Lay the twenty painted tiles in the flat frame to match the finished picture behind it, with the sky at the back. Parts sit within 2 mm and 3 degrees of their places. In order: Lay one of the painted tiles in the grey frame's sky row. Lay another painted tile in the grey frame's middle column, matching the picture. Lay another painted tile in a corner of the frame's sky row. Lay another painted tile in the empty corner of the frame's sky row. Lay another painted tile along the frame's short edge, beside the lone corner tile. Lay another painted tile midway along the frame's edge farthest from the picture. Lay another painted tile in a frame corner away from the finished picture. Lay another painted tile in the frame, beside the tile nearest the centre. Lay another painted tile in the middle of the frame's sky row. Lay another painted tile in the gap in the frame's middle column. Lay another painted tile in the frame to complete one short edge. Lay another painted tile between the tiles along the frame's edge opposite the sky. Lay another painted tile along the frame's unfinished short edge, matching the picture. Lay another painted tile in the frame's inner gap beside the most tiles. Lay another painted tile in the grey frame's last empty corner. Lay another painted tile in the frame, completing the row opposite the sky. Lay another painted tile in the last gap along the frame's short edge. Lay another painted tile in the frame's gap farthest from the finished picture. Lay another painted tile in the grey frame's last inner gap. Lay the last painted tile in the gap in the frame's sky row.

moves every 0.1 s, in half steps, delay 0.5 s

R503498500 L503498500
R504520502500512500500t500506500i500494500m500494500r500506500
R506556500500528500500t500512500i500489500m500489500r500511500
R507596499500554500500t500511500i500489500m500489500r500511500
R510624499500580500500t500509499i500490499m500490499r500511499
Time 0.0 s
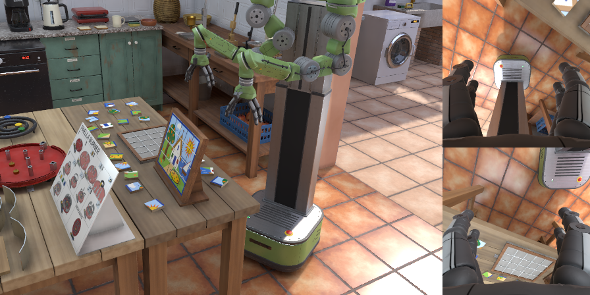C527 R478687806500600500584500446126t518426647i518574647m482574647r482426647e549648788 L531687687500600500416500554126t518574647i518426647m482426647r482574647e599640719

R511620501500596503500t500506500i500489500m500489500r500511500
R513592499500600503500t500505500i500489500m500489500r500511500
R511556498500584500500t500505500i500488500m500488500r500512500
R510526499500560500500t500507500i500489500m500489500r500511500
R507508499500534500500t500508500i500490500m500490500r500510500
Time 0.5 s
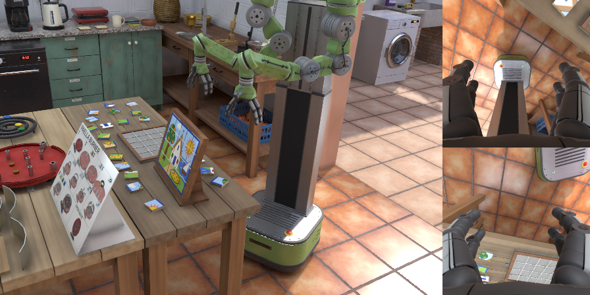C527 R479701806501600500566499425108t518438647i518562647m482562647r482438647e550657788 L531687687500600500416500554126t518574647i518426647m482426647r482574647e599640719

R506500500500514500500t500508500i500495500m500495500r500505500
Rt500509500i500496500m500496500r500504500
Rt500499500i500499500m500499500r500501500
Rt500501500i500492499m500492499r500508499
Rt500502500i500499500m500499500r500501500
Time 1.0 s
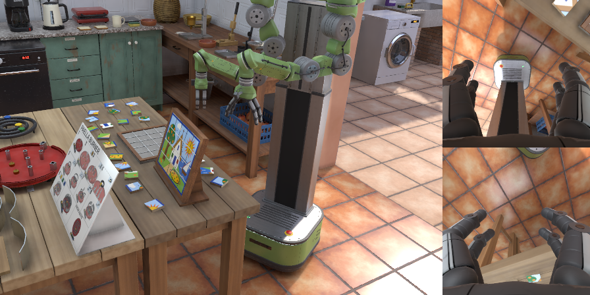C527 R480719806500600500502500400081t518448647i518545647m482545647r482455647e554669787 L531687687500600500416500554126t518574647i518426647m482426647r482574647e599640719

Rt500505500
R506498500t500505500
hold
R504498502r500499500
hold
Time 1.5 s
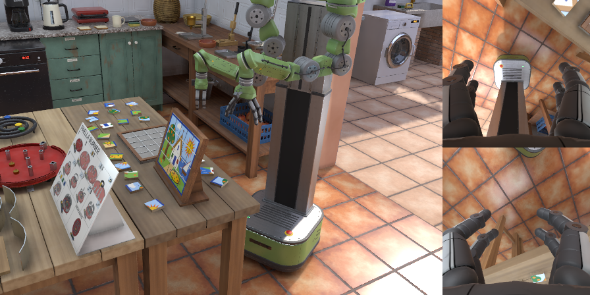C527 R480719806500600500499500400067t518454647i518538646m482538646r482463646e554670787 L531687687500600500416500554126t518574647i518426647m482426647r482574647e599640719

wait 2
B503502501
B508505503
B513510505
L503502494 B518514506
B524517508
B529520510
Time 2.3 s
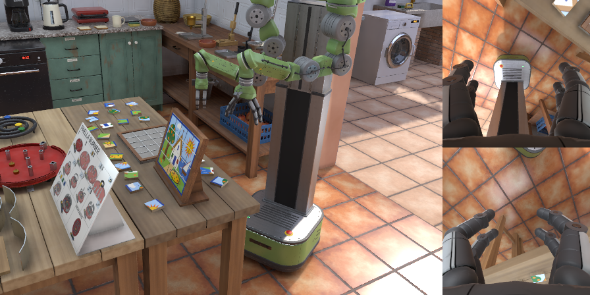C527 R481719806500600500499500400064t518460647i518540647m482540647r482460647e554670787 L531687687500600500416500554126t518574647i518426647m482426647r482574647e599640719

B533524512
B537528513
B542531515
B546533516
B549536517
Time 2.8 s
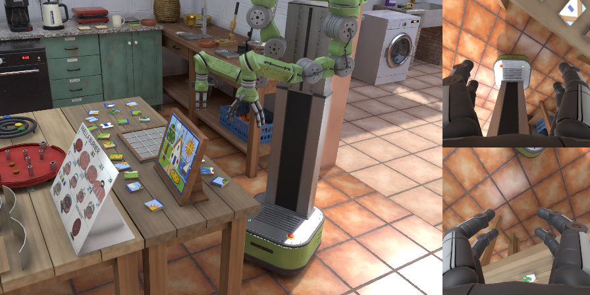C527 R481719795500600500501500400064t518460647i518540647m482540647r482460647e555670777 L533687677500600500415500553126t518574647i518426647m482426647r482574647e601640710

B552538518
B554540519
B556542520
B559544521
B561545522
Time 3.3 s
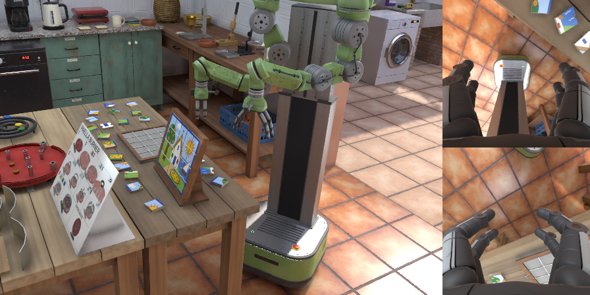C527 R482719764500600500506500400064t518460647i518540647m482540647r482460647e557670750 L540687649500600500412500548126t518574647i518426647m482426647r482574647e606640686

B561545522
B561546522
B562546522
B562546522
B561545521
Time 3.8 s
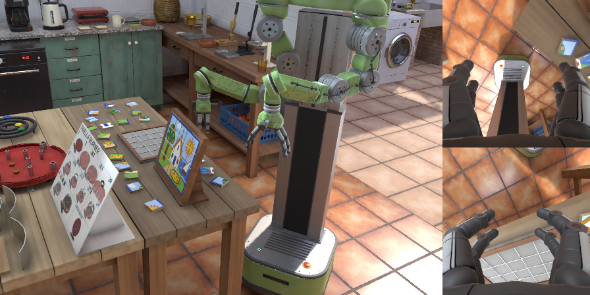C527 R486719720500600500513500401064t518460647i518540647m482540647r482460647e562670711 L552687610500600500409500542126t518574647i518426647m482426647r482574647e615640651

B559544521
L503498503 B557543521
B555541520
B553539519
B550537517
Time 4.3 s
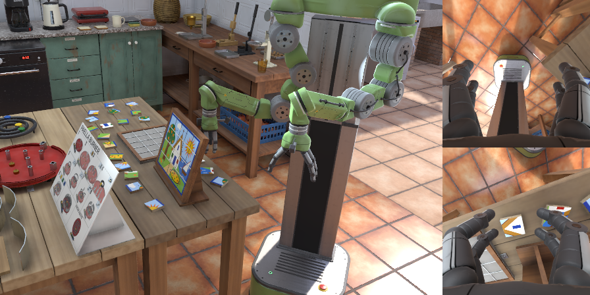C527 R495719671500600500521500402064t518460647i518540647m482540647r482460647e570670669 L569687566500600500406500535126t518574647i518426647m482426647r482574647e629640613

B547534516
B543532515
B539529514
B535526513
B531521511
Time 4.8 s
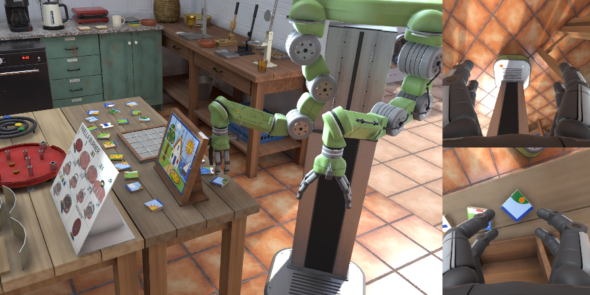C527 R506719627500600500528500404064t518460647i518540647m482540647r482460647e582670630 L588687528500600500404500528126t518574647i518426647m482426647r482574647e644640579

B526518509
B520515507
B515511505
B510507503
hold
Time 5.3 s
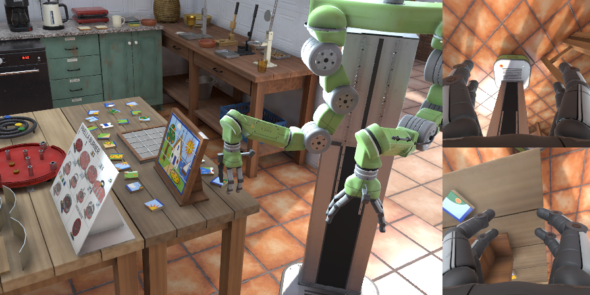C527 R516719595500600500533500406064t518460647i518540647m482540647r482460647e592670602 L603687501500600500403500523126t518574647i518426647m482426647r482574647e657640554

hold
hold
B503499499
B512494496
B525486491
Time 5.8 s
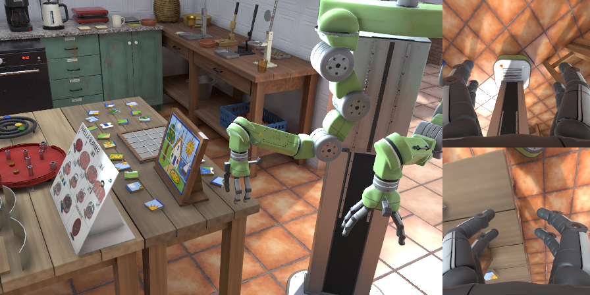C527 R522719581500600500535500406064t518460647i518540647m482540647r482460647e597670590 L611687489500600500402500520126t518574647i518426647m482426647r482574647e663640544

B538479486
B544476484
B544476484
B536480487
B523487491
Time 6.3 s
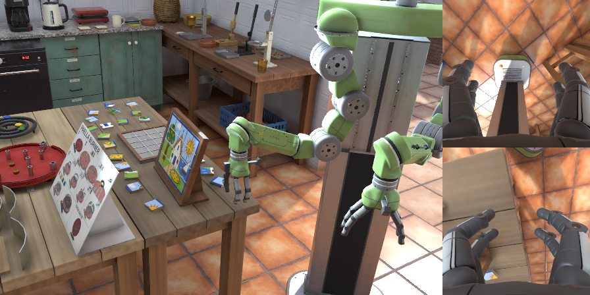C527 R521718581500600500535500406064t518460647i518540647m482540647r482460647e596670588 L610686488500600500402500521126t518574647i518426647m482426647r482574647e661640542

hold
hold
hold
hold
hold
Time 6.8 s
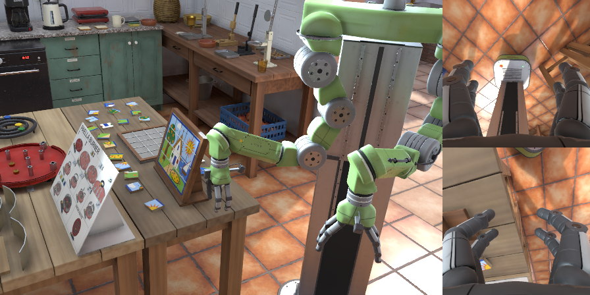C527 R503720568501600501530501405064t518460647i518540647m482540647r482460647e580670574 L587688470501600501403501526126t518574647i518426647m482426647r482574647e643640523

hold
hold
hold
hold
hold
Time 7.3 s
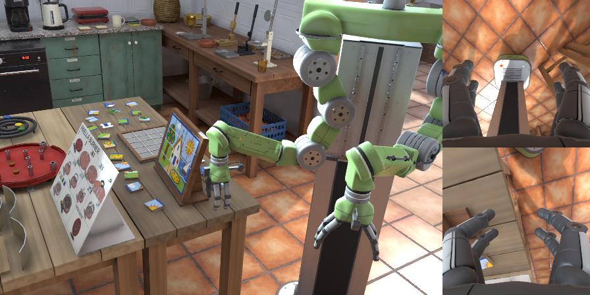C527 R504718570500600500529500404064t518460647i518540647m482540647r482460647e579670572 L587686472500600500403500526126t518574647i518426647m482426647r482574647e642640522

R508488506500514500500
R512478508500532500500
R522466512500554500500
R532458520500572500500
R540456526500588500500
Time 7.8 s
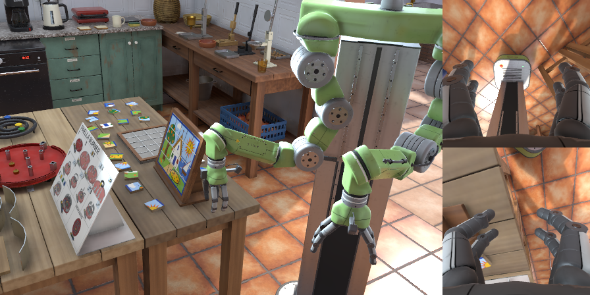C527 R502719568500600500529500404064t518460647i518540647m482540647r482460647e578670572 L585687470500600500403500526126t518574647i518426647m482426647r482574647e641640522

R542458529500594500500
R538464527500590500500e529482493 Le500502500
R534472523500580500500
R526482517500560500500
R518490511500538500500
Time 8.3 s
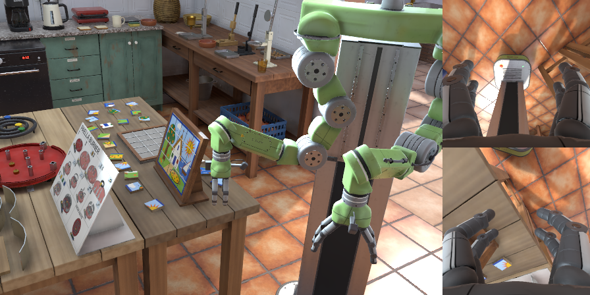C527 R507713571500600500494500400064t518460647i518540647m482540647r482460647e582668572 L586687470500600500403500526126t518574647i518426647m482426647r482574647e641640522

R508496506499518499500
hold
hold
R501498501500500500500
R500498500
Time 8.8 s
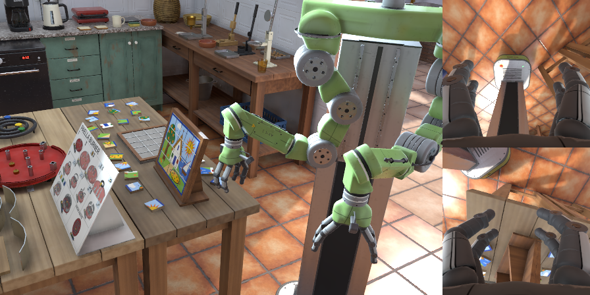C527 R515704577499600500429499430064t518460647i518540647m482540647r482460647e589666570 L586687471500600500404500526126t518574647i518426647m482426647r482574647e641640522

R485502498
R465506494501500501500
R438514486
R418518475501500501500
R398522465503500503500
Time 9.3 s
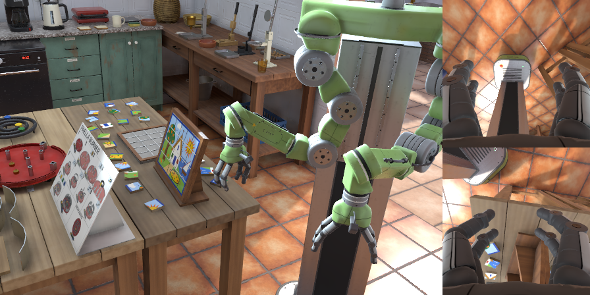C527 R516704578500600499423499436064t518460647i518540647m482540647r482460647e589666570 L586687471500600500403500526126t518574647i518426647m482426647r482574647e641640522

R387524462503500503500
R381524467503500503500
R379524477
R380524496501500504500
R380524514503500506500
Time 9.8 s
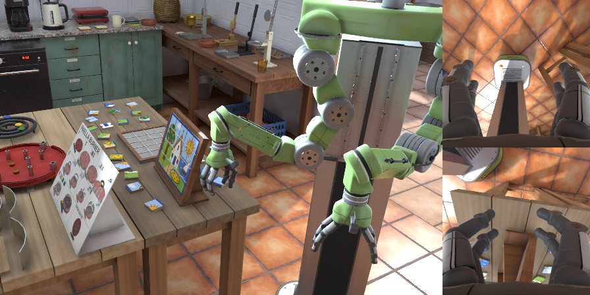C527 R502707573500600501423500436064t518460647i518540647m482540647r482460647e578668572 L586687471500600500403500526126t518574647i518426647m482426647r482574647e641640522

R385528537
R395530554
R416532568503500506500
R439530569
R463526558
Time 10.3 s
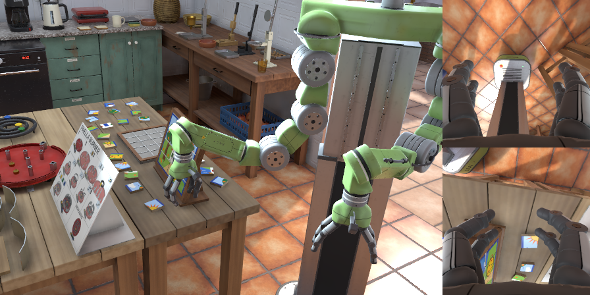C527 R471714568499600504423502436064t518460647i518540647m482540647r482460647e549670570 L586687470500600500403500526126t518574647i518426647m482426647r482574647e641640522

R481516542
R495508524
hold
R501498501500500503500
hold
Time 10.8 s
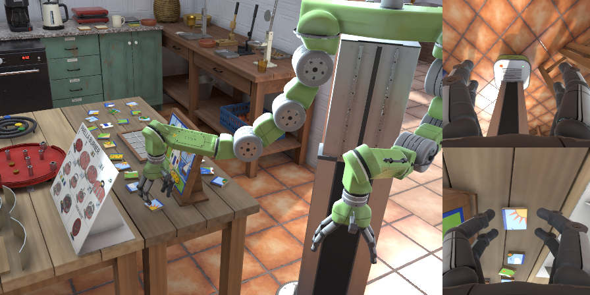C527 R448723581497600505423501436064t518460647i518540647m482540647r482460647e528663574 L586687471500600500403500526126t518574647i518426647m482426647r482574647e641640522

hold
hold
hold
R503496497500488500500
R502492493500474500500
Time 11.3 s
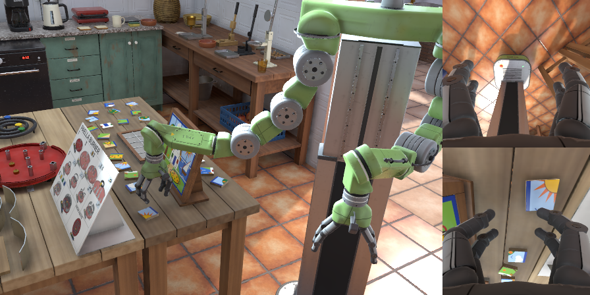C527 R446725585496600505423500436064t518460647i518540647m482540647r482460647e526662576 L586687470500600500403500526126t518574647i518426647m482426647r482574647e641640522

R499490487499454499500
R497492481497440497500
R494492478497426497500
R494494478500418497500
R494496476500416497500
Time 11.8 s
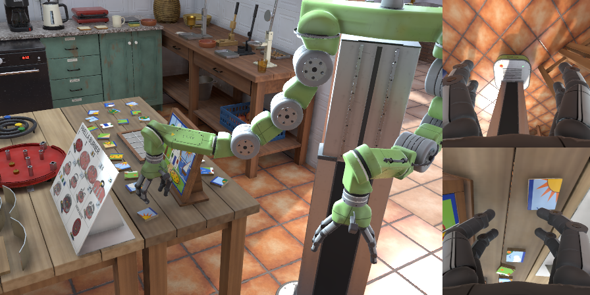C527 R446724585495600505426500432064t518460647i518540647m482540647r482460647e526662576 L586687471500600500403500526126t518574647i518426647m482426647r482574647e641640522

R496500474499416496500
R493502474499414496500
R494504476500416497500
R494504478500424497500
R495502480501434499500
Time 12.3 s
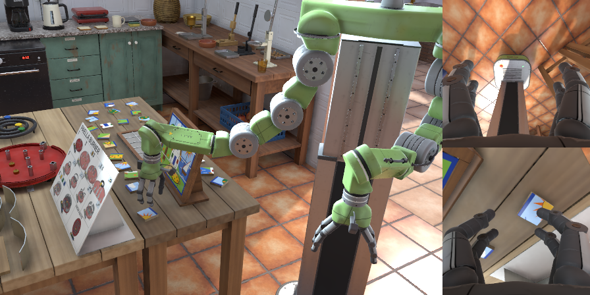C527 R444723580496600502479501402064t518460647i518540647m482540647r482460647e525661575 L586687471500600500403500526126t518574647i518426647m482426647r482574647e641640522

R498502486501450499500
R500502492501466499500
R500498497500484500500
hold
hold
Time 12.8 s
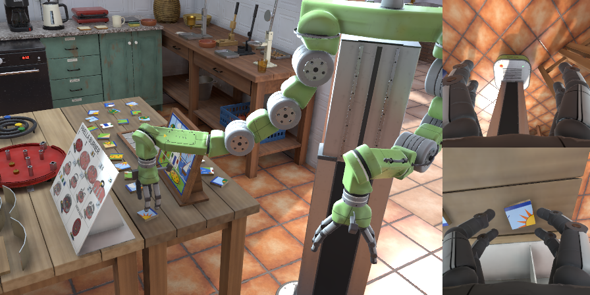C527 R442724573499600500548500412064t518460647i518540647m482540647r482460647e520658573 L586687470500600500403500526126t518574647i518426647m482426647r482574647e641640522

hold
R504522499
R506544497
R506548500
R501530501
R501514501
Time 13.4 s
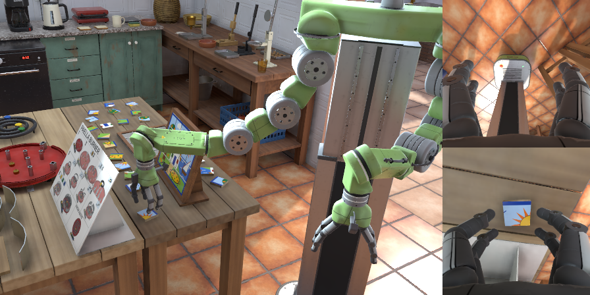C527 R442725571500600500566500424064t518460647i518540647m482540647r482460647e519657571 L586687471500600500403500526126t518574647i518426647m482426647r482574647e641640522

hold
hold
hold
hold
hold
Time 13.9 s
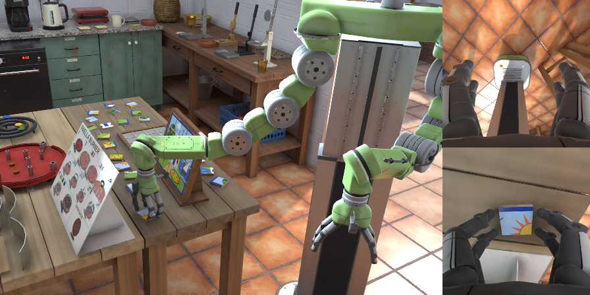C527 R442733571500600500565500424064t518460647i518540647m482540647r482460647e518657571 L586687470500600500403500526126t518574647i518426647m482426647r482574647e641640522

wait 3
R503498500t500505500i500495500m500495500r500505500 L511504498500496500500t500494500i500506500m500506500r500494500
R501500501 L523512493500490500500t500489500i500511500m500511500r500489500
Rt500505500i500495500m500495500r500505500 L536520486500484500500t500489500i500512500m500512500r500488500
R503498500t500505500i500495500m500495500r500505500 L548526481500478500500t500491500i500511500m500511500r500489500
Rt500505500i500495500m500495500r500505500 L558530477500474500500t500494500i500511500m500511500r500489500
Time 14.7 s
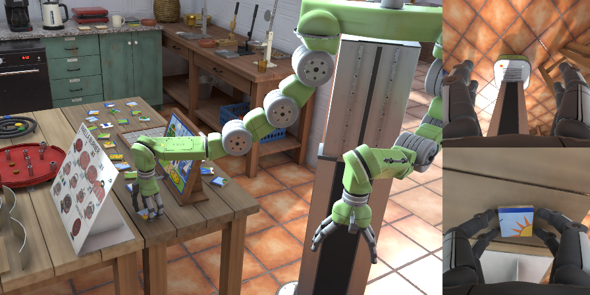C527 R442734571500600500565500424064t518460647i518540647m482540647r482460647e518657571 L586687470500600500403500526126t518574647i518426647m482426647r482574647e641640522

R503494500t500501500i500499500m500499500r500501500 L562532473500472500500t500495500i500511500m500511500r500489500
R501482501t500505498i500492498m500492498r500507498 L565530471499470501500t500495500i500511500m500511500r500489500
R504466502500498500500t500510498i500485497m500485497r500514497 L566528472500470500500t500493500i500511500m500511500r500489500
R518452499500492500500t500513497i500481496m500482496r500518496 L565526473499470499500t500492500i500510500m500510500r500490500
R540448493500484500500i500482496 L565526473499470499500t500491500i500504500m500504500r500495500
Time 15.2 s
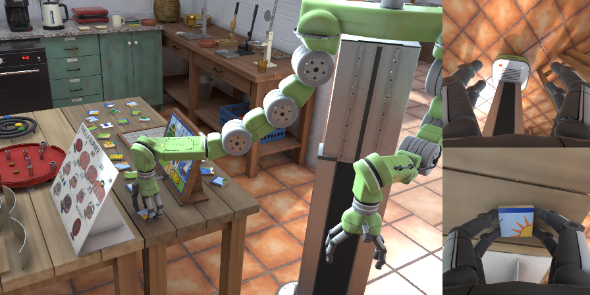C527 R442734571500600500565500424052t518466647i518535647m482534647r482466647e518657571 L593692467500600500401500513103t518560647i518441647m482441647r482559647e645643522

R567448485500470500500i500483496 L565522473500470500500t500491500i500504500m500504500r500496500
R592454479500454500500 L566520472500470500500t500496500i500501500m500501500r500499500
R613464473499436499500 L566518472499470499500t500501500i500507499m500507499r500493499
R626474469500426497500 L565516473499470499500t500499500i500501500m500501500r500499500
R633484471500422497500 L565512473500470500500i500502500m500502500r500498500
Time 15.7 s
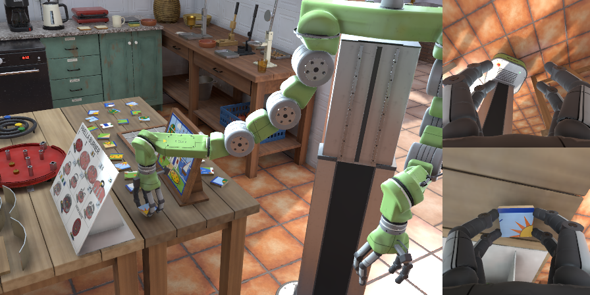C527 R444727570500600500568500427050t518467646i518533647m482533647r482467646e520658571 L609699460500600500401500487076t518550647i518457647m482457647r482543647e652648523

R634492475500424497500 L565510473499470501500t500492499i500508499m500508499r500492499
R635498480500428497500 L565508473497470500500t500496500i500499500m500499500r500501500
R634500484500436497500 L564508475499470499500r500503500
R624502488500446497500 L556504476500472500500t500501500
R608504491500458497500 L549502480500476500500
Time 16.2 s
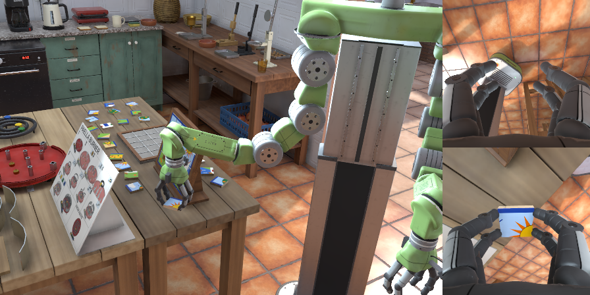C527 R470718564499600500595501468050t518467646i518533647m482533647r482467646e543666570 L626704452500600501408500460067t518544647i518461647m482461647r482538647e657651522

R581504494500470497500 L538500485499482499500
R553504495500482500500 L524498491499488499500
R526502498499490499500 L510498496
hold
hold
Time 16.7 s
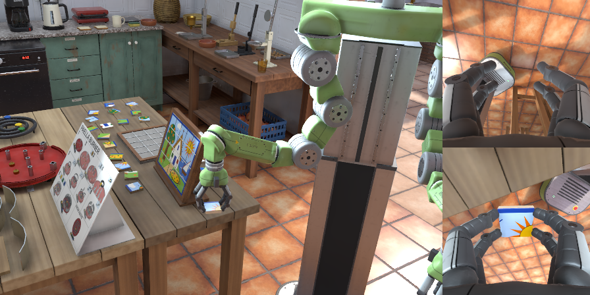C527 R502717559499600500597501524050t518467646i518533647m482533647r482467646e575668572 L642706445499600500422499438063t518540647i518461647m482461647r482539646e661653520

hold
hold
hold
L503498503
R501500501
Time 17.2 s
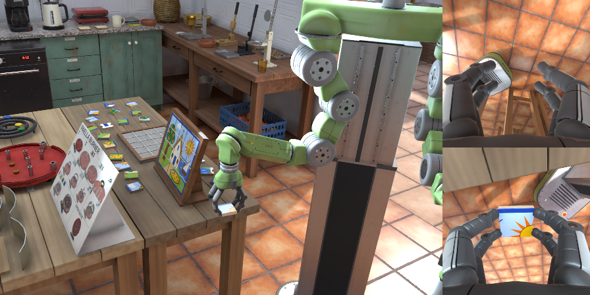C527 R512718558500600500594500535050t518467646i518533647m482533647r482467646e586667575 L646707443500600500426500432063t518540647i518460647m482460647r482540646e662653518

hold
hold
hold
B498500500
B491499499
B480498498
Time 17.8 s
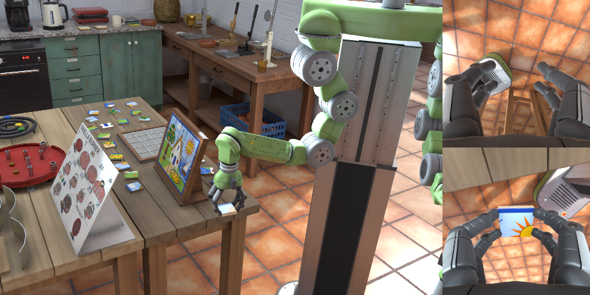C527 R512718558500600500594500535050t518467646i518533647m482533647r482467646e586667575 L646706444500600500426500432063t518540647i518460647m482460647r482540646e662653519

B469497496
R502498511 B459496495
B450495494
B443495494
B437495493
B433494493
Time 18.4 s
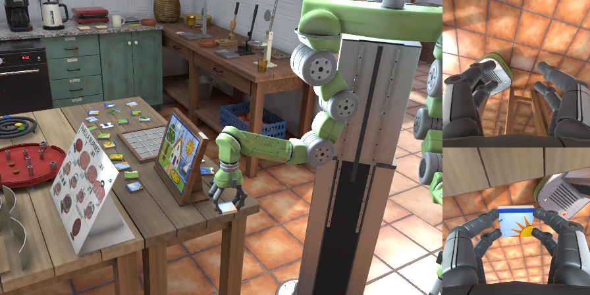C527 R513718563500600501594499535050t518467646i518533647m482533647r482467646e587667579 L646707447500600500426500433063t518540647i518460647m482460647r482540646e662653522

B431494492
B431494492
B431494492
B434494493
B438495493
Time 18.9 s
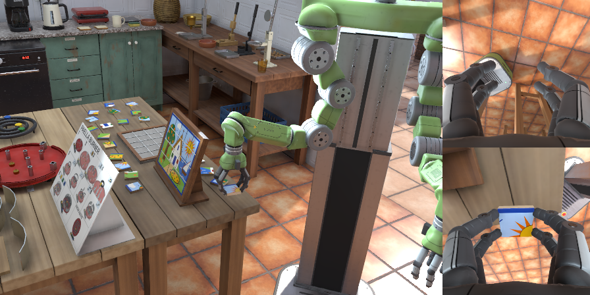C527 R518718594500600500595500533050t518467646i518533647m482533647r482467646e592667605 L649706476500600500425500434063t518540647i518460647m482460647r482540646e666653548

B445495494
B452496494
B460496495
B470497496
B481498498
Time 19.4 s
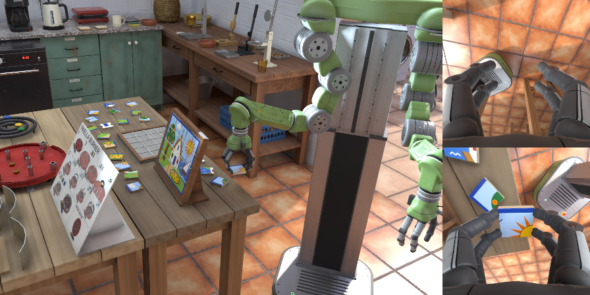C527 R525718632500600500595500530050t518467646i518533647m482533647r482467646e599667642 L652706511500600500423500436063t518540647i518460647m482460647r482540646e672653581

B491500499
hold
hold
hold
hold
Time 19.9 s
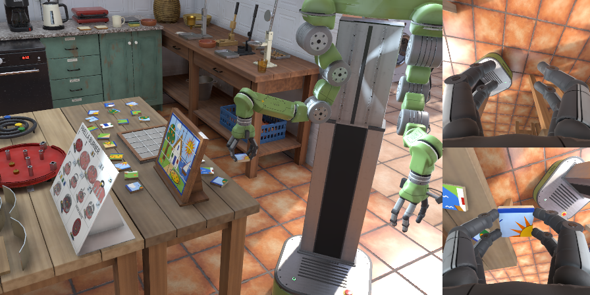C527 R530718656500600499596500528050t518467646i518533647m482533647r482467646e604667665 L655706532500600499422499438063t518540647i518460647m482460647r482540646e676653604

hold
hold
hold
hold
hold
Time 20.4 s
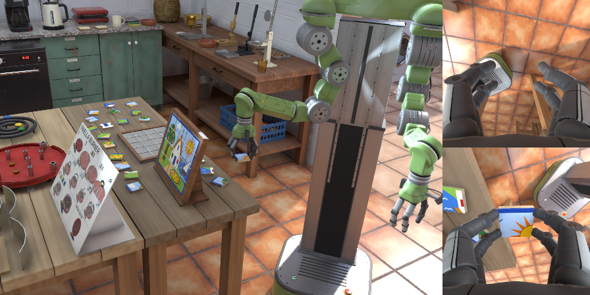C527 R530718656500600500596500528050t518467646i518533647m482533647r482467646e605667668 L655707531500600500422500438063t518540647i518460647m482460647r482540646e676653606

B500499500
B499496499
B497490498
B495484497
B493477497
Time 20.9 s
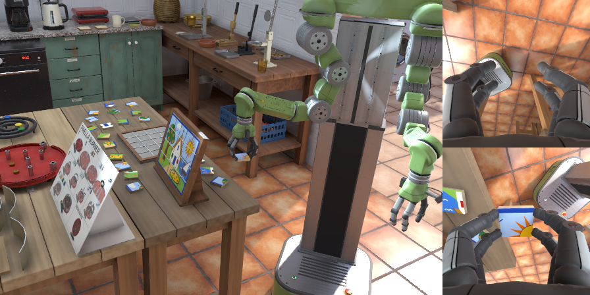C527 R530718656500600500596500528050t518467646i518533647m482533647r482467646e605667668 L655706532500600500422500438063t518540647i518460647m482460647r482540646e676653606

B491472496
B489467495
B487462493
B486457493
B485453492
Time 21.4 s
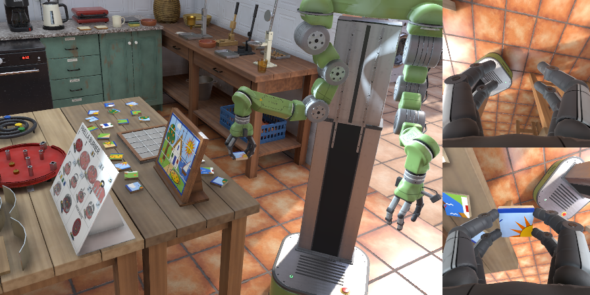C527 R527718659500600500596500528050t518467646i518533647m482533647r482467646e602667670 L651707535499600500421500438063t518540647i518460647m482460647r482540646e673653608

B484449491
B482444490
B481441490
B480438490
B479436490
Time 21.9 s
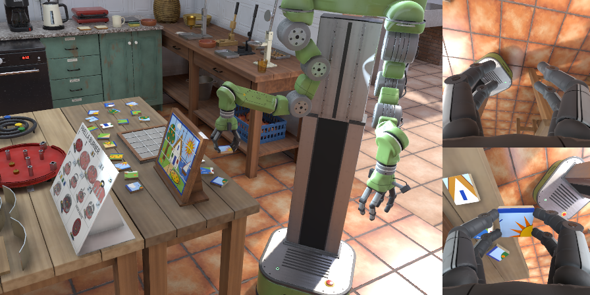C527 R510718675500600500597500526050t518467646i518533647m482533647r482467646e587667682 L632707547500600500420500440063t518540647i518460647m482460647r482540646e657653619

B478433489
B478432489
B477430488
B477430488
B477430488
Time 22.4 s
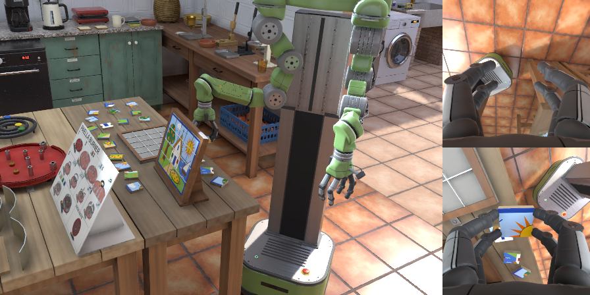C527 R485718699500600500598500522050t518467646i518533647m482533647r482467646e564667703 L603707567500600500418500443063t518540647i518460647m482460647r482540646e631653637

B477431489
B477431489
B478433489
B479434489
B480437489
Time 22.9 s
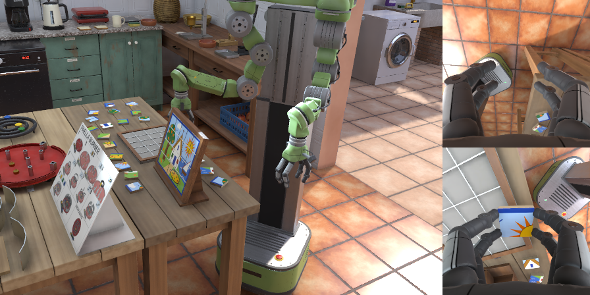C527 R457718729500600500598500518050t518467646i518533647m482533647r482467646e536667729 L569706592500600500416500446063t518540647i518460647m482460647r482540646e601653661

B480440490
B481443490
B483446491
B484450492
B485455493
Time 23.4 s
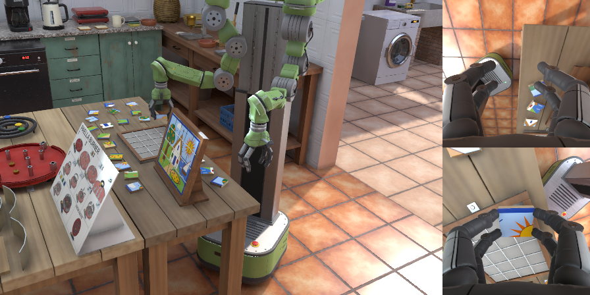C527 R430718759500600500599500514050t518467646i518533647m482533647r482467646e509667757 L537706618500600500413500450063t518540647i518460647m482460647r482540646e571653685

B487460493
B489465494
B491470495
B492475496
B494481496
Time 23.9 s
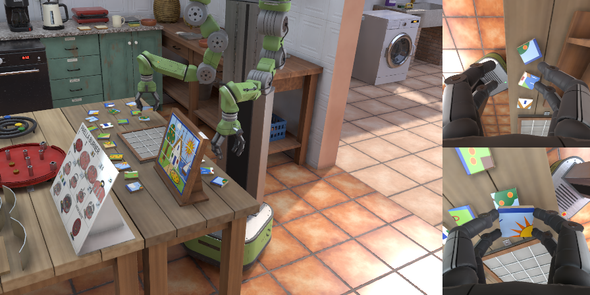C527 R410718784500600500599500511050t518467646i518533647m482533647r482467646e488667780 L511706640500600500412500453063t518540647i518460647m482460647r482540646e547653707

B496487498
B498492499
hold
hold
hold
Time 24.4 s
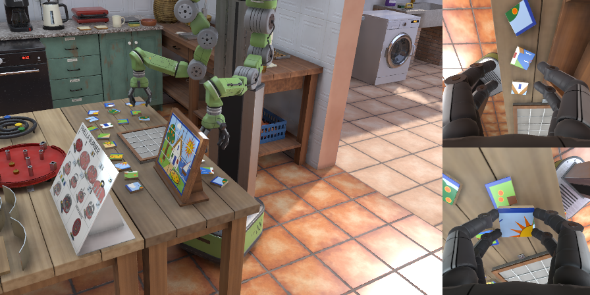C527 R399718799500600500600500509050t518467646i518533647m482533647r482467646e475667794 L497706653500600500411500454063t518540647i518460647m482460647r482540646e534653720

hold
hold
hold
R491496487500488500500 L503506497500496500500
R481494464500472500500 L506516489500492500500
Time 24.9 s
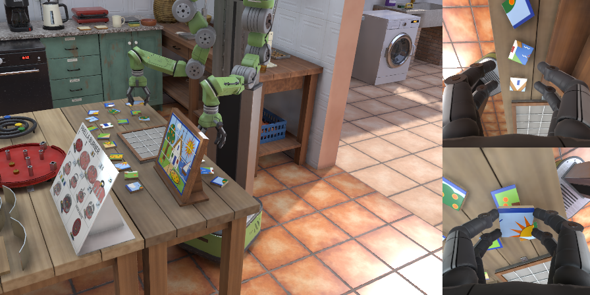C527 R397718801500600500600500509050t518467646i518533647m482533647r482467646e473667797 L495706655500600500411500455063t518540647i518460647m482460647r482540646e531653723

R468492435500452500500 L509528481500486500500
R462492413499436501500 L513534475500482500500
R468494391499422501500 L516538470500478500500
R483498377499414501500 L519538467499476501500
R505504369499410501500 L520536466499476501500
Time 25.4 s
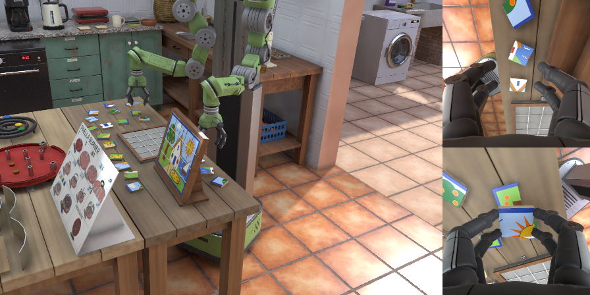C527 R396718799500600500599500514050t518467646i518533647m482533647r482467646e472667798 L495707654500600500412500453063t518540647i518460647m482460647r482540646e531653722

R522510369497410500500 L520532466497476500500
R532514368497410500500 L517526465499474499500
R535516369497410500500 L520524466500474500500
R536520370497410500500 L519518464499476501500
R535522371497410500500 L517514465499476501500
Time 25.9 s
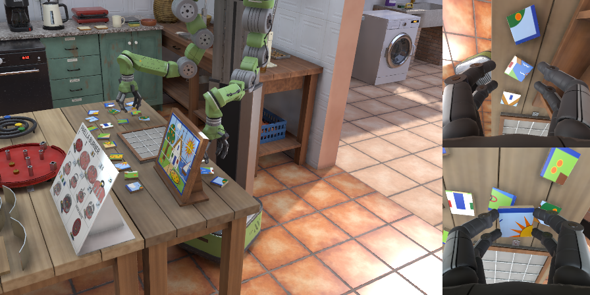C527 R389717773500600501571499570050t518467646i518533647m482533647r482467646e461667799 L499717647500600500422500438063t518540647i518460647m482460647r482540646e530656717

R531522383497418500500 L516508470499478499500
R529518398496430498500 L514506474500480500500
R522514426496448498500 L511502482500486500500
R514508453497464500500 L509498489499490501500
R507504478497482500500
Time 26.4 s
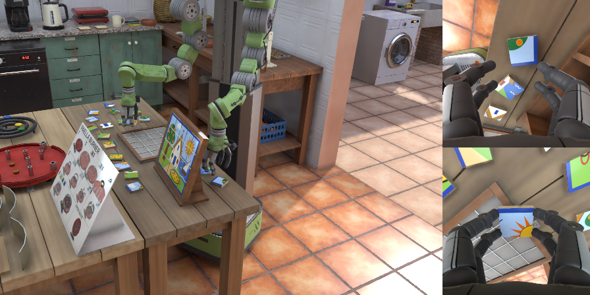C527 R397722739500600501499499600050t518467646i518533647m482533647r482467646e453667793 L503724637500600500437500422063t518540647i518460647m482460647r482540646e530656710

R503500494497494500500
hold
hold
hold
hold
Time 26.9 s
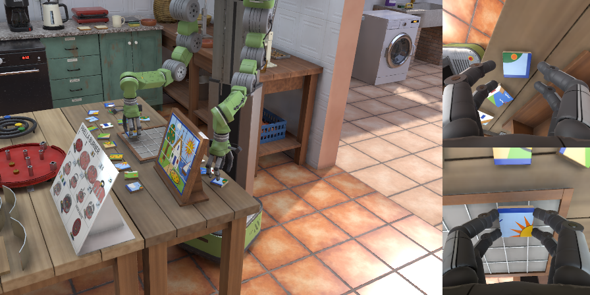C527 R402726718500600501451499587050t518467646i518533647m482533647r482467646e447666782 L506725631500600500449500414063t518540647i518460647m482460647r482540646e530655705

R500514500
R500528500
R501528501
R500514503
R500506503
hold
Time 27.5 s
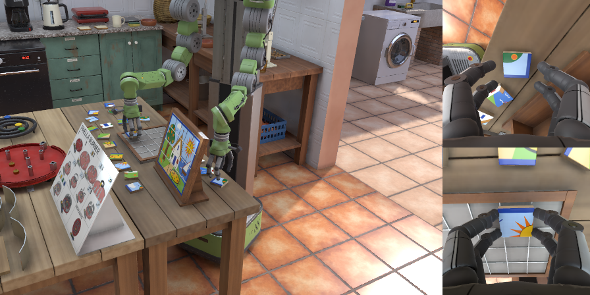C527 R402726718500600500450500587050t518467646i518533647m482533647r482467646e447666781 L506725631499600500449500414063t518540647i518460647m482460647r482540646e530655705

hold
hold
R501500501t500509498i500487497m500487497r500513497
Rt500503499i500496499m500495499r500504499
Rt500499500i500501500m500501500r500499500
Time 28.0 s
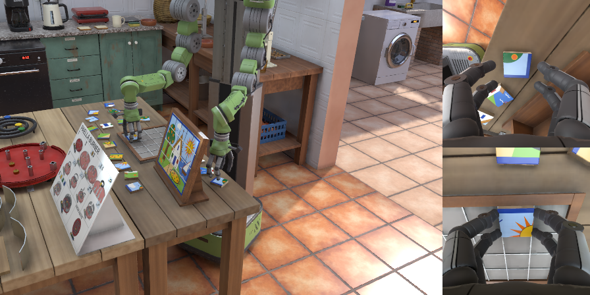C527 R402731718500600500450500587050t518467646i518533646m482533647r482467646e447667781 L506725631499600500449500414063t518540647i518460647m482460647r482540646e530655705

Rt500499500i500501500m500501500r500499500
Rt500498500i500501500m500502500r500498500
R500498503t500498500i500502500m500502500r500498500
R500484503t500495500i500505500m500505500r500495500
R498468504
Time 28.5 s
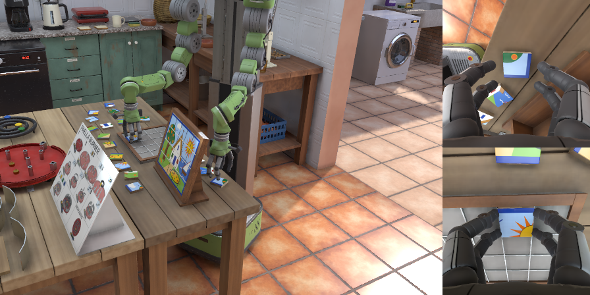C527 R402731718500600500450500587051t518466646i518534646m482534647r482466646e447667781 L506725631499600500449500414063t518540647i518460647m482460647r482540646e530655705

R488458514
R473460530
R452468551501498501500
R434478570
R419486584500498500500
R412494593
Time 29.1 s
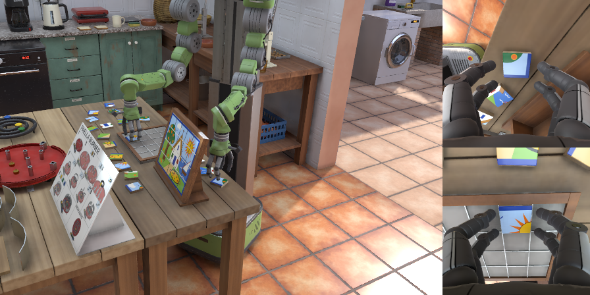C527 R402727718500600500450501587062t518461646i518539646m482539647r482461646e447666781 L506725631499600500449500414063t518540647i518460647m482460647r482540646e530655705

R407502597
R409510596501498501500
R418514588
R428514576501498501500
R448512556
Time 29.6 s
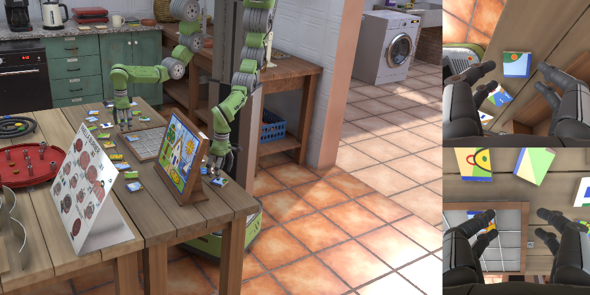C527 R386721734500600499449501586063t518460646i518540646m482540646r482460646e445664785 L506725631499600500449500414063t518540647i518460647m482460647r482540646e530655705

R466508537501498501500
R485504519
hold
hold
hold
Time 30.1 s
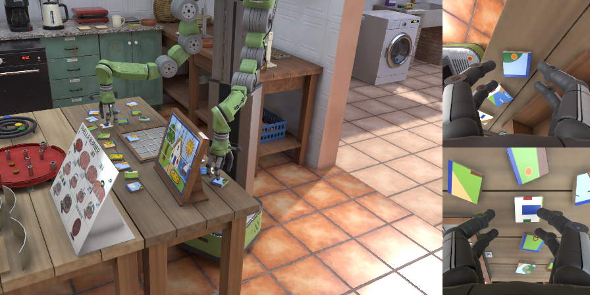C527 R365724756501600499448501585063t518460646i518540646m482540646r482460646e436663788 L506725631499600500449500414063t518540647i518460647m482460647r482540646e530655705

hold
R501522499
R503544497
R503546500
R501532501
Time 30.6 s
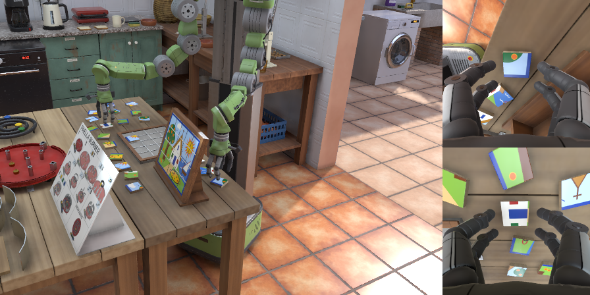C527 R362725759500600500447500585063t518460646i518540646m482540646r482460646e433663788 L506725631500600500449500414063t518540647i518460647m482460647r482540646e530655705

R501514501
hold
R501498501
hold
Rt500503500i500497500m500497500r500503500
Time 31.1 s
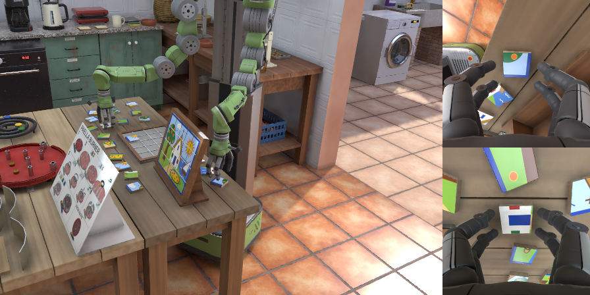C527 R362732759500600500447500585063t518460646i518540646m482540646r482460646e433664788 L506725631500600500449500414063t518540647i518460647m482460647r482540646e530655705

R501500501t500505500i500495500m500495500r500505500
R501502501t500505500m500495500
Rt500505500i500495500m500495500r500505500
Rt500505500i500495500m500495500r500505500
Rt500500501i500499500m500495500r500505500
R501496501t500502500i500496500
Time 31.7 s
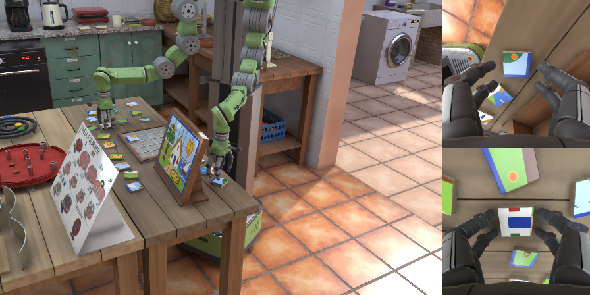C527 R362734759500600500448500585063t518461646i518539646m482539646r482461646e433665788 L506725631500600500449500414063t518540647i518460647m482460647r482540646e530655705

R501484501t500507498i500489498m500489498r500510498
R504468499501502501500t500513497i500483496m500483496r500517496
R517454492501510501500i500483496m500483496r500518496
R536448483500522500500m500483496r500517496
R561456469499538499500
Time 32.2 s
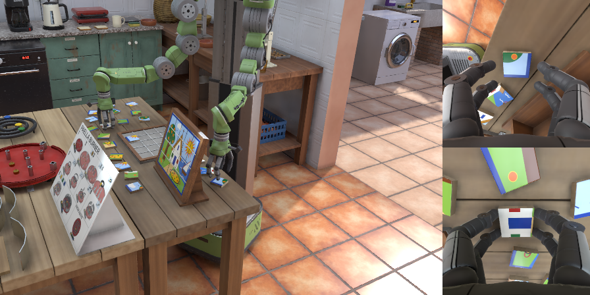C527 R362734759500600500448500585053t518466647i518535647m482534647r482466647e433665788 L506725631500600500449500414063t518540647i518460647m482460647r482540646e530655705

R583468457499552499500
R600482447501562499500
R611488440501568499500
R615496439499570499500
R615500439499572499500
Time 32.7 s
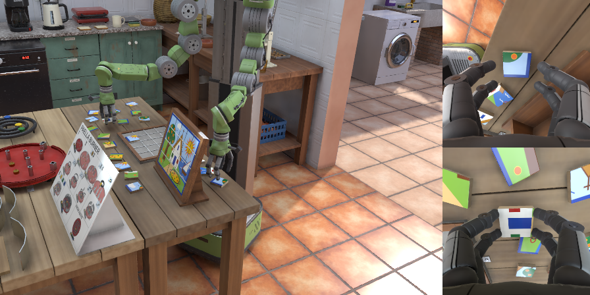C527 R366725756499600500457500590050t518467646i518533646m482533646r482467646e436664788 L506725631500600500449500414063t518540647i518460647m482460647r482540646e530655705

R613504440499572499500
R613508440497572497500
R615512439497572497500
R613514440499572499500
R602514445499566499500
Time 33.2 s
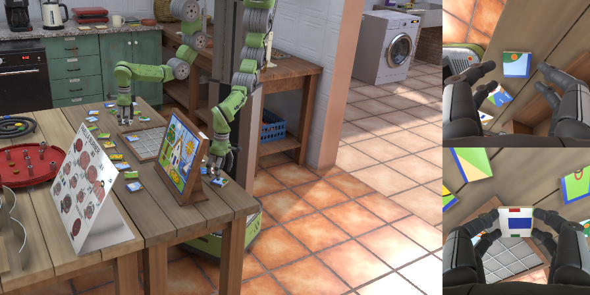C527 R393721742499600500513500599050t518467646i518533646m482533646r482467646e450667792 L506725631500600500449500414063t518540647i518460647m482460647r482540646e530655705

R589514455499556499500
R567510464499542499500
R544506477499528499500
R522502488
R507502499499504499500
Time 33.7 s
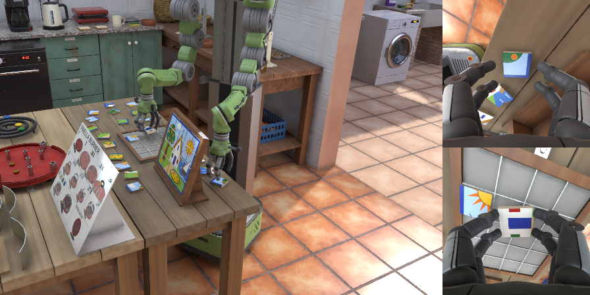C527 R422724727499600500570500571050t518467646i518533646m482533646r482467646e457670795 L506725631500600500449500414063t518540647i518460647m482460647r482540646e530655705

hold
R499498501499500499500
R500500500 L500502500
R500514500 L500524500500502497500
R501526501499498499500 L500546500
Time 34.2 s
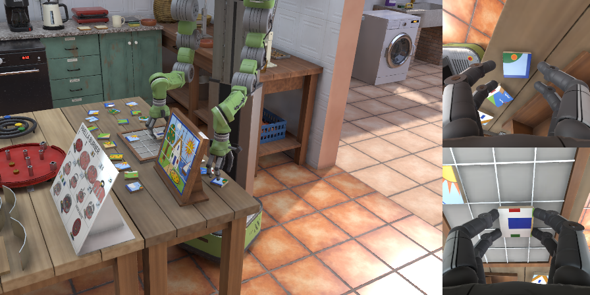C527 R435726720499600500587501550050t518467646i518533646m482533646r482467646e457672793 L506725631499600500449500414063t518540647i518460647m482460647r482540646e530655705

R500526503 L499548501
R499516501 L500532500
R500508503499500501500 L500514503
hold
hold
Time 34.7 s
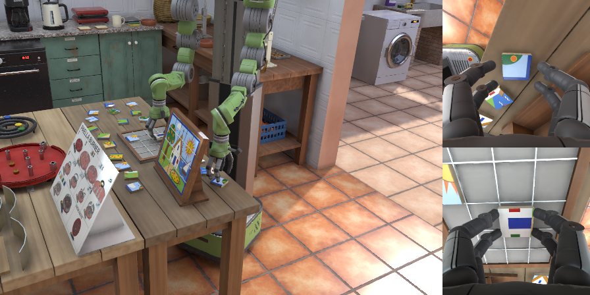C527 R435728720500600500587500550050t518467646i518533646m482533646r482467646e457672793 L506728631501600500448501415063t518540647i518460647m482460647r482540646e530655704

hold
hold
hold
Rt500506499i500491499m500491499r500508499 L501500501t500495500i500505500m500505500r500495500
Rt500499500i500499500m500499500r500501500 L501500501500502500500
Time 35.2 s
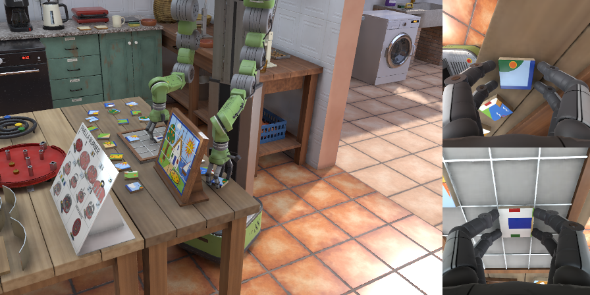C527 R435731720500600499587501550050t518467646i518533646m482533646r482467646e457673794 L506734631501600500448501415063t518540647i518460647m482460647r482540646e529657703

Ri500501500m500501500r500499500 L501500501t500495500i500505500m500505500r500495500
Rt500499500i500502500m500502500r500499500 Lt500495500i500505500m500505500r500495500
Rt500498500i500502500m500502500r500498500 Lt500495500i500505500m500505500r500495500
R500496503t500497500i500502500m500502500r500498500 L500496503t500499500i500501500m500501500r500499500
R500484503t500495500i500505500m500505500r500495500 L500484503t500496499i500507499m500507499r500493499
R498470504i500504500m500504500 L498468504t500491498i500514497m500514497r500487497
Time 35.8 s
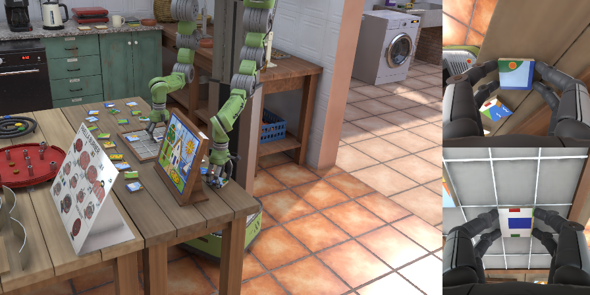C527 R435731720500600499587501550052t518466647i518534646m482534647r482466647e457673794 L506735631501600500447501415056t518536647i518464647m482464647r482536646e529657703

R485464513500502500500 L492452515499494501500t500487497i500519496m500519496r500482496
R468466527500504500500 L481448533500486500500
R445476547500506500500 L466456555500474500500i500517496m500517496
R426484564501508501500 L455470576500464500500
R408488578503510500500 L450482597499452501500
R400488586503512500500 L448486607499442501500
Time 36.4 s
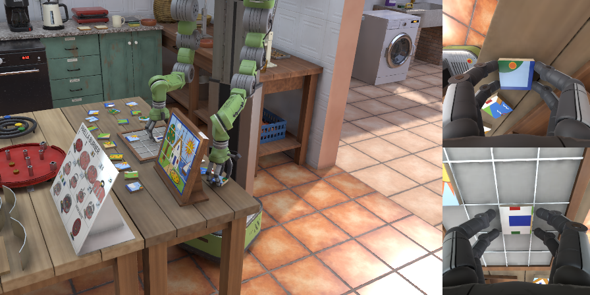C527 R434728720500600499587501550062t518461647i518539646m482539647r482462647e457672794 L506732631501600500447500415051t518533647i518466647m482467647r482533646e529656704

R395490587501512501500 L446492611500436500500
R395494587501512501500 L442494609500434500500
R394496585501512501500 L437498606500434500500
R395498587501512501500 L429500600500434500500
R394502588501512501500 L419504592500440500500
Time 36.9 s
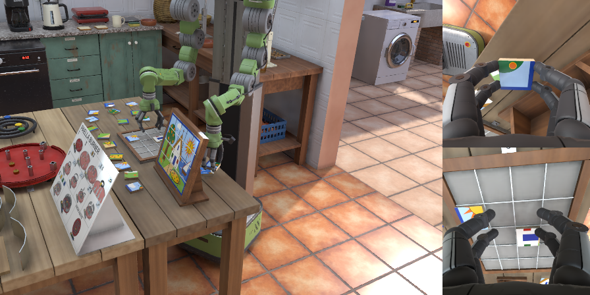C527 R419722732500600499589500545063t518460647i518540646m482540647r482460647e459671798 L497722646500600499471499404050t518533646i518467647m482467647r482533646e529660717

R392502587501512501500 L410504582499450499500
R392504587503512503500 L400504569500470500500
R395504587503512503500 L392506557500490500500
R394506588501512501500 L386508541500498500500
R395506587501512501500 L384508524499500501500
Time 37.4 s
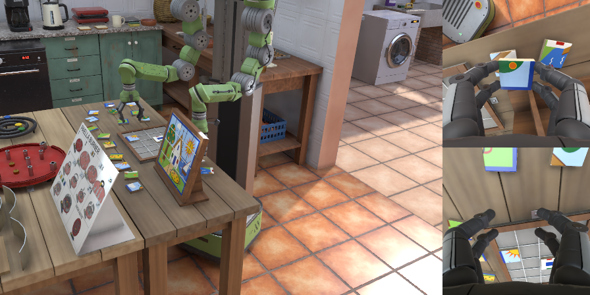C527 R392721754501600499594500535063t518460647i518540646m482540647r482460647e456670796 L481721673501600497528497404050t518533646i518467647m482467647r482533646e531665733

R394506588503512503500 L382506504499500501500
R397508586503512503500 L385508486
R406506578501510501500 L400506467499502501500
R420504567501510501500 L420506456
R441502551 L447502459
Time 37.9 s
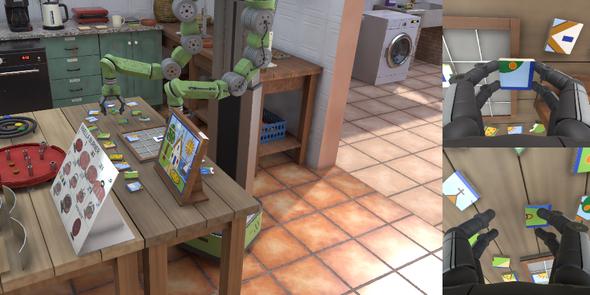C527 R365722776501600499597499525063t518460647i518540646m482540647r482460647e439668794 L455723689504600496550495413050t518533646i518467647m482467647r482533646e518664732

R463500534500504503500 L470500467
R484498515500502503500 L488498481499500501500
R497496506
hold
hold
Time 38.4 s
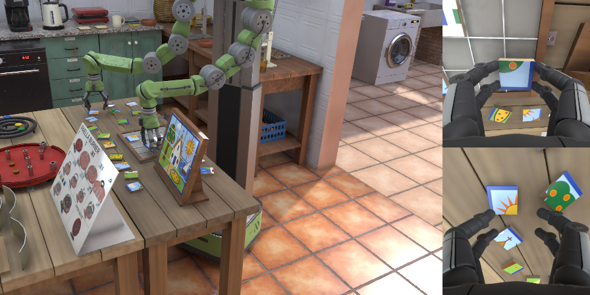C527 R339725797501600499599499515063t518460647i518540646m482540647r482460647e416661798 L428725685505600495550493413050t518533646i518467647m482467647r482533646e494653723

L503498500
hold
hold
hold
hold
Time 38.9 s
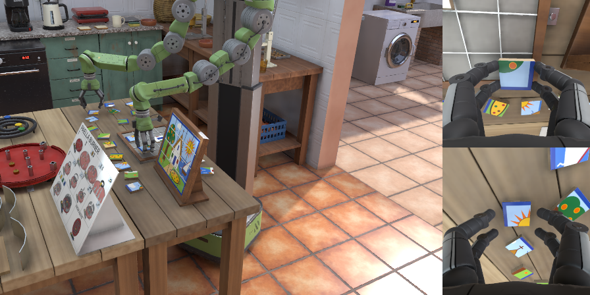C527 R334725801500600500599500513063t518460647i518540646m482540647r482460647e411659799 L423725681505600495550493414050t518533646i518467647m482467647r482533646e488648719

R506518500 L506514500500500503500
R507540499 L507528499
R506544497 L507528499
R503530500501502501500 L501512499
R501514501 L504506502
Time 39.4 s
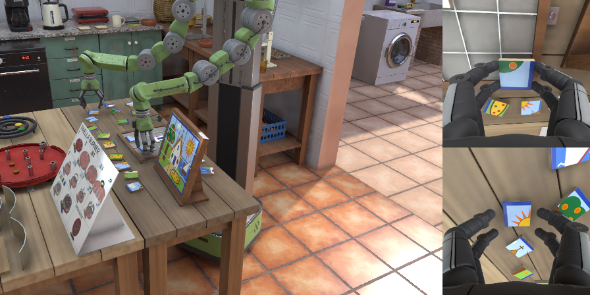C527 R334725801500600500599500513063t518460647i518540646m482540647r482460647e411659799 L423726680504600494550493413050t518533646i518467647m482467647r482533646e488648719

hold
hold
hold
hold
hold
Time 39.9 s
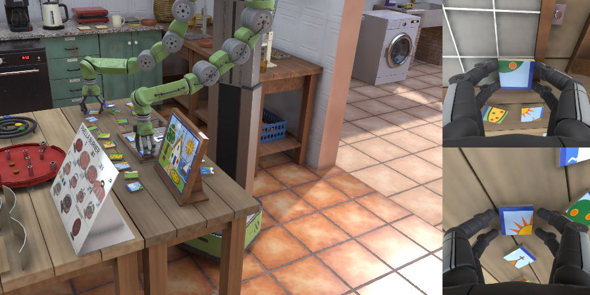C527 R334734801500600500599500512063t518460647i518540646m482540647r482460647e411660799 L424731680504600495550493413050t518533646i518467647m482467647r482533646e488649719

hold
hold
L506498500
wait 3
R503500500500498500500t500505500i500495500m500495500r500505500 L503500500t500494499i500509499m500509499r500491499
R503502500 Lt500499500i500501500m500501500r500499500
Rt500505500i500495500m500495500r500505500 Lt500501500i500499500m500499500r500501500
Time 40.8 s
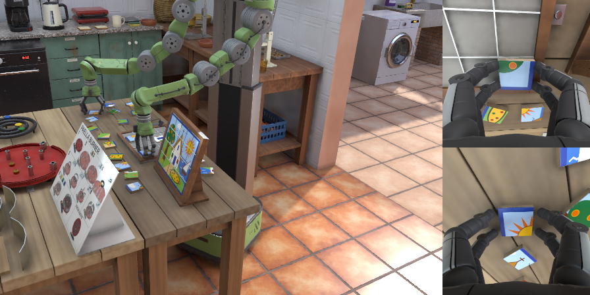C527 R334734801500600500599500512063t518460647i518540646m482540647r482460647e411660799 L424731680503600494550493413050t518533646i518467647m482467647r482533646e489649719

Rt500505500i500495500m500495500r500505500 Lt500502500i500499500m500499500r500502500
Rt500505500i500495500m500495500r500505500 Lt500502500i500499500m500499500r500503500
R503494500t500501500i500499500m500499500r500501500 L504496502t500503500i500498500m500498500r500504500
R503482500t500505499i500492499m500492499r500507499 L504484502t500505500i500495500m500494500r500507501
R504466499t500509498i500485497m500485497r500514497 L506468503m500495500
R516452485500498500500t500512497i500482496m500481496r500518496 L516462515m500497500r500503500
R531446469499494501500t500512497m500483496 L534466529
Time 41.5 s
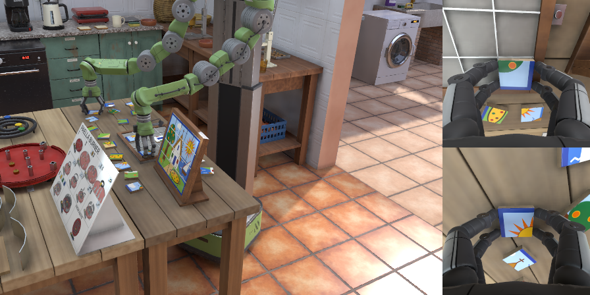C527 R334734801500600500599500513053t518466647i518535647m482535647r482465647e411660799 L424731680503600494550493413054t518535647i518465647m482465647r482534646e489649719

R554454443499490501500 L565474541r500499500
R572466421500488503500 L591480547503500500500
R587480405500484503500 L618486538
R594488396500484503500 L635490518504504502500
R597494390499484501500e543514488 L641496491503518500500e606522533
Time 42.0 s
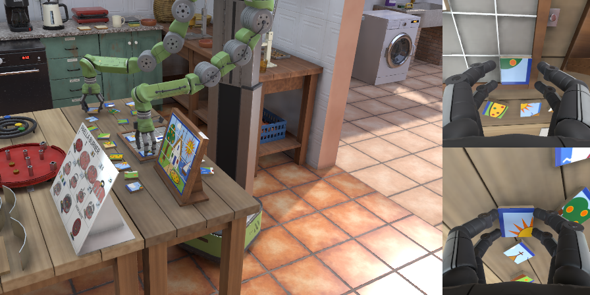C527 R335729800500600500599500514050t518467647i518533646m482533647r482467647e413660799 L425726681503600494550494413063t518540647i518460647m482460647r482541647e491651720

R596498389499482501500 L636500466504534499500
R596504389497482503500 L623504437504542499500
R597510390497482503500 L612508415503542500500
R596512389499482501500 L598510397501538499500
R595514390499482501500 L588512388501532499500
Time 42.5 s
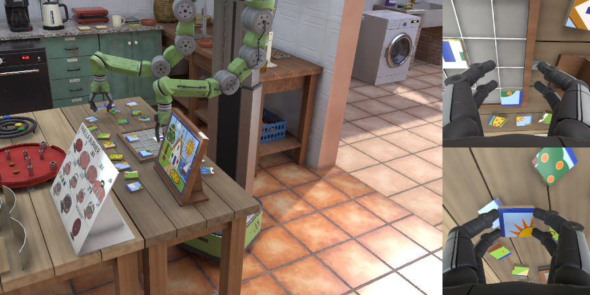C527 R353721779497600500597503525050t518467646i518533646m482533647r482467647e431666793 L449721690501600496549495413064t518540647i518460647m482460647r482540647e515663731

R587514399496484501500 L573512390501518499500
R576512415496488501500 L560512405
R557508438497490500500 L543508431
R539504459 L529504458499500499500
R518502481497496500500 L514500479
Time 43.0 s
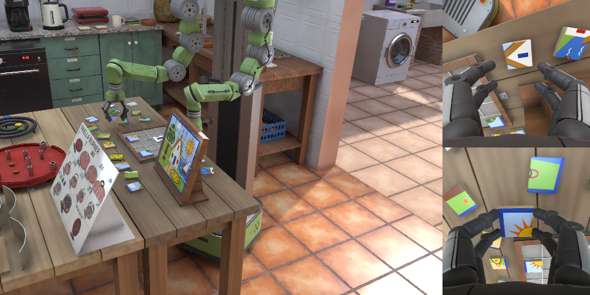C527 R378722751494600499592506540050t518467646i518533646m482533647r482467647e447669791 L479722673499600499518499402064t518540647i518460647m482460647r482540647e530664732

L506500495
hold
L501498501500500500500
hold
hold
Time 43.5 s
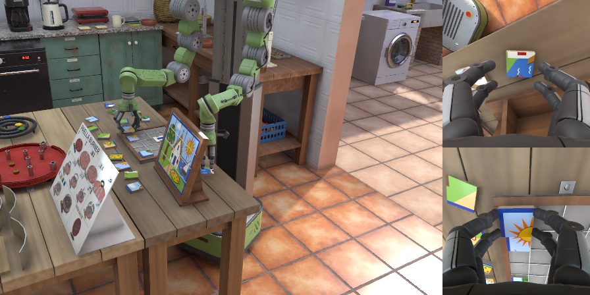C527 R395725731493600497587507549050t518467646i518533646m482533647r482467647e451671790 L493725652500600500511500401064t518540647i518460647m482460647r482540647e529662721

hold
hold
hold
L499498501
hold
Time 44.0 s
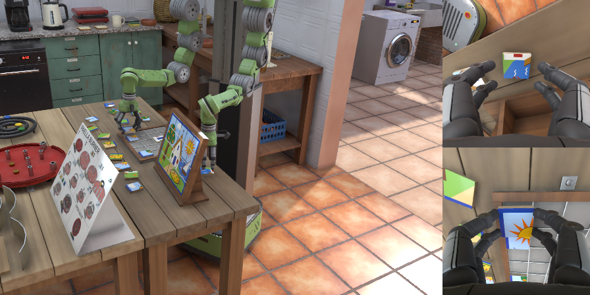C527 R395725730493600496586508550050t518467646i518533646m482533647r482467647e451671790 L493725651500600500510500401064t518540647i518460647m482460647r482540647e529662720

hold
hold
R501514501
R503528503
R503528503
R501518501
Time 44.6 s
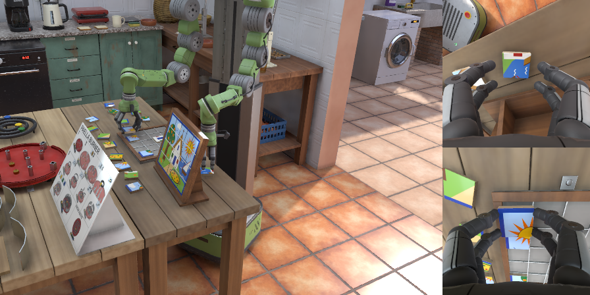C527 R395725730493600496586508550050t518467646i518533646m482533647r482467647e451671790 L493725651500600500510500401064t518540647i518460647m482460647r482540647e529662720

hold
hold
hold
hold
hold
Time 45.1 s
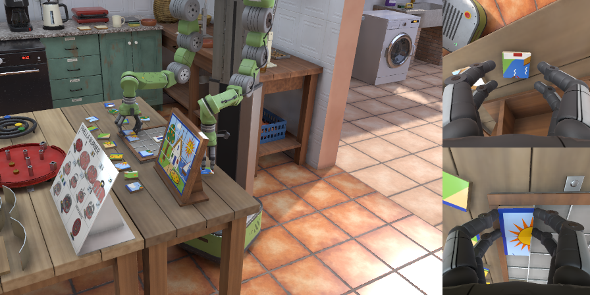C527 R395730730493600496586508550050t518467646i518533646m482533647r482467647e451671790 L493725651500600500510500401064t518540647i518460647m482460647r482540647e529662720

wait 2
R500500503t500506499i500491498m500491498r500509498
R500502503t500499500i500499500m500499500r500501500
Ri500501500m500501500r500499500
Rt500498500i500501500m500501500r500498500
Rt500498500i500502500m500502500r500498500
R501498501t500498500i500503500m500502500r500497500
R501484501t500495500i500505500m500506500r500494500
R501470504500498500500t500496500i500504500
R495462518500496500500m500503500r500497500
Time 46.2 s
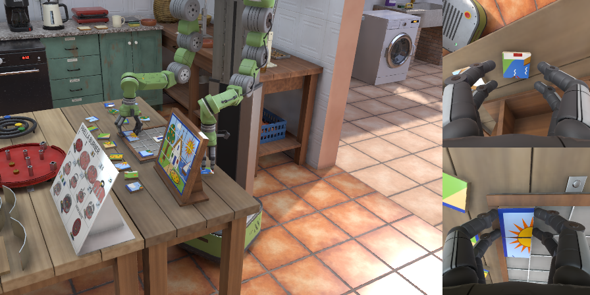C527 R395731730493600496586508550053t518466647i518535647m482535647r482466646e451672790 L493725651500600500510500401064t518540647i518460647m482460647r482540647e529662720

R485464538500494500500
R473472565501490499500
R462480586503486497500
R452486605503482497500
R448490615503480497500
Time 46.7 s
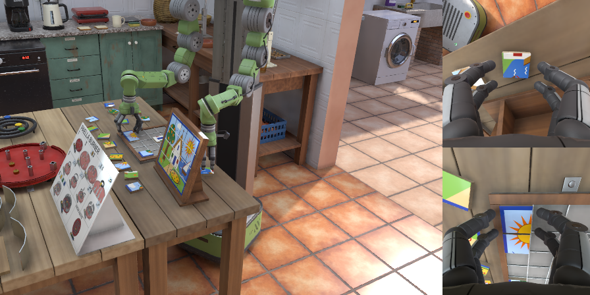C527 R395727731493600496586508551063t518461647i518539647m482540647r482460646e451671790 L493725651500600500510500401064t518540647i518460647m482460647r482540647e529662720

R447494621503480497500
R449498622504480499500
R446502622504478499500
R446506622504478499500
R446508622504480499500
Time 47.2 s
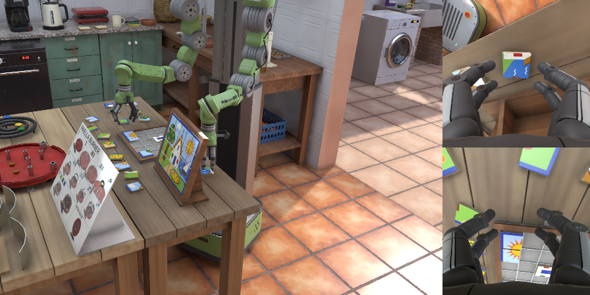C527 R386721751496600496580506560063t518460647i518540646m482540647r482460646e453670794 L493725651500600500510500401064t518540647i518460647m482460647r482540647e529662720

R447512621504480499500
R452512611504480499500
R459510594504484499500
R470506571504488502500
R481504547504492502500
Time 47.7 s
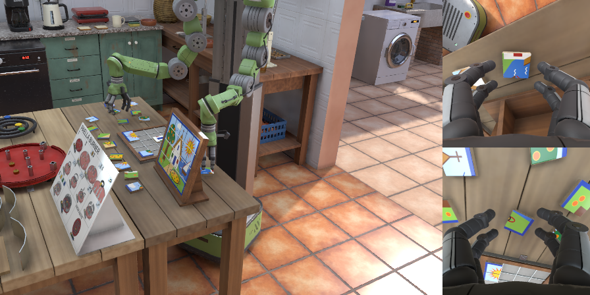C527 R372722782499600497567503574063t518460647i518540646m482540647r482460646e450668796 L493725651500600500510500401064t518540647i518460647m482460647r482540647e529662720

R492502524
hold
hold
hold
hold
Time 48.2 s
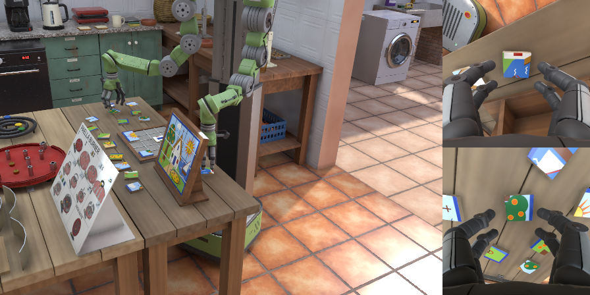C527 R362725806500600499556501583063t518460647i518540646m482540647r482460646e439666800 L493725651500600500510500401064t518540647i518460647m482460647r482540647e529662720

hold
hold
hold
R501522499
R501544499
R503546500
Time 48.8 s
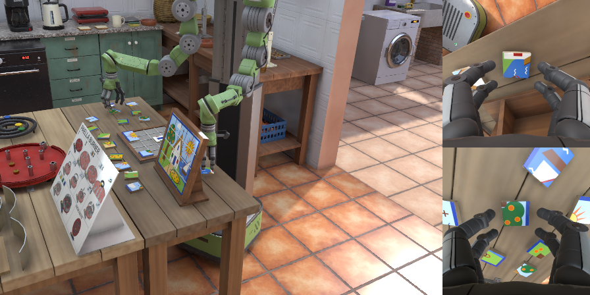C527 R361725808500600500555500583063t518460647i518540646m482540647r482460646e437666800 L493725651500600500510500401064t518540647i518460647m482460647r482540647e529662720

R503532500
R501516501499498501500
hold
hold
hold
R503498500500502500500t500505500i500495500m500495500r500505500
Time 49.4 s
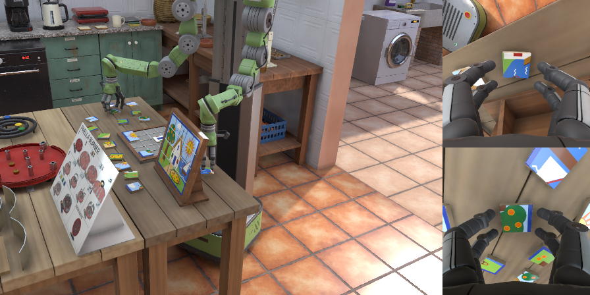C527 R361732807500600500555500583063t518460647i518540646m482540647r482460646e437667800 L493725651500600500510500401064t518540647i518460647m482460647r482540647e529662720

R504500502
Rt500505500i500495500m500495500r500505500
Rt500505500i500495500m500495500r500505500
R503498500t500505500i500495500m500495500r500505500
R503496500t500499500i500499500m500499500r500501500
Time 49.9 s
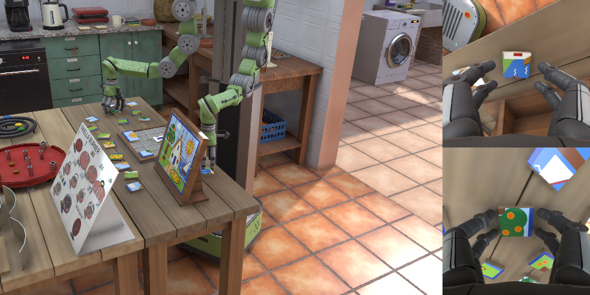C527 R361734807500600500554500584063t518460647i518540646m482540647r482460646e437668800 L493725651500600500510500401064t518540647i518460647m482460647r482540647e529662720

R503484500t500504499i500493499m500493499r500506499
R503468497500502500500t500509498i500487497m500486497r500513497
R512452484500508500500t500513497i500482496m500482496r500518496
R526448463500518500500
R543458434501532499500
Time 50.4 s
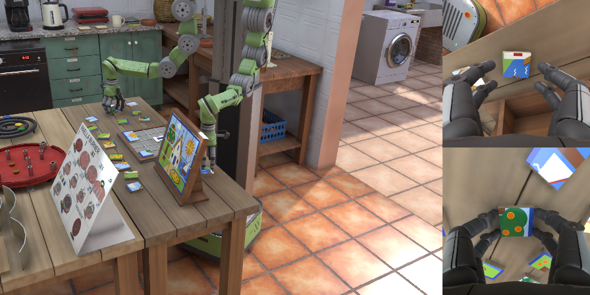C527 R361734808500600500555500583052t518466647i518535647m482534647r482466647e438668800 L493725651500600500510500401064t518540647i518460647m482460647r482540647e529662720

R558472409501544499500
R570482390500554497500m500483496
R578488381500558497500
R581492375500562497500
R580494374499562496500
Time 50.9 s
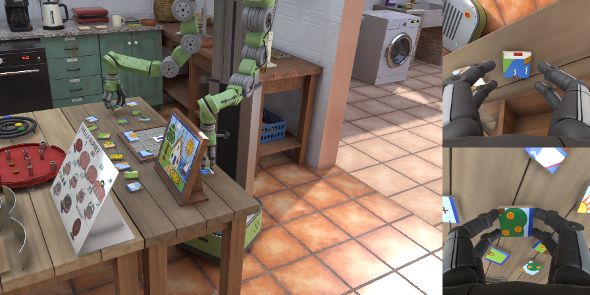C527 R364725802500600500562500578050t518467646i518533646m482533647r482467646e441667799 L493725651500600500510500401064t518540647i518460647m482460647r482540647e529662720

R580496374499562496500
R580500374497562497500
R580502374497562497500
R580502374497562497500
R580504374497562497500
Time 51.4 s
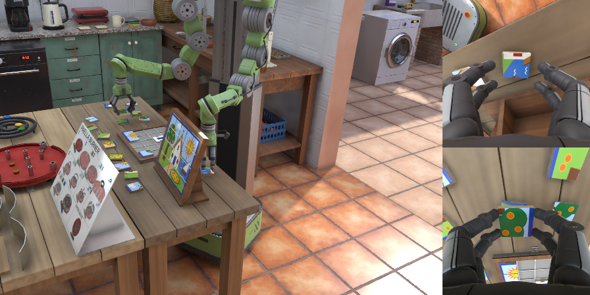C527 R383721773501600502592498539050t518467646i518533646m482533647r482467646e454669797 L493725651500600500510500401064t518540647i518460647m482460647r482540647e529662720

R581506375496562496500
R581506375496562496500
R580506374496562496500
R580508374497562497500
R578508375497562497500
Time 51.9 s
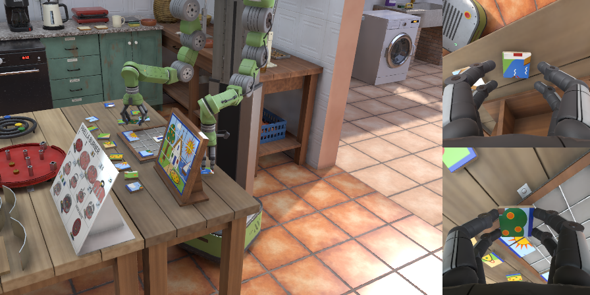C527 R403721740503600500599497485050t518467646i518533646m482533647r482467646e455671795 L493725651500600500510500401064t518540647i518460647m482460647r482540647e529662720

R572508386494556497500
R563506400494548497500
R547504427496536498500
R532500452497524500500
R515500478497512500500
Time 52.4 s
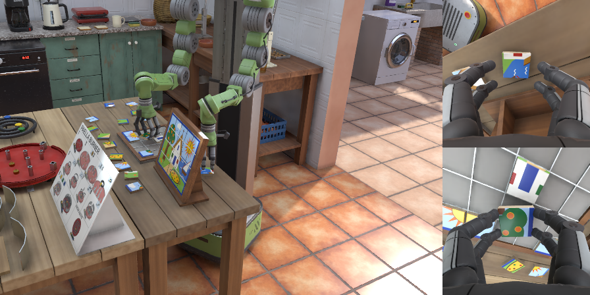C527 R424724708504600498576496435050t518467646i518533646m482533647r482467646e451672782 L493725651500600500510500401064t518540647i518460647m482460647r482540647e529662720

hold
R499500501
R499500501499500499500
hold
hold
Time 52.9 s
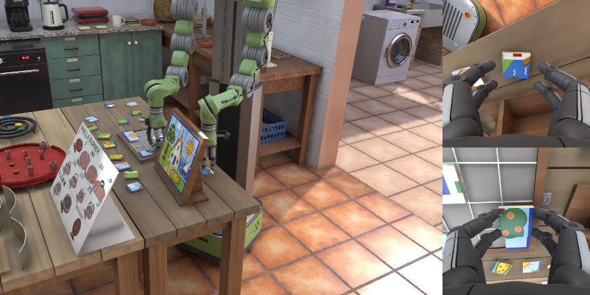C527 R437725688503600495550494414050t518467646i518533646m482533647r482467646e452669767 L493725651500600500510500401064t518540647i518460647m482460647r482540647e529662720

hold
hold
R501498504
R500498506
hold
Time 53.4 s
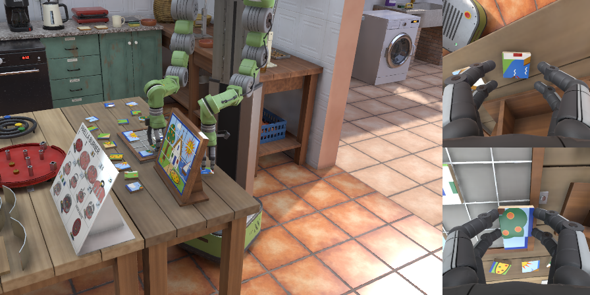C527 R436725687503600494550493413050t518467646i518533646m482533647r482467646e451669766 L493725651500600500510500401064t518540647i518460647m482460647r482540647e529662720

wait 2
R500514500
R500528500
R499528501
R499516501
hold
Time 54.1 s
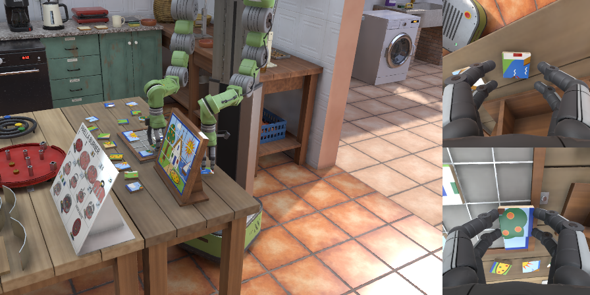C527 R436725688503600494550493414050t518467646i518533646m482533647r482467646e452669767 L493725651500600500510500401064t518540647i518460647m482460647r482540647e529662720

hold
hold
R501500501t500506499i500491499m500491499r500508499
Rt500499500i500499500m500499500r500501500
Ri500501500m500501500r500499500
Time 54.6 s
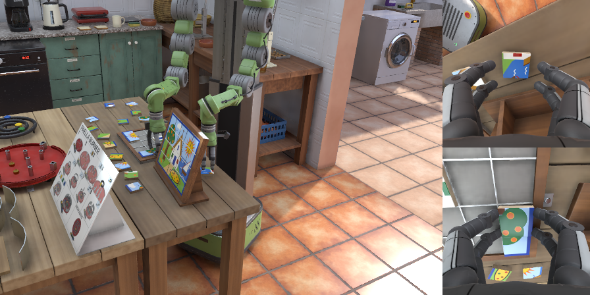C527 R436730687504600494550493414050t518467646i518533646m482533647r482467646e451670767 L493725651500600500510500401064t518540647i518460647m482460647r482540647e529662720

Rt500499500i500502500m500502500r500499500
Rt500498500i500502500m500502500r500498500
R499498501t500497500i500503500m500503500r500498500
R499486501t500495500i500504500m500506500r500495500
R497470503i500504500r500496500
R483460508501500501500m500503500
R460460515
R429468523503502500500
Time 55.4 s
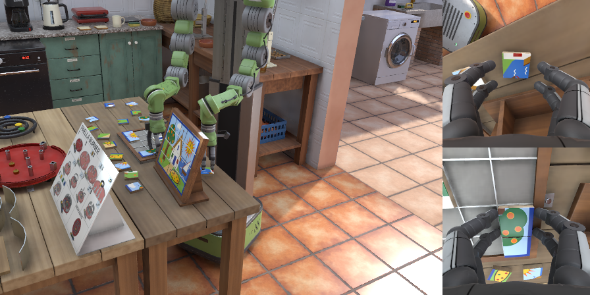C527 R436731687503600494550493414055t518465646i518536647m482535647r482465646e451670767 L493725651500600500510500401064t518540647i518460647m482460647r482540647e529662720

R405478532504502502500
R383488538504502502500
R372494541504504502500
R368502542506504503500
R369510543504504504500
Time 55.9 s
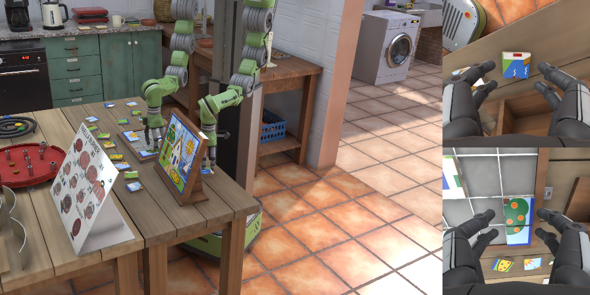C527 R432724688503600494550493414063t518460646i518540647m482540647r482461646e450669767 L493725651500600500510500401064t518540647i518460647m482460647r482540647e529662720

R380514541504502504500
R396514535503502503500
R424510526503502503500
R451506517
R478502509
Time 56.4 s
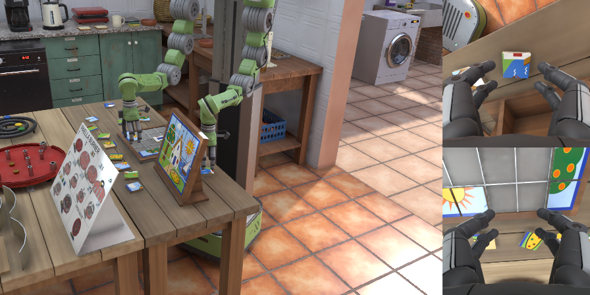C527 R402721698502600497547497412064t518460646i518540647m482540647r482461646e440666766 L493725651500600500510500401064t518540647i518460647m482460647r482540647e529662720

hold
hold
hold
hold
hold
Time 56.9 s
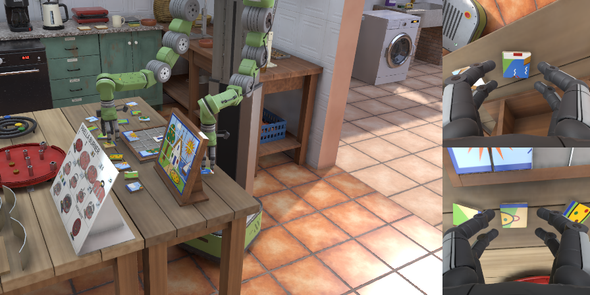C527 R379725705501600500546499411064t518460646i518540647m482540647r482461646e429662764 L493725651500600500510500401064t518540647i518460647m482460647r482540647e529662720

R500524500
R500546500501500501500
R503548500
R503530500
R503516503
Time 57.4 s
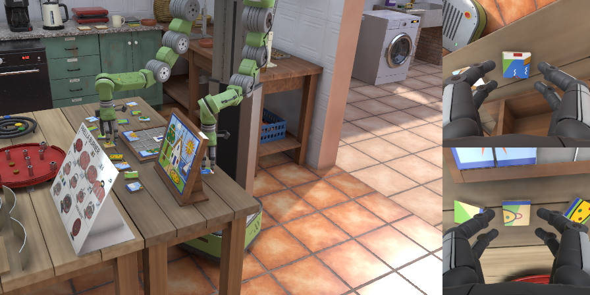C527 R378725705500600500546500411064t518460646i518540647m482540647r482461646e429662764 L493725651500600500510500401064t518540647i518460647m482460647r482540647e529662720

hold
R501498501
hold
hold
hold
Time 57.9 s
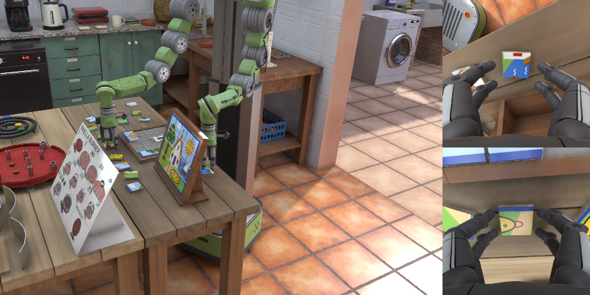C527 R378734705500600501546501411064t518460646i518540647m482540647r482461646e428662763 L493725651500600500510500401064t518540647i518460647m482460647r482540647e529662720

Rt500505500i500495500m500495500r500505500
R500500500
Rt500505500i500495500m500495500r500505500
R501498501500502500500t500505500i500495500m500495500r500505500
Rt500505500i500495500m500495500r500505500
R501496501t500501500i500499500m500499500r500501500
R501482501t500504499i500493499m500493499r500507499
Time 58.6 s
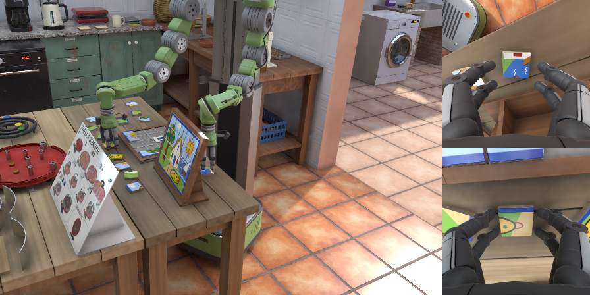C527 R378734705500600500546501411059t518462646i518538647m482538647r482462646e428663763 L493725651500600500510500401064t518540647i518460647m482460647r482540647e529662720

R506466503t500509498i500486497m500486497r500513497
R520454507t500512498i500481496m500481496r500518496
R540450515500498500500t500512497
R570454523i500483496m500483496
R595466530
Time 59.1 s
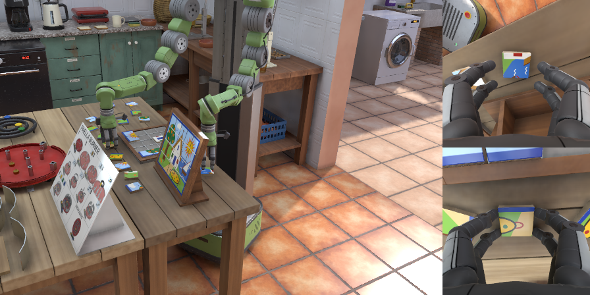C527 R378734705500600501545501411053t518466647i518535647m482535647r482466647e428662763 L493725651500600500510500401064t518540647i518460647m482460647r482540647e529662720

R616480535501498499500
R627490539
R631500540501496499500
R631508543
R631512543
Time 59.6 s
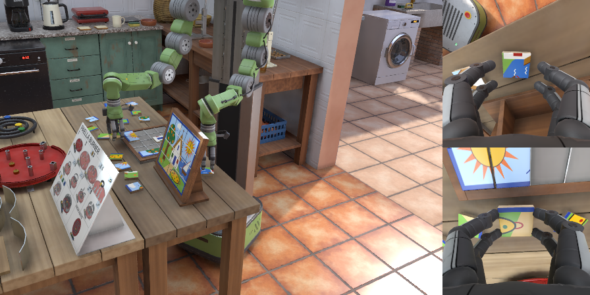C527 R388723708499600500546500411050t518467646i518533646m482533647r482467646e434666768 L493725651500600500510500401064t518540647i518460647m482460647r482540647e529662720

R630516542501498499500
R618516538501496499500
R603516533
R577514525
R552510518
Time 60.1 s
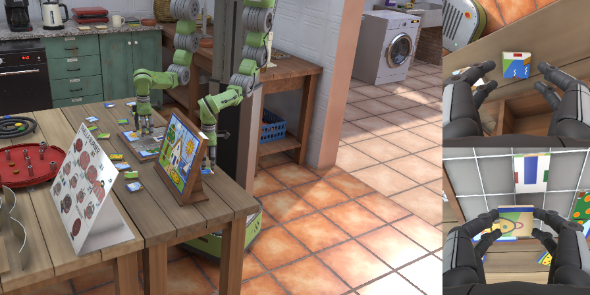C527 R420722718499600500548501412050t518467646i518533646m482533647r482467646e452672785 L493725651500600500510500401064t518540647i518460647m482460647r482540647e529662720

R525504510
R510502505
hold
hold
R500514500499498499500
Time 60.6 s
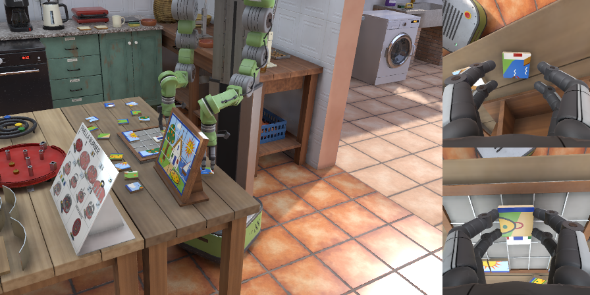C527 R445725726499600501549501413050t518467646i518533646m482533647r482467646e459674800 L493725651500600500510500401064t518540647i518460647m482460647r482540647e529662720

R500528500
R499528501
R500518503
hold
R501500501
hold
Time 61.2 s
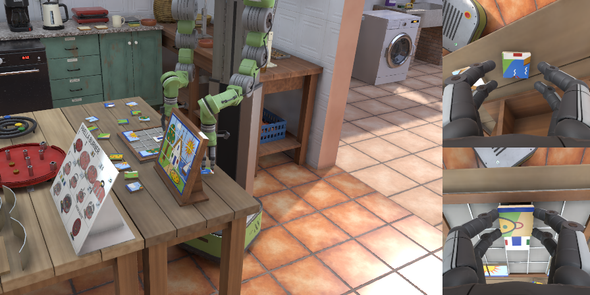C527 R447727727500600501550501413050t518467646i518533646m482533647r482467646e459674802 L493725651500600500510500401064t518540647i518460647m482460647r482540647e529662720

hold
R501500501t500506499i500491498m500491498r500509498
Rt500499500i500499500m500499500r500501500
Ri500501500m500501500r500499500
Rt500499500i500501500m500501500r500499500
R500500503t500498500i500502500m500502500r500498500
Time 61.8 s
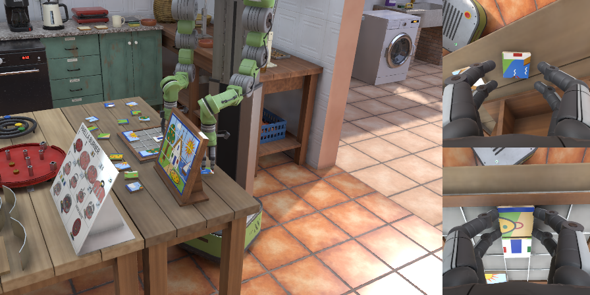C527 R447731727500600500550500413051t518467646i518533646m482533647r482467646e459675802 L493725651500600500510500401064t518540647i518460647m482460647r482540647e529662720

R500498503t500497500i500503500m500503500r500498500
R501484501t500495500i500505500m500505500r500495500
R497470503
R483462510500510500500
R464464522500520500500
R437472538500536500500
R415480553500548500500
R396486564500558500500
R387488572501564501500
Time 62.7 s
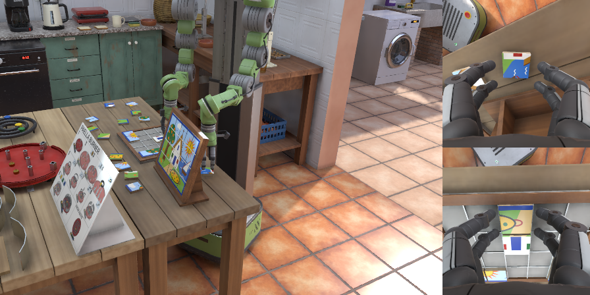C527 R447728727500600500550500413062t518461646i518539647m482539647r482461646e459675802 L493725651500600500510500401064t518540647i518460647m482460647r482540647e529662720

R387494584501568501500
R394496591501570501500
R404500603501570501500
R414502611503568503500
R428506620503568503500
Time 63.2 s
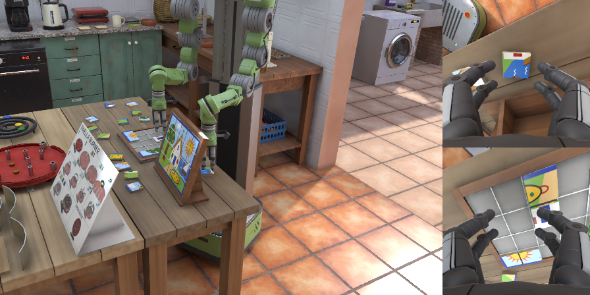C527 R429722737501600499518499402064t518460646i518540647m482540647r482460646e462674805 L493725651500600500510500401064t518540647i518460647m482460647r482540647e529662720

R439508626503568503500
R454510634503568500500
R467510636503568500500
R480510626504562502500
R490510611504554502500
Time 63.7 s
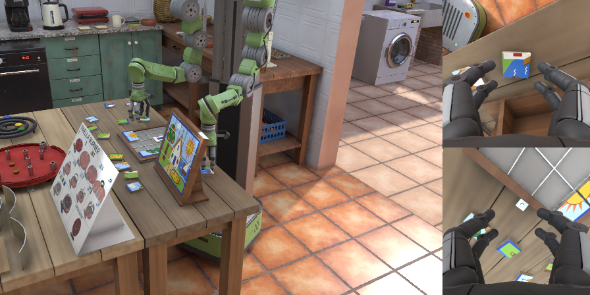C527 R403721761501600499458499409064t518460646i518540647m482540647r482460646e466674803 L493725651500600500510500401064t518540647i518460647m482460647r482540647e529662720

R496508582503540500500
R499506555503526500500
R500502530503514500500
R501500510501504501500
hold
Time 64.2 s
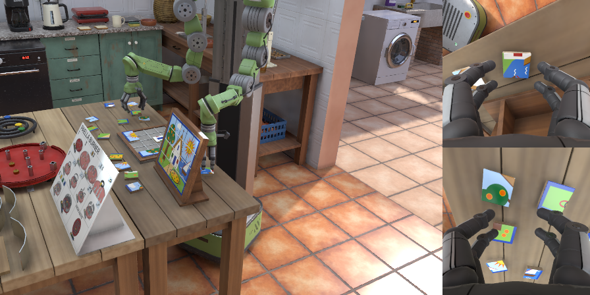C527 R392723794501600499415500448064t518460646i518540647m482540647r482460646e467674799 L493725651500600500510500401064t518540647i518460647m482460647r482540647e529662720

hold
hold
hold
R503524503
R503548503
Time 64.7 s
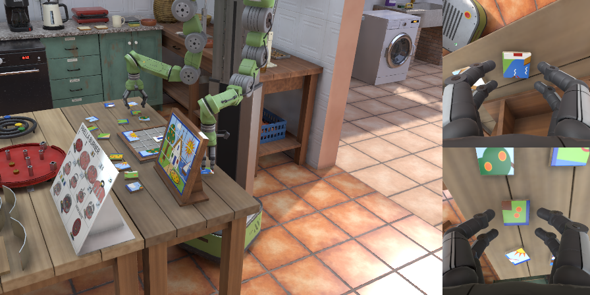C527 R391725806500600500406500467064t518460646i518540647m482540647r482460646e466674797 L493725651500600500510500401064t518540647i518460647m482460647r482540647e529662720

R501548501
R501532501
R501516501
hold
hold
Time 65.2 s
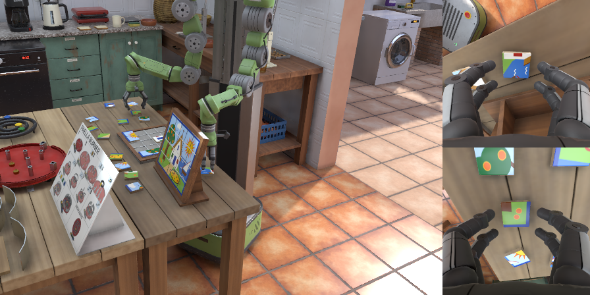C527 R391728806500600500406500467064t518460646i518540647m482540647r482460646e467674797 L493725651500600500510500401064t518540647i518460647m482460647r482540647e529662720

hold
hold
R501500501500502500500t500503500i500497500m500497500r500503500
Rt500505500i500495500m500495500r500505500
R501500499t500505500i500495500m500495500
Rt500505500i500495500m500495500r500505500
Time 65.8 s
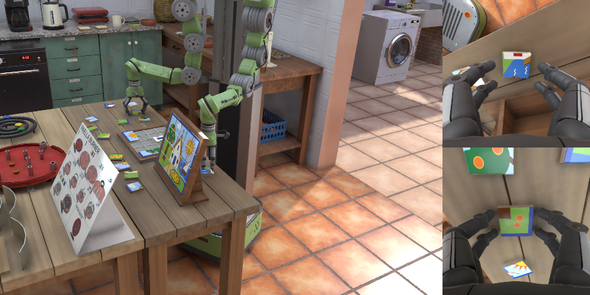C527 R391734806500600500406500467064t518460646i518540647m482540647r482460646e467675797 L493725651500600500510500401064t518540647i518460647m482460647r482540647e529662720

Rt500505500i500495500m500495500r500505500
R501496501t500501500i500495500m500495500r500505500
R501484501t500502499m500496499
R501468499500498500500t500507499i500489498m500489498r500510498
R501454483500486500500t500512497i500484496m500483496r500517496
R500448462500470500500t500513498i500483496m500483496r500518496
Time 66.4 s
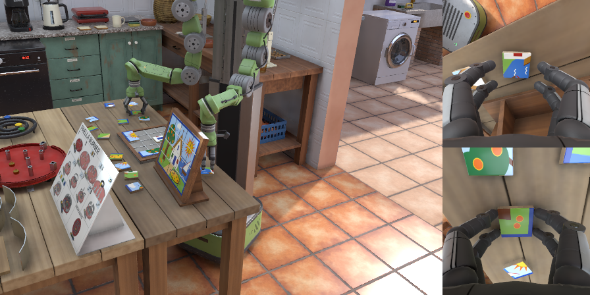C527 R391734806500600500405500468054t518465646i518535647m482535647r482465646e468675797 L493725651500600500510500401064t518540647i518460647m482460647r482540647e529662720

R503458429500448500500
R507472404499428501500
R518484383499412501500
R529488374497404503500
R542492370496400501500
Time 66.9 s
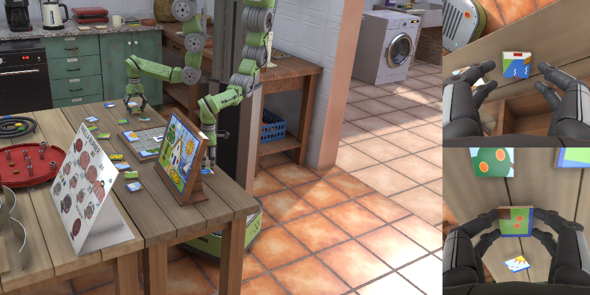C527 R391729805500600500407500464050t518467646i518533647m482533647r482467646e467675797 L493725651500600500510500401064t518540647i518460647m482460647r482540647e529662720

R554494375494398500500
R569496383496398498500
R580498389496400498500
R590500394496398498500
R595502400494398497500
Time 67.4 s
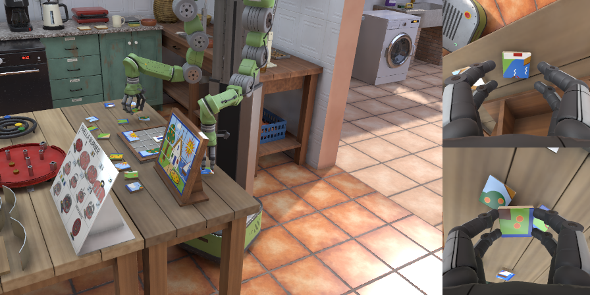C527 R394722779499600500448499415050t518467647i518533646m482533646r482467646e468674801 L493725651500600500510500401064t518540647i518460647m482460647r482540647e529662720

R598504403496398496500
R598506403496398496500
R600506404496398496500
R600508404496400496500
R600508404497400494500
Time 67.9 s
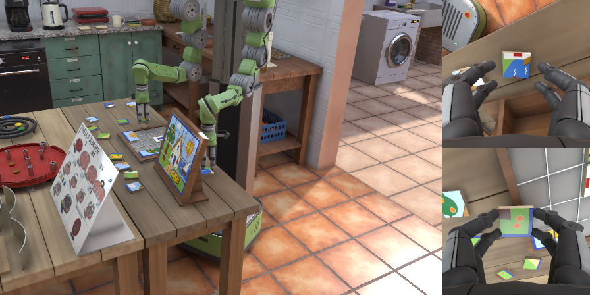C527 R412721749500600498534498406050t518467647i518533646m482533646r482467646e465673805 L493725651500600500510500401064t518540647i518460647m482460647r482540647e529662720

R598508406499400496500
R591508412497408497500
R579506423497420497500
R558504445499442496500
R539502465499460496500
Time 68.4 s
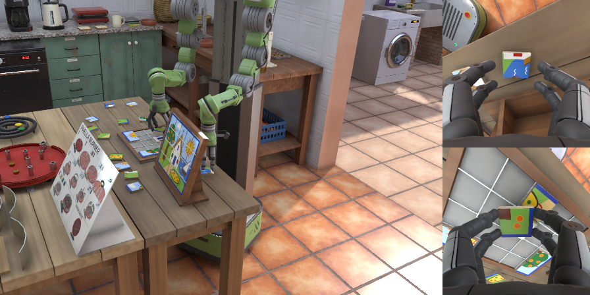C527 R438723724505600499595495469050t518467647i518533646m482533646r482467646e458673797 L493725651500600500510500401064t518540647i518460647m482460647r482540647e529662720

R518502484499480499500
hold
R501498501
hold
R500500503499500499500 L500502503
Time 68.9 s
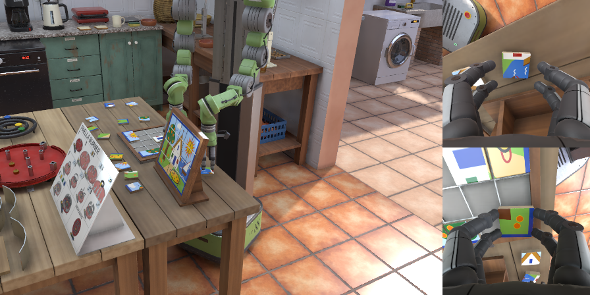C527 R459725704506600504591493542050t518467647i518533646m482533646r482467646e458671778 L493725651500600500510500401064t518540647i518460647m482460647r482540647e529662720

R499514501 L501522501
R499528501 L501542501
R499526501 L501544501
R500516503 L500532503
L500514503
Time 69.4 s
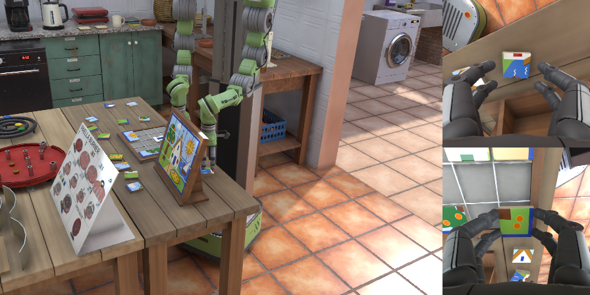C527 R462725702506600504587493550050t518467647i518533646m482533646r482467646e458670776 L493725651500600500510500401064t518540647i518460647m482460647r482540647e529662720

L501504504
R500498503
hold
Rt500509498i500487497m500488497r500513497 Lt500497500i500503500m500503500r500497500
Rt500503499i500496499m500496499r500504499 L500500500t500495500i500505500m500505500r500495500
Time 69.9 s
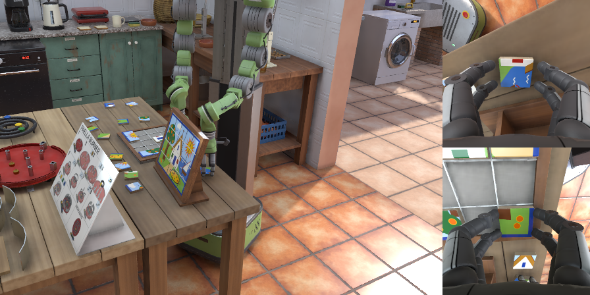C527 R461730701507600504586492550050t518467647i518533646m482533646r482467646e458671776 L493733651500600500511500401064t518540647i518460647m482460647r482540647e529663719

Rt500499500i500501500m500501500r500499500 L500502500t500495500r500495500
Rt500499500i500501500m500501500r500499500 L500502503t500495500i500505500m500505500r500495500
Rt500498500i500501500m500502500r500498500 Lt500495500i500505500m500505500r500495500
Rt500498500i500502500m500502500r500498500 Lt500495500i500505500m500505500r500495500
Rt500495500i500505500m500505500r500495500 L501496501t500497499i500505499m500505499r500496499
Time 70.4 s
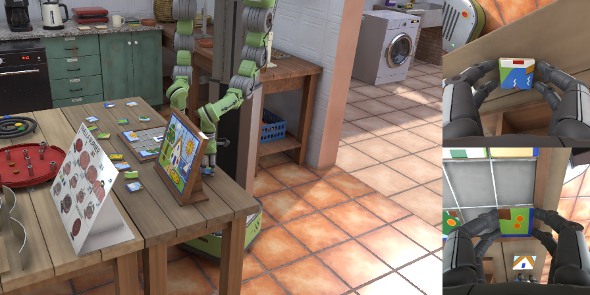C527 R461731702507600504586492550050t518467647i518533646m482533646r482467646e458671777 L493734651500600500510500401061t518539647i518461647m482461647r482538647e529664720

R500484503 L501482501t500493498i500511497m500511497r500489497
R497470503500502500500 L498466504t500489498i500518496m500518496r500483496
R482466513499512501500 L491454514t500488498i500518496m500518496r500482496
R462472526500526503500 L482450530t500488497i500517496m500517496
R433476545501544501500 L469458549
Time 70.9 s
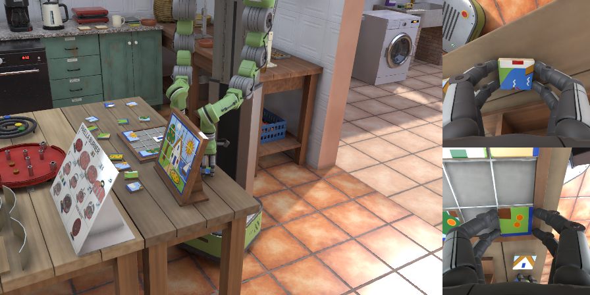C527 R461731702507600504586492550056t518464647i518536647m482536646r482464646e458671777 L493734651500600500510500401052t518533647i518465647m482465647r482534647e529664720

R408482559500560500500 L456470567
R387488572499576501500 L445482582
R377490582500584503500 L440488589500502500500
R373492583503586503500 L439492590500510500500
R371494582503588503500 L438494589503520500500
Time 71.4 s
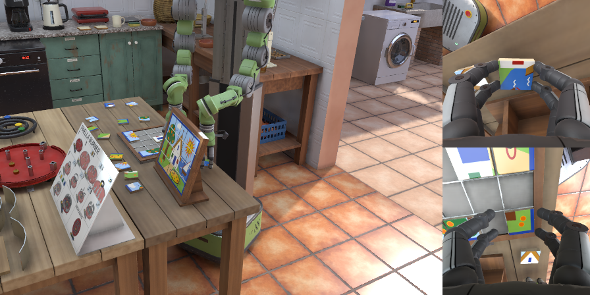C527 R456724705506600502592493538063t518460647i518540647m482540646r482460646e458671779 L491725655500600500511500401050t518533646i518467646m482467646r482533646e529663722

R371496582503588503500 L436498588503532500500
R371500582504588504500 L433500587501542501500
R371502582504588504500 L432500586501550501500
R371502582504588504500 L431502584501554501500
R370504583504586502500 L429504583501554501500
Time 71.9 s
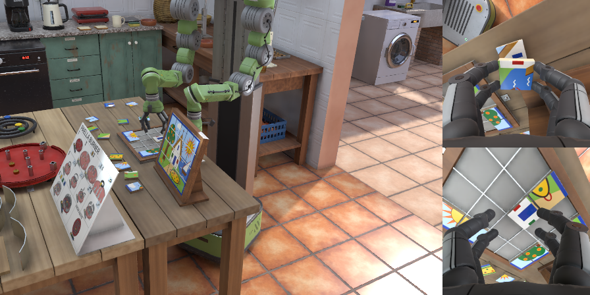C527 R426721724506600498595494470063t518460647i518540647m482540646r482460646e456672792 L476721676500600499506499400050t518533646i518467646m482467646r482533646e529664732

R370506583504586502500 L429506583501554501500
R371506582504588502500 L428506581500554500500
R371506582504588502500 L428508581500554500500
R370506583504588502500 L427508580501550501500
R374508582504586502500 L430508580501546501500
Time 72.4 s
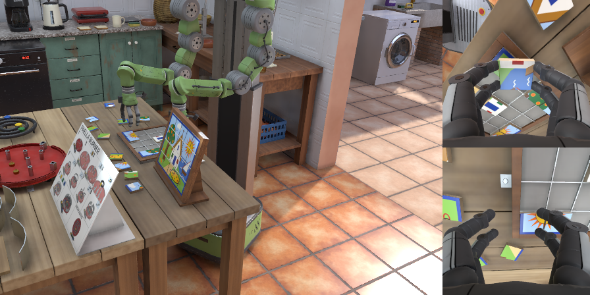C527 R393721744502600496547496412063t518460647i518540647m482540646r482460646e453673793 L458722698500600500466500406050t518533646i518467646m482467646r482533646e525664737

R385506575504580502500 L436508572501540501500
R399504564504568502500 L447506564501532501500
R426502546503550503500 L464504546501522501500
R453500529503534503500 L477502531501514501500
R479498516501518501500 L491500514
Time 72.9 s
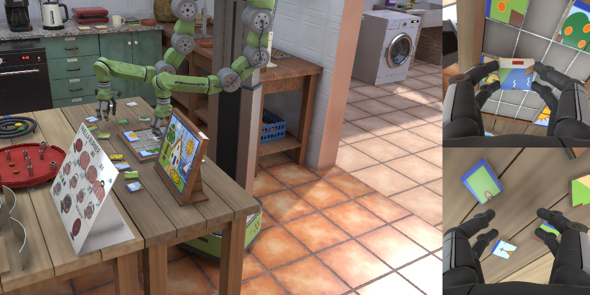C527 R359724765501600498471499404063t518460647i518540647m482540646r482460646e434670790 L439724719501600499427500432050t518533646i518467646m482467646r482533646e514662739

R494496505
hold
L503498500
hold
hold
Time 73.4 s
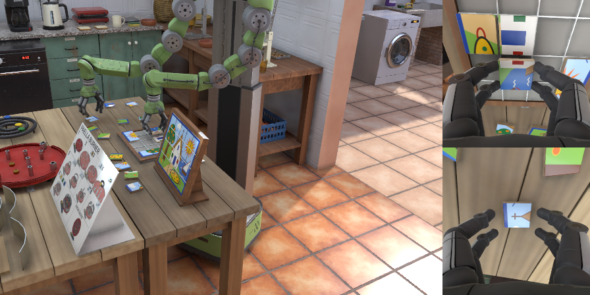C527 R339725778501600500430501428063t518460647i518540647m482540646r482460646e416664791 L427726732501600500413501450050t518533646i518467646m482467646r482533646e504659742

R503498500
R504498499
hold
hold
hold
R503520500499500501500 L504514502499502501500
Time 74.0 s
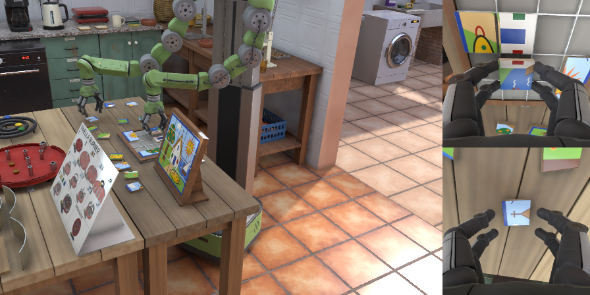C527 R338725778501600500430501429063t518460647i518540647m482540646r482460646e414663791 L427726732501600500414501450050t518533646i518467646m482467646r482533646e503659742

R503542500 L506528500
R504544499 L506528500
R503530500 L503516500500500500500
R503514500500500503500
L503500500
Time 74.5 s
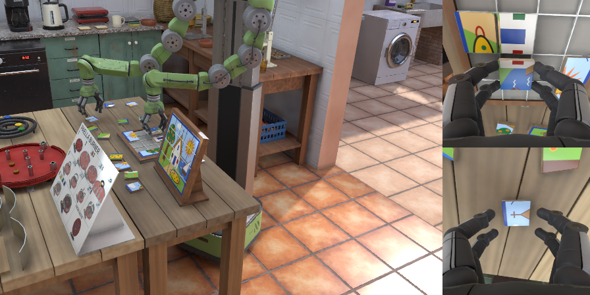C527 R339725778501600500430500429063t518460647i518540647m482540646r482460646e415663791 L427726732501600500414500450050t518533646i518467646m482467646r482533646e504659742

hold
hold
hold
hold
hold
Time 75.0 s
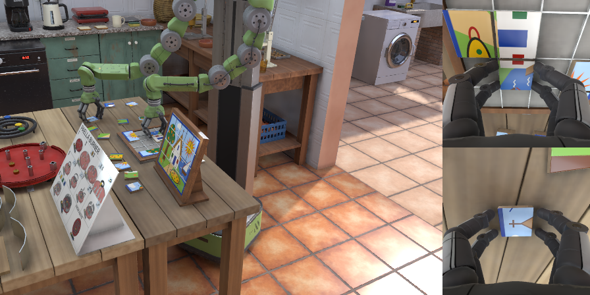C527 R339734778500600500430500429063t518460647i518540647m482540646r482460646e415664791 L427731732501600499413500451050t518533646i518467646m482467646r482533646e504660742

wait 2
R503500503t500505500i500495500m500495500r500505500 Lt500494499i500509499m500509499r500491499
L503500500t500499500i500501500m500501500r500499500
Rt500505500i500495500m500495500r500505500 Lt500501500i500499500m500499500r500501500
R503498500t500505500i500495500m500495500r500505500 Lt500502500i500499500m500499500r500501500
Rt500505500i500495500m500495500r500505500 Lt500502500i500498500m500498500r500502500
R503496500t500501500i500499500m500499500r500501500 L503496500t500502500i500498500m500498500r500503500
R503484500t500504499i500493499m500493499r500507499 L503482500t500504500i500495500m500495500r500506500
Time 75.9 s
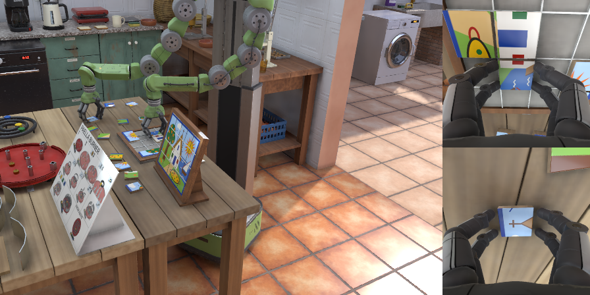C527 R339734778499600500430499429062t518461647i518539647m482539646r482461646e415664791 L427731732500600499413500451050t518533646i518467646m482467646r482533647e504660742

R504468499500498500500t500509498i500486497m500486497r500513497 L504468499t500504500r500504500
R513452488500486500500t500513497i500481496m500482496r500518496 L512462492i500497500
R527446476501472499500 L524466481500502500500
R547456457501450499500i500483496 L537472466
R562470438501430499500 L549482453500502500500
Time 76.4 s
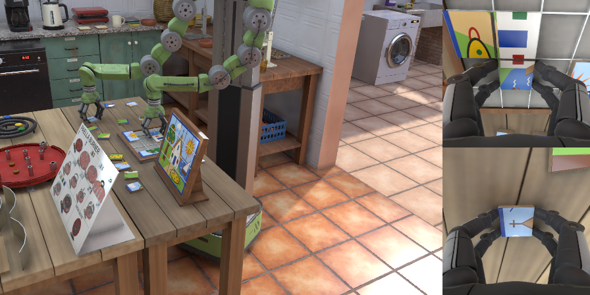C527 R339734778499600500430499429053t518466647i518535647m482535647r482466647e415664791 L428731732501600499413500451056t518536646i518464647m482464647r482536647e504660742

R576482423503416500500 L558486442500504500500
R582486418503408500500 L561488436
R585490418501404499500 L563492435500504500500
R585494415501402499500 L565494435499504499500
R585498415503402500500 L565498435499504499500
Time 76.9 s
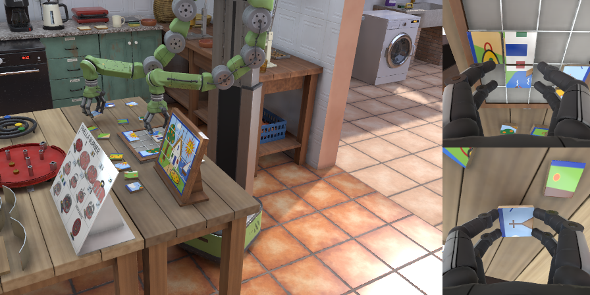C527 R345724771500600500451500413050t518467646i518533646m482533646r482467646e419665789 L433723727500600499413500452063t518540646i518460647m482460647r482539647e508660742

R585500415503402500500 L563500435499504499500
R586502416501402499500 L564502434500504500500
R586504416500404500500 L565504435500504500500
R586506416501404501500 L565506435500504500500
R585506415500402503500 L565506435499504499500
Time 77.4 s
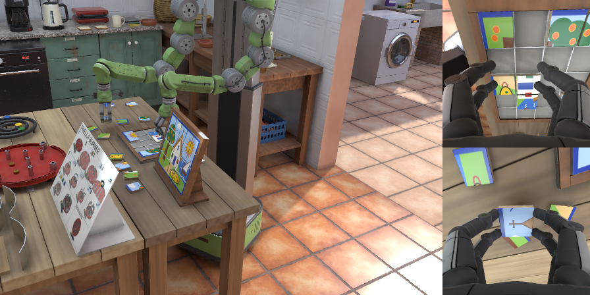C527 R366721750499600502532503405050t518467646i518533646m482533646r482467646e433669785 L449721710500600499411499455063t518540646i518460647m482460647r482539647e520662739

R583508416499402501500 L564508434499504499500
R583508419499406501500 L563510435499504499500
R576508426499414501500 L558510442499504499500
R565508435499424501500 L550508451
R548506451499444501500 L537504464500502500500
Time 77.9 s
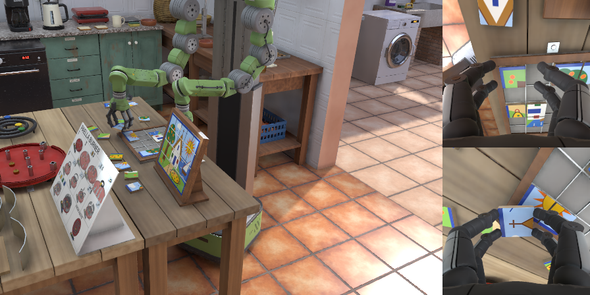C527 R388722728495600502593505464050t518467646i518533646m482533646r482467646e443670782 L465722693499600500409500458063t518540646i518460647m482460647r482539647e528663737

R531502469497464500500 L524502476500502500500
R516500488499482499500 L512500489
hold
hold
hold
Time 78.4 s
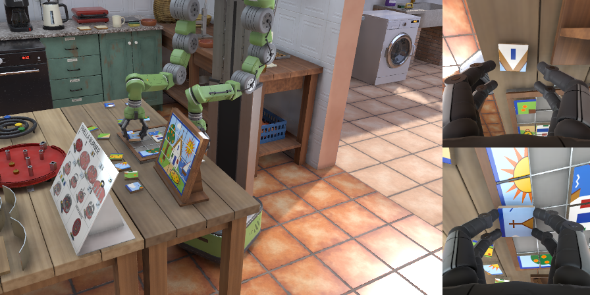C527 R407725708493600498592507539050t518467646i518533646m482533646r482467646e447670778 L480725678500600500408500461063t518540646i518460647m482460647r482539647e532663735

R500498500
hold
L500500503
hold
hold
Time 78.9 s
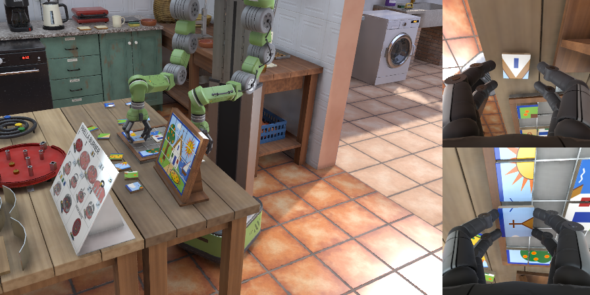C527 R410725705494600497587507550050t518467646i518533646m482533646r482467646e448669776 L482725676500600500408500462063t518540646i518460647m482460647r482539647e532663734

hold
R503514503 L501522501
R503528503499498501500 L501544501
R501528501 L503548503
R500516500 L501532501
L501516501
hold
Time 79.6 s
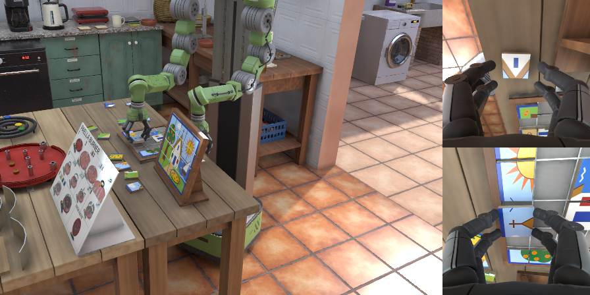C527 R410725705494600497587507549050t518467646i518533646m482533646r482467646e448669776 L481725676500600500408500462063t518540646i518460647m482460647r482539647e532663734

hold
hold
R501500501t500506499i500491499m500492499r500508499 L501500501t500495500i500505500m500505500r500495500
Rt500501500i500500501m500500501r500501500 L503502503
Rt500499500i500501500m500501500r500499500 L503502503t500495500i500505500m500505500r500495500
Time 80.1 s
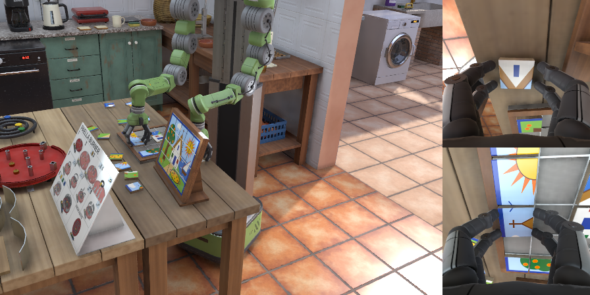C527 R410731705494600496586507550050t518467646i518533646m482533646r482467646e448670777 L481734676500600500408500462063t518540646i518460647m482460647r482540647e532665734

Rt500498500i500501500m500501500r500499500 Lt500495500i500505500m500505500r500495500
Rt500498500i500502500m500502500r500498500 Lt500495500i500505500m500505500r500495500
R501496501t500497500i500502500m500503500r500497500 L501498501t500499500i500501500m500501500r500499500
R501484501t500495500i500505500m500505500r500495500 L501484501t500496499i500508498m500508498r500493498
R498470504500502500500t500496500 L497468503500498500500t500491498i500515497m500515497r500486497
R484462512500510500500 L485452511500486500500t500488497i500519496m500518496r500482496
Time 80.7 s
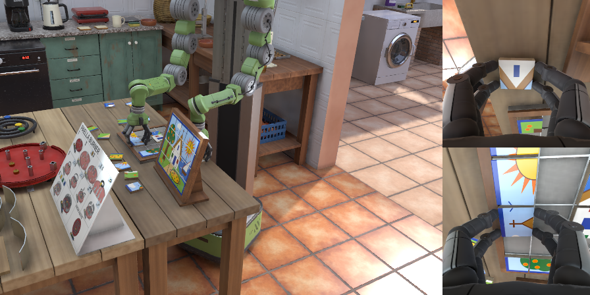C527 R410731705494600496586507550053t518466647i518535647m482535647r482466647e448670777 L482734676500600500408500462054t518535646i518464647m482464647r482535647e532665734

R463464525501520499500 L469448523500474500500i500517496
R437472544501534499500 L443454538500454500500
R415480558503546497500e486500502 L420466548500436500500e468482494
R395486569502556496500e463502501 L402478559500422500500
R382490575502560496500e453494499 L395490566500414500500
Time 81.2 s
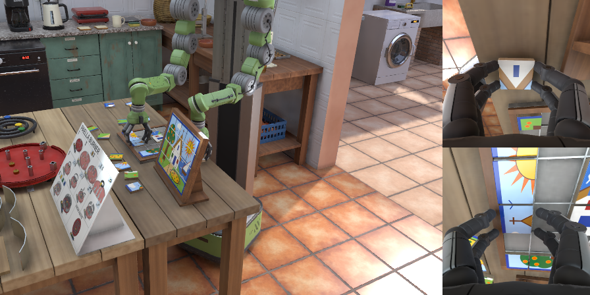C527 R410728705494600496587507550062t518461647i518539647m482539647r482461647e448670777 L481731676500600500408500461051t518533646i518466646m482467646r482533646e532665735

R379498580500564497500 L390498570500410500500
R379500580500564497500 L390502570501408501500
R381506581500564497500 L392510568501408501500
R383510579501564499500 L395512566500410503500
R393512573500558500500 L404514560500418503500
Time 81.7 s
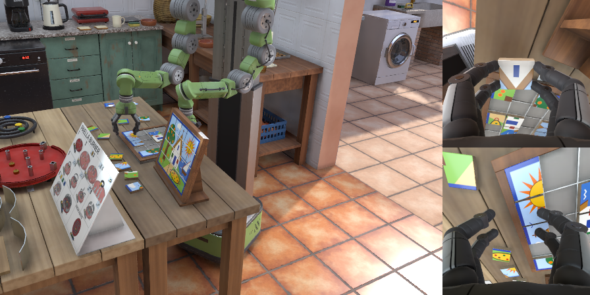C527 R392721717495600499598505519064t518460647i518540647m482540647r482460647e443669778 L465722686500600500434500425050t518533646i518467646m482467646r482533646e526662734

R408510562500550500500 L417512554500428503500
R434506546500538500500 L439510539501446501500
R459502529500526500500 L462506526501464501500
R482500513 L485502511501482504500
hold
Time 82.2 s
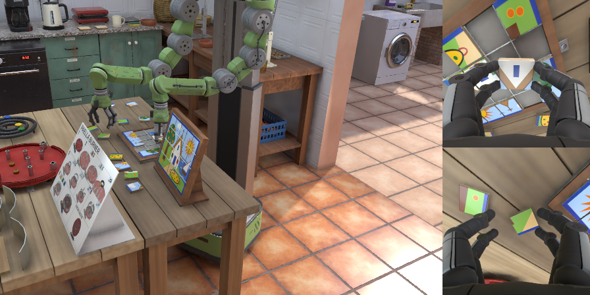C527 R361723737499600500593501463064t518460647i518540647m482540647r482460647e427666778 L437723703501600499509499400050t518533646i518467646m482467646r482533646e508661733

R503496500500500503500
L503498500500500500500
hold
hold
R503524500 L501514499
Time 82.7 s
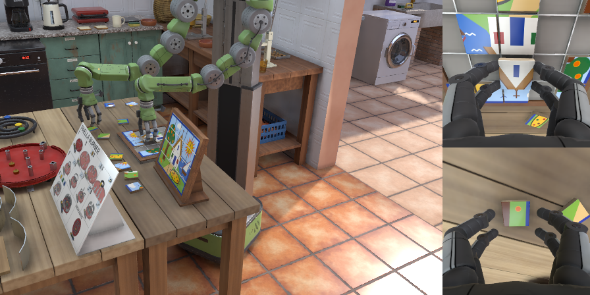C527 R344725748501600500577499437064t518460647i518540647m482540647r482460647e415661779 L422726713501600500549499413050t518533646i518467646m482467646r482533646e496657734

R503546500 L503528497
R506548500 L504528499501500499500
R503530500 L503516500
R503514500500500500500
hold
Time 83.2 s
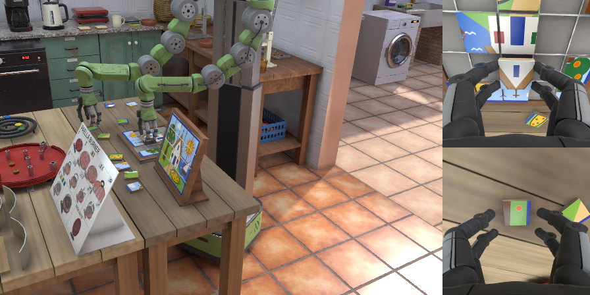C527 R344725748500600500577500437064t518460647i518540647m482540647r482460647e415661779 L422726713500600500550500413050t518533646i518467646m482467646r482533646e496658734

hold
hold
R503498500t500505500i500495500m500495500r500505500 Lt500494499i500509499m500508499r500491499
R503500500 L503502500t500501500i500501500m500501500r500499500
Rt500505500i500495500m500495500r500505500 Li500499500m500499500r500501500
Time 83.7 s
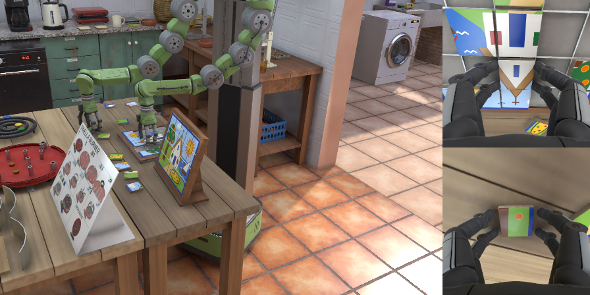C527 R345734748500600500577500437064t518460647i518540647m482540647r482460647e415662779 L422731712501600501550500413050t518533646i518467646m482467646r482533646e495658733

Rt500505500i500495500m500495500r500505500 Lt500501500i500499500m500499500r500501500
R501498501t500505500i500495500m500495500r500505500 Lt500502500i500498500m500498500r500502500
R501494501t500500499i500499500m500499500r500501500 L503498500t500503500i500497500m500497500r500503500
R503482500t500504499i500493499m500493499r500506499 L503482500t500505500i500495500m500495500r500506500
R506466500t500509498i500486497m500486497r500513497 L506468500r500504500
R520452492500502500500t500513498i500481496m500481496r500518496 L520460495499496501500
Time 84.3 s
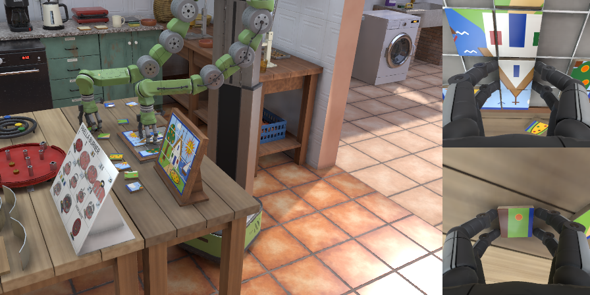C527 R345735748500600500577500437055t518465647i518536647m482536647r482464647e415662779 L422731712501600501550500413053t518534646i518466647m482466646r482534647e495658733

R542448484500504500500 L539462489500490500500
R568456468499506499500i500483496m500483496 L563468478500484500500
R591470455499508499500t500512497 L585474466500478500500
R609480444497510497500 L603480458500472500500
R620486439497512497500 L611480456500468500500
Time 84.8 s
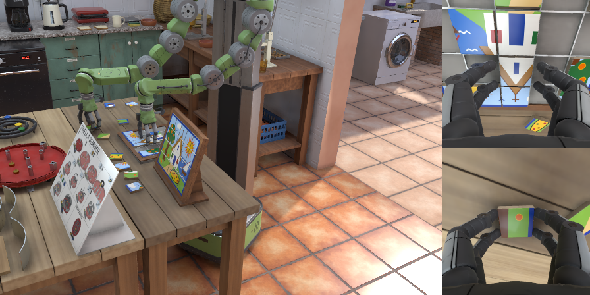C527 R344731747500600500577500437051t518467646i518534647m482533647r482467647e415662779 L422728712501600501550500413062t518539646i518461647m482461646r482539647e496658733

R625492438499512496500 L615482455501468499500
R625496438499512496500e533512500 L617484456500468497500e576506512
R625498438497512497500 L615488455500466497500
R625500438497512497500 L615492455499466499500
R628504438497512497500 L617494453499468499500
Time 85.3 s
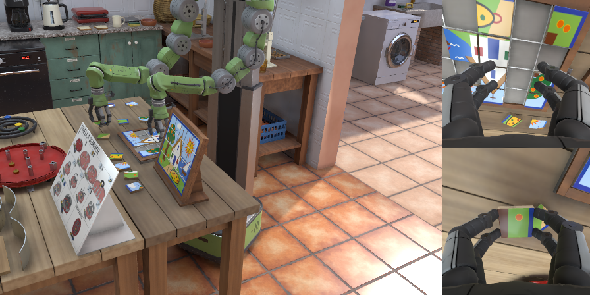C527 R362722739500600499573499432050t518467646i518533647m482533647r482467646e428667779 L439721705500600500563501422064t518540646i518460647m482460646r482540647e511663734

R626504437496512496500 L618496455500468497500
R625508438496512496500 L618498455500466497500
R625510438497512497500 L618500458499466499500
R623510437497512497500 L618500463499468499500
R622510438496512496500 L617502472499468499500
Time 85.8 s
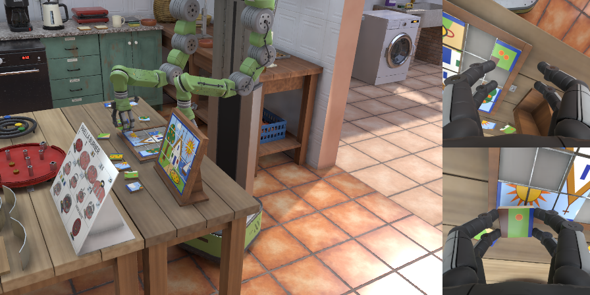C527 R394721723502600498565497424050t518467646i518533647m482533647r482467646e444671781 L468717694499600501583501444064t518540646i518460647m482460646r482540647e530666738

R612510445496512496500 L611502486500470497500
R597508452497510497500 L598502498499474496500
R571506465497508497500 L572502505499482496500
R548504475 L548502508499488499500
R523502490 L524502505
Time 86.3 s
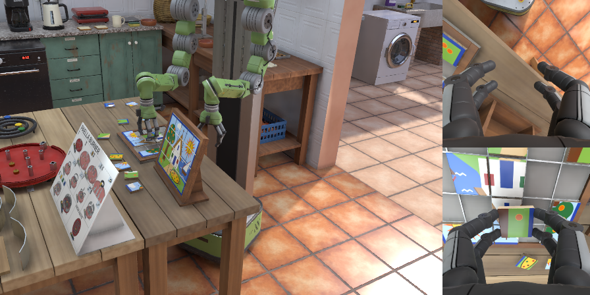C527 R426723706503600496557495418050t518467646i518533647m482533647r482467646e452673780 L498716683499600500595501470064t518540646i518460647m482460646r482540647e542667745

R509500498
L501500501500498497500
hold
hold
L500498503
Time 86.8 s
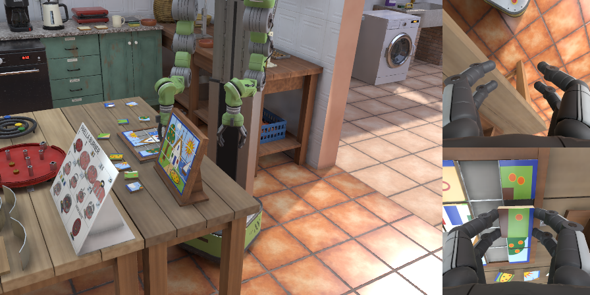C527 R448725695504600494550492414050t518467646i518533647m482533647r482467646e456673775 L520716682499600500599501489064t518540646i518460647m482460646r482540647e546666754

hold
hold
R497498503
hold
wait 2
R501516501
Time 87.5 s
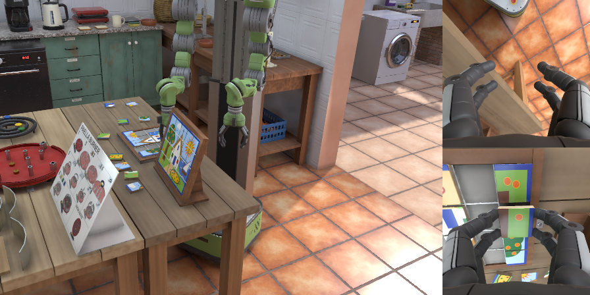C527 R449725695505600493550492414050t518467646i518533647m482533647r482467646e456673775 L521717682500600500600500491064t518540646i518460647m482460646r482540647e546666754

R503530500499500501500
R501530501
R500516503
R500506503
hold
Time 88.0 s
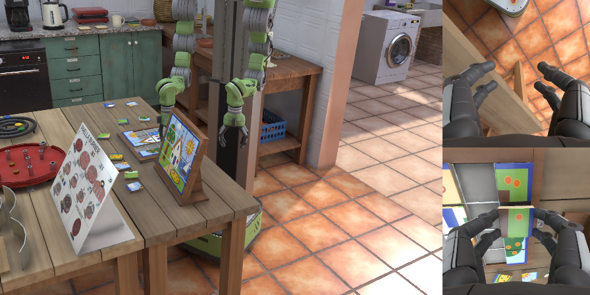C527 R449726695505600493550492414050t518467646i518533647m482533647r482467646e456673775 L521717682500600500600500491064t518540646i518460647m482460646r482540647e546666754

hold
R500500503t500506499i500491499m500491499r500509499
Rt500500501i500499500m500499500r500501500
Rt500499500i500501500m500501500r500499500
Rt500499500i500502500m500502500r500499500
Rt500498500i500502500m500502500r500498500
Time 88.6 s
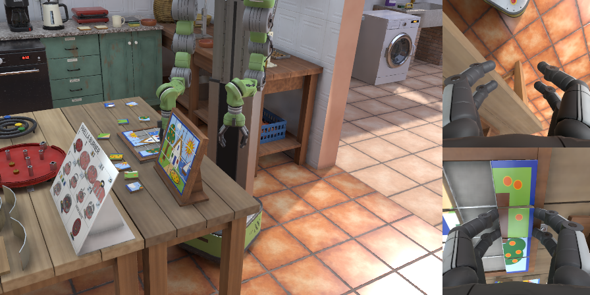C527 R449731695504600493550491414050t518467646i518533647m482533647r482467646e456673776 L521717682500600500600500491064t518540646i518460647m482460646r482540647e546666754

Rt500498500i500503500m500502500r500497500
Rt500495500i500506500m500506500r500494500
Ri500506500m500505500r500493500
Ri500503500m500503500r500493500
hold
Rr500495500
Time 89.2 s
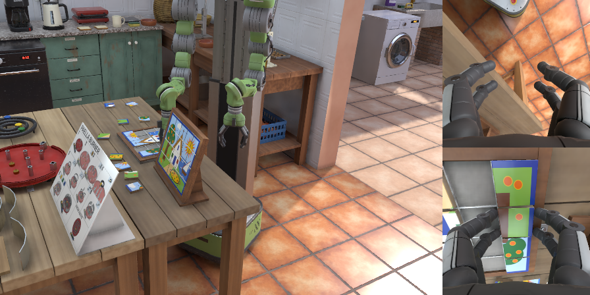C527 R449731695504600493550491414055t518464647i518535647m482536647r482465647e456673776 L521717682500600500600500491064t518540646i518460647m482460646r482540647e546666754

hold
Rr500497500
hold
R500492503
R500476503r500499501 L500500500
R491464505500502500500r500502501
R473462511500504500500r500503500
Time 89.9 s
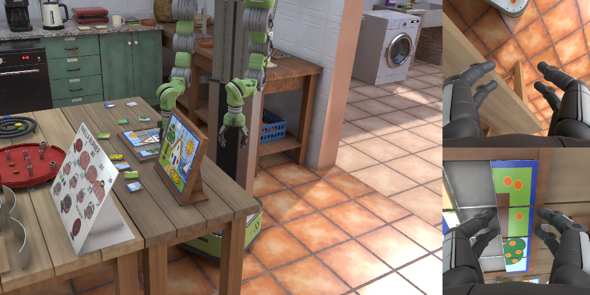C527 R449731695504600493550492414064t518460647i518540647m482540647r482458646e456673776 L521717682500600500600500491064t518540646i518460647m482460646r482540647e546666754

R448470523500508500500
R419476533501512501500
R397484542504514502500r500501500
R380486547504516502500
R374492552504518502500 L499498501
R371496555506520503500
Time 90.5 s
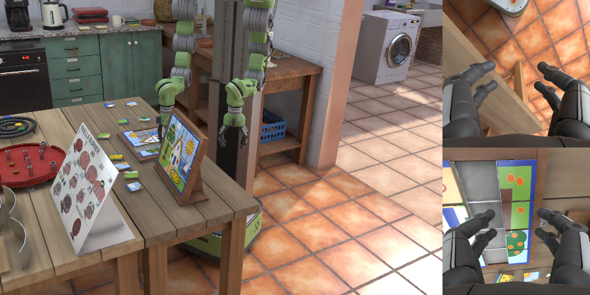C527 R447725696504600493549492413064t518460647i518540647m482540647r482458647e455673776 L521717682500600500600500491064t518540646i518460647m482460646r482540647e546666754

R370500553506520503500 L500498503
R371504552506518503500
R371508552504518504500
R370510553504518504500
R376512551504518502500
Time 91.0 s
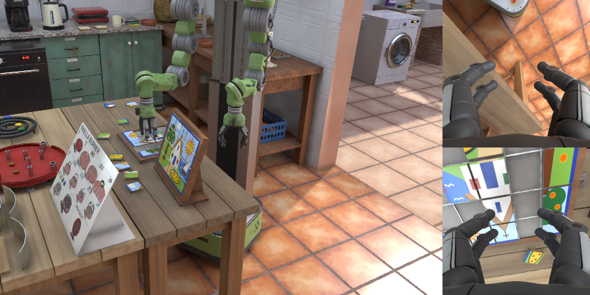C527 R420721706503600494537493407064t518460647i518540647m482540647r482460647e450672779 L521717682500600500600500491064t518540646i518460647m482460646r482540647e546666754

R389510544504516502500
R413508535503514503500
R439506525503510503500
R465502515 L503500503
hold
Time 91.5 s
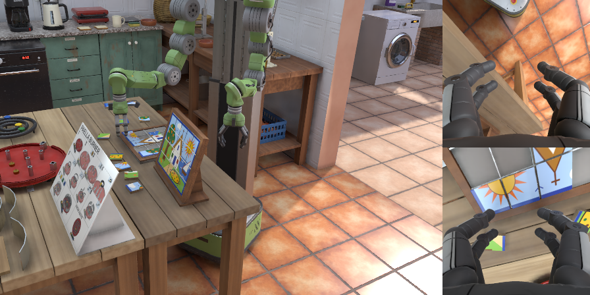C527 R387723719501600498521497402064t518460647i518540647m482540647r482460647e439670777 L520717682500600500600500491064t518540646i518460647m482460646r482540647e546666754

R499498501
hold
hold
hold
hold
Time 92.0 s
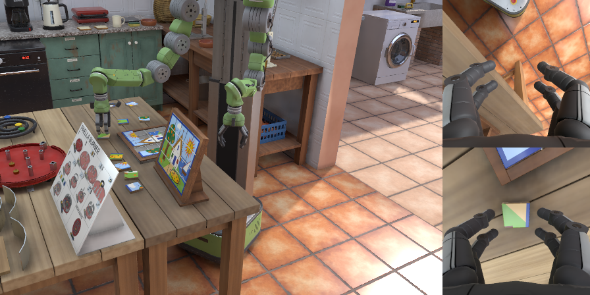C527 R366725728501600500511500401064t518460647i518540647m482540647r482460647e427666774 L520717682500600500600500491064t518540646i518460647m482460646r482540647e546666754

R503498500
R504498499
hold
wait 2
R501524501
R500546503
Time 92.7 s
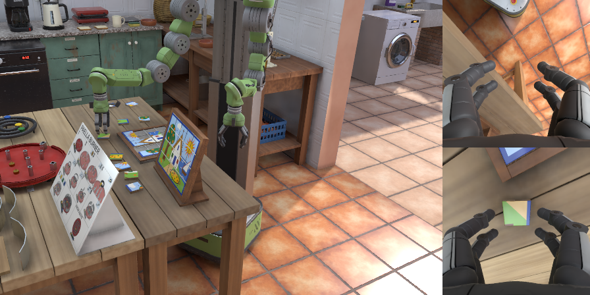C527 R366725728500600500511500401064t518460647i518540647m482540647r482460647e427666774 L520717682500600500600500491064t518540646i518460647m482460646r482540647e546666754

R500548503
R500530500499502501500
R500514500
hold
R501498501
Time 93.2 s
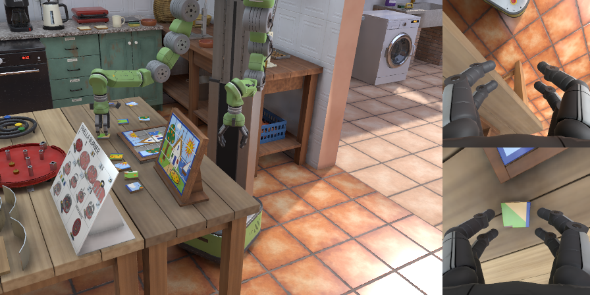C527 R366728727500600500511500401064t518460647i518540647m482540647r482460647e427666774 L520717682500600500600500491064t518540646i518460647m482460646r482540647e546666754

hold
Rt500503500i500497500m500497500r500503500
R503500500t500505500i500495500m500495500r500505500
R503500500500498500500t500505500m500495500r500505500
Rt500505500i500495500m500495500r500505500
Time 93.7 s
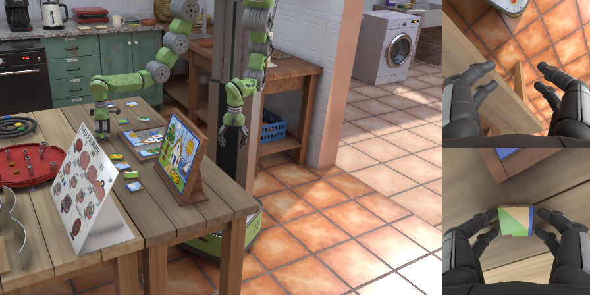C527 R365734727500600500510500401064t518460647i518540647m482540647r482460647e427667774 L520717682500600500600500491064t518540646i518460647m482460646r482540647e546666754

R501498501t500505500i500495500m500495500r500505500
Rt500505500i500495500m500495500r500505500
R501496501t500503499i500496499m500496499
R501484501t500507498i500489498m500489498r500510498
R506468500500498500500t500512497i500483496m500483496r500516496
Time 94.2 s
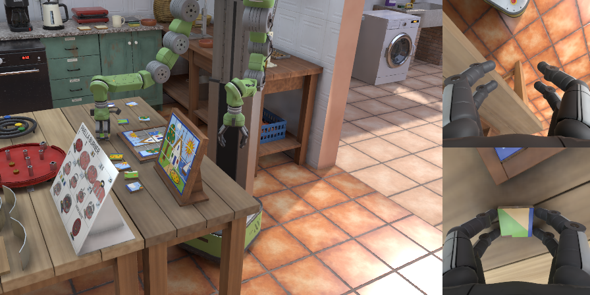C527 R366734727500600500511500401056t518465647i518536647m482536647r482464647e427667774 L520717682500600500600500491064t518540646i518460647m482460646r482540647e546666754

R523454498500488500500t500513497i500482496m500482496r500518496 L503498500
R543446496500474500500t500512497r500517496
R573454491500454500500
R600466485497436500500
R624480482497422497500
R634488481497416497500
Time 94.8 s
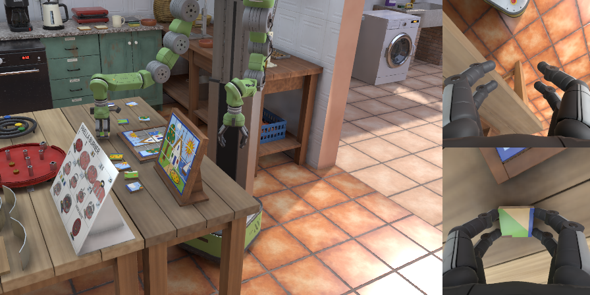C527 R366731727500600500512500401050t518467646i518534647m482533647r482467647e427667774 L520717682500600500600500491064t518540646i518460647m482460646r482540647e546666754

R638496480499412496500
R640500478499410496500
R640504478499410496500
R638508480499410496500
R641512480500410494500
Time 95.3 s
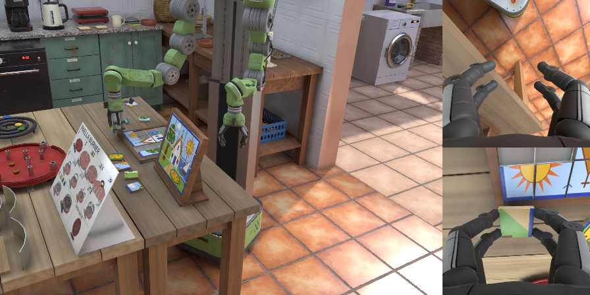C527 R386722724500600498553498415050t518468646i518534646m482533647r482467646e440670779 L521716682500600500600500491064t518540646i518460647m482460646r482540647e546666754

R638514480500412494500
R627514482500418494500
R610512484502428496500
R581508488502446496500
R554506491500466497500
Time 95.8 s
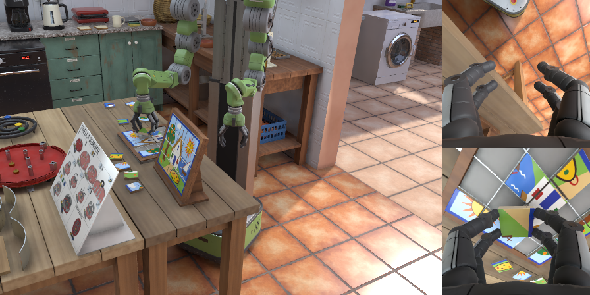C527 R421722719503600499598496478050t518468646i518534646m482533647r482467646e453672787 L521717682500600500600500491064t518540646i518460647m482460646r482540647e546666754

R528504499500482497500
hold
hold
hold
hold
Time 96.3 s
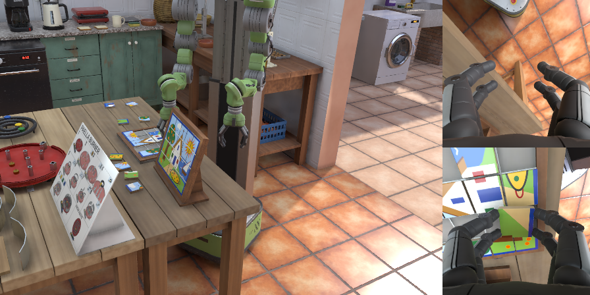C527 R451725714505600504590494543050t518468646i518534646m482533647r482467646e457672788 L521717682500600500600500491064t518540646i518460647m482460646r482540647e546666754

hold
hold
hold
R499514501499500499500
R497528503497498497500
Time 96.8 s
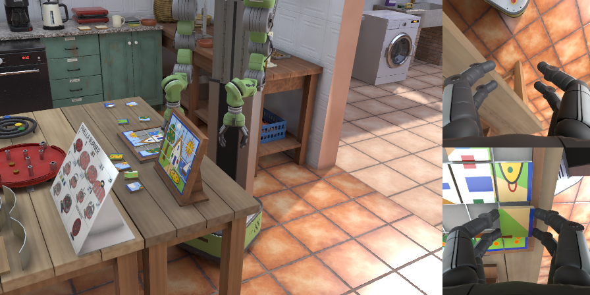C527 R454725714506600505586492550050t518468646i518534646m482533647r482467646e458672787 L521717682500600500600500491064t518540646i518460647m482460646r482540647e546666754

R498528504
R500518503
hold
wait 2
R501500501t500506499i500491498m500491498r500508498
Rt500501500i500499500m500499500r500501500
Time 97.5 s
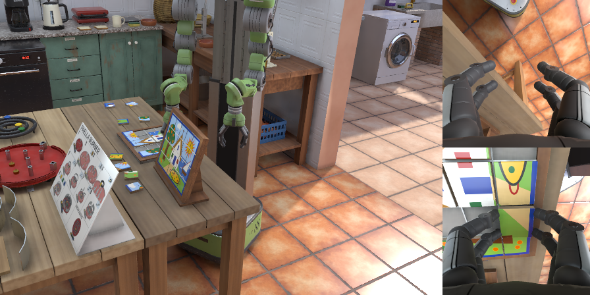C527 R454730714507600504586492550050t518468646i518534646m482533647r482467646e458673788 L521717682500600500600500491064t518540646i518460647m482460646r482540647e546666754

Rt500499500i500501500m500501500r500499500
Rt500499500i500502500m500502500r500499500
Rt500498500i500502500m500502500r500498500
R500498503t500497500i500503500m500503500r500498500
R500486503t500494500i500506500m500506500r500495500
R499468501499498501500i500504500m500504500
R486454499499488501500t500497500
R469446498499474501500
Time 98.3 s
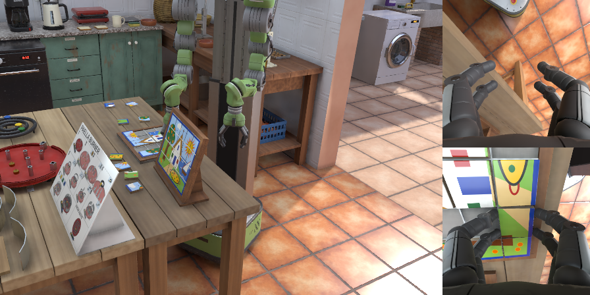C527 R454731714507600504586492550053t518466647i518535646m482535647r482465647e458673788 L521717682500600500600500491064t518540646i518460647m482460646r482540647e546666754

R445440496500454503500
R427434494498436504500 L500500503
R410440493497422506500
R401450492494416505500
R407462493494420505500
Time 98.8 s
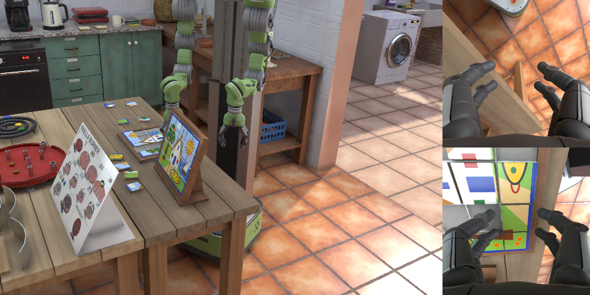C527 R453726714507600503584493553064t518460647i518540646m482540647r482461647e457672788 L521717682500600500600500491064t518540646i518460647m482460646r482540647e546666754

R418472493496428504500
R439482496497446503500
R460488498497464503500
R482494501499482501500
hold
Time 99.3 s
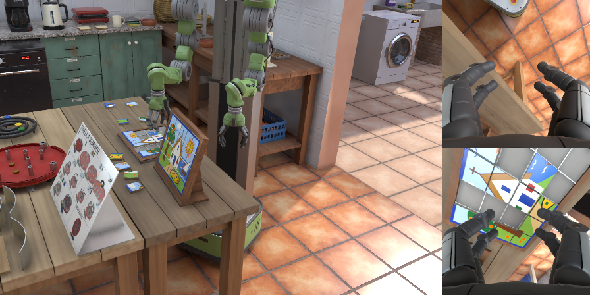C527 R433711712502600503542497591064t518460647i518540646m482540647r482460647e454665782 L521717682500600500600500491064t518540646i518460647m482460646r482540647e546666754

hold
hold
B500500497
B500498489
B500496476
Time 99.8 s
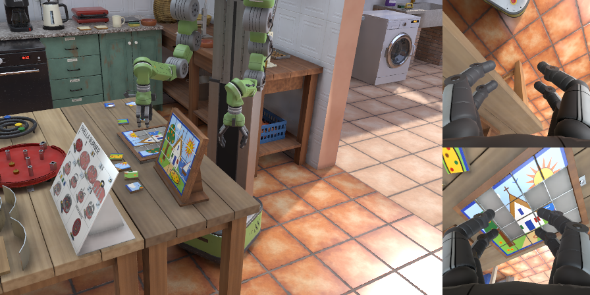C527 R419706710500600500501500600064t518460647i518540646m482540647r482460647e450662779 L521717682500600500600500491064t518540646i518460647m482460646r482540647e546666754

B499494463
B499493451
B499491440
R498498504 B499489432
B499488426
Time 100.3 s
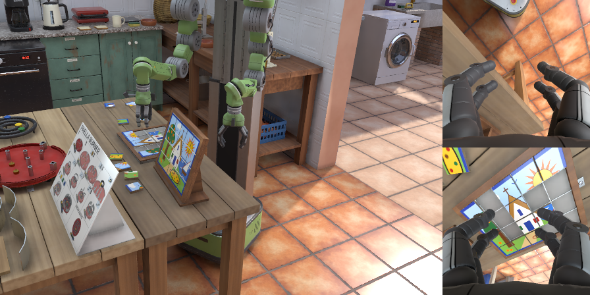C527 R418706711500600500502500600064t518460647i518540646m482540647r482460647e450662779 L519717682500600500599500490064t518540646i518460647m482460646r482540647e545666754

B498488422
B498488420
B498488420
B499488423
B499489427
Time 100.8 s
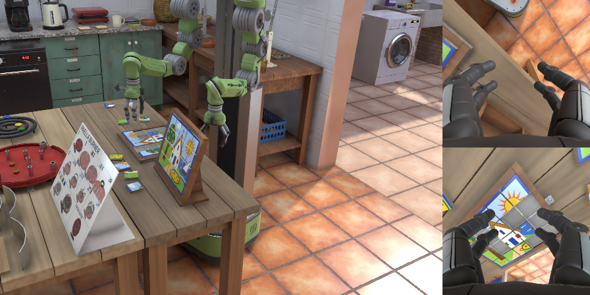C527 R402706732500600500520500598064t518460647i518540646m482540647r482460647e445661794 L496717685500600500596500472064t518540646i518460647m482460646r482540647e535666751

B499490435
B499491443
B499492454
B499495466
B499497479
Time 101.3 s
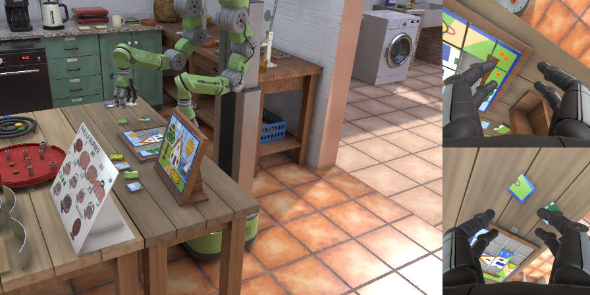C527 R385706770500600500547500588064t518460647i518540646m482540647r482460647e444661816 L463717698500600500584500446064t518540646i518460647m482460646r482540647e518666750

hold
hold
hold
hold
hold
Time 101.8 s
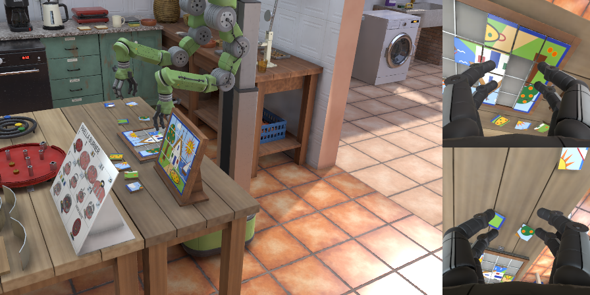C527 R380706797500600500563500578064t518460647i518540646m482540647r482460647e447661831 L443717712500600500572499431064t518540646i518460647m482460646r482540647e507666752

hold
R494508511500492500500 L491494487500514500500
R485520519500482500500 L479492468500530500500
R472532531500470500500 L462492443500550500500
R460542542500462500500 L448494425500568500500
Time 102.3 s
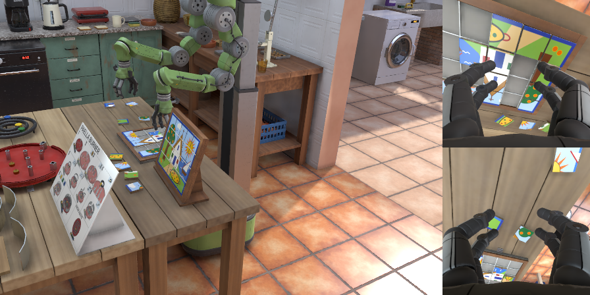C527 R380706799500600500564500577064t518460647i518540646m482540647r482460647e448661832 L441717712500600500571500430064t518540646i518460647m482460646r482540647e506666752

R449546551499454501500 L436498409499584501500
R446546557499448501500 L431504400499592501500
R446540560500444503500 L430510396499596501500
R446534560501444501500 L430516393499598501500
R445526558501444501500 L430520393499598501500
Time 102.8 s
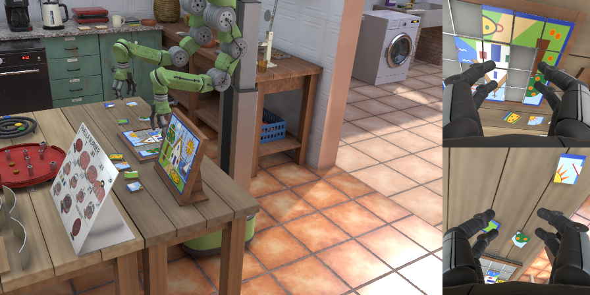C527 R377710803500600500555500584064t518460647i518540646m482540647r482460647e446662833 L437716706500600500556500417064t518540646i518460647m482460646r482540647e500666749

R446520557500446503500 L430524396497596503500
R451512553500450503500 L435524405498588504500
R457506547500458503500 L445522418497576503500
R470502535500468500500 L459516440497556503500
R482500525500478500500 L475510463497538503500
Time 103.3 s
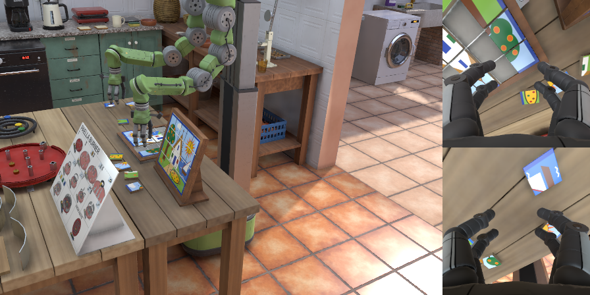C527 R363721817501600500511500599064t518460647i518540646m482540647r482460647e438662835 L419718681501600501479501402064t518540646i518460647m482460646r482540647e478660730

R492498512 L490504483
L499500496499506501500
hold
hold
R501498501
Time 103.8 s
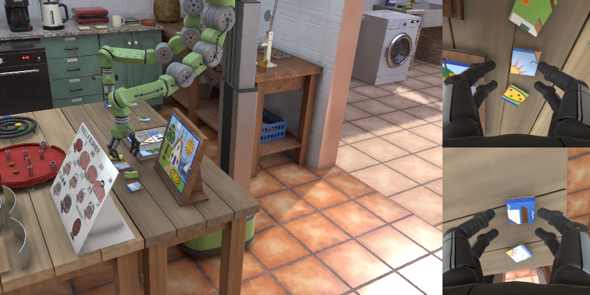C527 R351725829500600500471500596064t518460647i518540646m482540647r482460647e428659838 L404724658501600501420501440064t518540646i518460647m482460646r482540647e459648710

hold
R500512500
R500534500
R501544501
R501538501
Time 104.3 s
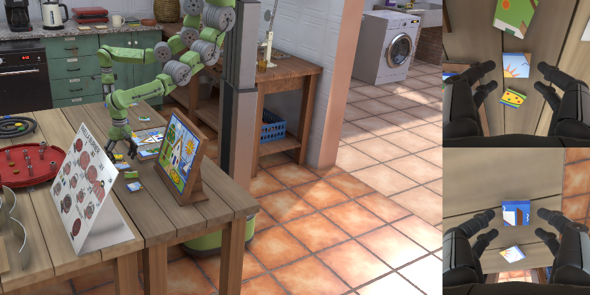C527 R350725830500600500467500594064t518460647i518540646m482540647r482460647e426658838 L402725655500600500415500447064t518540646i518460647m482460646r482540647e457647708

R501524501500498503500
hold
hold
hold
hold
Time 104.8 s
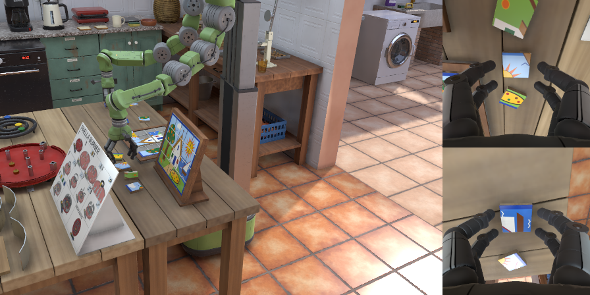C527 R349732830501600500467500594064t518460647i518540646m482540647r482460647e426659838 L402725655500600500415500447064t518540646i518460647m482460646r482540647e458647708

R501500501500502500500t500503500i500497500m500497500r500503500
R501502501t500505500i500495500m500495500r500505500
Rt500505500m500495500r500505500
Rt500505500i500495500m500495500r500505500
Rt500505500i500495500m500495500r500505500
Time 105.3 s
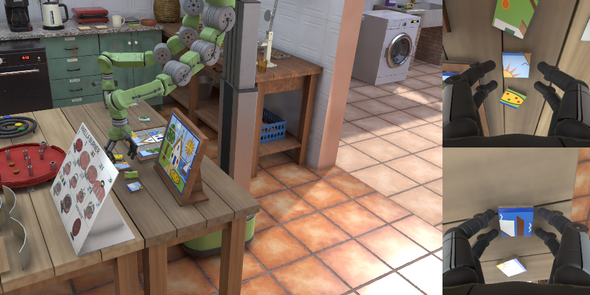C527 R349734830500600500466500594064t518460647i518540646m482540647r482460647e426660838 L402725655500600500415500447064t518540646i518460647m482460646r482540647e458647708

R503496500t500505500i500495500m500495500r500505500
R503484500t500503499m500496499
R504468499t500507498i500489498m500489498r500510498
R513454485500508500500t500511497i500483496m500482496r500517496
R529448466500516500500t500512498i500482496m500482496r500518496
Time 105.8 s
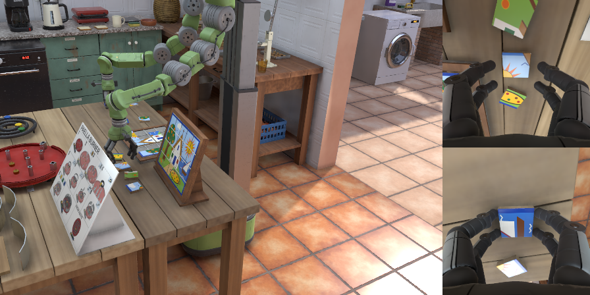C527 R349734830500600500467500594053t518466647i518535647m482535647r482466647e426660838 L402725655500600500415500447064t518540646i518460647m482460646r482540647e458647708

R551456440500528500500r500517496
R569470418500538500500
R586482401499546499500
R593488391499552499500t500511497
R596494386499554499500
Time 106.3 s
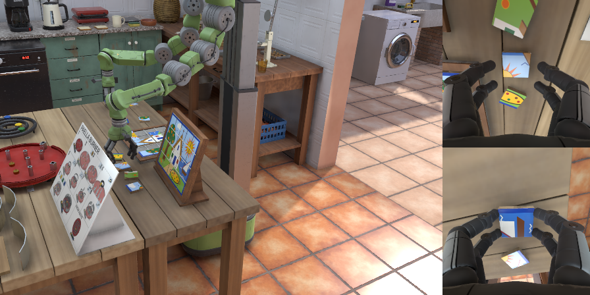C527 R351728828499600500470500595050t518467646i518533646m482533647r482467646e428659838 L402725655500600500415500447064t518540646i518460647m482460646r482540647e458647708

R596498386499554499500
R596502386499554499500
R598506387499554499500
R596508386499554499500
R596510386499554499500
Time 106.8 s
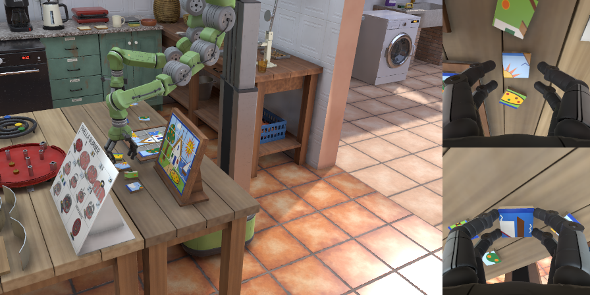C527 R370721805499600500508500600050t518468646i518533646m482533647r482467646e442663833 L402725655500600500415500447064t518540646i518460647m482460646r482540647e457647708

R595510384499554499500
R595512387496552498500
R587512397496548498500
R576510412497542500500
R558506433499532499500
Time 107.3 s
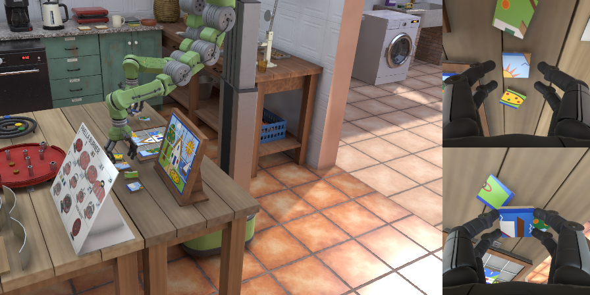C527 R395722775499600501553500585050t518468646i518533646m482533647r482467646e452666828 L402725655500600500415500447064t518540646i518460647m482460646r482540647e457647708

R539504457499522499500
R518502478
hold
hold
hold
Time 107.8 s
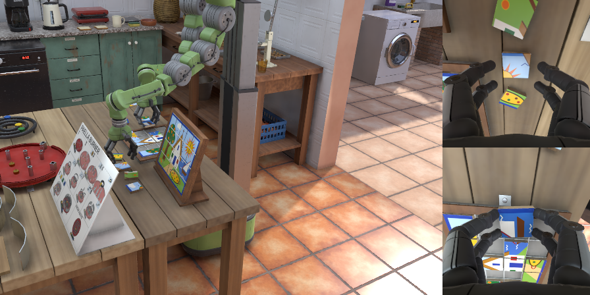C527 R417725749499600501583500556050t518468646i518533646m482533647r482467646e454667818 L402725655500600500415500447064t518540646i518460647m482460646r482540647e457647708

hold
R500514503499500499500 L503522500
R498526504 L503546500
R498526504499500499500 L501548501
R499516501 L500530503
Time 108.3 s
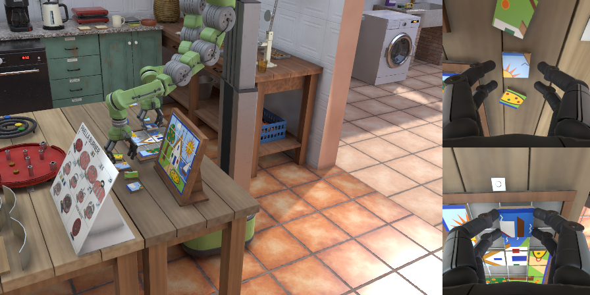C527 R420726745500600501587500550050t518468646i518533646m482533647r482467646e454667814 L402725655500600500415500447064t518540646i518460647m482460646r482540647e457647708

L503512503
L504502504
hold
hold
hold
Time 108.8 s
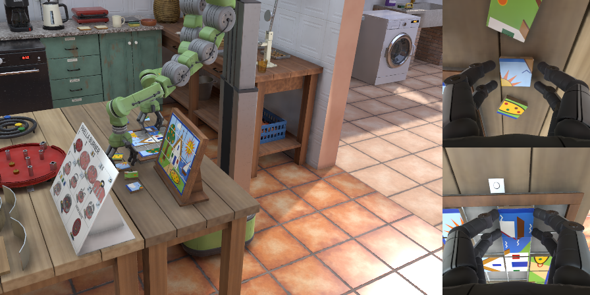C527 R420731745501600500587499550050t518468646i518533646m482533647r482467646e454667815 L402733655500600500415500447064t518540646i518460647m482460646r482540647e456647706

hold
hold
L500496503
hold
hold
hold
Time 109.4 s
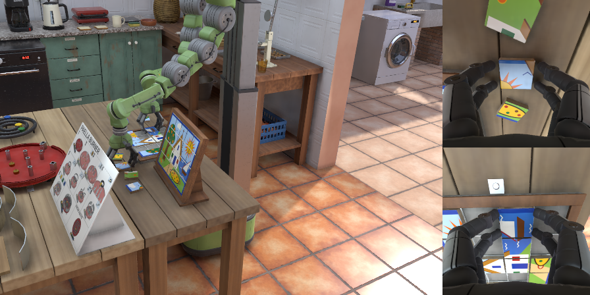C527 R420731745501600500587500550050t518468646i518533646m482533647r482468646e454668815 L403734655500600500415500447064t518540646i518460647m482460646r482540647e456647706

Rt500505499i500491498m500491498r500509498 L504500504t500495500i500505500m500505500r500495500
Rt500500499i500499500m500499500r500501500 L504502504
Rt500499500i500501500m500501500r500499500 Lt500495500i500505500m500505500r500495500
Rt500499500i500502500m500502500r500499500 Lt500495500i500505500m500505500r500495500
Rt500498500i500502500m500502500r500498500 Lt500495500i500505500m500505500r500495500
R501496501t500498500i500503500m500502500r500498500 L503494503t500499500i500501500m500501500r500499500
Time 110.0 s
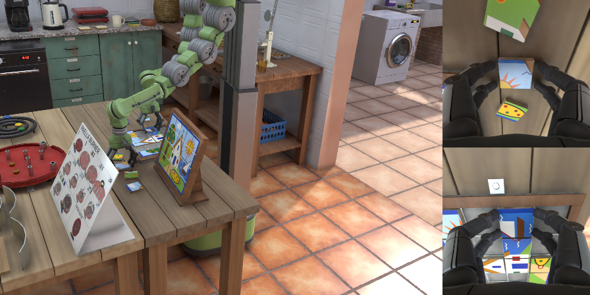C527 R420731745501600500587500550050t518468646i518533646m482533647r482468646e454668815 L402734655500600500415500447064t518540646i518460647m482460646r482540647e456647706

R501484501t500495500i500505500m500504500r500495500 L503482503t500496499i500508499m500507499r500493499
R500470503i500504500 L503466506499498501500t500491498i500515497m500514497r500486497
R491462511500502500500i500502500 L505452520499488501500t500488498i500519496m500518496r500482496
R481462520500504500500 L509446543499476501500t500488497i500517496
R463470534500506500500 L514452571498458504500
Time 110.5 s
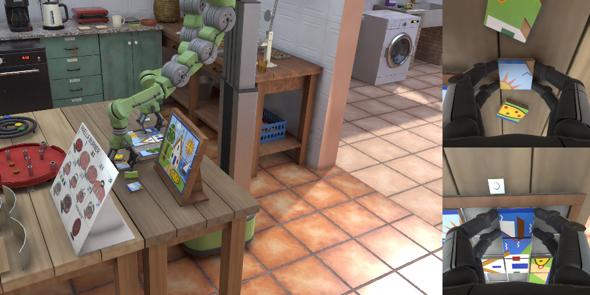C527 R420731745501600500587500550055t518465646i518536646m482536647r482465647e454668815 L403734655500600500415500447052t518534647i518465647m482466647r482534647e456647706

R448478541500508500500 L518464597497442506500
R435486551501510501500 L521478619496428504500
R429490553501510501500 L523486630494420503500
R426496556501510501500 L523498636494418503500
R426502556500510500500 L522504634494418503500
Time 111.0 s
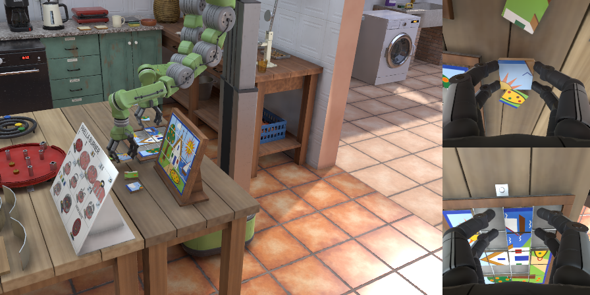C527 R417724747501600499588500548063t518460646i518540646m482539647r482461647e453667815 L404725660498600499422498438050t518533646i518467647m482467646r482533646e460650712

R428508555500510503500 L522510634493418501500
R429512553500510503500 L523514633492418500500
R435512551501510501500 L522516623493424498500
R444512545501508501500 L519514604496434498500
R459508532501506501500 L513512577499452499500
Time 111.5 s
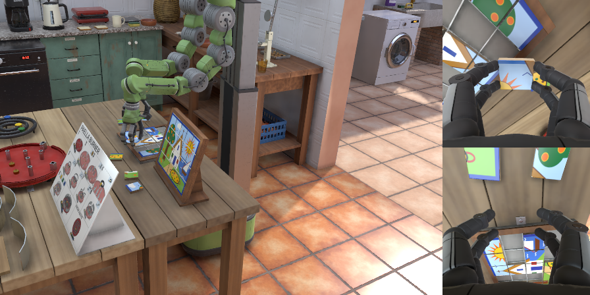C527 R399721760501600500591499540063t518460646i518540646m482539647r482461647e449666819 L409721691497600491477491403050t518533646i518467647m482467646r482533646e476662734

R473506521501504501500 L509510551499468499500
L504504526499484499500
R498500504 L504500510500494500500
hold
hold
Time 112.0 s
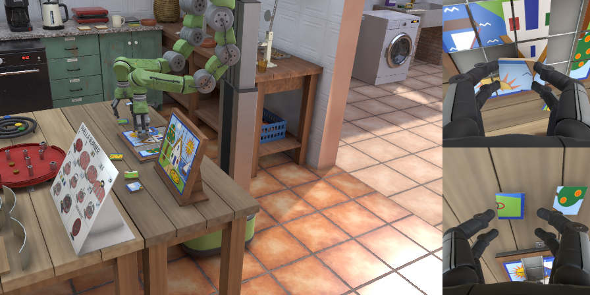C527 R382724773500600500594500533063t518460646i518540646m482539647r482461647e443665821 L414724721505599485540484410050t518533646i518467647m482467646r482533647e486667746

hold
hold
R501524499 L501516499501500499500
R501546499497502500500 L503530497
R501546499 L501528499501502499500
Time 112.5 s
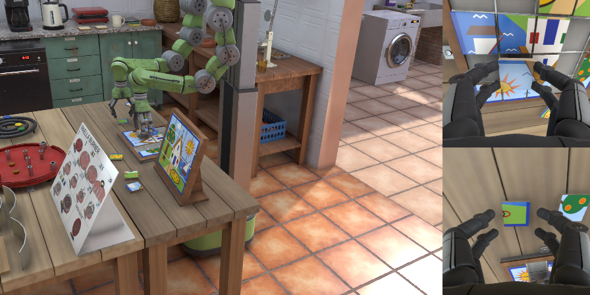C527 R380725774500600500595500532063t518460646i518540646m482539647r482461647e441665821 L414725726507599485549483415050t518533646i518467647m482467646r482533647e486668747

R500530500 L500516500
R503516500
hold
hold
L501500501
Rt500503500i500497500m500497500r500503500 Lt500492498i500513497m500513497r500487497
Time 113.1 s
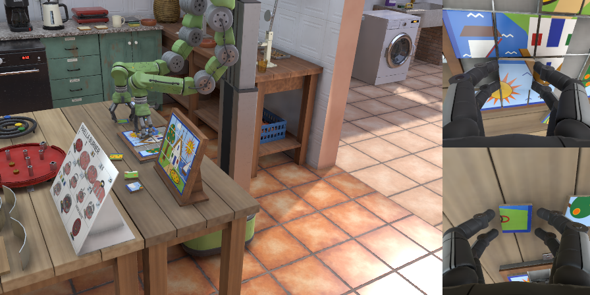C527 R380732774500600499595500531063t518460646i518540646m482539647r482461647e441666821 L415729725508599486549484414050t518533646i518467647m482467646r482533647e486669747

Rt500505500i500495500m500495500r500505500 Lt500497499i500504499m500504499r500496499
R500500503500498500500i500495500m500495500r500505500 Lt500501500i500499500m500499500r500501500
Rt500504500i500495500m500495500r500505500 L501500501t500501500i500499500m500499500r500501500
Rt500504500i500495500m500495500r500505500 Lt500501500i500498500m500498500r500501500
Rt500504500i500495500m500499500r500501500 Lt500502500i500498500m500498500r500502500
R503496500i500494499m500494499r500506499 L501498501t500505500i500494500m500495500r500505500
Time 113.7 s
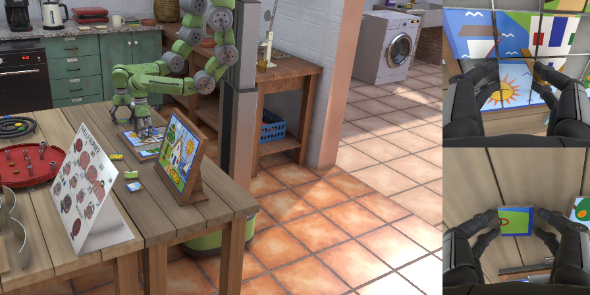C527 R380734774500600499595500531063t518461646i518539646m482539647r482461647e441667822 L414730725508599486548484414050t518533646i518467647m482467646r482533646e486669747

R503484500t500507499i500488498m500487498r500513498 L501484501i500494500r500506500
R503468500500498500500t500512498i500482496m500481496r500518496 L501470499i500494500r500504500
R514454495500488500500m500483496 L496464487500502500500i500498500
R530448489501472499500i500484496 L489468473501506501500
R553454479501450499500 L478474452504512502500i500501500
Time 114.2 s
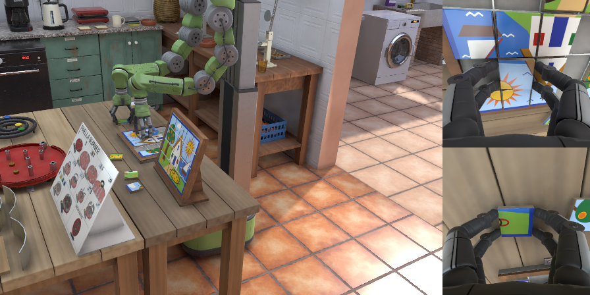C527 R380734774500600499595500532052t518466646i518534647m482534647r482466647e441667822 L414730726508599486548484414055t518535646i518465647m482465646r482535646e486669747

R572466470503432497500 L472480436506518503500
R588480463503418497500 L464484422506520503500
R595490459503410497500 L460490415507522505500
R598498459503406497500 L459496410508524503500
R598504459504406496500 L459502410508524503500
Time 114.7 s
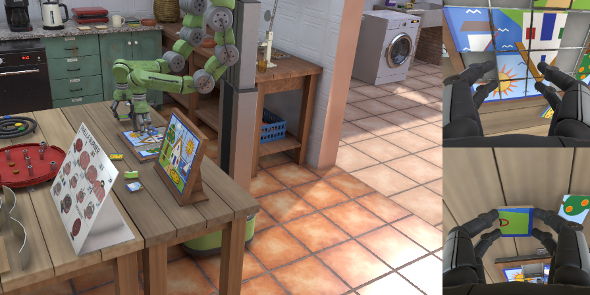C527 R383726773500600500591500540050t518467647i518533647m482533647r482467647e443666822 L413724723507599486547484413065t518540646i518459647m482461646r482540646e485667746

R600508461504406496500 L458504409506524503500
R598512459503408497500 L459510410506522503500
R591514463501416499500 L463510420506520503500
R578514470503426500500 L468510432506518503500
R559510479503446500500 L477508451504514502500
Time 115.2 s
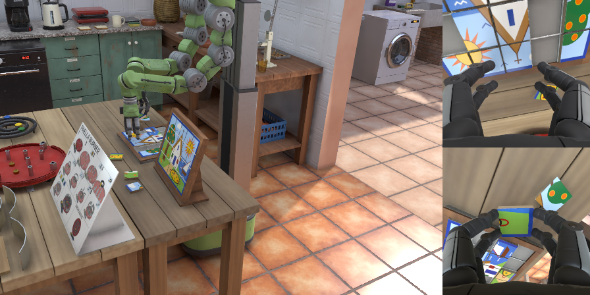C527 R404721763501600503542497591050t518467647i518533646m482533647r482467647e452665822 L404721703503600492530492405064t518540646i518460647m482461646r482540646e473664738

R539506486500464500500 L485504468501510501500
R520502495499482499500 L494502487
hold
hold
hold
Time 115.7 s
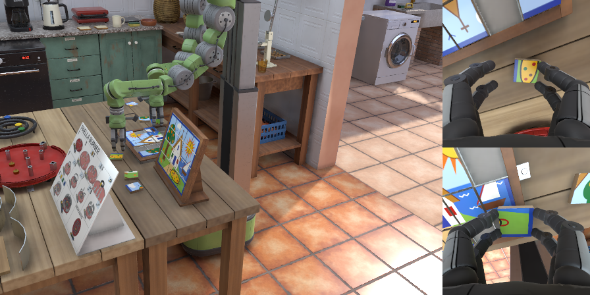C527 R428724754498600507466493594050t518467647i518533646m482533647r482467647e459665821 L394724681501600499511499401064t518540646i518460647m482461646r482540646e459656723

R499514501 L501522501501500501500
R497526503497502500500 L501544501
R498526504 L503546503
R499516501 L501530501
hold
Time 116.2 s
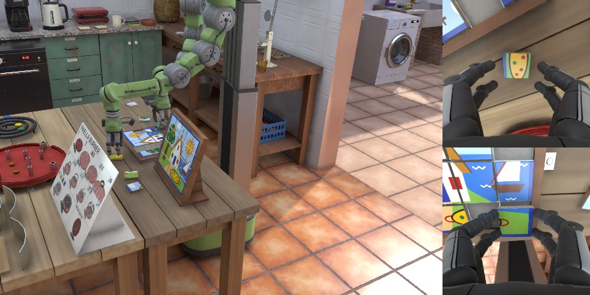C527 R433725752497600507450493586050t518467647i518533646m482533647r482467647e460665821 L391725676500600500507500400064t518540646i518460647m482461646r482540646e455653719

L503502503
hold
R501500501
Rt500508498i500488497m500487497r500513497 L501498501500498500500t500497500i500503500m500503500r500497500
Rt500503499i500496499m500496499r500504499 L501500501t500495500i500505500m500505500r500495500
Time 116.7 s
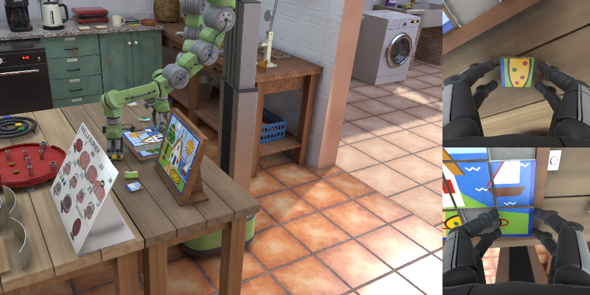C527 R433730752497600506451494587050t518467647i518533646m482533647r482467647e460666821 L391733676500600501507501400064t518540646i518460647m482461646r482540646e454653718

Rt500499500i500501500m500501500r500499500 L501502501i500505500
Rt500499500i500501500m500501500r500499500 L501502501t500495500i500505500m500505500r500495500
Rt500498500i500502500m500501500r500498500 Lt500495500i500505500m500505500r500495500
Rt500498500i500502500m500502500r500498500 Lt500501500i500505500m500505500r500495500
Rt500495500i500505500m500506500r500495500 L501494501t500499500i500503500m500503500r500498500
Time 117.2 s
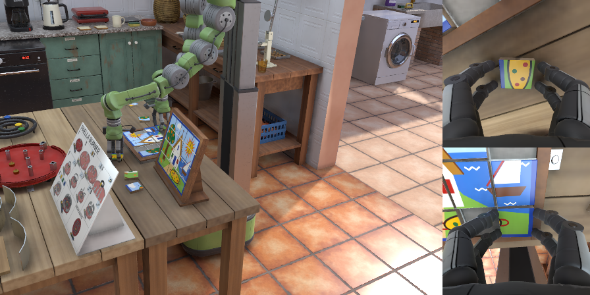C527 R433731752497600506451494587050t518467646i518533646m482533647r482467646e460666821 L391734676500600500508500400063t518539646i518460647m482461646r482540646e455654718

R500484503m500505500 L501482501t500494499i500509498m500509498r500492499
R500470506 L501466504t500488498i500514497m500515497r500485497
R494464517500512500500 L509452516500506500500t500487497i500517496m500517496r500482496
R484470533500528500500 L518448529501512499500
R469478555500550500500 L530456545503520500500
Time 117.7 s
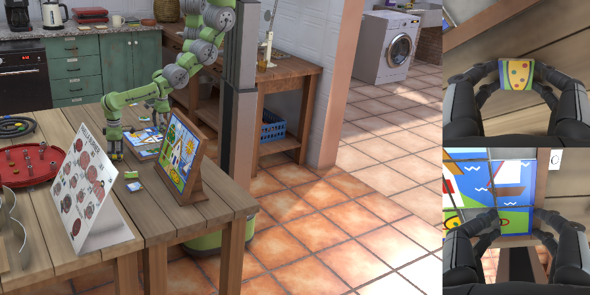C527 R433731752497600505451494587055t518464646i518535646m482535647r482464646e460666821 L391735676500600501508501400053t518534646i518465647m482466647r482534646e454653718

R457484577500568500500 L539468561503528500500
R447488591497582500500e503506527 L547480576504534499500e552516545
R441488599499590501500 L551486583506536497500
R440492603499596501500 L554492586506538497500
R440496606499596501500 L555496585506540497500
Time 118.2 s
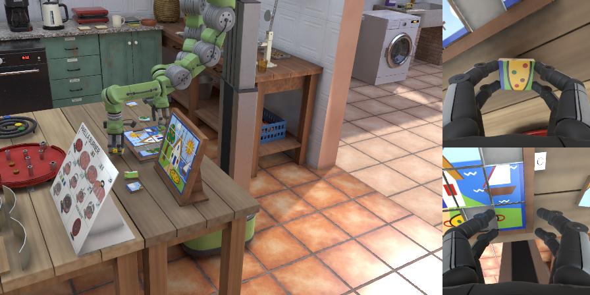C527 R431724754498600505459494591063t518460646i518540646m482540647r482460646e460665824 L393726679499600501504501400050t518533646i518467646m482467646r482533646e458655721

R438498605499596501500 L555498585506540497500
R438500605501596501500 L555500585507538496500
R438504602501596501500 L554504586506538495500
R438506602501596501500 L554506583504538496500
R438508602503596503500 L558508582504538496500
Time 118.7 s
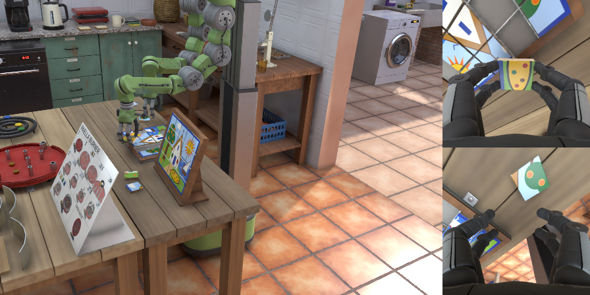C527 R417721777502600504530496595064t518460646i518540646m482540647r482460646e463667836 L405721697500600504476504403050t518533646i518467646m482467646r482533646e472660733

R438508605503596503500 L563508578506540495500
R438508605503596503500 L569508573506540495500
R440510600503594503500 L572510564504538496500
R445510591503586503500 L570510553504534496500
R451508580503574503500 L564510544504528496500
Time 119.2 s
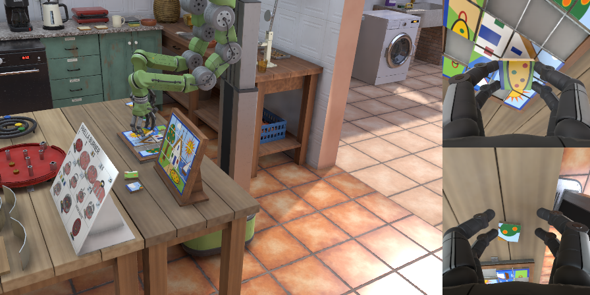C527 R401721803503600500592497540064t518460646i518540646m482540647r482460646e466669841 L418721719505600507444509417050t518533646i518467646m482467646r482533646e487663743

R463506561503554503500 L549506531503520497500
R477504540503536503500 L534504520503514497500
R489502518503518500500 L517502509501508499500
R497500506
R500498500501500501500
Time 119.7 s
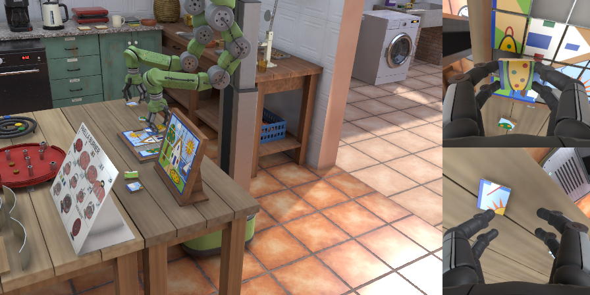C527 R386724829501600499591498458064t518460646i518540646m482540647r482460646e460671841 L436724737511599508420513441050t518533646i518467646m482467646r482533646e504662750

hold
hold
hold
hold
hold
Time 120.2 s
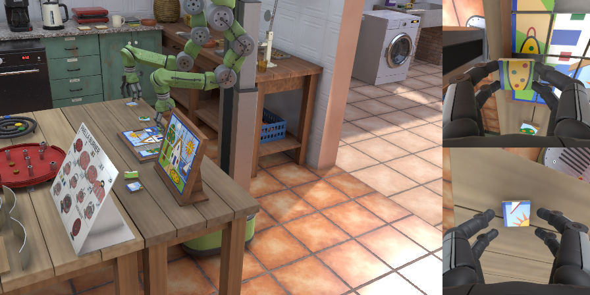C527 R380725838501600500575499434064t518460646i518540646m482540647r482460646e456671841 L443725741513599508414515451050t518533646i518467646m482467646r482533646e510662751

L503500500
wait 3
R501522499 L503516500
R501544499 L504530499500502500500
R503546500 L504528499
R503530500 L500516500500500500500
R503514500
R503504500 L501502499
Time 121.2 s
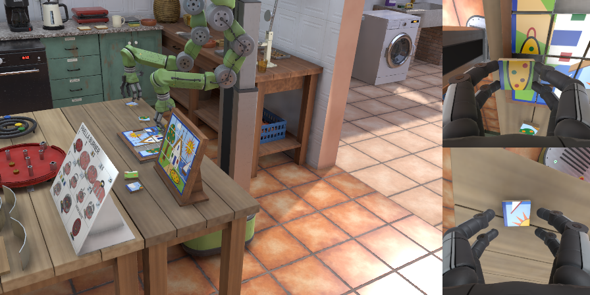C527 R380725838500600500575500434064t518460646i518540646m482540647r482460646e456671841 L443725741513599508414515451050t518533646i518467646m482467646r482533646e510662751

hold
hold
R500502500t500503500i500497500m500497500r500503500 Lt500492499i500513498m500513498r500488498
R500504500500502500500t500505500i500495500m500495500r500505500 Lt500497499i500504499m500504499r500496499
Rt500505500m500495500r500505500 Lt500501500i500499500m500499500r500501500
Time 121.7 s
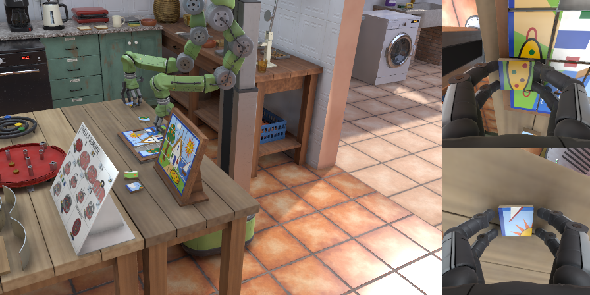C527 R380734838500600500575500434064t518460646i518540646m482540647r482460646e457672841 L443730741514599508414516451050t518533646i518467646m482467646r482533646e510663751

Rt500505500i500495500m500495500r500505500 Lt500501500i500499500m500499500
R501498499t500505500i500495500m500495500r500505500 Lt500502500i500499500m500499500r500503500
R501496499t500501500i500495500m500495500r500505500 L503500500499500501500t500503500i500499500m500499500r500504500
R501484499t500502500i500496500r500504500 L504496502492498512500i500499500m500499500
R501468499t500507498i500490498m500490498r500510498 L504492502485498525500i500499500r500505500
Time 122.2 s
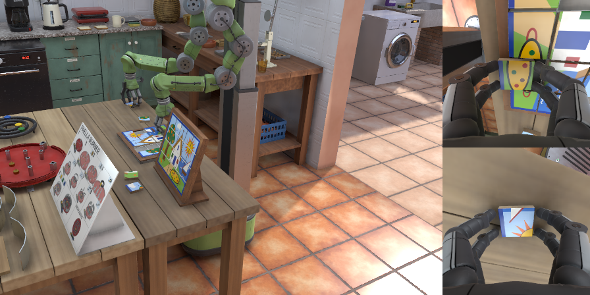C527 R379734838500600500575500434059t518462646i518538646m482538647r482462647e456672841 L443730741513599508414516451051t518533646i518466647m482466646r482533646e510663751

R505452487t500512497i500484496m500484496r500517496 L504490502483498529500
R510448472501502501500t500513497i500483496m500483496r500518496 L503490500485500528500r500501500
R515458451501504501500 L496494496492500518500m500499500
R519474434501506501500 L488500492497500508500
R522484420501508501500 L483502491
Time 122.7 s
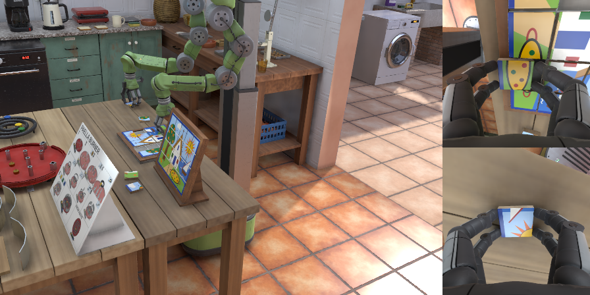C527 R379734838500600500574500433052t518466647i518534647m482534647r482466647e457672841 L443730741510599506414512451057t518536646i518464647m482464646r482535646e513663751

R524488411503508503500 L488502492
R524490408503508503500 L493502495
R526492409501508501500 L497500497
R526494409501510501500 L500494500501500499500
R527496408501510501500 L504488502503500497500
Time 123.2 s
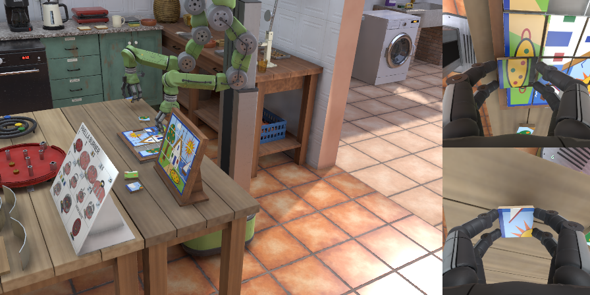C527 R382723829498600501573502431050t518467646i518533646m482533646r482467646e458671840 L442729740492600495414490450058t518537646i518463647m482463646r482538646e523663751

R526498409503508503500 L504480502
R526500409503508503500 L500476500
R526500409500508503500 L485474492500494500500
R527502408500508503500 L467474479500488497500
R526504409501508501500 L444472456502480496500
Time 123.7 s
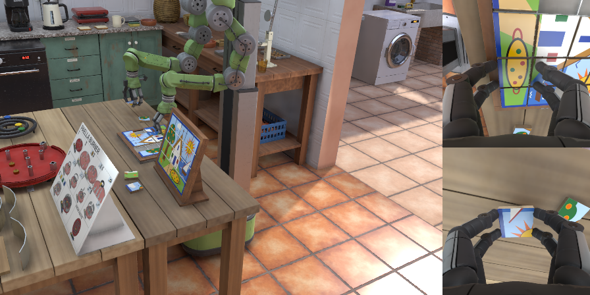C527 R388721805497600504567506426050t518467646i518533646m482533646r482467646e458671837 L440729739492600495414491450058t518537646i518463647m482462646r482537646e521663751

R526504409501510501500 L428468436502472496500
R524504408501510501500e489496473 L435470408503466497500e406492483
R524506408501508501500 L459476386503462497500
R526506409504508502500 L509484379503460497500
R527504411503508503500 L552488385503462497500
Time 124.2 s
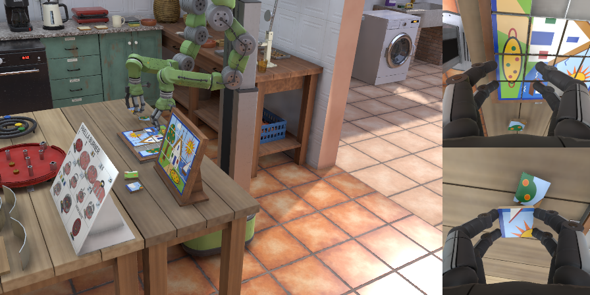C527 R395721781494600508561510421050t518467646i518533646m482533646r482467646e454671829 L437723737494600496416493447058t518537646i518463647m482462646r482537646e517663751

R527504419501508501500 L581496410503464497500
R523504430501506501500 L584498435500470497500
R515502451499504501500 L569502459500478497500
R510500469499504501500 L546502477499484499500
R502500487 L524500491499492499500
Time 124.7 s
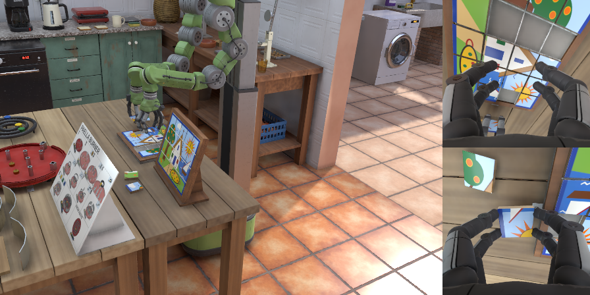C527 R401723758493599512554513417050t518467646i518533646m482533646r482467646e448667814 L425717713498600498435497424058t518537646i518463647m482462646r482537646e496662747

hold
hold
R503498503
hold
hold
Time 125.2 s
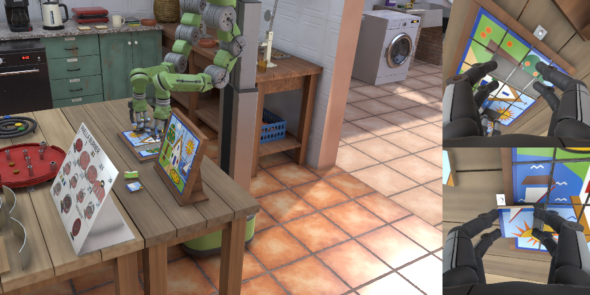C527 R406725741492599514549516414050t518467646i518533646m482533646r482467646e446662801 L443717696499600501455500410058t518537646i518463647m482462646r482537646e500661748

hold
hold
hold
R501514504
R501530504
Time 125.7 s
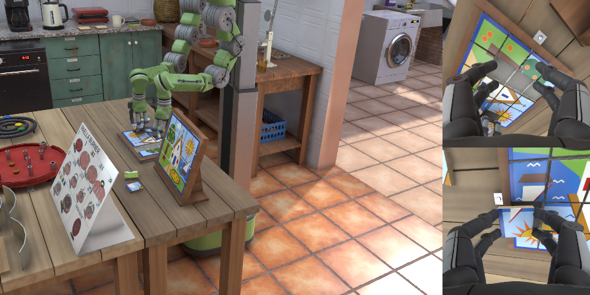C527 R406725741492599514549516414050t518467646i518533646m482533646r482467646e446662801 L444717696500600500456500410058t518537646i518463647m482462646r482537646e500661748

R500530503
R500516500
R501506501
hold
hold
Rt500506499i500492498m500491498r500509498 L500494503t500503500i500497500m500498500r500503500
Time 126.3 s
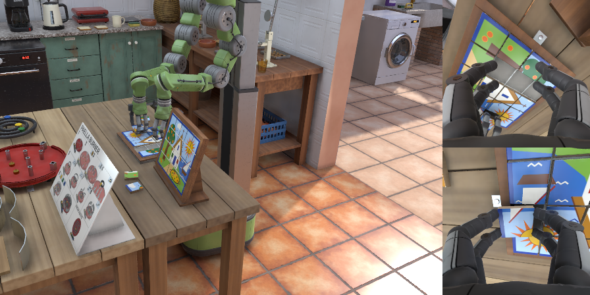C527 R406729741492599514549516414050t518467646i518533646m482533646r482467646e446662801 L444717696500600500456500410058t518537646i518463647m482462646r482537646e500661748

Rt500499500i500499500m500499500r500501500 L497490503
Ri500501500m500501500r500499500 L493486501500502500500m500498500
Rt500499500i500502500m500502500r500499500 L490482501500504500500
Rt500499500i500503500m500503500r500499500 L489480502500504500500
R501500501499498499500t500498500i500503500m500503500r500498500 L487478504500504500500
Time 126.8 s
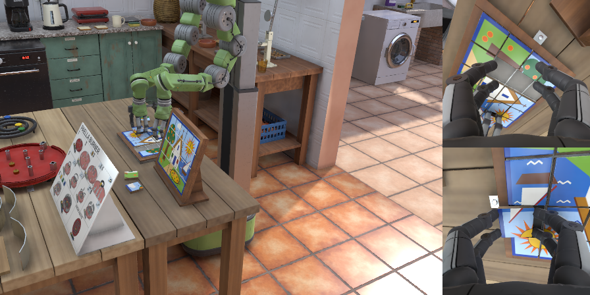C527 R406730741492599513549515414050t518467646i518533646m482533646r482467646e446662801 L444717696500600500456500410058t518537646i518463647m482462646r482537646e500661748

R501496504488498492500i500504500m500504500 L487478504500504500500
R500490506475500485500 L486478502500504500500
R498488504470500484500 L487482504500504500500
R500490500472500485500 L487480504
R506496495483500491500 L488482505500504500500
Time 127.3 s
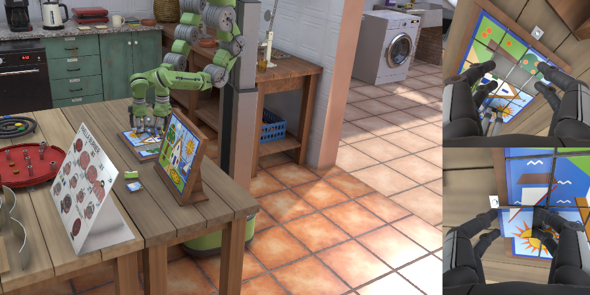C527 R406730741492599513549515414054t518464646i518534646m482534646r482464647e446662801 L441713696500600500454500411063t518540646i518460647m482461646r482540646e499660747

R509500489 L488482505500504500500
R509502486 L487484504500504500500
R508500488 L488484505500504500500
L488484505
R504498499 L488484505500504500500
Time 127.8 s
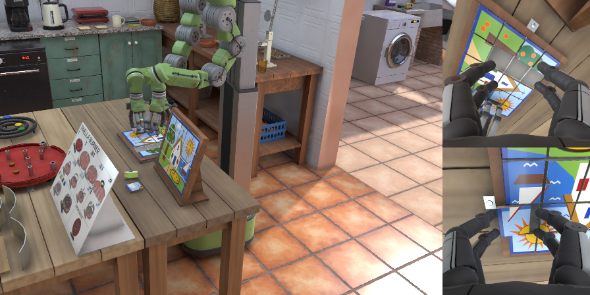C527 R406729740505600493550492414059t518463646i518537646m482538646r482463647e446666809 L438708696500600500452500413063t518540646i518460647m482461646r482540646e496659745

R503494503 L488486508500504500500
R500488506501500501500 L488486508499504501500
R500480506 L488486508499504501500
R498472504 L490486509500504500500
R489456515501504501500 L490488509500504500500
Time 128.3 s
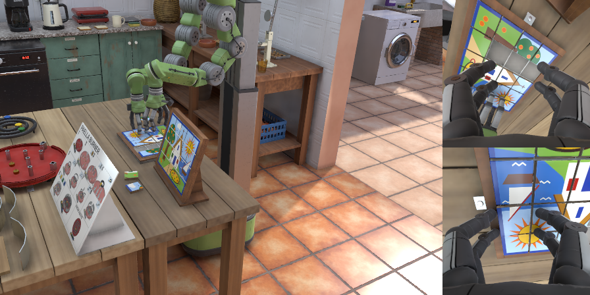C527 R408729737505600492550491414059t518463646i518537646m482538646r482463647e446666808 L434704697500600500449500414063t518540646i518460647m482461646r482540646e494657744

R474442531503508500500 L490488509500504500500
R454432553504514502500 L490486509500504500500
R439426569508520503500 L488486511500504500500
R434416579508524503500 L491488511
R435412575508522503500 L492490510500502500500
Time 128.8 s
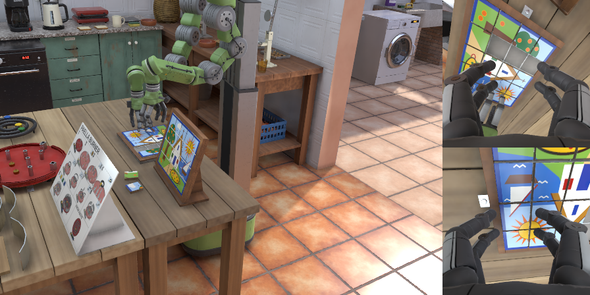C527 R407724738504600493549492413059t518463646i518537646m482538646r482463647e446665808 L431701699500600500445500416063t518540646i518460647m482461646r482540646e492655743

R450430558507516502500 L495492507500502500500
R468454540506512500500
R485478522
L501498501
hold
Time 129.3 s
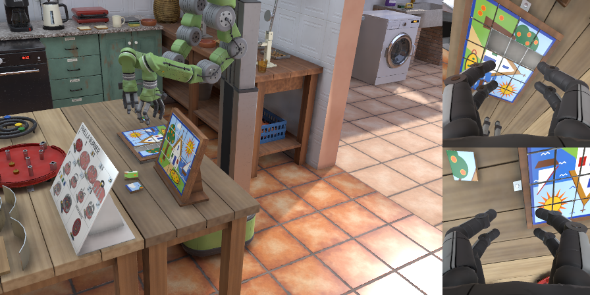C527 R394705753501600497535496407059t518463646i518537646m482538646r482463647e442663812 L428698700500600500443500418063t518540646i518460647m482461646r482540646e490654742

hold
B500500499
B503499492
B510498478
B517497462
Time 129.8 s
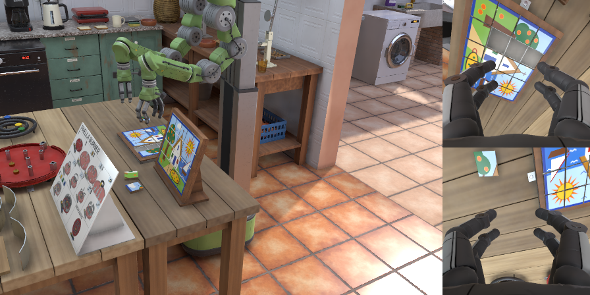C527 R387697760500600499529499404059t518463646i518537646m482538646r482463647e439659813 L427697701500600500442500418063t518540646i518460647m482461646r482540646e490653742

R494502503 B523496448
B527494437
B531493429
B532492425
B532492425
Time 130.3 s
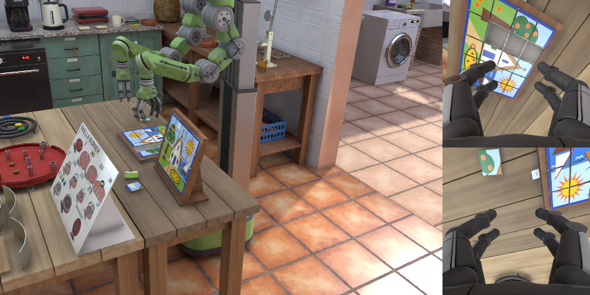C527 R384697764500600500525500403059t518463646i518537646m482538646r482463647e437659814 L422697704500600500439500421063t518540646i518460647m482461646r482540646e487653742

B530493430
B527494438
B522495449
B516497462
B509499478
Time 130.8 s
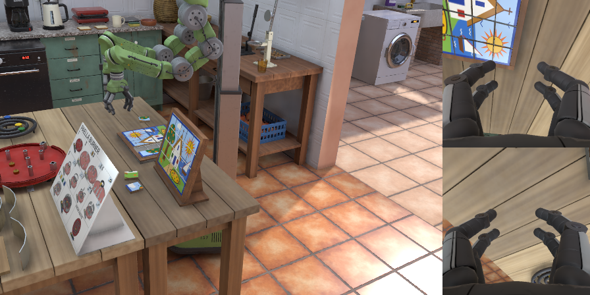C527 R362698793500600500501500400059t518463646i518537646m482538646r482463647e427659827 L384698725500600500422500438063t518540646i518460647m482461646r482540646e459653746

hold
L506498497
hold
hold
hold
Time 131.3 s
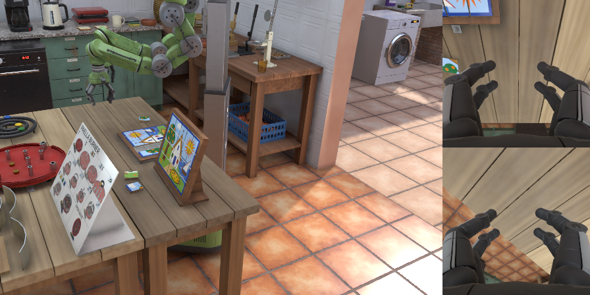C527 R351698819500600499482499402059t518463646i518537646m482538646r482463647e421659841 L360697748500600500411500454063t518540646i518460647m482461646r482540646e436653755

hold
hold
hold
hold
hold
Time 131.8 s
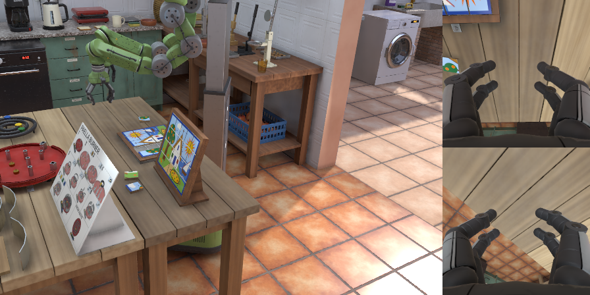C527 R352697818500600500482500402059t518463646i518537646m482538646r482463647e421659842 L360697748500600500411500454063t518540646i518460647m482461646r482540646e434653756

R501506501e497508500 L503506500e497508500
R501522501e497522500 L501522501e497522500
R501540501e500538500 L500540503e497538500
R501550501e500548500 L500550503e499548501
R501556501e500552500 L503554500e500552500
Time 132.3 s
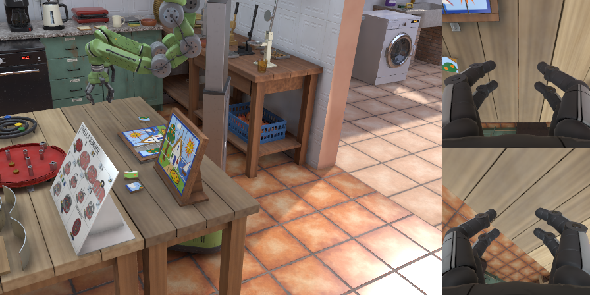C527 R351697819500600500482500402059t518463646i518537646m482538646r482463647e421659842 L360697748500600500411500454063t518540646i518460647m482461646r482540646e434653756

R503552500e500550500 L503552500e500552500
R503546500e500548500 L503546500e497548500
R503544500e497548500 L503544500e497548500
R501540501e497544500 L503540500e497544500
R501528501e497534500 L501528501e497534500
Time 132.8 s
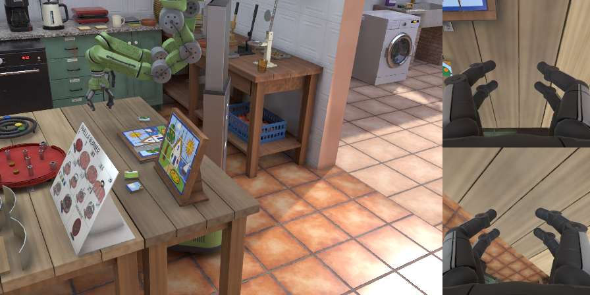C527 R351706819500600500482500402059t518463646i518537646m482538646r482463647e421666842 L359707748500600500411500454063t518540646i518460647m482461646r482540646e434660756

R501510501 Le497518500
hold
hold
hold
hold
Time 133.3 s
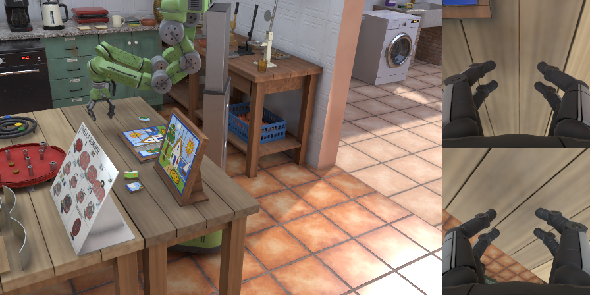C527 R351718819500600500482500402059t518463646i518537646m482538646r482463647e421679842 L360719748500600500411500454063t518540646i518460647m482461646r482540646e434673756

L507496480
L512490457
L519486426
L527484402
L538484382
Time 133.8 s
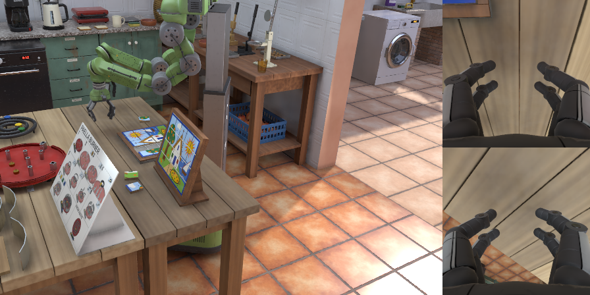C527 R351719819500600500482500402059t518463646i518537646m482538646r482463647e421681842 L360719748500600500411500454063t518540646i518460647m482461646r482540646e434675756

L547484371
L559488368
L566490370499504499500
L573492372497510500500
L577494373497518500500
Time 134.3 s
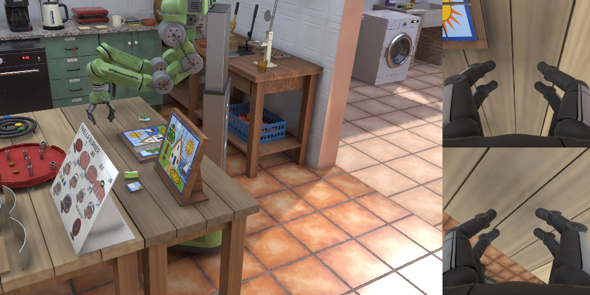C527 R351719819500600500482500402059t518463646i518537646m482538646r482463647e421681842 L364716731500600500411500454063t518540646i518460647m482461646r482540646e435673754

L580498376497522500500
L577500376497522500500
L575502375499520499500
L575502375499518499500
L574504373497516500500
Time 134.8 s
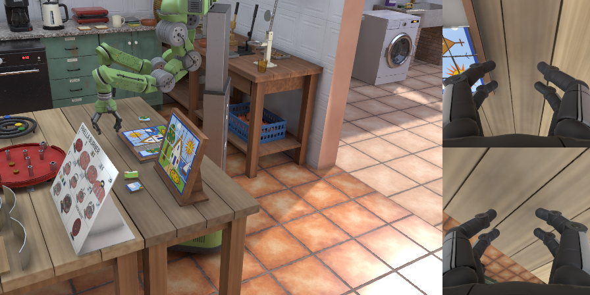C527 R351719819500600500482500402059t518463646i518537646m482538646r482463647e420681842 L380714697500600501409500458063t518540646i518460647m482461646r482540646e436669748

L573504375497514500500
L564504386497510500500
L553502398497506500500
L538502425497504500500
L525500450
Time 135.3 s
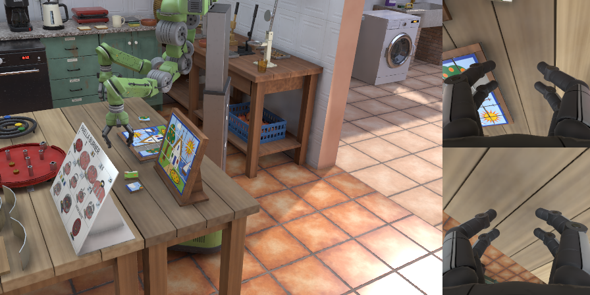C527 R351719819500600500482500402059t518463646i518537646m482538646r482463647e420681842 L399715665500600501403500475063t518540646i518460647m482461646r482540646e434665734

L512500478497502500500
L505496493
hold
hold
hold
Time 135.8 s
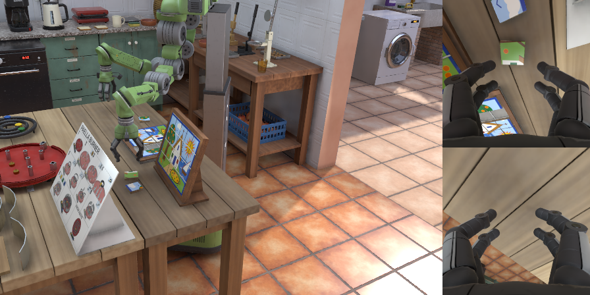C527 R351719819500600500482500402059t518463646i518537646m482538646r482463647e421681842 L413716640500600502402500482063t518540646i518460647m482461646r482540646e434661714

hold
hold
L500500503
hold
L501498501
hold
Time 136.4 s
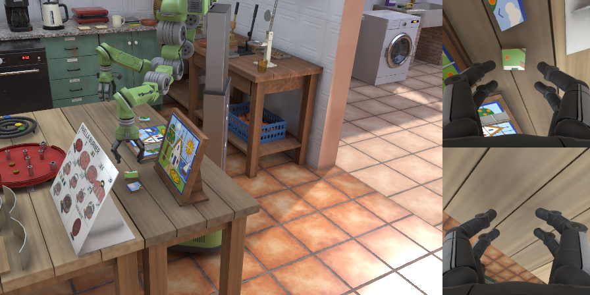C527 R351719819500600500482500402059t518463646i518537646m482538646r482463647e420681842 L414716638500600500402500482063t518540646i518460647m482461646r482540646e434660712

hold
L506516500
L508532500500498500500
L511540501
L510534499499498501500
L507522502
hold
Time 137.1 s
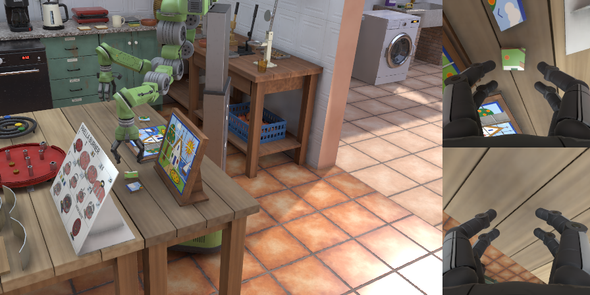C527 R351719819500600500482500402059t518463646i518537646m482538646r482463647e420681842 L413716638500600500402500482063t518540646i518460647m482461646r482540646e434660712

L501498501
hold
L501502501
L504522502
L504542502499500499500
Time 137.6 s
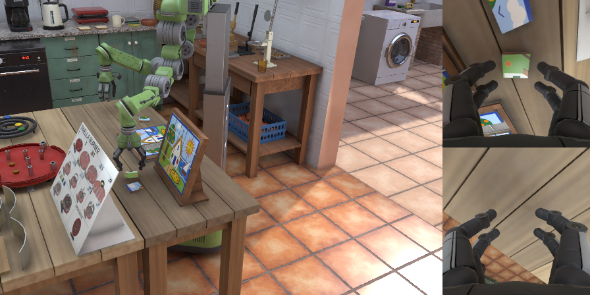C527 R351719819500600500482500402059t518463646i518537646m482538646r482463647e420681842 L415725637500600500402500481063t518540646i518460647m482461646r482540646e435664712

L501542501
L501530501
L501514501
L503504503
hold
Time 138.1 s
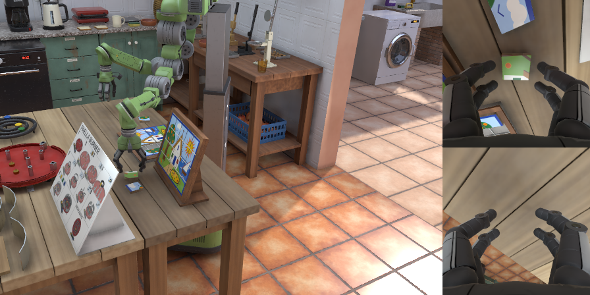C527 R351719819500600500482500402059t518463646i518537646m482538646r482463647e420681842 L415728637500600500402500481063t518540646i518460647m482461646r482540646e435665712

hold
L503502503t500497500i500503500m500503500r500497500
L503504503t500495500i500505500m500505500r500495500
Li500505500
Lt500495500i500505500m500505500r500495500
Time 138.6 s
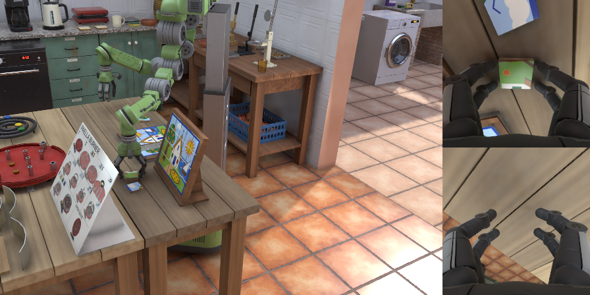C527 R351719819500600500482500402059t518463646i518537646m482538646r482463647e420681842 L415734637501600500402500481063t518540646i518460647m482461646r482540646e435668712

Lt500495500i500505500m500505500r500495500
L503496503t500501500i500505500m500505500
L503484503t500498500i500504499m500504499
L501468504t500493499i500510498m500510498r500491499
L501452518500490500500t500487498i500515497m500515497r500484497
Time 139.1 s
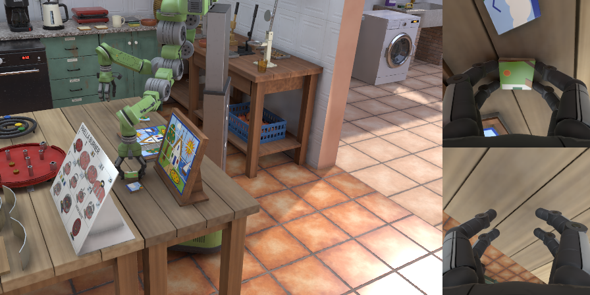C527 R351719819500600500482500402059t518463646i518537646m482538646r482463647e420681842 L415735638501600500402500481055t518535646i518464647m482465646r482536646e435668712

L501446543501480499500t500487497i500517496m500516496r500482496
L502452574502472496500
Re499502499 L505462601502472493500m500517496e512500581
L515476624503478492500
L530486635506486492500
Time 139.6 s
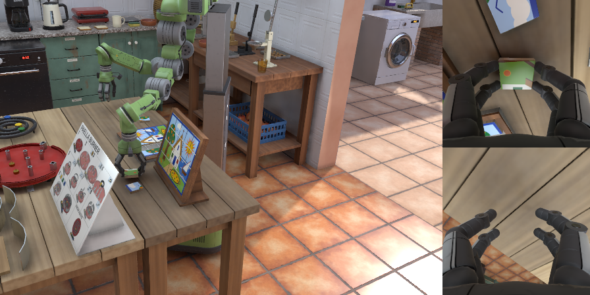C527 R351719819500600500482500402059t518463646i518537646m482538646r482463647e420681842 L415731638500600500402500480051t518534646i518467646m482467646r482534646e435667713

L546498634506492492500
L557504629506494492500e539514611
L570510625506494492500e539520611
L576512620508492490500e537512609
L571514608508490490500e531508599
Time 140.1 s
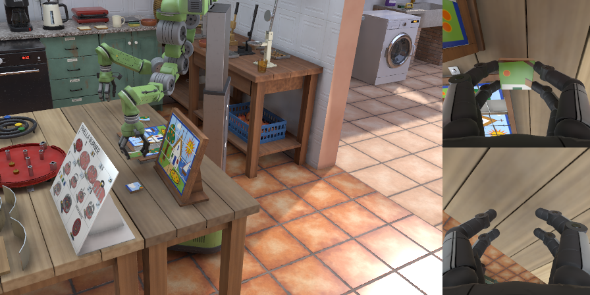C527 R351719819500600500482500402059t518463646i518537646m482538646r482463647e420681842 L417721661505600500408505460050t518533646i518467646m482467646r482533646e438667731

Re501494501 L563514594506490492500e524508586
L546512572505492493500e515512564
Re500496500 L530508548e509512543
L516506526503498497500
hold
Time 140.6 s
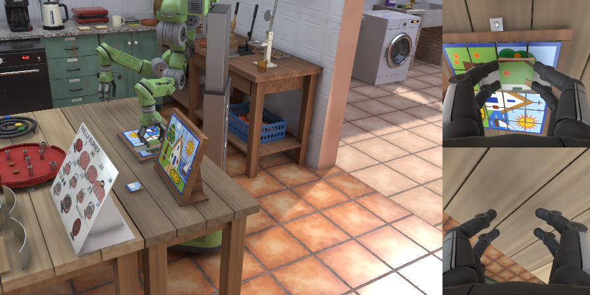C527 R351719819500600500482500402059t518463646i518537646m482538646r482463647e420682842 L433722693511599504412512455050t518533646i518467646m482467646r482533646e448671761

hold
hold
L501516501501500499500
L501532501503500497500
L501530501
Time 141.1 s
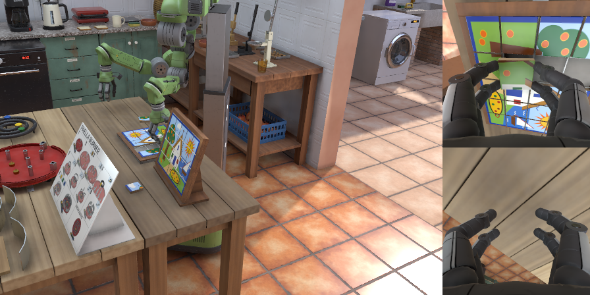C527 R351719819500600500482500402059t518463646i518537646m482538646r482463647e420681842 L441725707515599507414516451050t518533646i518467646m482467646r482533646e452673776

L500518500
hold
hold
hold
L501502501t500492499i500513498m500513498r500488498
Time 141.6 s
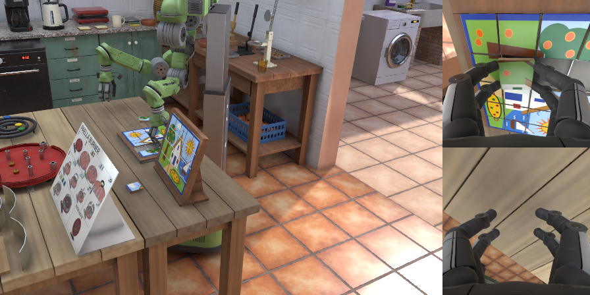C527 R351719819500600500482500402059t518463646i518537646m482538646r482463647e420681842 L441729707516598509415518451050t518533646i518467646m482467646r482533646e452675775

Lt500497500i500505500m500504500r500496500
Lt500501500i500499500m500499500r500501500
Lt500501500i500499500m500499500r500501500
Lt500502500i500499500m500499500r500502500
L503500500t500503500i500499500m500499500r500503500
L503488500t500507500i500496500m500496500r500507500
L500474500t500507500i500495499m500495499r500508500
L482468498i500497500m500496500r500504501
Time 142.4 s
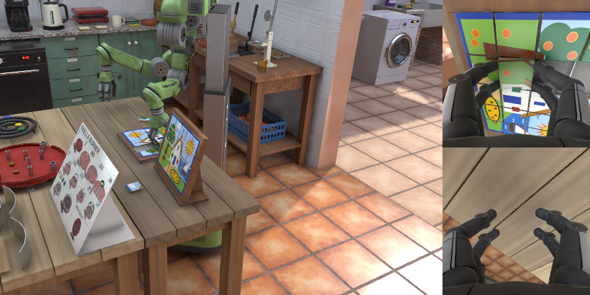C527 R351719819500600500482500402059t518463646i518537646m482538646r482463647e420681842 L441730707516598509415518451052t518533646i518465647m482466647r482533646e452676775

L458470495500502503500t500501500
L427478491500504503500
L400484488498504504500
L376488485498504504500m500501500
L363490483497504506500e465496426
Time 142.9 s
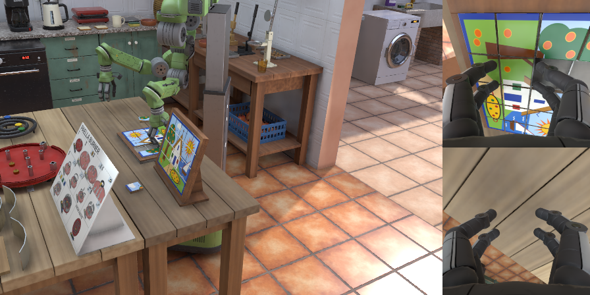C527 R351719819500600500482500402059t518463646i518537646m482538646r482463647e420681842 L441728707516598509415518451062t518539646i518461647m482462646r482539646e452675775

L356490487498504507500e451488428
L356490496498504507500e442486436
L362492520498506507500e441494453
L369494546498506507500
L390496581498506507500
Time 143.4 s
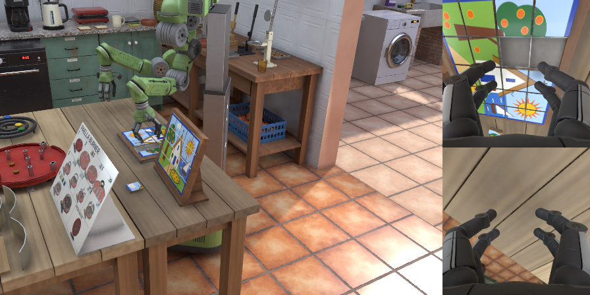C527 R351719819500600500482500402059t518463646i518537646m482538646r482463647e420681842 L420723704515599507413516454064t518540646i518460647m482459647r482540647e451674764

L413498609497504508500
L436500629497504508500
L454500639498504507500e506512524
L469502644500506506500e512506525
L482504646500506506500
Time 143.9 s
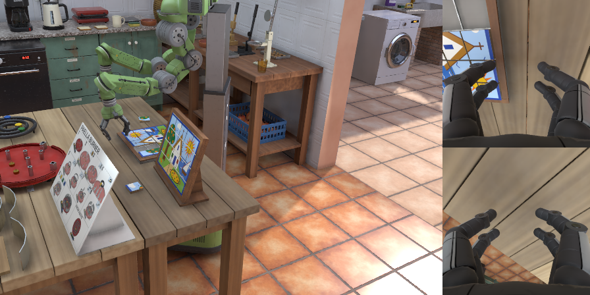C527 R351719819500600500482500402059t518463646i518537646m482538646r482463647e421681842 L384721706512599505410513458064t518540646i518460647m482460647r482540647e437671749

L499504647503504506500
L517504644503504506500
L549506631501504504500
L581508616500506506500
L612508588501506504500
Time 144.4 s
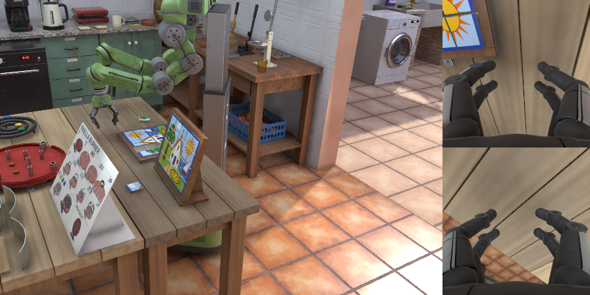C527 R351719819500600500482500402059t518463646i518537646m482538646r482463647e421681842 L367721738508600502408508461064t518540646i518460647m482460647r482540647e436674754

L629508561501504504500
L627508542500504503500
L613508532501504501500
L585506523
L556504514500502500500
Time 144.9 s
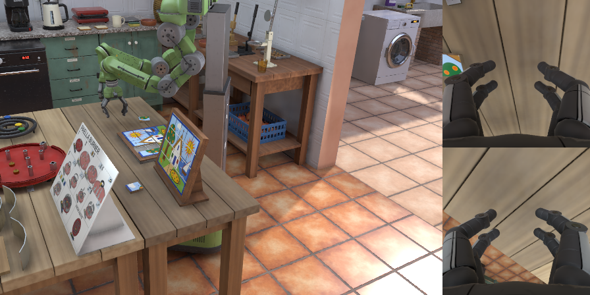C527 R351719819500600500482500402059t518463646i518537646m482538646r482463647e421681842 L374723773503600500406503465064t518540646i518460647m482460647r482540647e445679757

L529502509
hold
L504500502501500499500
hold
hold
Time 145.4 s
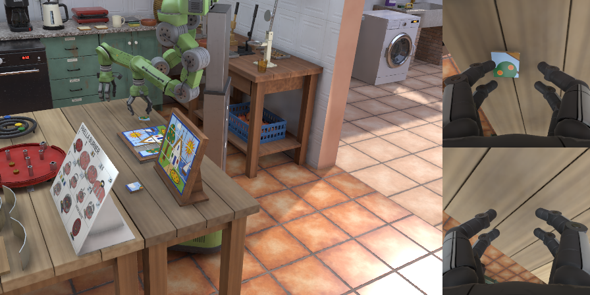C527 R351719819500600500482500402059t518463646i518537646m482538646r482463647e420681842 L402725784500600500405500469064t518540646i518460647m482460647r482540647e466681745

L501522499
L503544500
L503546500
L501532501
L501516501
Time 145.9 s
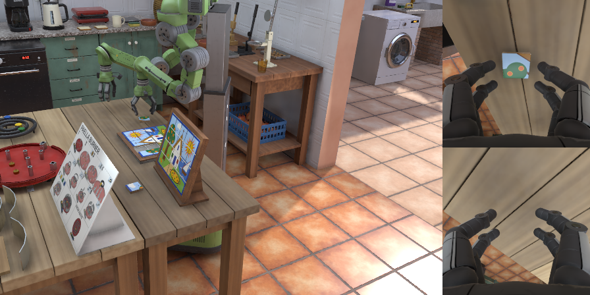C527 R351719819500600500482500402059t518463646i518537646m482538646r482463647e420681842 L406725785500600500405500469064t518540646i518460647m482460647r482540647e467681743

hold
hold
hold
L501500499t500497500i500503500m500503500r500497500
Lt500495500i500505500m500505500r500495500
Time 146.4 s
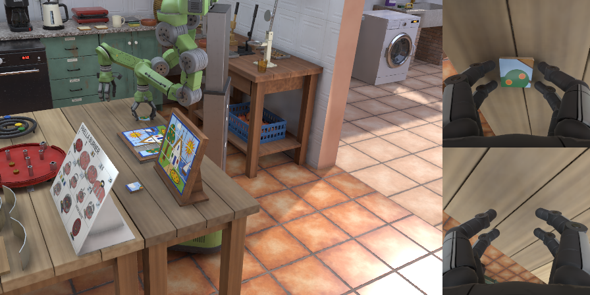C527 R351719819500600500482500402059t518463646i518537646m482538646r482463647e420681842 L406733785500600500405500469064t518540646i518460647m482460647r482540647e468684742

Li500505500m500505500r500495500
L501500501t500495500i500505500m500505500r500495500
Lt500495500i500505500m500505500r500495500
L503498500i500505500m500505500r500495500
L503484500t500498500i500504499r500496499
L499468501500498500500t500494499i500511498m500510498r500490498
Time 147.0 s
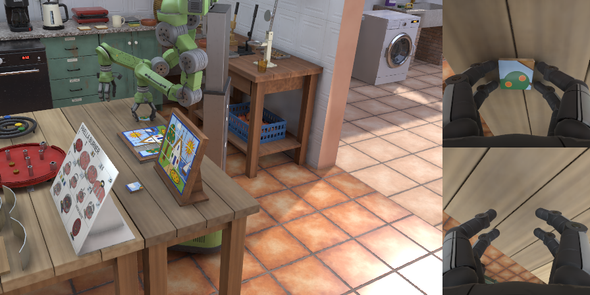C527 R351719819500600500482500402059t518463646i518537646m482538646r482463647e420681842 L406734785500600500405500469059t518538646i518462647m482462647r482538647e468684742

L482454495500488500500t500489498i500517496m500517496r500483496
L462450488500472500500t500488498i500518496m500518496r500482496
L433460483500452503500t500488497m500517496
L408474476497436503500
L388484466496422504500
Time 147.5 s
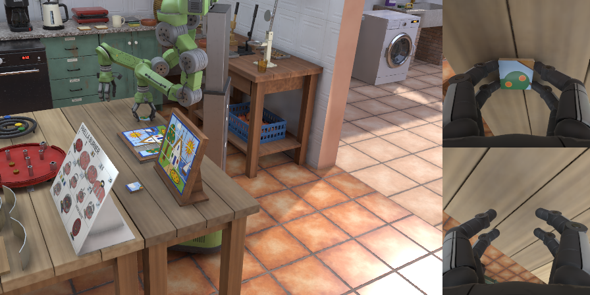C527 R351719819500600500482500402059t518463646i518537646m482538646r482463647e420681842 L406733785500600500405500469052t518534647i518466647m482466647r482534647e468684742

L382488453496412504500e413500544
Re500500500 L397490428496408504500e426488529
L423490403494410503500
Re500504500 L459494380494410503500e469492501
Re499504499 L489494369494408503500e487494495
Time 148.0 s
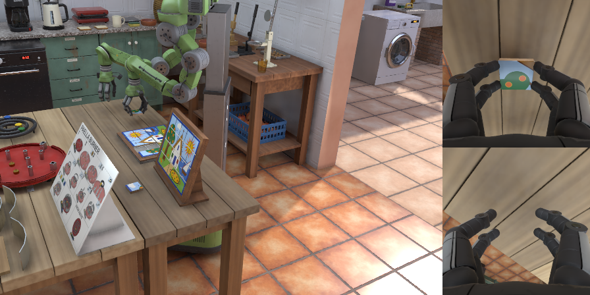C527 R351719819500600500482500402059t518463646i518537646m482538646r482463647e420681842 L393723781499600500419499441050t518533646i518467647m482467646r482533647e460683751

Re497504500 L514498366493408501500e500494494
Re497504500 L528500367492408500500e502492493
L542502370493408498500e503496494
Re497502500 L557504375494408497500e506492495
L571504384494408497500e509496498
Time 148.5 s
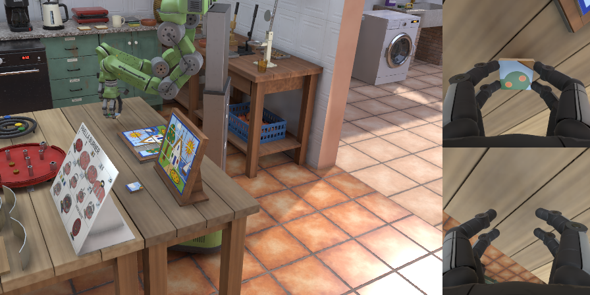C527 R351719819500600499482500402059t518463646i518537646m482538646r482463647e421681842 L369721761500600496486496401050t518533646i518467647m482467646r482533647e443681757

L587504397493408495500e511504501
L605506416495410494500
L622508435497410494500
Re500502500 L631508451497408494500e534484531
Re499504499 L633508463497410494500e528476537
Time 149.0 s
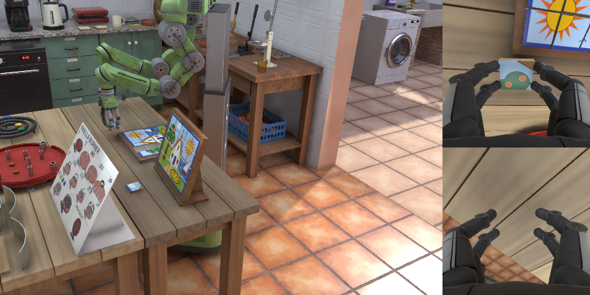C527 R351719819500600499482500402059t518463646i518537646m482538646r482463647e420682842 L377721726506600494563492423050t518533646i518467647m482467646r482533647e443679756

L623508472499418493500e515484532
L606506477500428494500
L579504483499446496500
L554504488500466497500
L529502496500484497500
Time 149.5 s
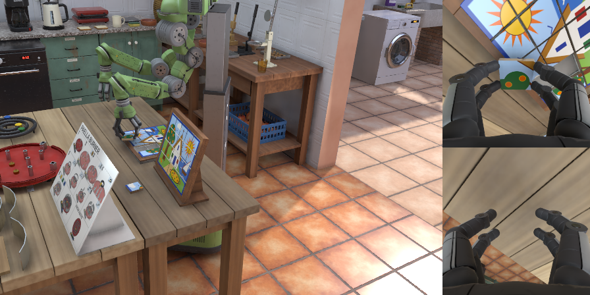C527 R351719819500600500482500402059t518463646i518537646m482538646r482463647e420682842 L404723705513599500599488493050t518533646i518467647m482467646r482533647e449679759

hold
hold
hold
L504516502
L503530500499502499500
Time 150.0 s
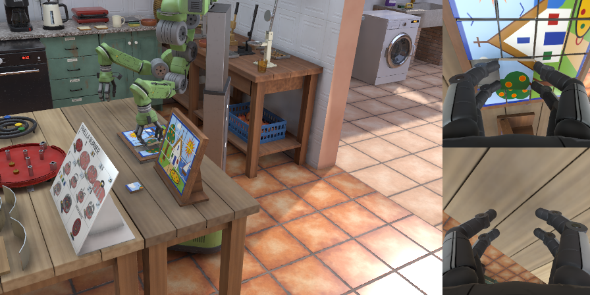C527 R351719819500600500482500402059t518463646i518537646m482538646r482463647e420682842 L428725700513599508587485547050t518533646i518467647m482467646r482533647e450677764

L500528500
L500516500
L501506501
hold
hold
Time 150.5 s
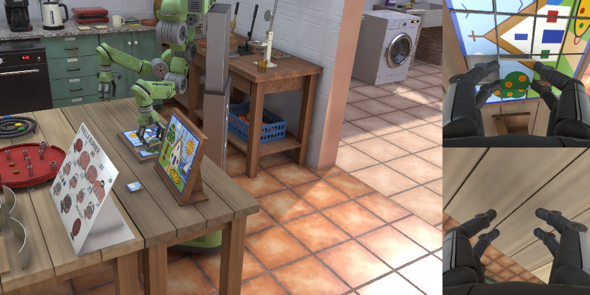C527 R351719819500600500482500402059t518463646i518537646m482538646r482463647e420682842 L429726700514599508586484549050t518533646i518467647m482467646r482533647e450678764

hold
L501502501t500492498i500513497m500513497r500487497
Lt500497499i500504499m500504499r500496499
Lt500501500i500499500m500499500r500501500
Lt500501500i500499500m500499500
Lt500502500i500498500m500498500r500502500
Lt500502500i500497500m500498500r500502500
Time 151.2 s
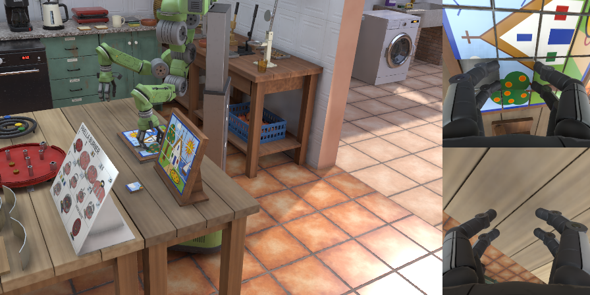C527 R351719819500600500482500402059t518463646i518537646m482538646r482463647e420682842 L429730699515599508586483549050t518533646i518467647m482467646r482533646e450680764

L501486501t500505500i500494500m500495500r500506500
L501472499i500493500m500495500r500506500
L494466484499500501500r500504500
Re500502500 L485468465500498503500i500499500r500501500e486474467
L473474438498496504500e474472442
L465480413497496506500e466480420
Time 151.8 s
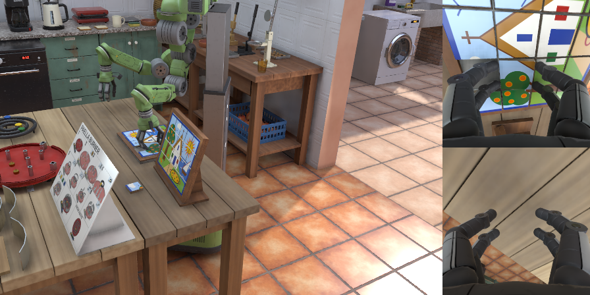C527 R351719819500600500482500402059t518463646i518537646m482538646r482463647e420682842 L429730699515599508586483548055t518536646i518465646m482465646r482536646e450681764

L461486389497496506500e461494400
L465488375495496507500e459494389
L474492367495496507500
L484494366493496507500
L498500364493496507500
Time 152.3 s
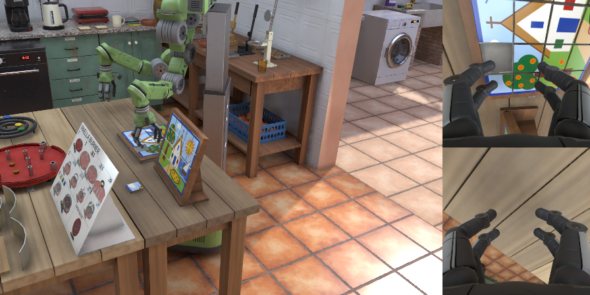C527 R351719819500600500482500402059t518463646i518537646m482538646r482463647e420683842 L425723690513599507585485550064t518540646i518460646m482460646r482540646e447675757

L507504364494496508500
L514506363494498508500
L519508366491498508500
L523510379491498508500
L522508396
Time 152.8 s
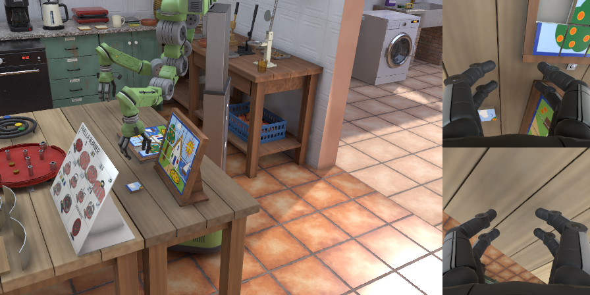C527 R351719819500600500482500402059t518463646i518537646m482538646r482463647e420683842 L417721657508600505584491553064t518540646i518460646m482460646r482540646e437673729

L516504423493500504500
L510502448
L505502476
hold
L503498503499500501500
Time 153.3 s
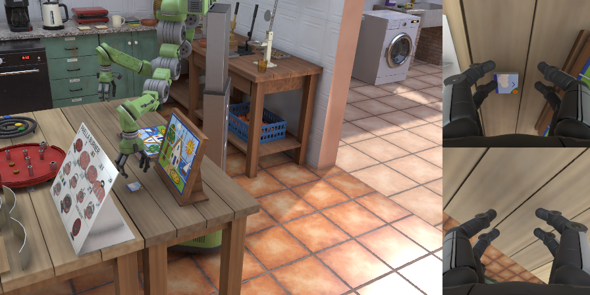C527 R351719819500600500482500402059t518463646i518537646m482538646r482463647e420683842 L421724624502600503583497556064t518540646i518460646m482460646r482540646e435665700

L503498503
L503502500
L503524500499500501500
L501544501
L503544503
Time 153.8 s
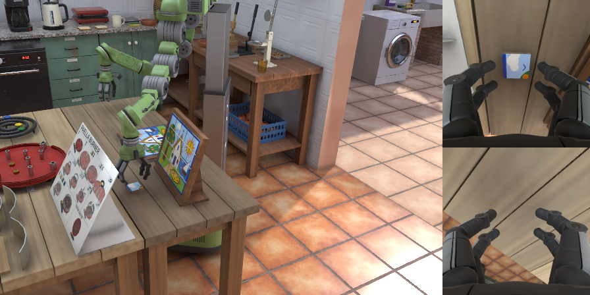C527 R351719819500600500482500402059t518463646i518537646m482538646r482463647e420683842 L422725614501600500583499555064t518540646i518460646m482460646r482540646e435658690

L501528501499498501500
L503514503
L503504503
hold
hold
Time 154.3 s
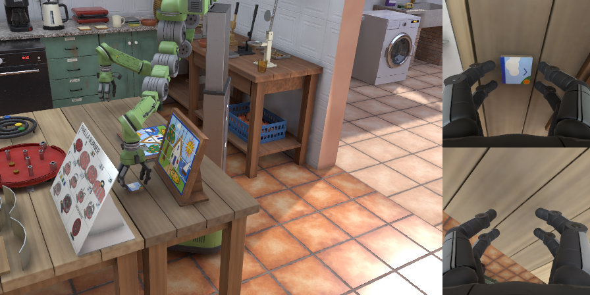C527 R351719819500600500482500402059t518463646i518537646m482538646r482463647e420683842 L422731614500600500583500555064t518540646i518460646m482460646r482540646e435659690

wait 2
L503498503500502500500t500495500i500505500m500505500r500495500
L503500503
Lt500495500i500505500m500505500r500495500
Lt500495500i500505500m500505500r500495500
Li500505500m500505500r500495500
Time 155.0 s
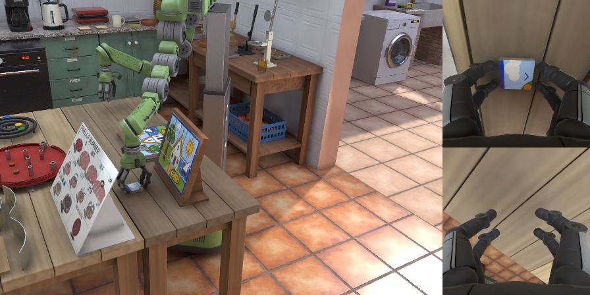C527 R351719819500600500482500402059t518463646i518537646m482538646r482463647e420683842 L422734614499600500583501556064t518540646i518460646m482460646r482540646e436660690

L501494501t500501500i500500501m500501500r500495500
L501482501t500497499i500506499m500506499r500495499
L501466504t500491499i500513498m500512498r500489498
L499452523499500501500t500487498i500519496m500518496r500483496
L498448545i500517496r500482496
L493454576498502504500
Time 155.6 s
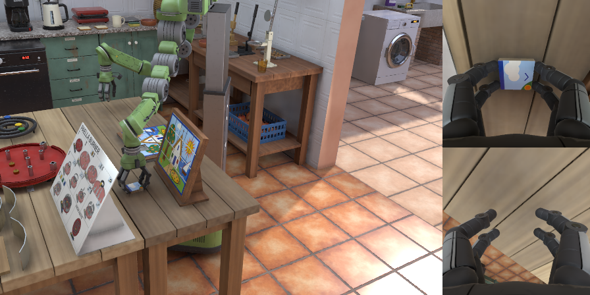C527 R351719819500600500482500402059t518463646i518537646m482538646r482463647e420683842 L422734614500600500583501555052t518534646i518466647m482466646r482534646e436660690

L488464603497504506500
L483478627498504507500r500483496
L480488639498504507500
L483498645498504507500
L484504646500504506500
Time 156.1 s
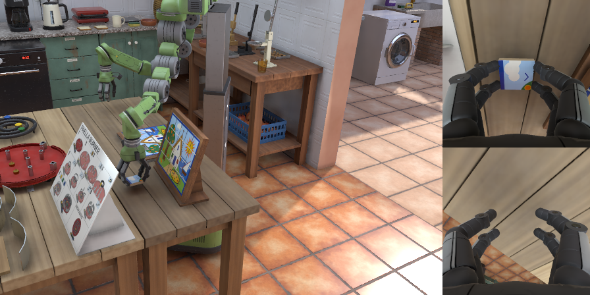C527 R351719819500600500482500402059t518463646i518537646m482538646r482463647e420683842 L422726618499600499583502555050t518533646i518467647m482467646r482533646e436663695

L490510647500504506500
L494512646498504507500
L496514633500504508500e534516623
L496514614501502507500e533506605
L496512585501502504500e528500575
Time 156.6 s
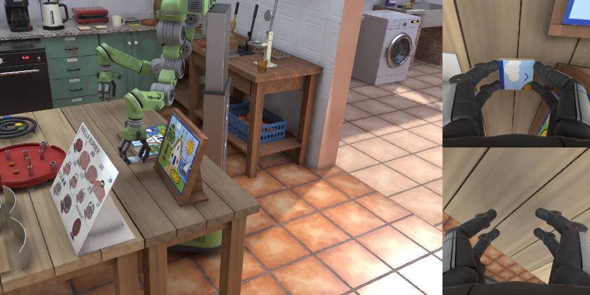C527 R351719819500600500482500402059t518463646i518537646m482538646r482463647e420683842 L417721649493600494585509552050t518533646i518467647m482467646r482533646e439678725

L497508557
L499504528
hold
hold
hold
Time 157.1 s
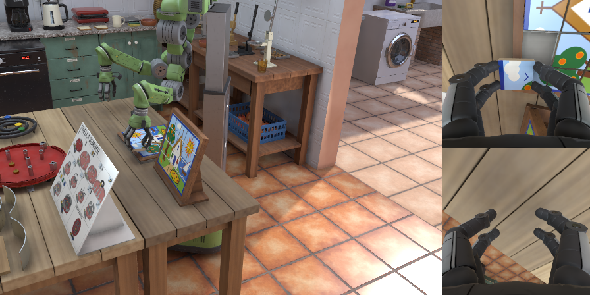C527 R351719819500600500482500402059t518463646i518537646m482538646r482463647e420683842 L414724683487599492586515550050t518533646i518467647m482467646r482533646e447684758

L503514500501500501500
L503526500503500503500
L503526500
L503516500
hold
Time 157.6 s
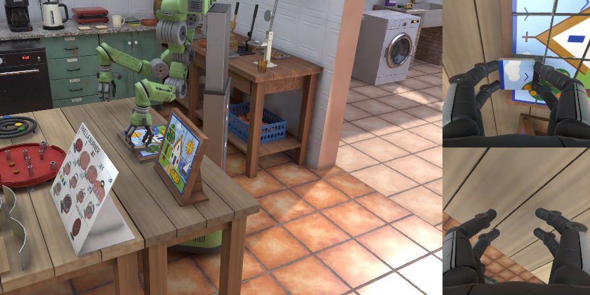C527 R351719819500600500482500402059t518463646i518537646m482538646r482463647e420683842 L414725691486599493586515549050t518533646i518467647m482467646r482533646e450684764

hold
hold
hold
L501502501t500492498i500513497m500513497r500488497
L501502501500500500500t500497499i500504499m500504499r500496499
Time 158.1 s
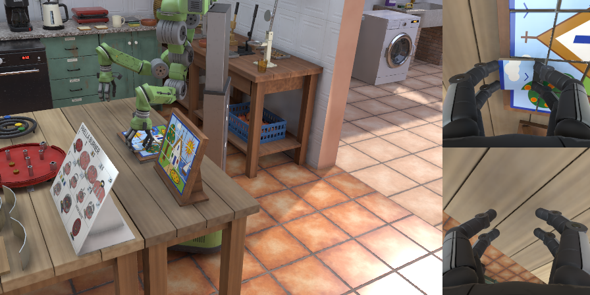C527 R351719819500600500482500402059t518463646i518537646m482538646r482463647e420683842 L414730690485599494586516549050t518533646i518467647m482467646r482533646e449685764

Lt500501500i500499500m500499500r500501500
Lt500501500i500499500m500499500
Lt500502500i500499500m500499500r500502500
L503500503501500499500t500503500i500499500m500499500r500503500
L501496501505500487500i500498500m500498500r500505500
L499490501510500475500
L500486500513500469500r500506501
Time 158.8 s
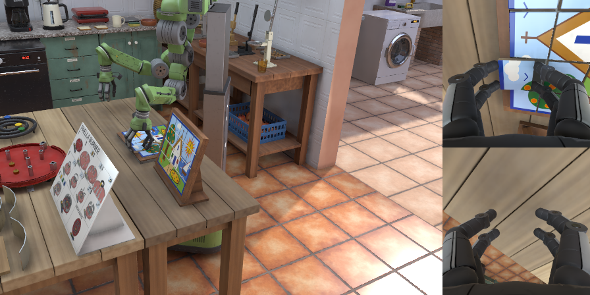C527 R351719819500600500482500402059t518463646i518537646m482538646r482463647e420683842 L414730690486599494586515549053t518534646i518465647m482465646r482533646e449685764

L503488500513498472500r500502500
L507494505509498483500t500501500
L514500509r500499500
L518502511
L517500509
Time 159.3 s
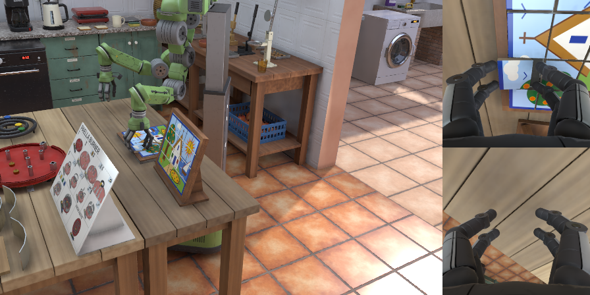C527 R351719819500600500482500402059t518463646i518537646m482538646r482463647e420683842 L414729691498600499587502550058t518537646i518463647m482463646r482537646e448684761

hold
L506498503
L501494501499500501500
L500488500
L500480500499500501500
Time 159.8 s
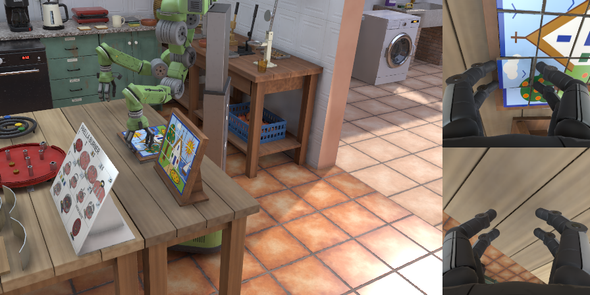C527 R351719819500600500482500402059t518463646i518537646m482538646r482463647e420683842 L417729692508600505586491550059t518538646i518462647m482462646r482538646e446681756

L499476501499502501500
L481478509499508501500
L461480517499514501500
L431480528501524501500
L402478535500534503500e483484481
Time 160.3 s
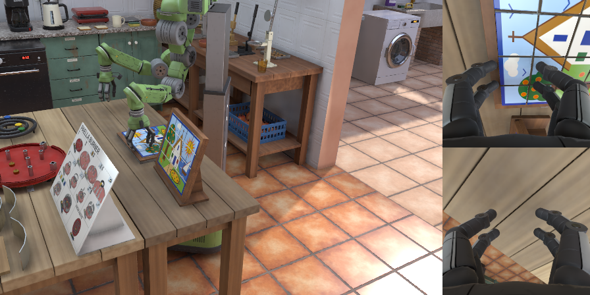C527 R351719819500600500482500402059t518463646i518537646m482538646r482463647e420683842 L417727692507600504586492550059t518538646i518462647m482462646r482537646e447681757

Re500500500 L382476545500542503500e473478476
L371476555500546503500e463482474
L376480575501548504500e463490483
L387482592501548507500e466496496
L407486612501548507500e477498507
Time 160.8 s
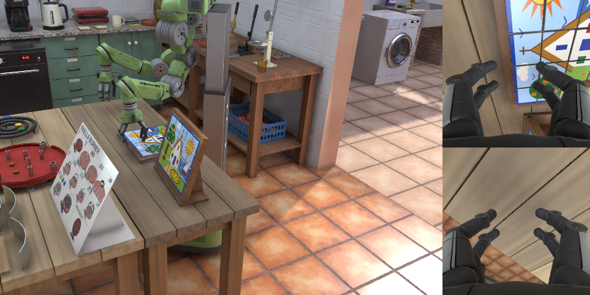C527 R351719819500600500482500402059t518463646i518537646m482538646r482463647e420683842 L406722696507600502592493538059t518538646i518462647m482462646r482537646e446679756

L423488627501548504500
L435494634501550504500
L438496634503550506500
L440498636504548504500
L440498636504546504500
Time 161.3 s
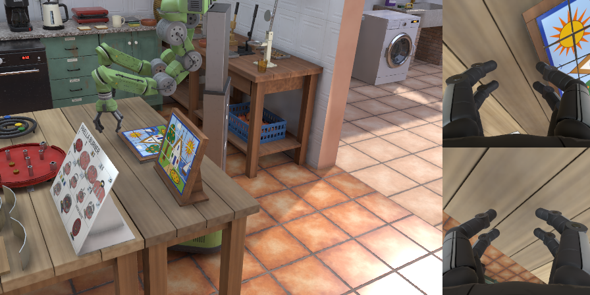C527 R351719819500600500482500402059t518463646i518537646m482538646r482463647e420683842 L375717714505600499600495498059t518538646i518462647m482462646r482537646e438675751

L444500623504544504500
L452500605503538503500
L466500579504528502500
L479498554503518503500
L492498526503510503500
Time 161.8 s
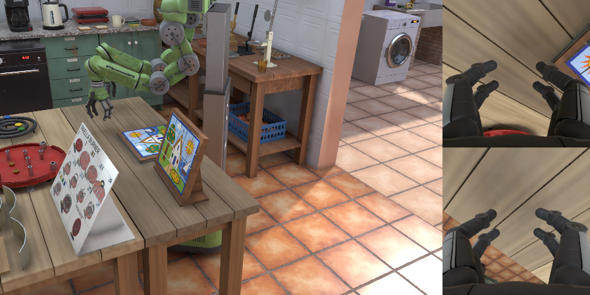C527 R351719819500600500482500402059t518463646i518537646m482538646r482463647e420683842 L358716748502600498590497456059t518538646i518462647m482462646r482537646e431675755

hold
hold
hold
hold
hold
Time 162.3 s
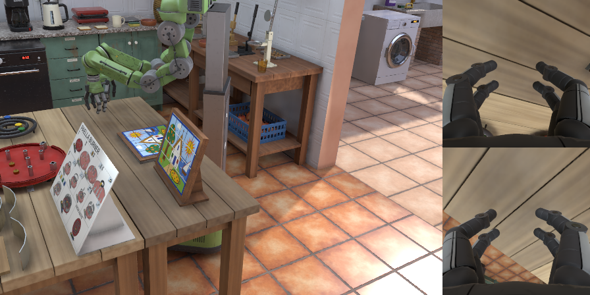C527 R351719819500600500482500402059t518463646i518537646m482538646r482463647e420683842 L347717769500600499575499434059t518538646i518462647m482462646r482537646e422675760

hold
hold
hold
hold
hold
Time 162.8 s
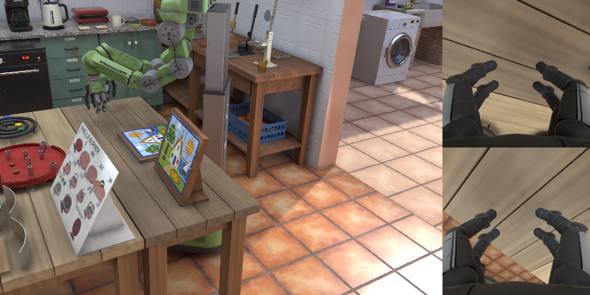C527 R351719819500600500482500402059t518463646i518537646m482538646r482463647e420683842 L347717770500600500575500434059t518538646i518462647m482462646r482537646e421675760

hold
hold
hold
hold
hold
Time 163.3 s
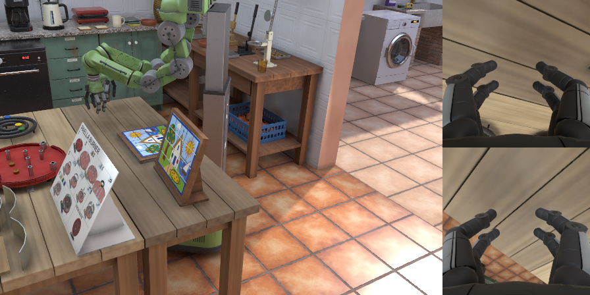C527 R351719819500600500482500402059t518463646i518537646m482538646r482463647e420683842 L347717770500600500575500434059t518538646i518462647m482462646r482537646e421675760

done
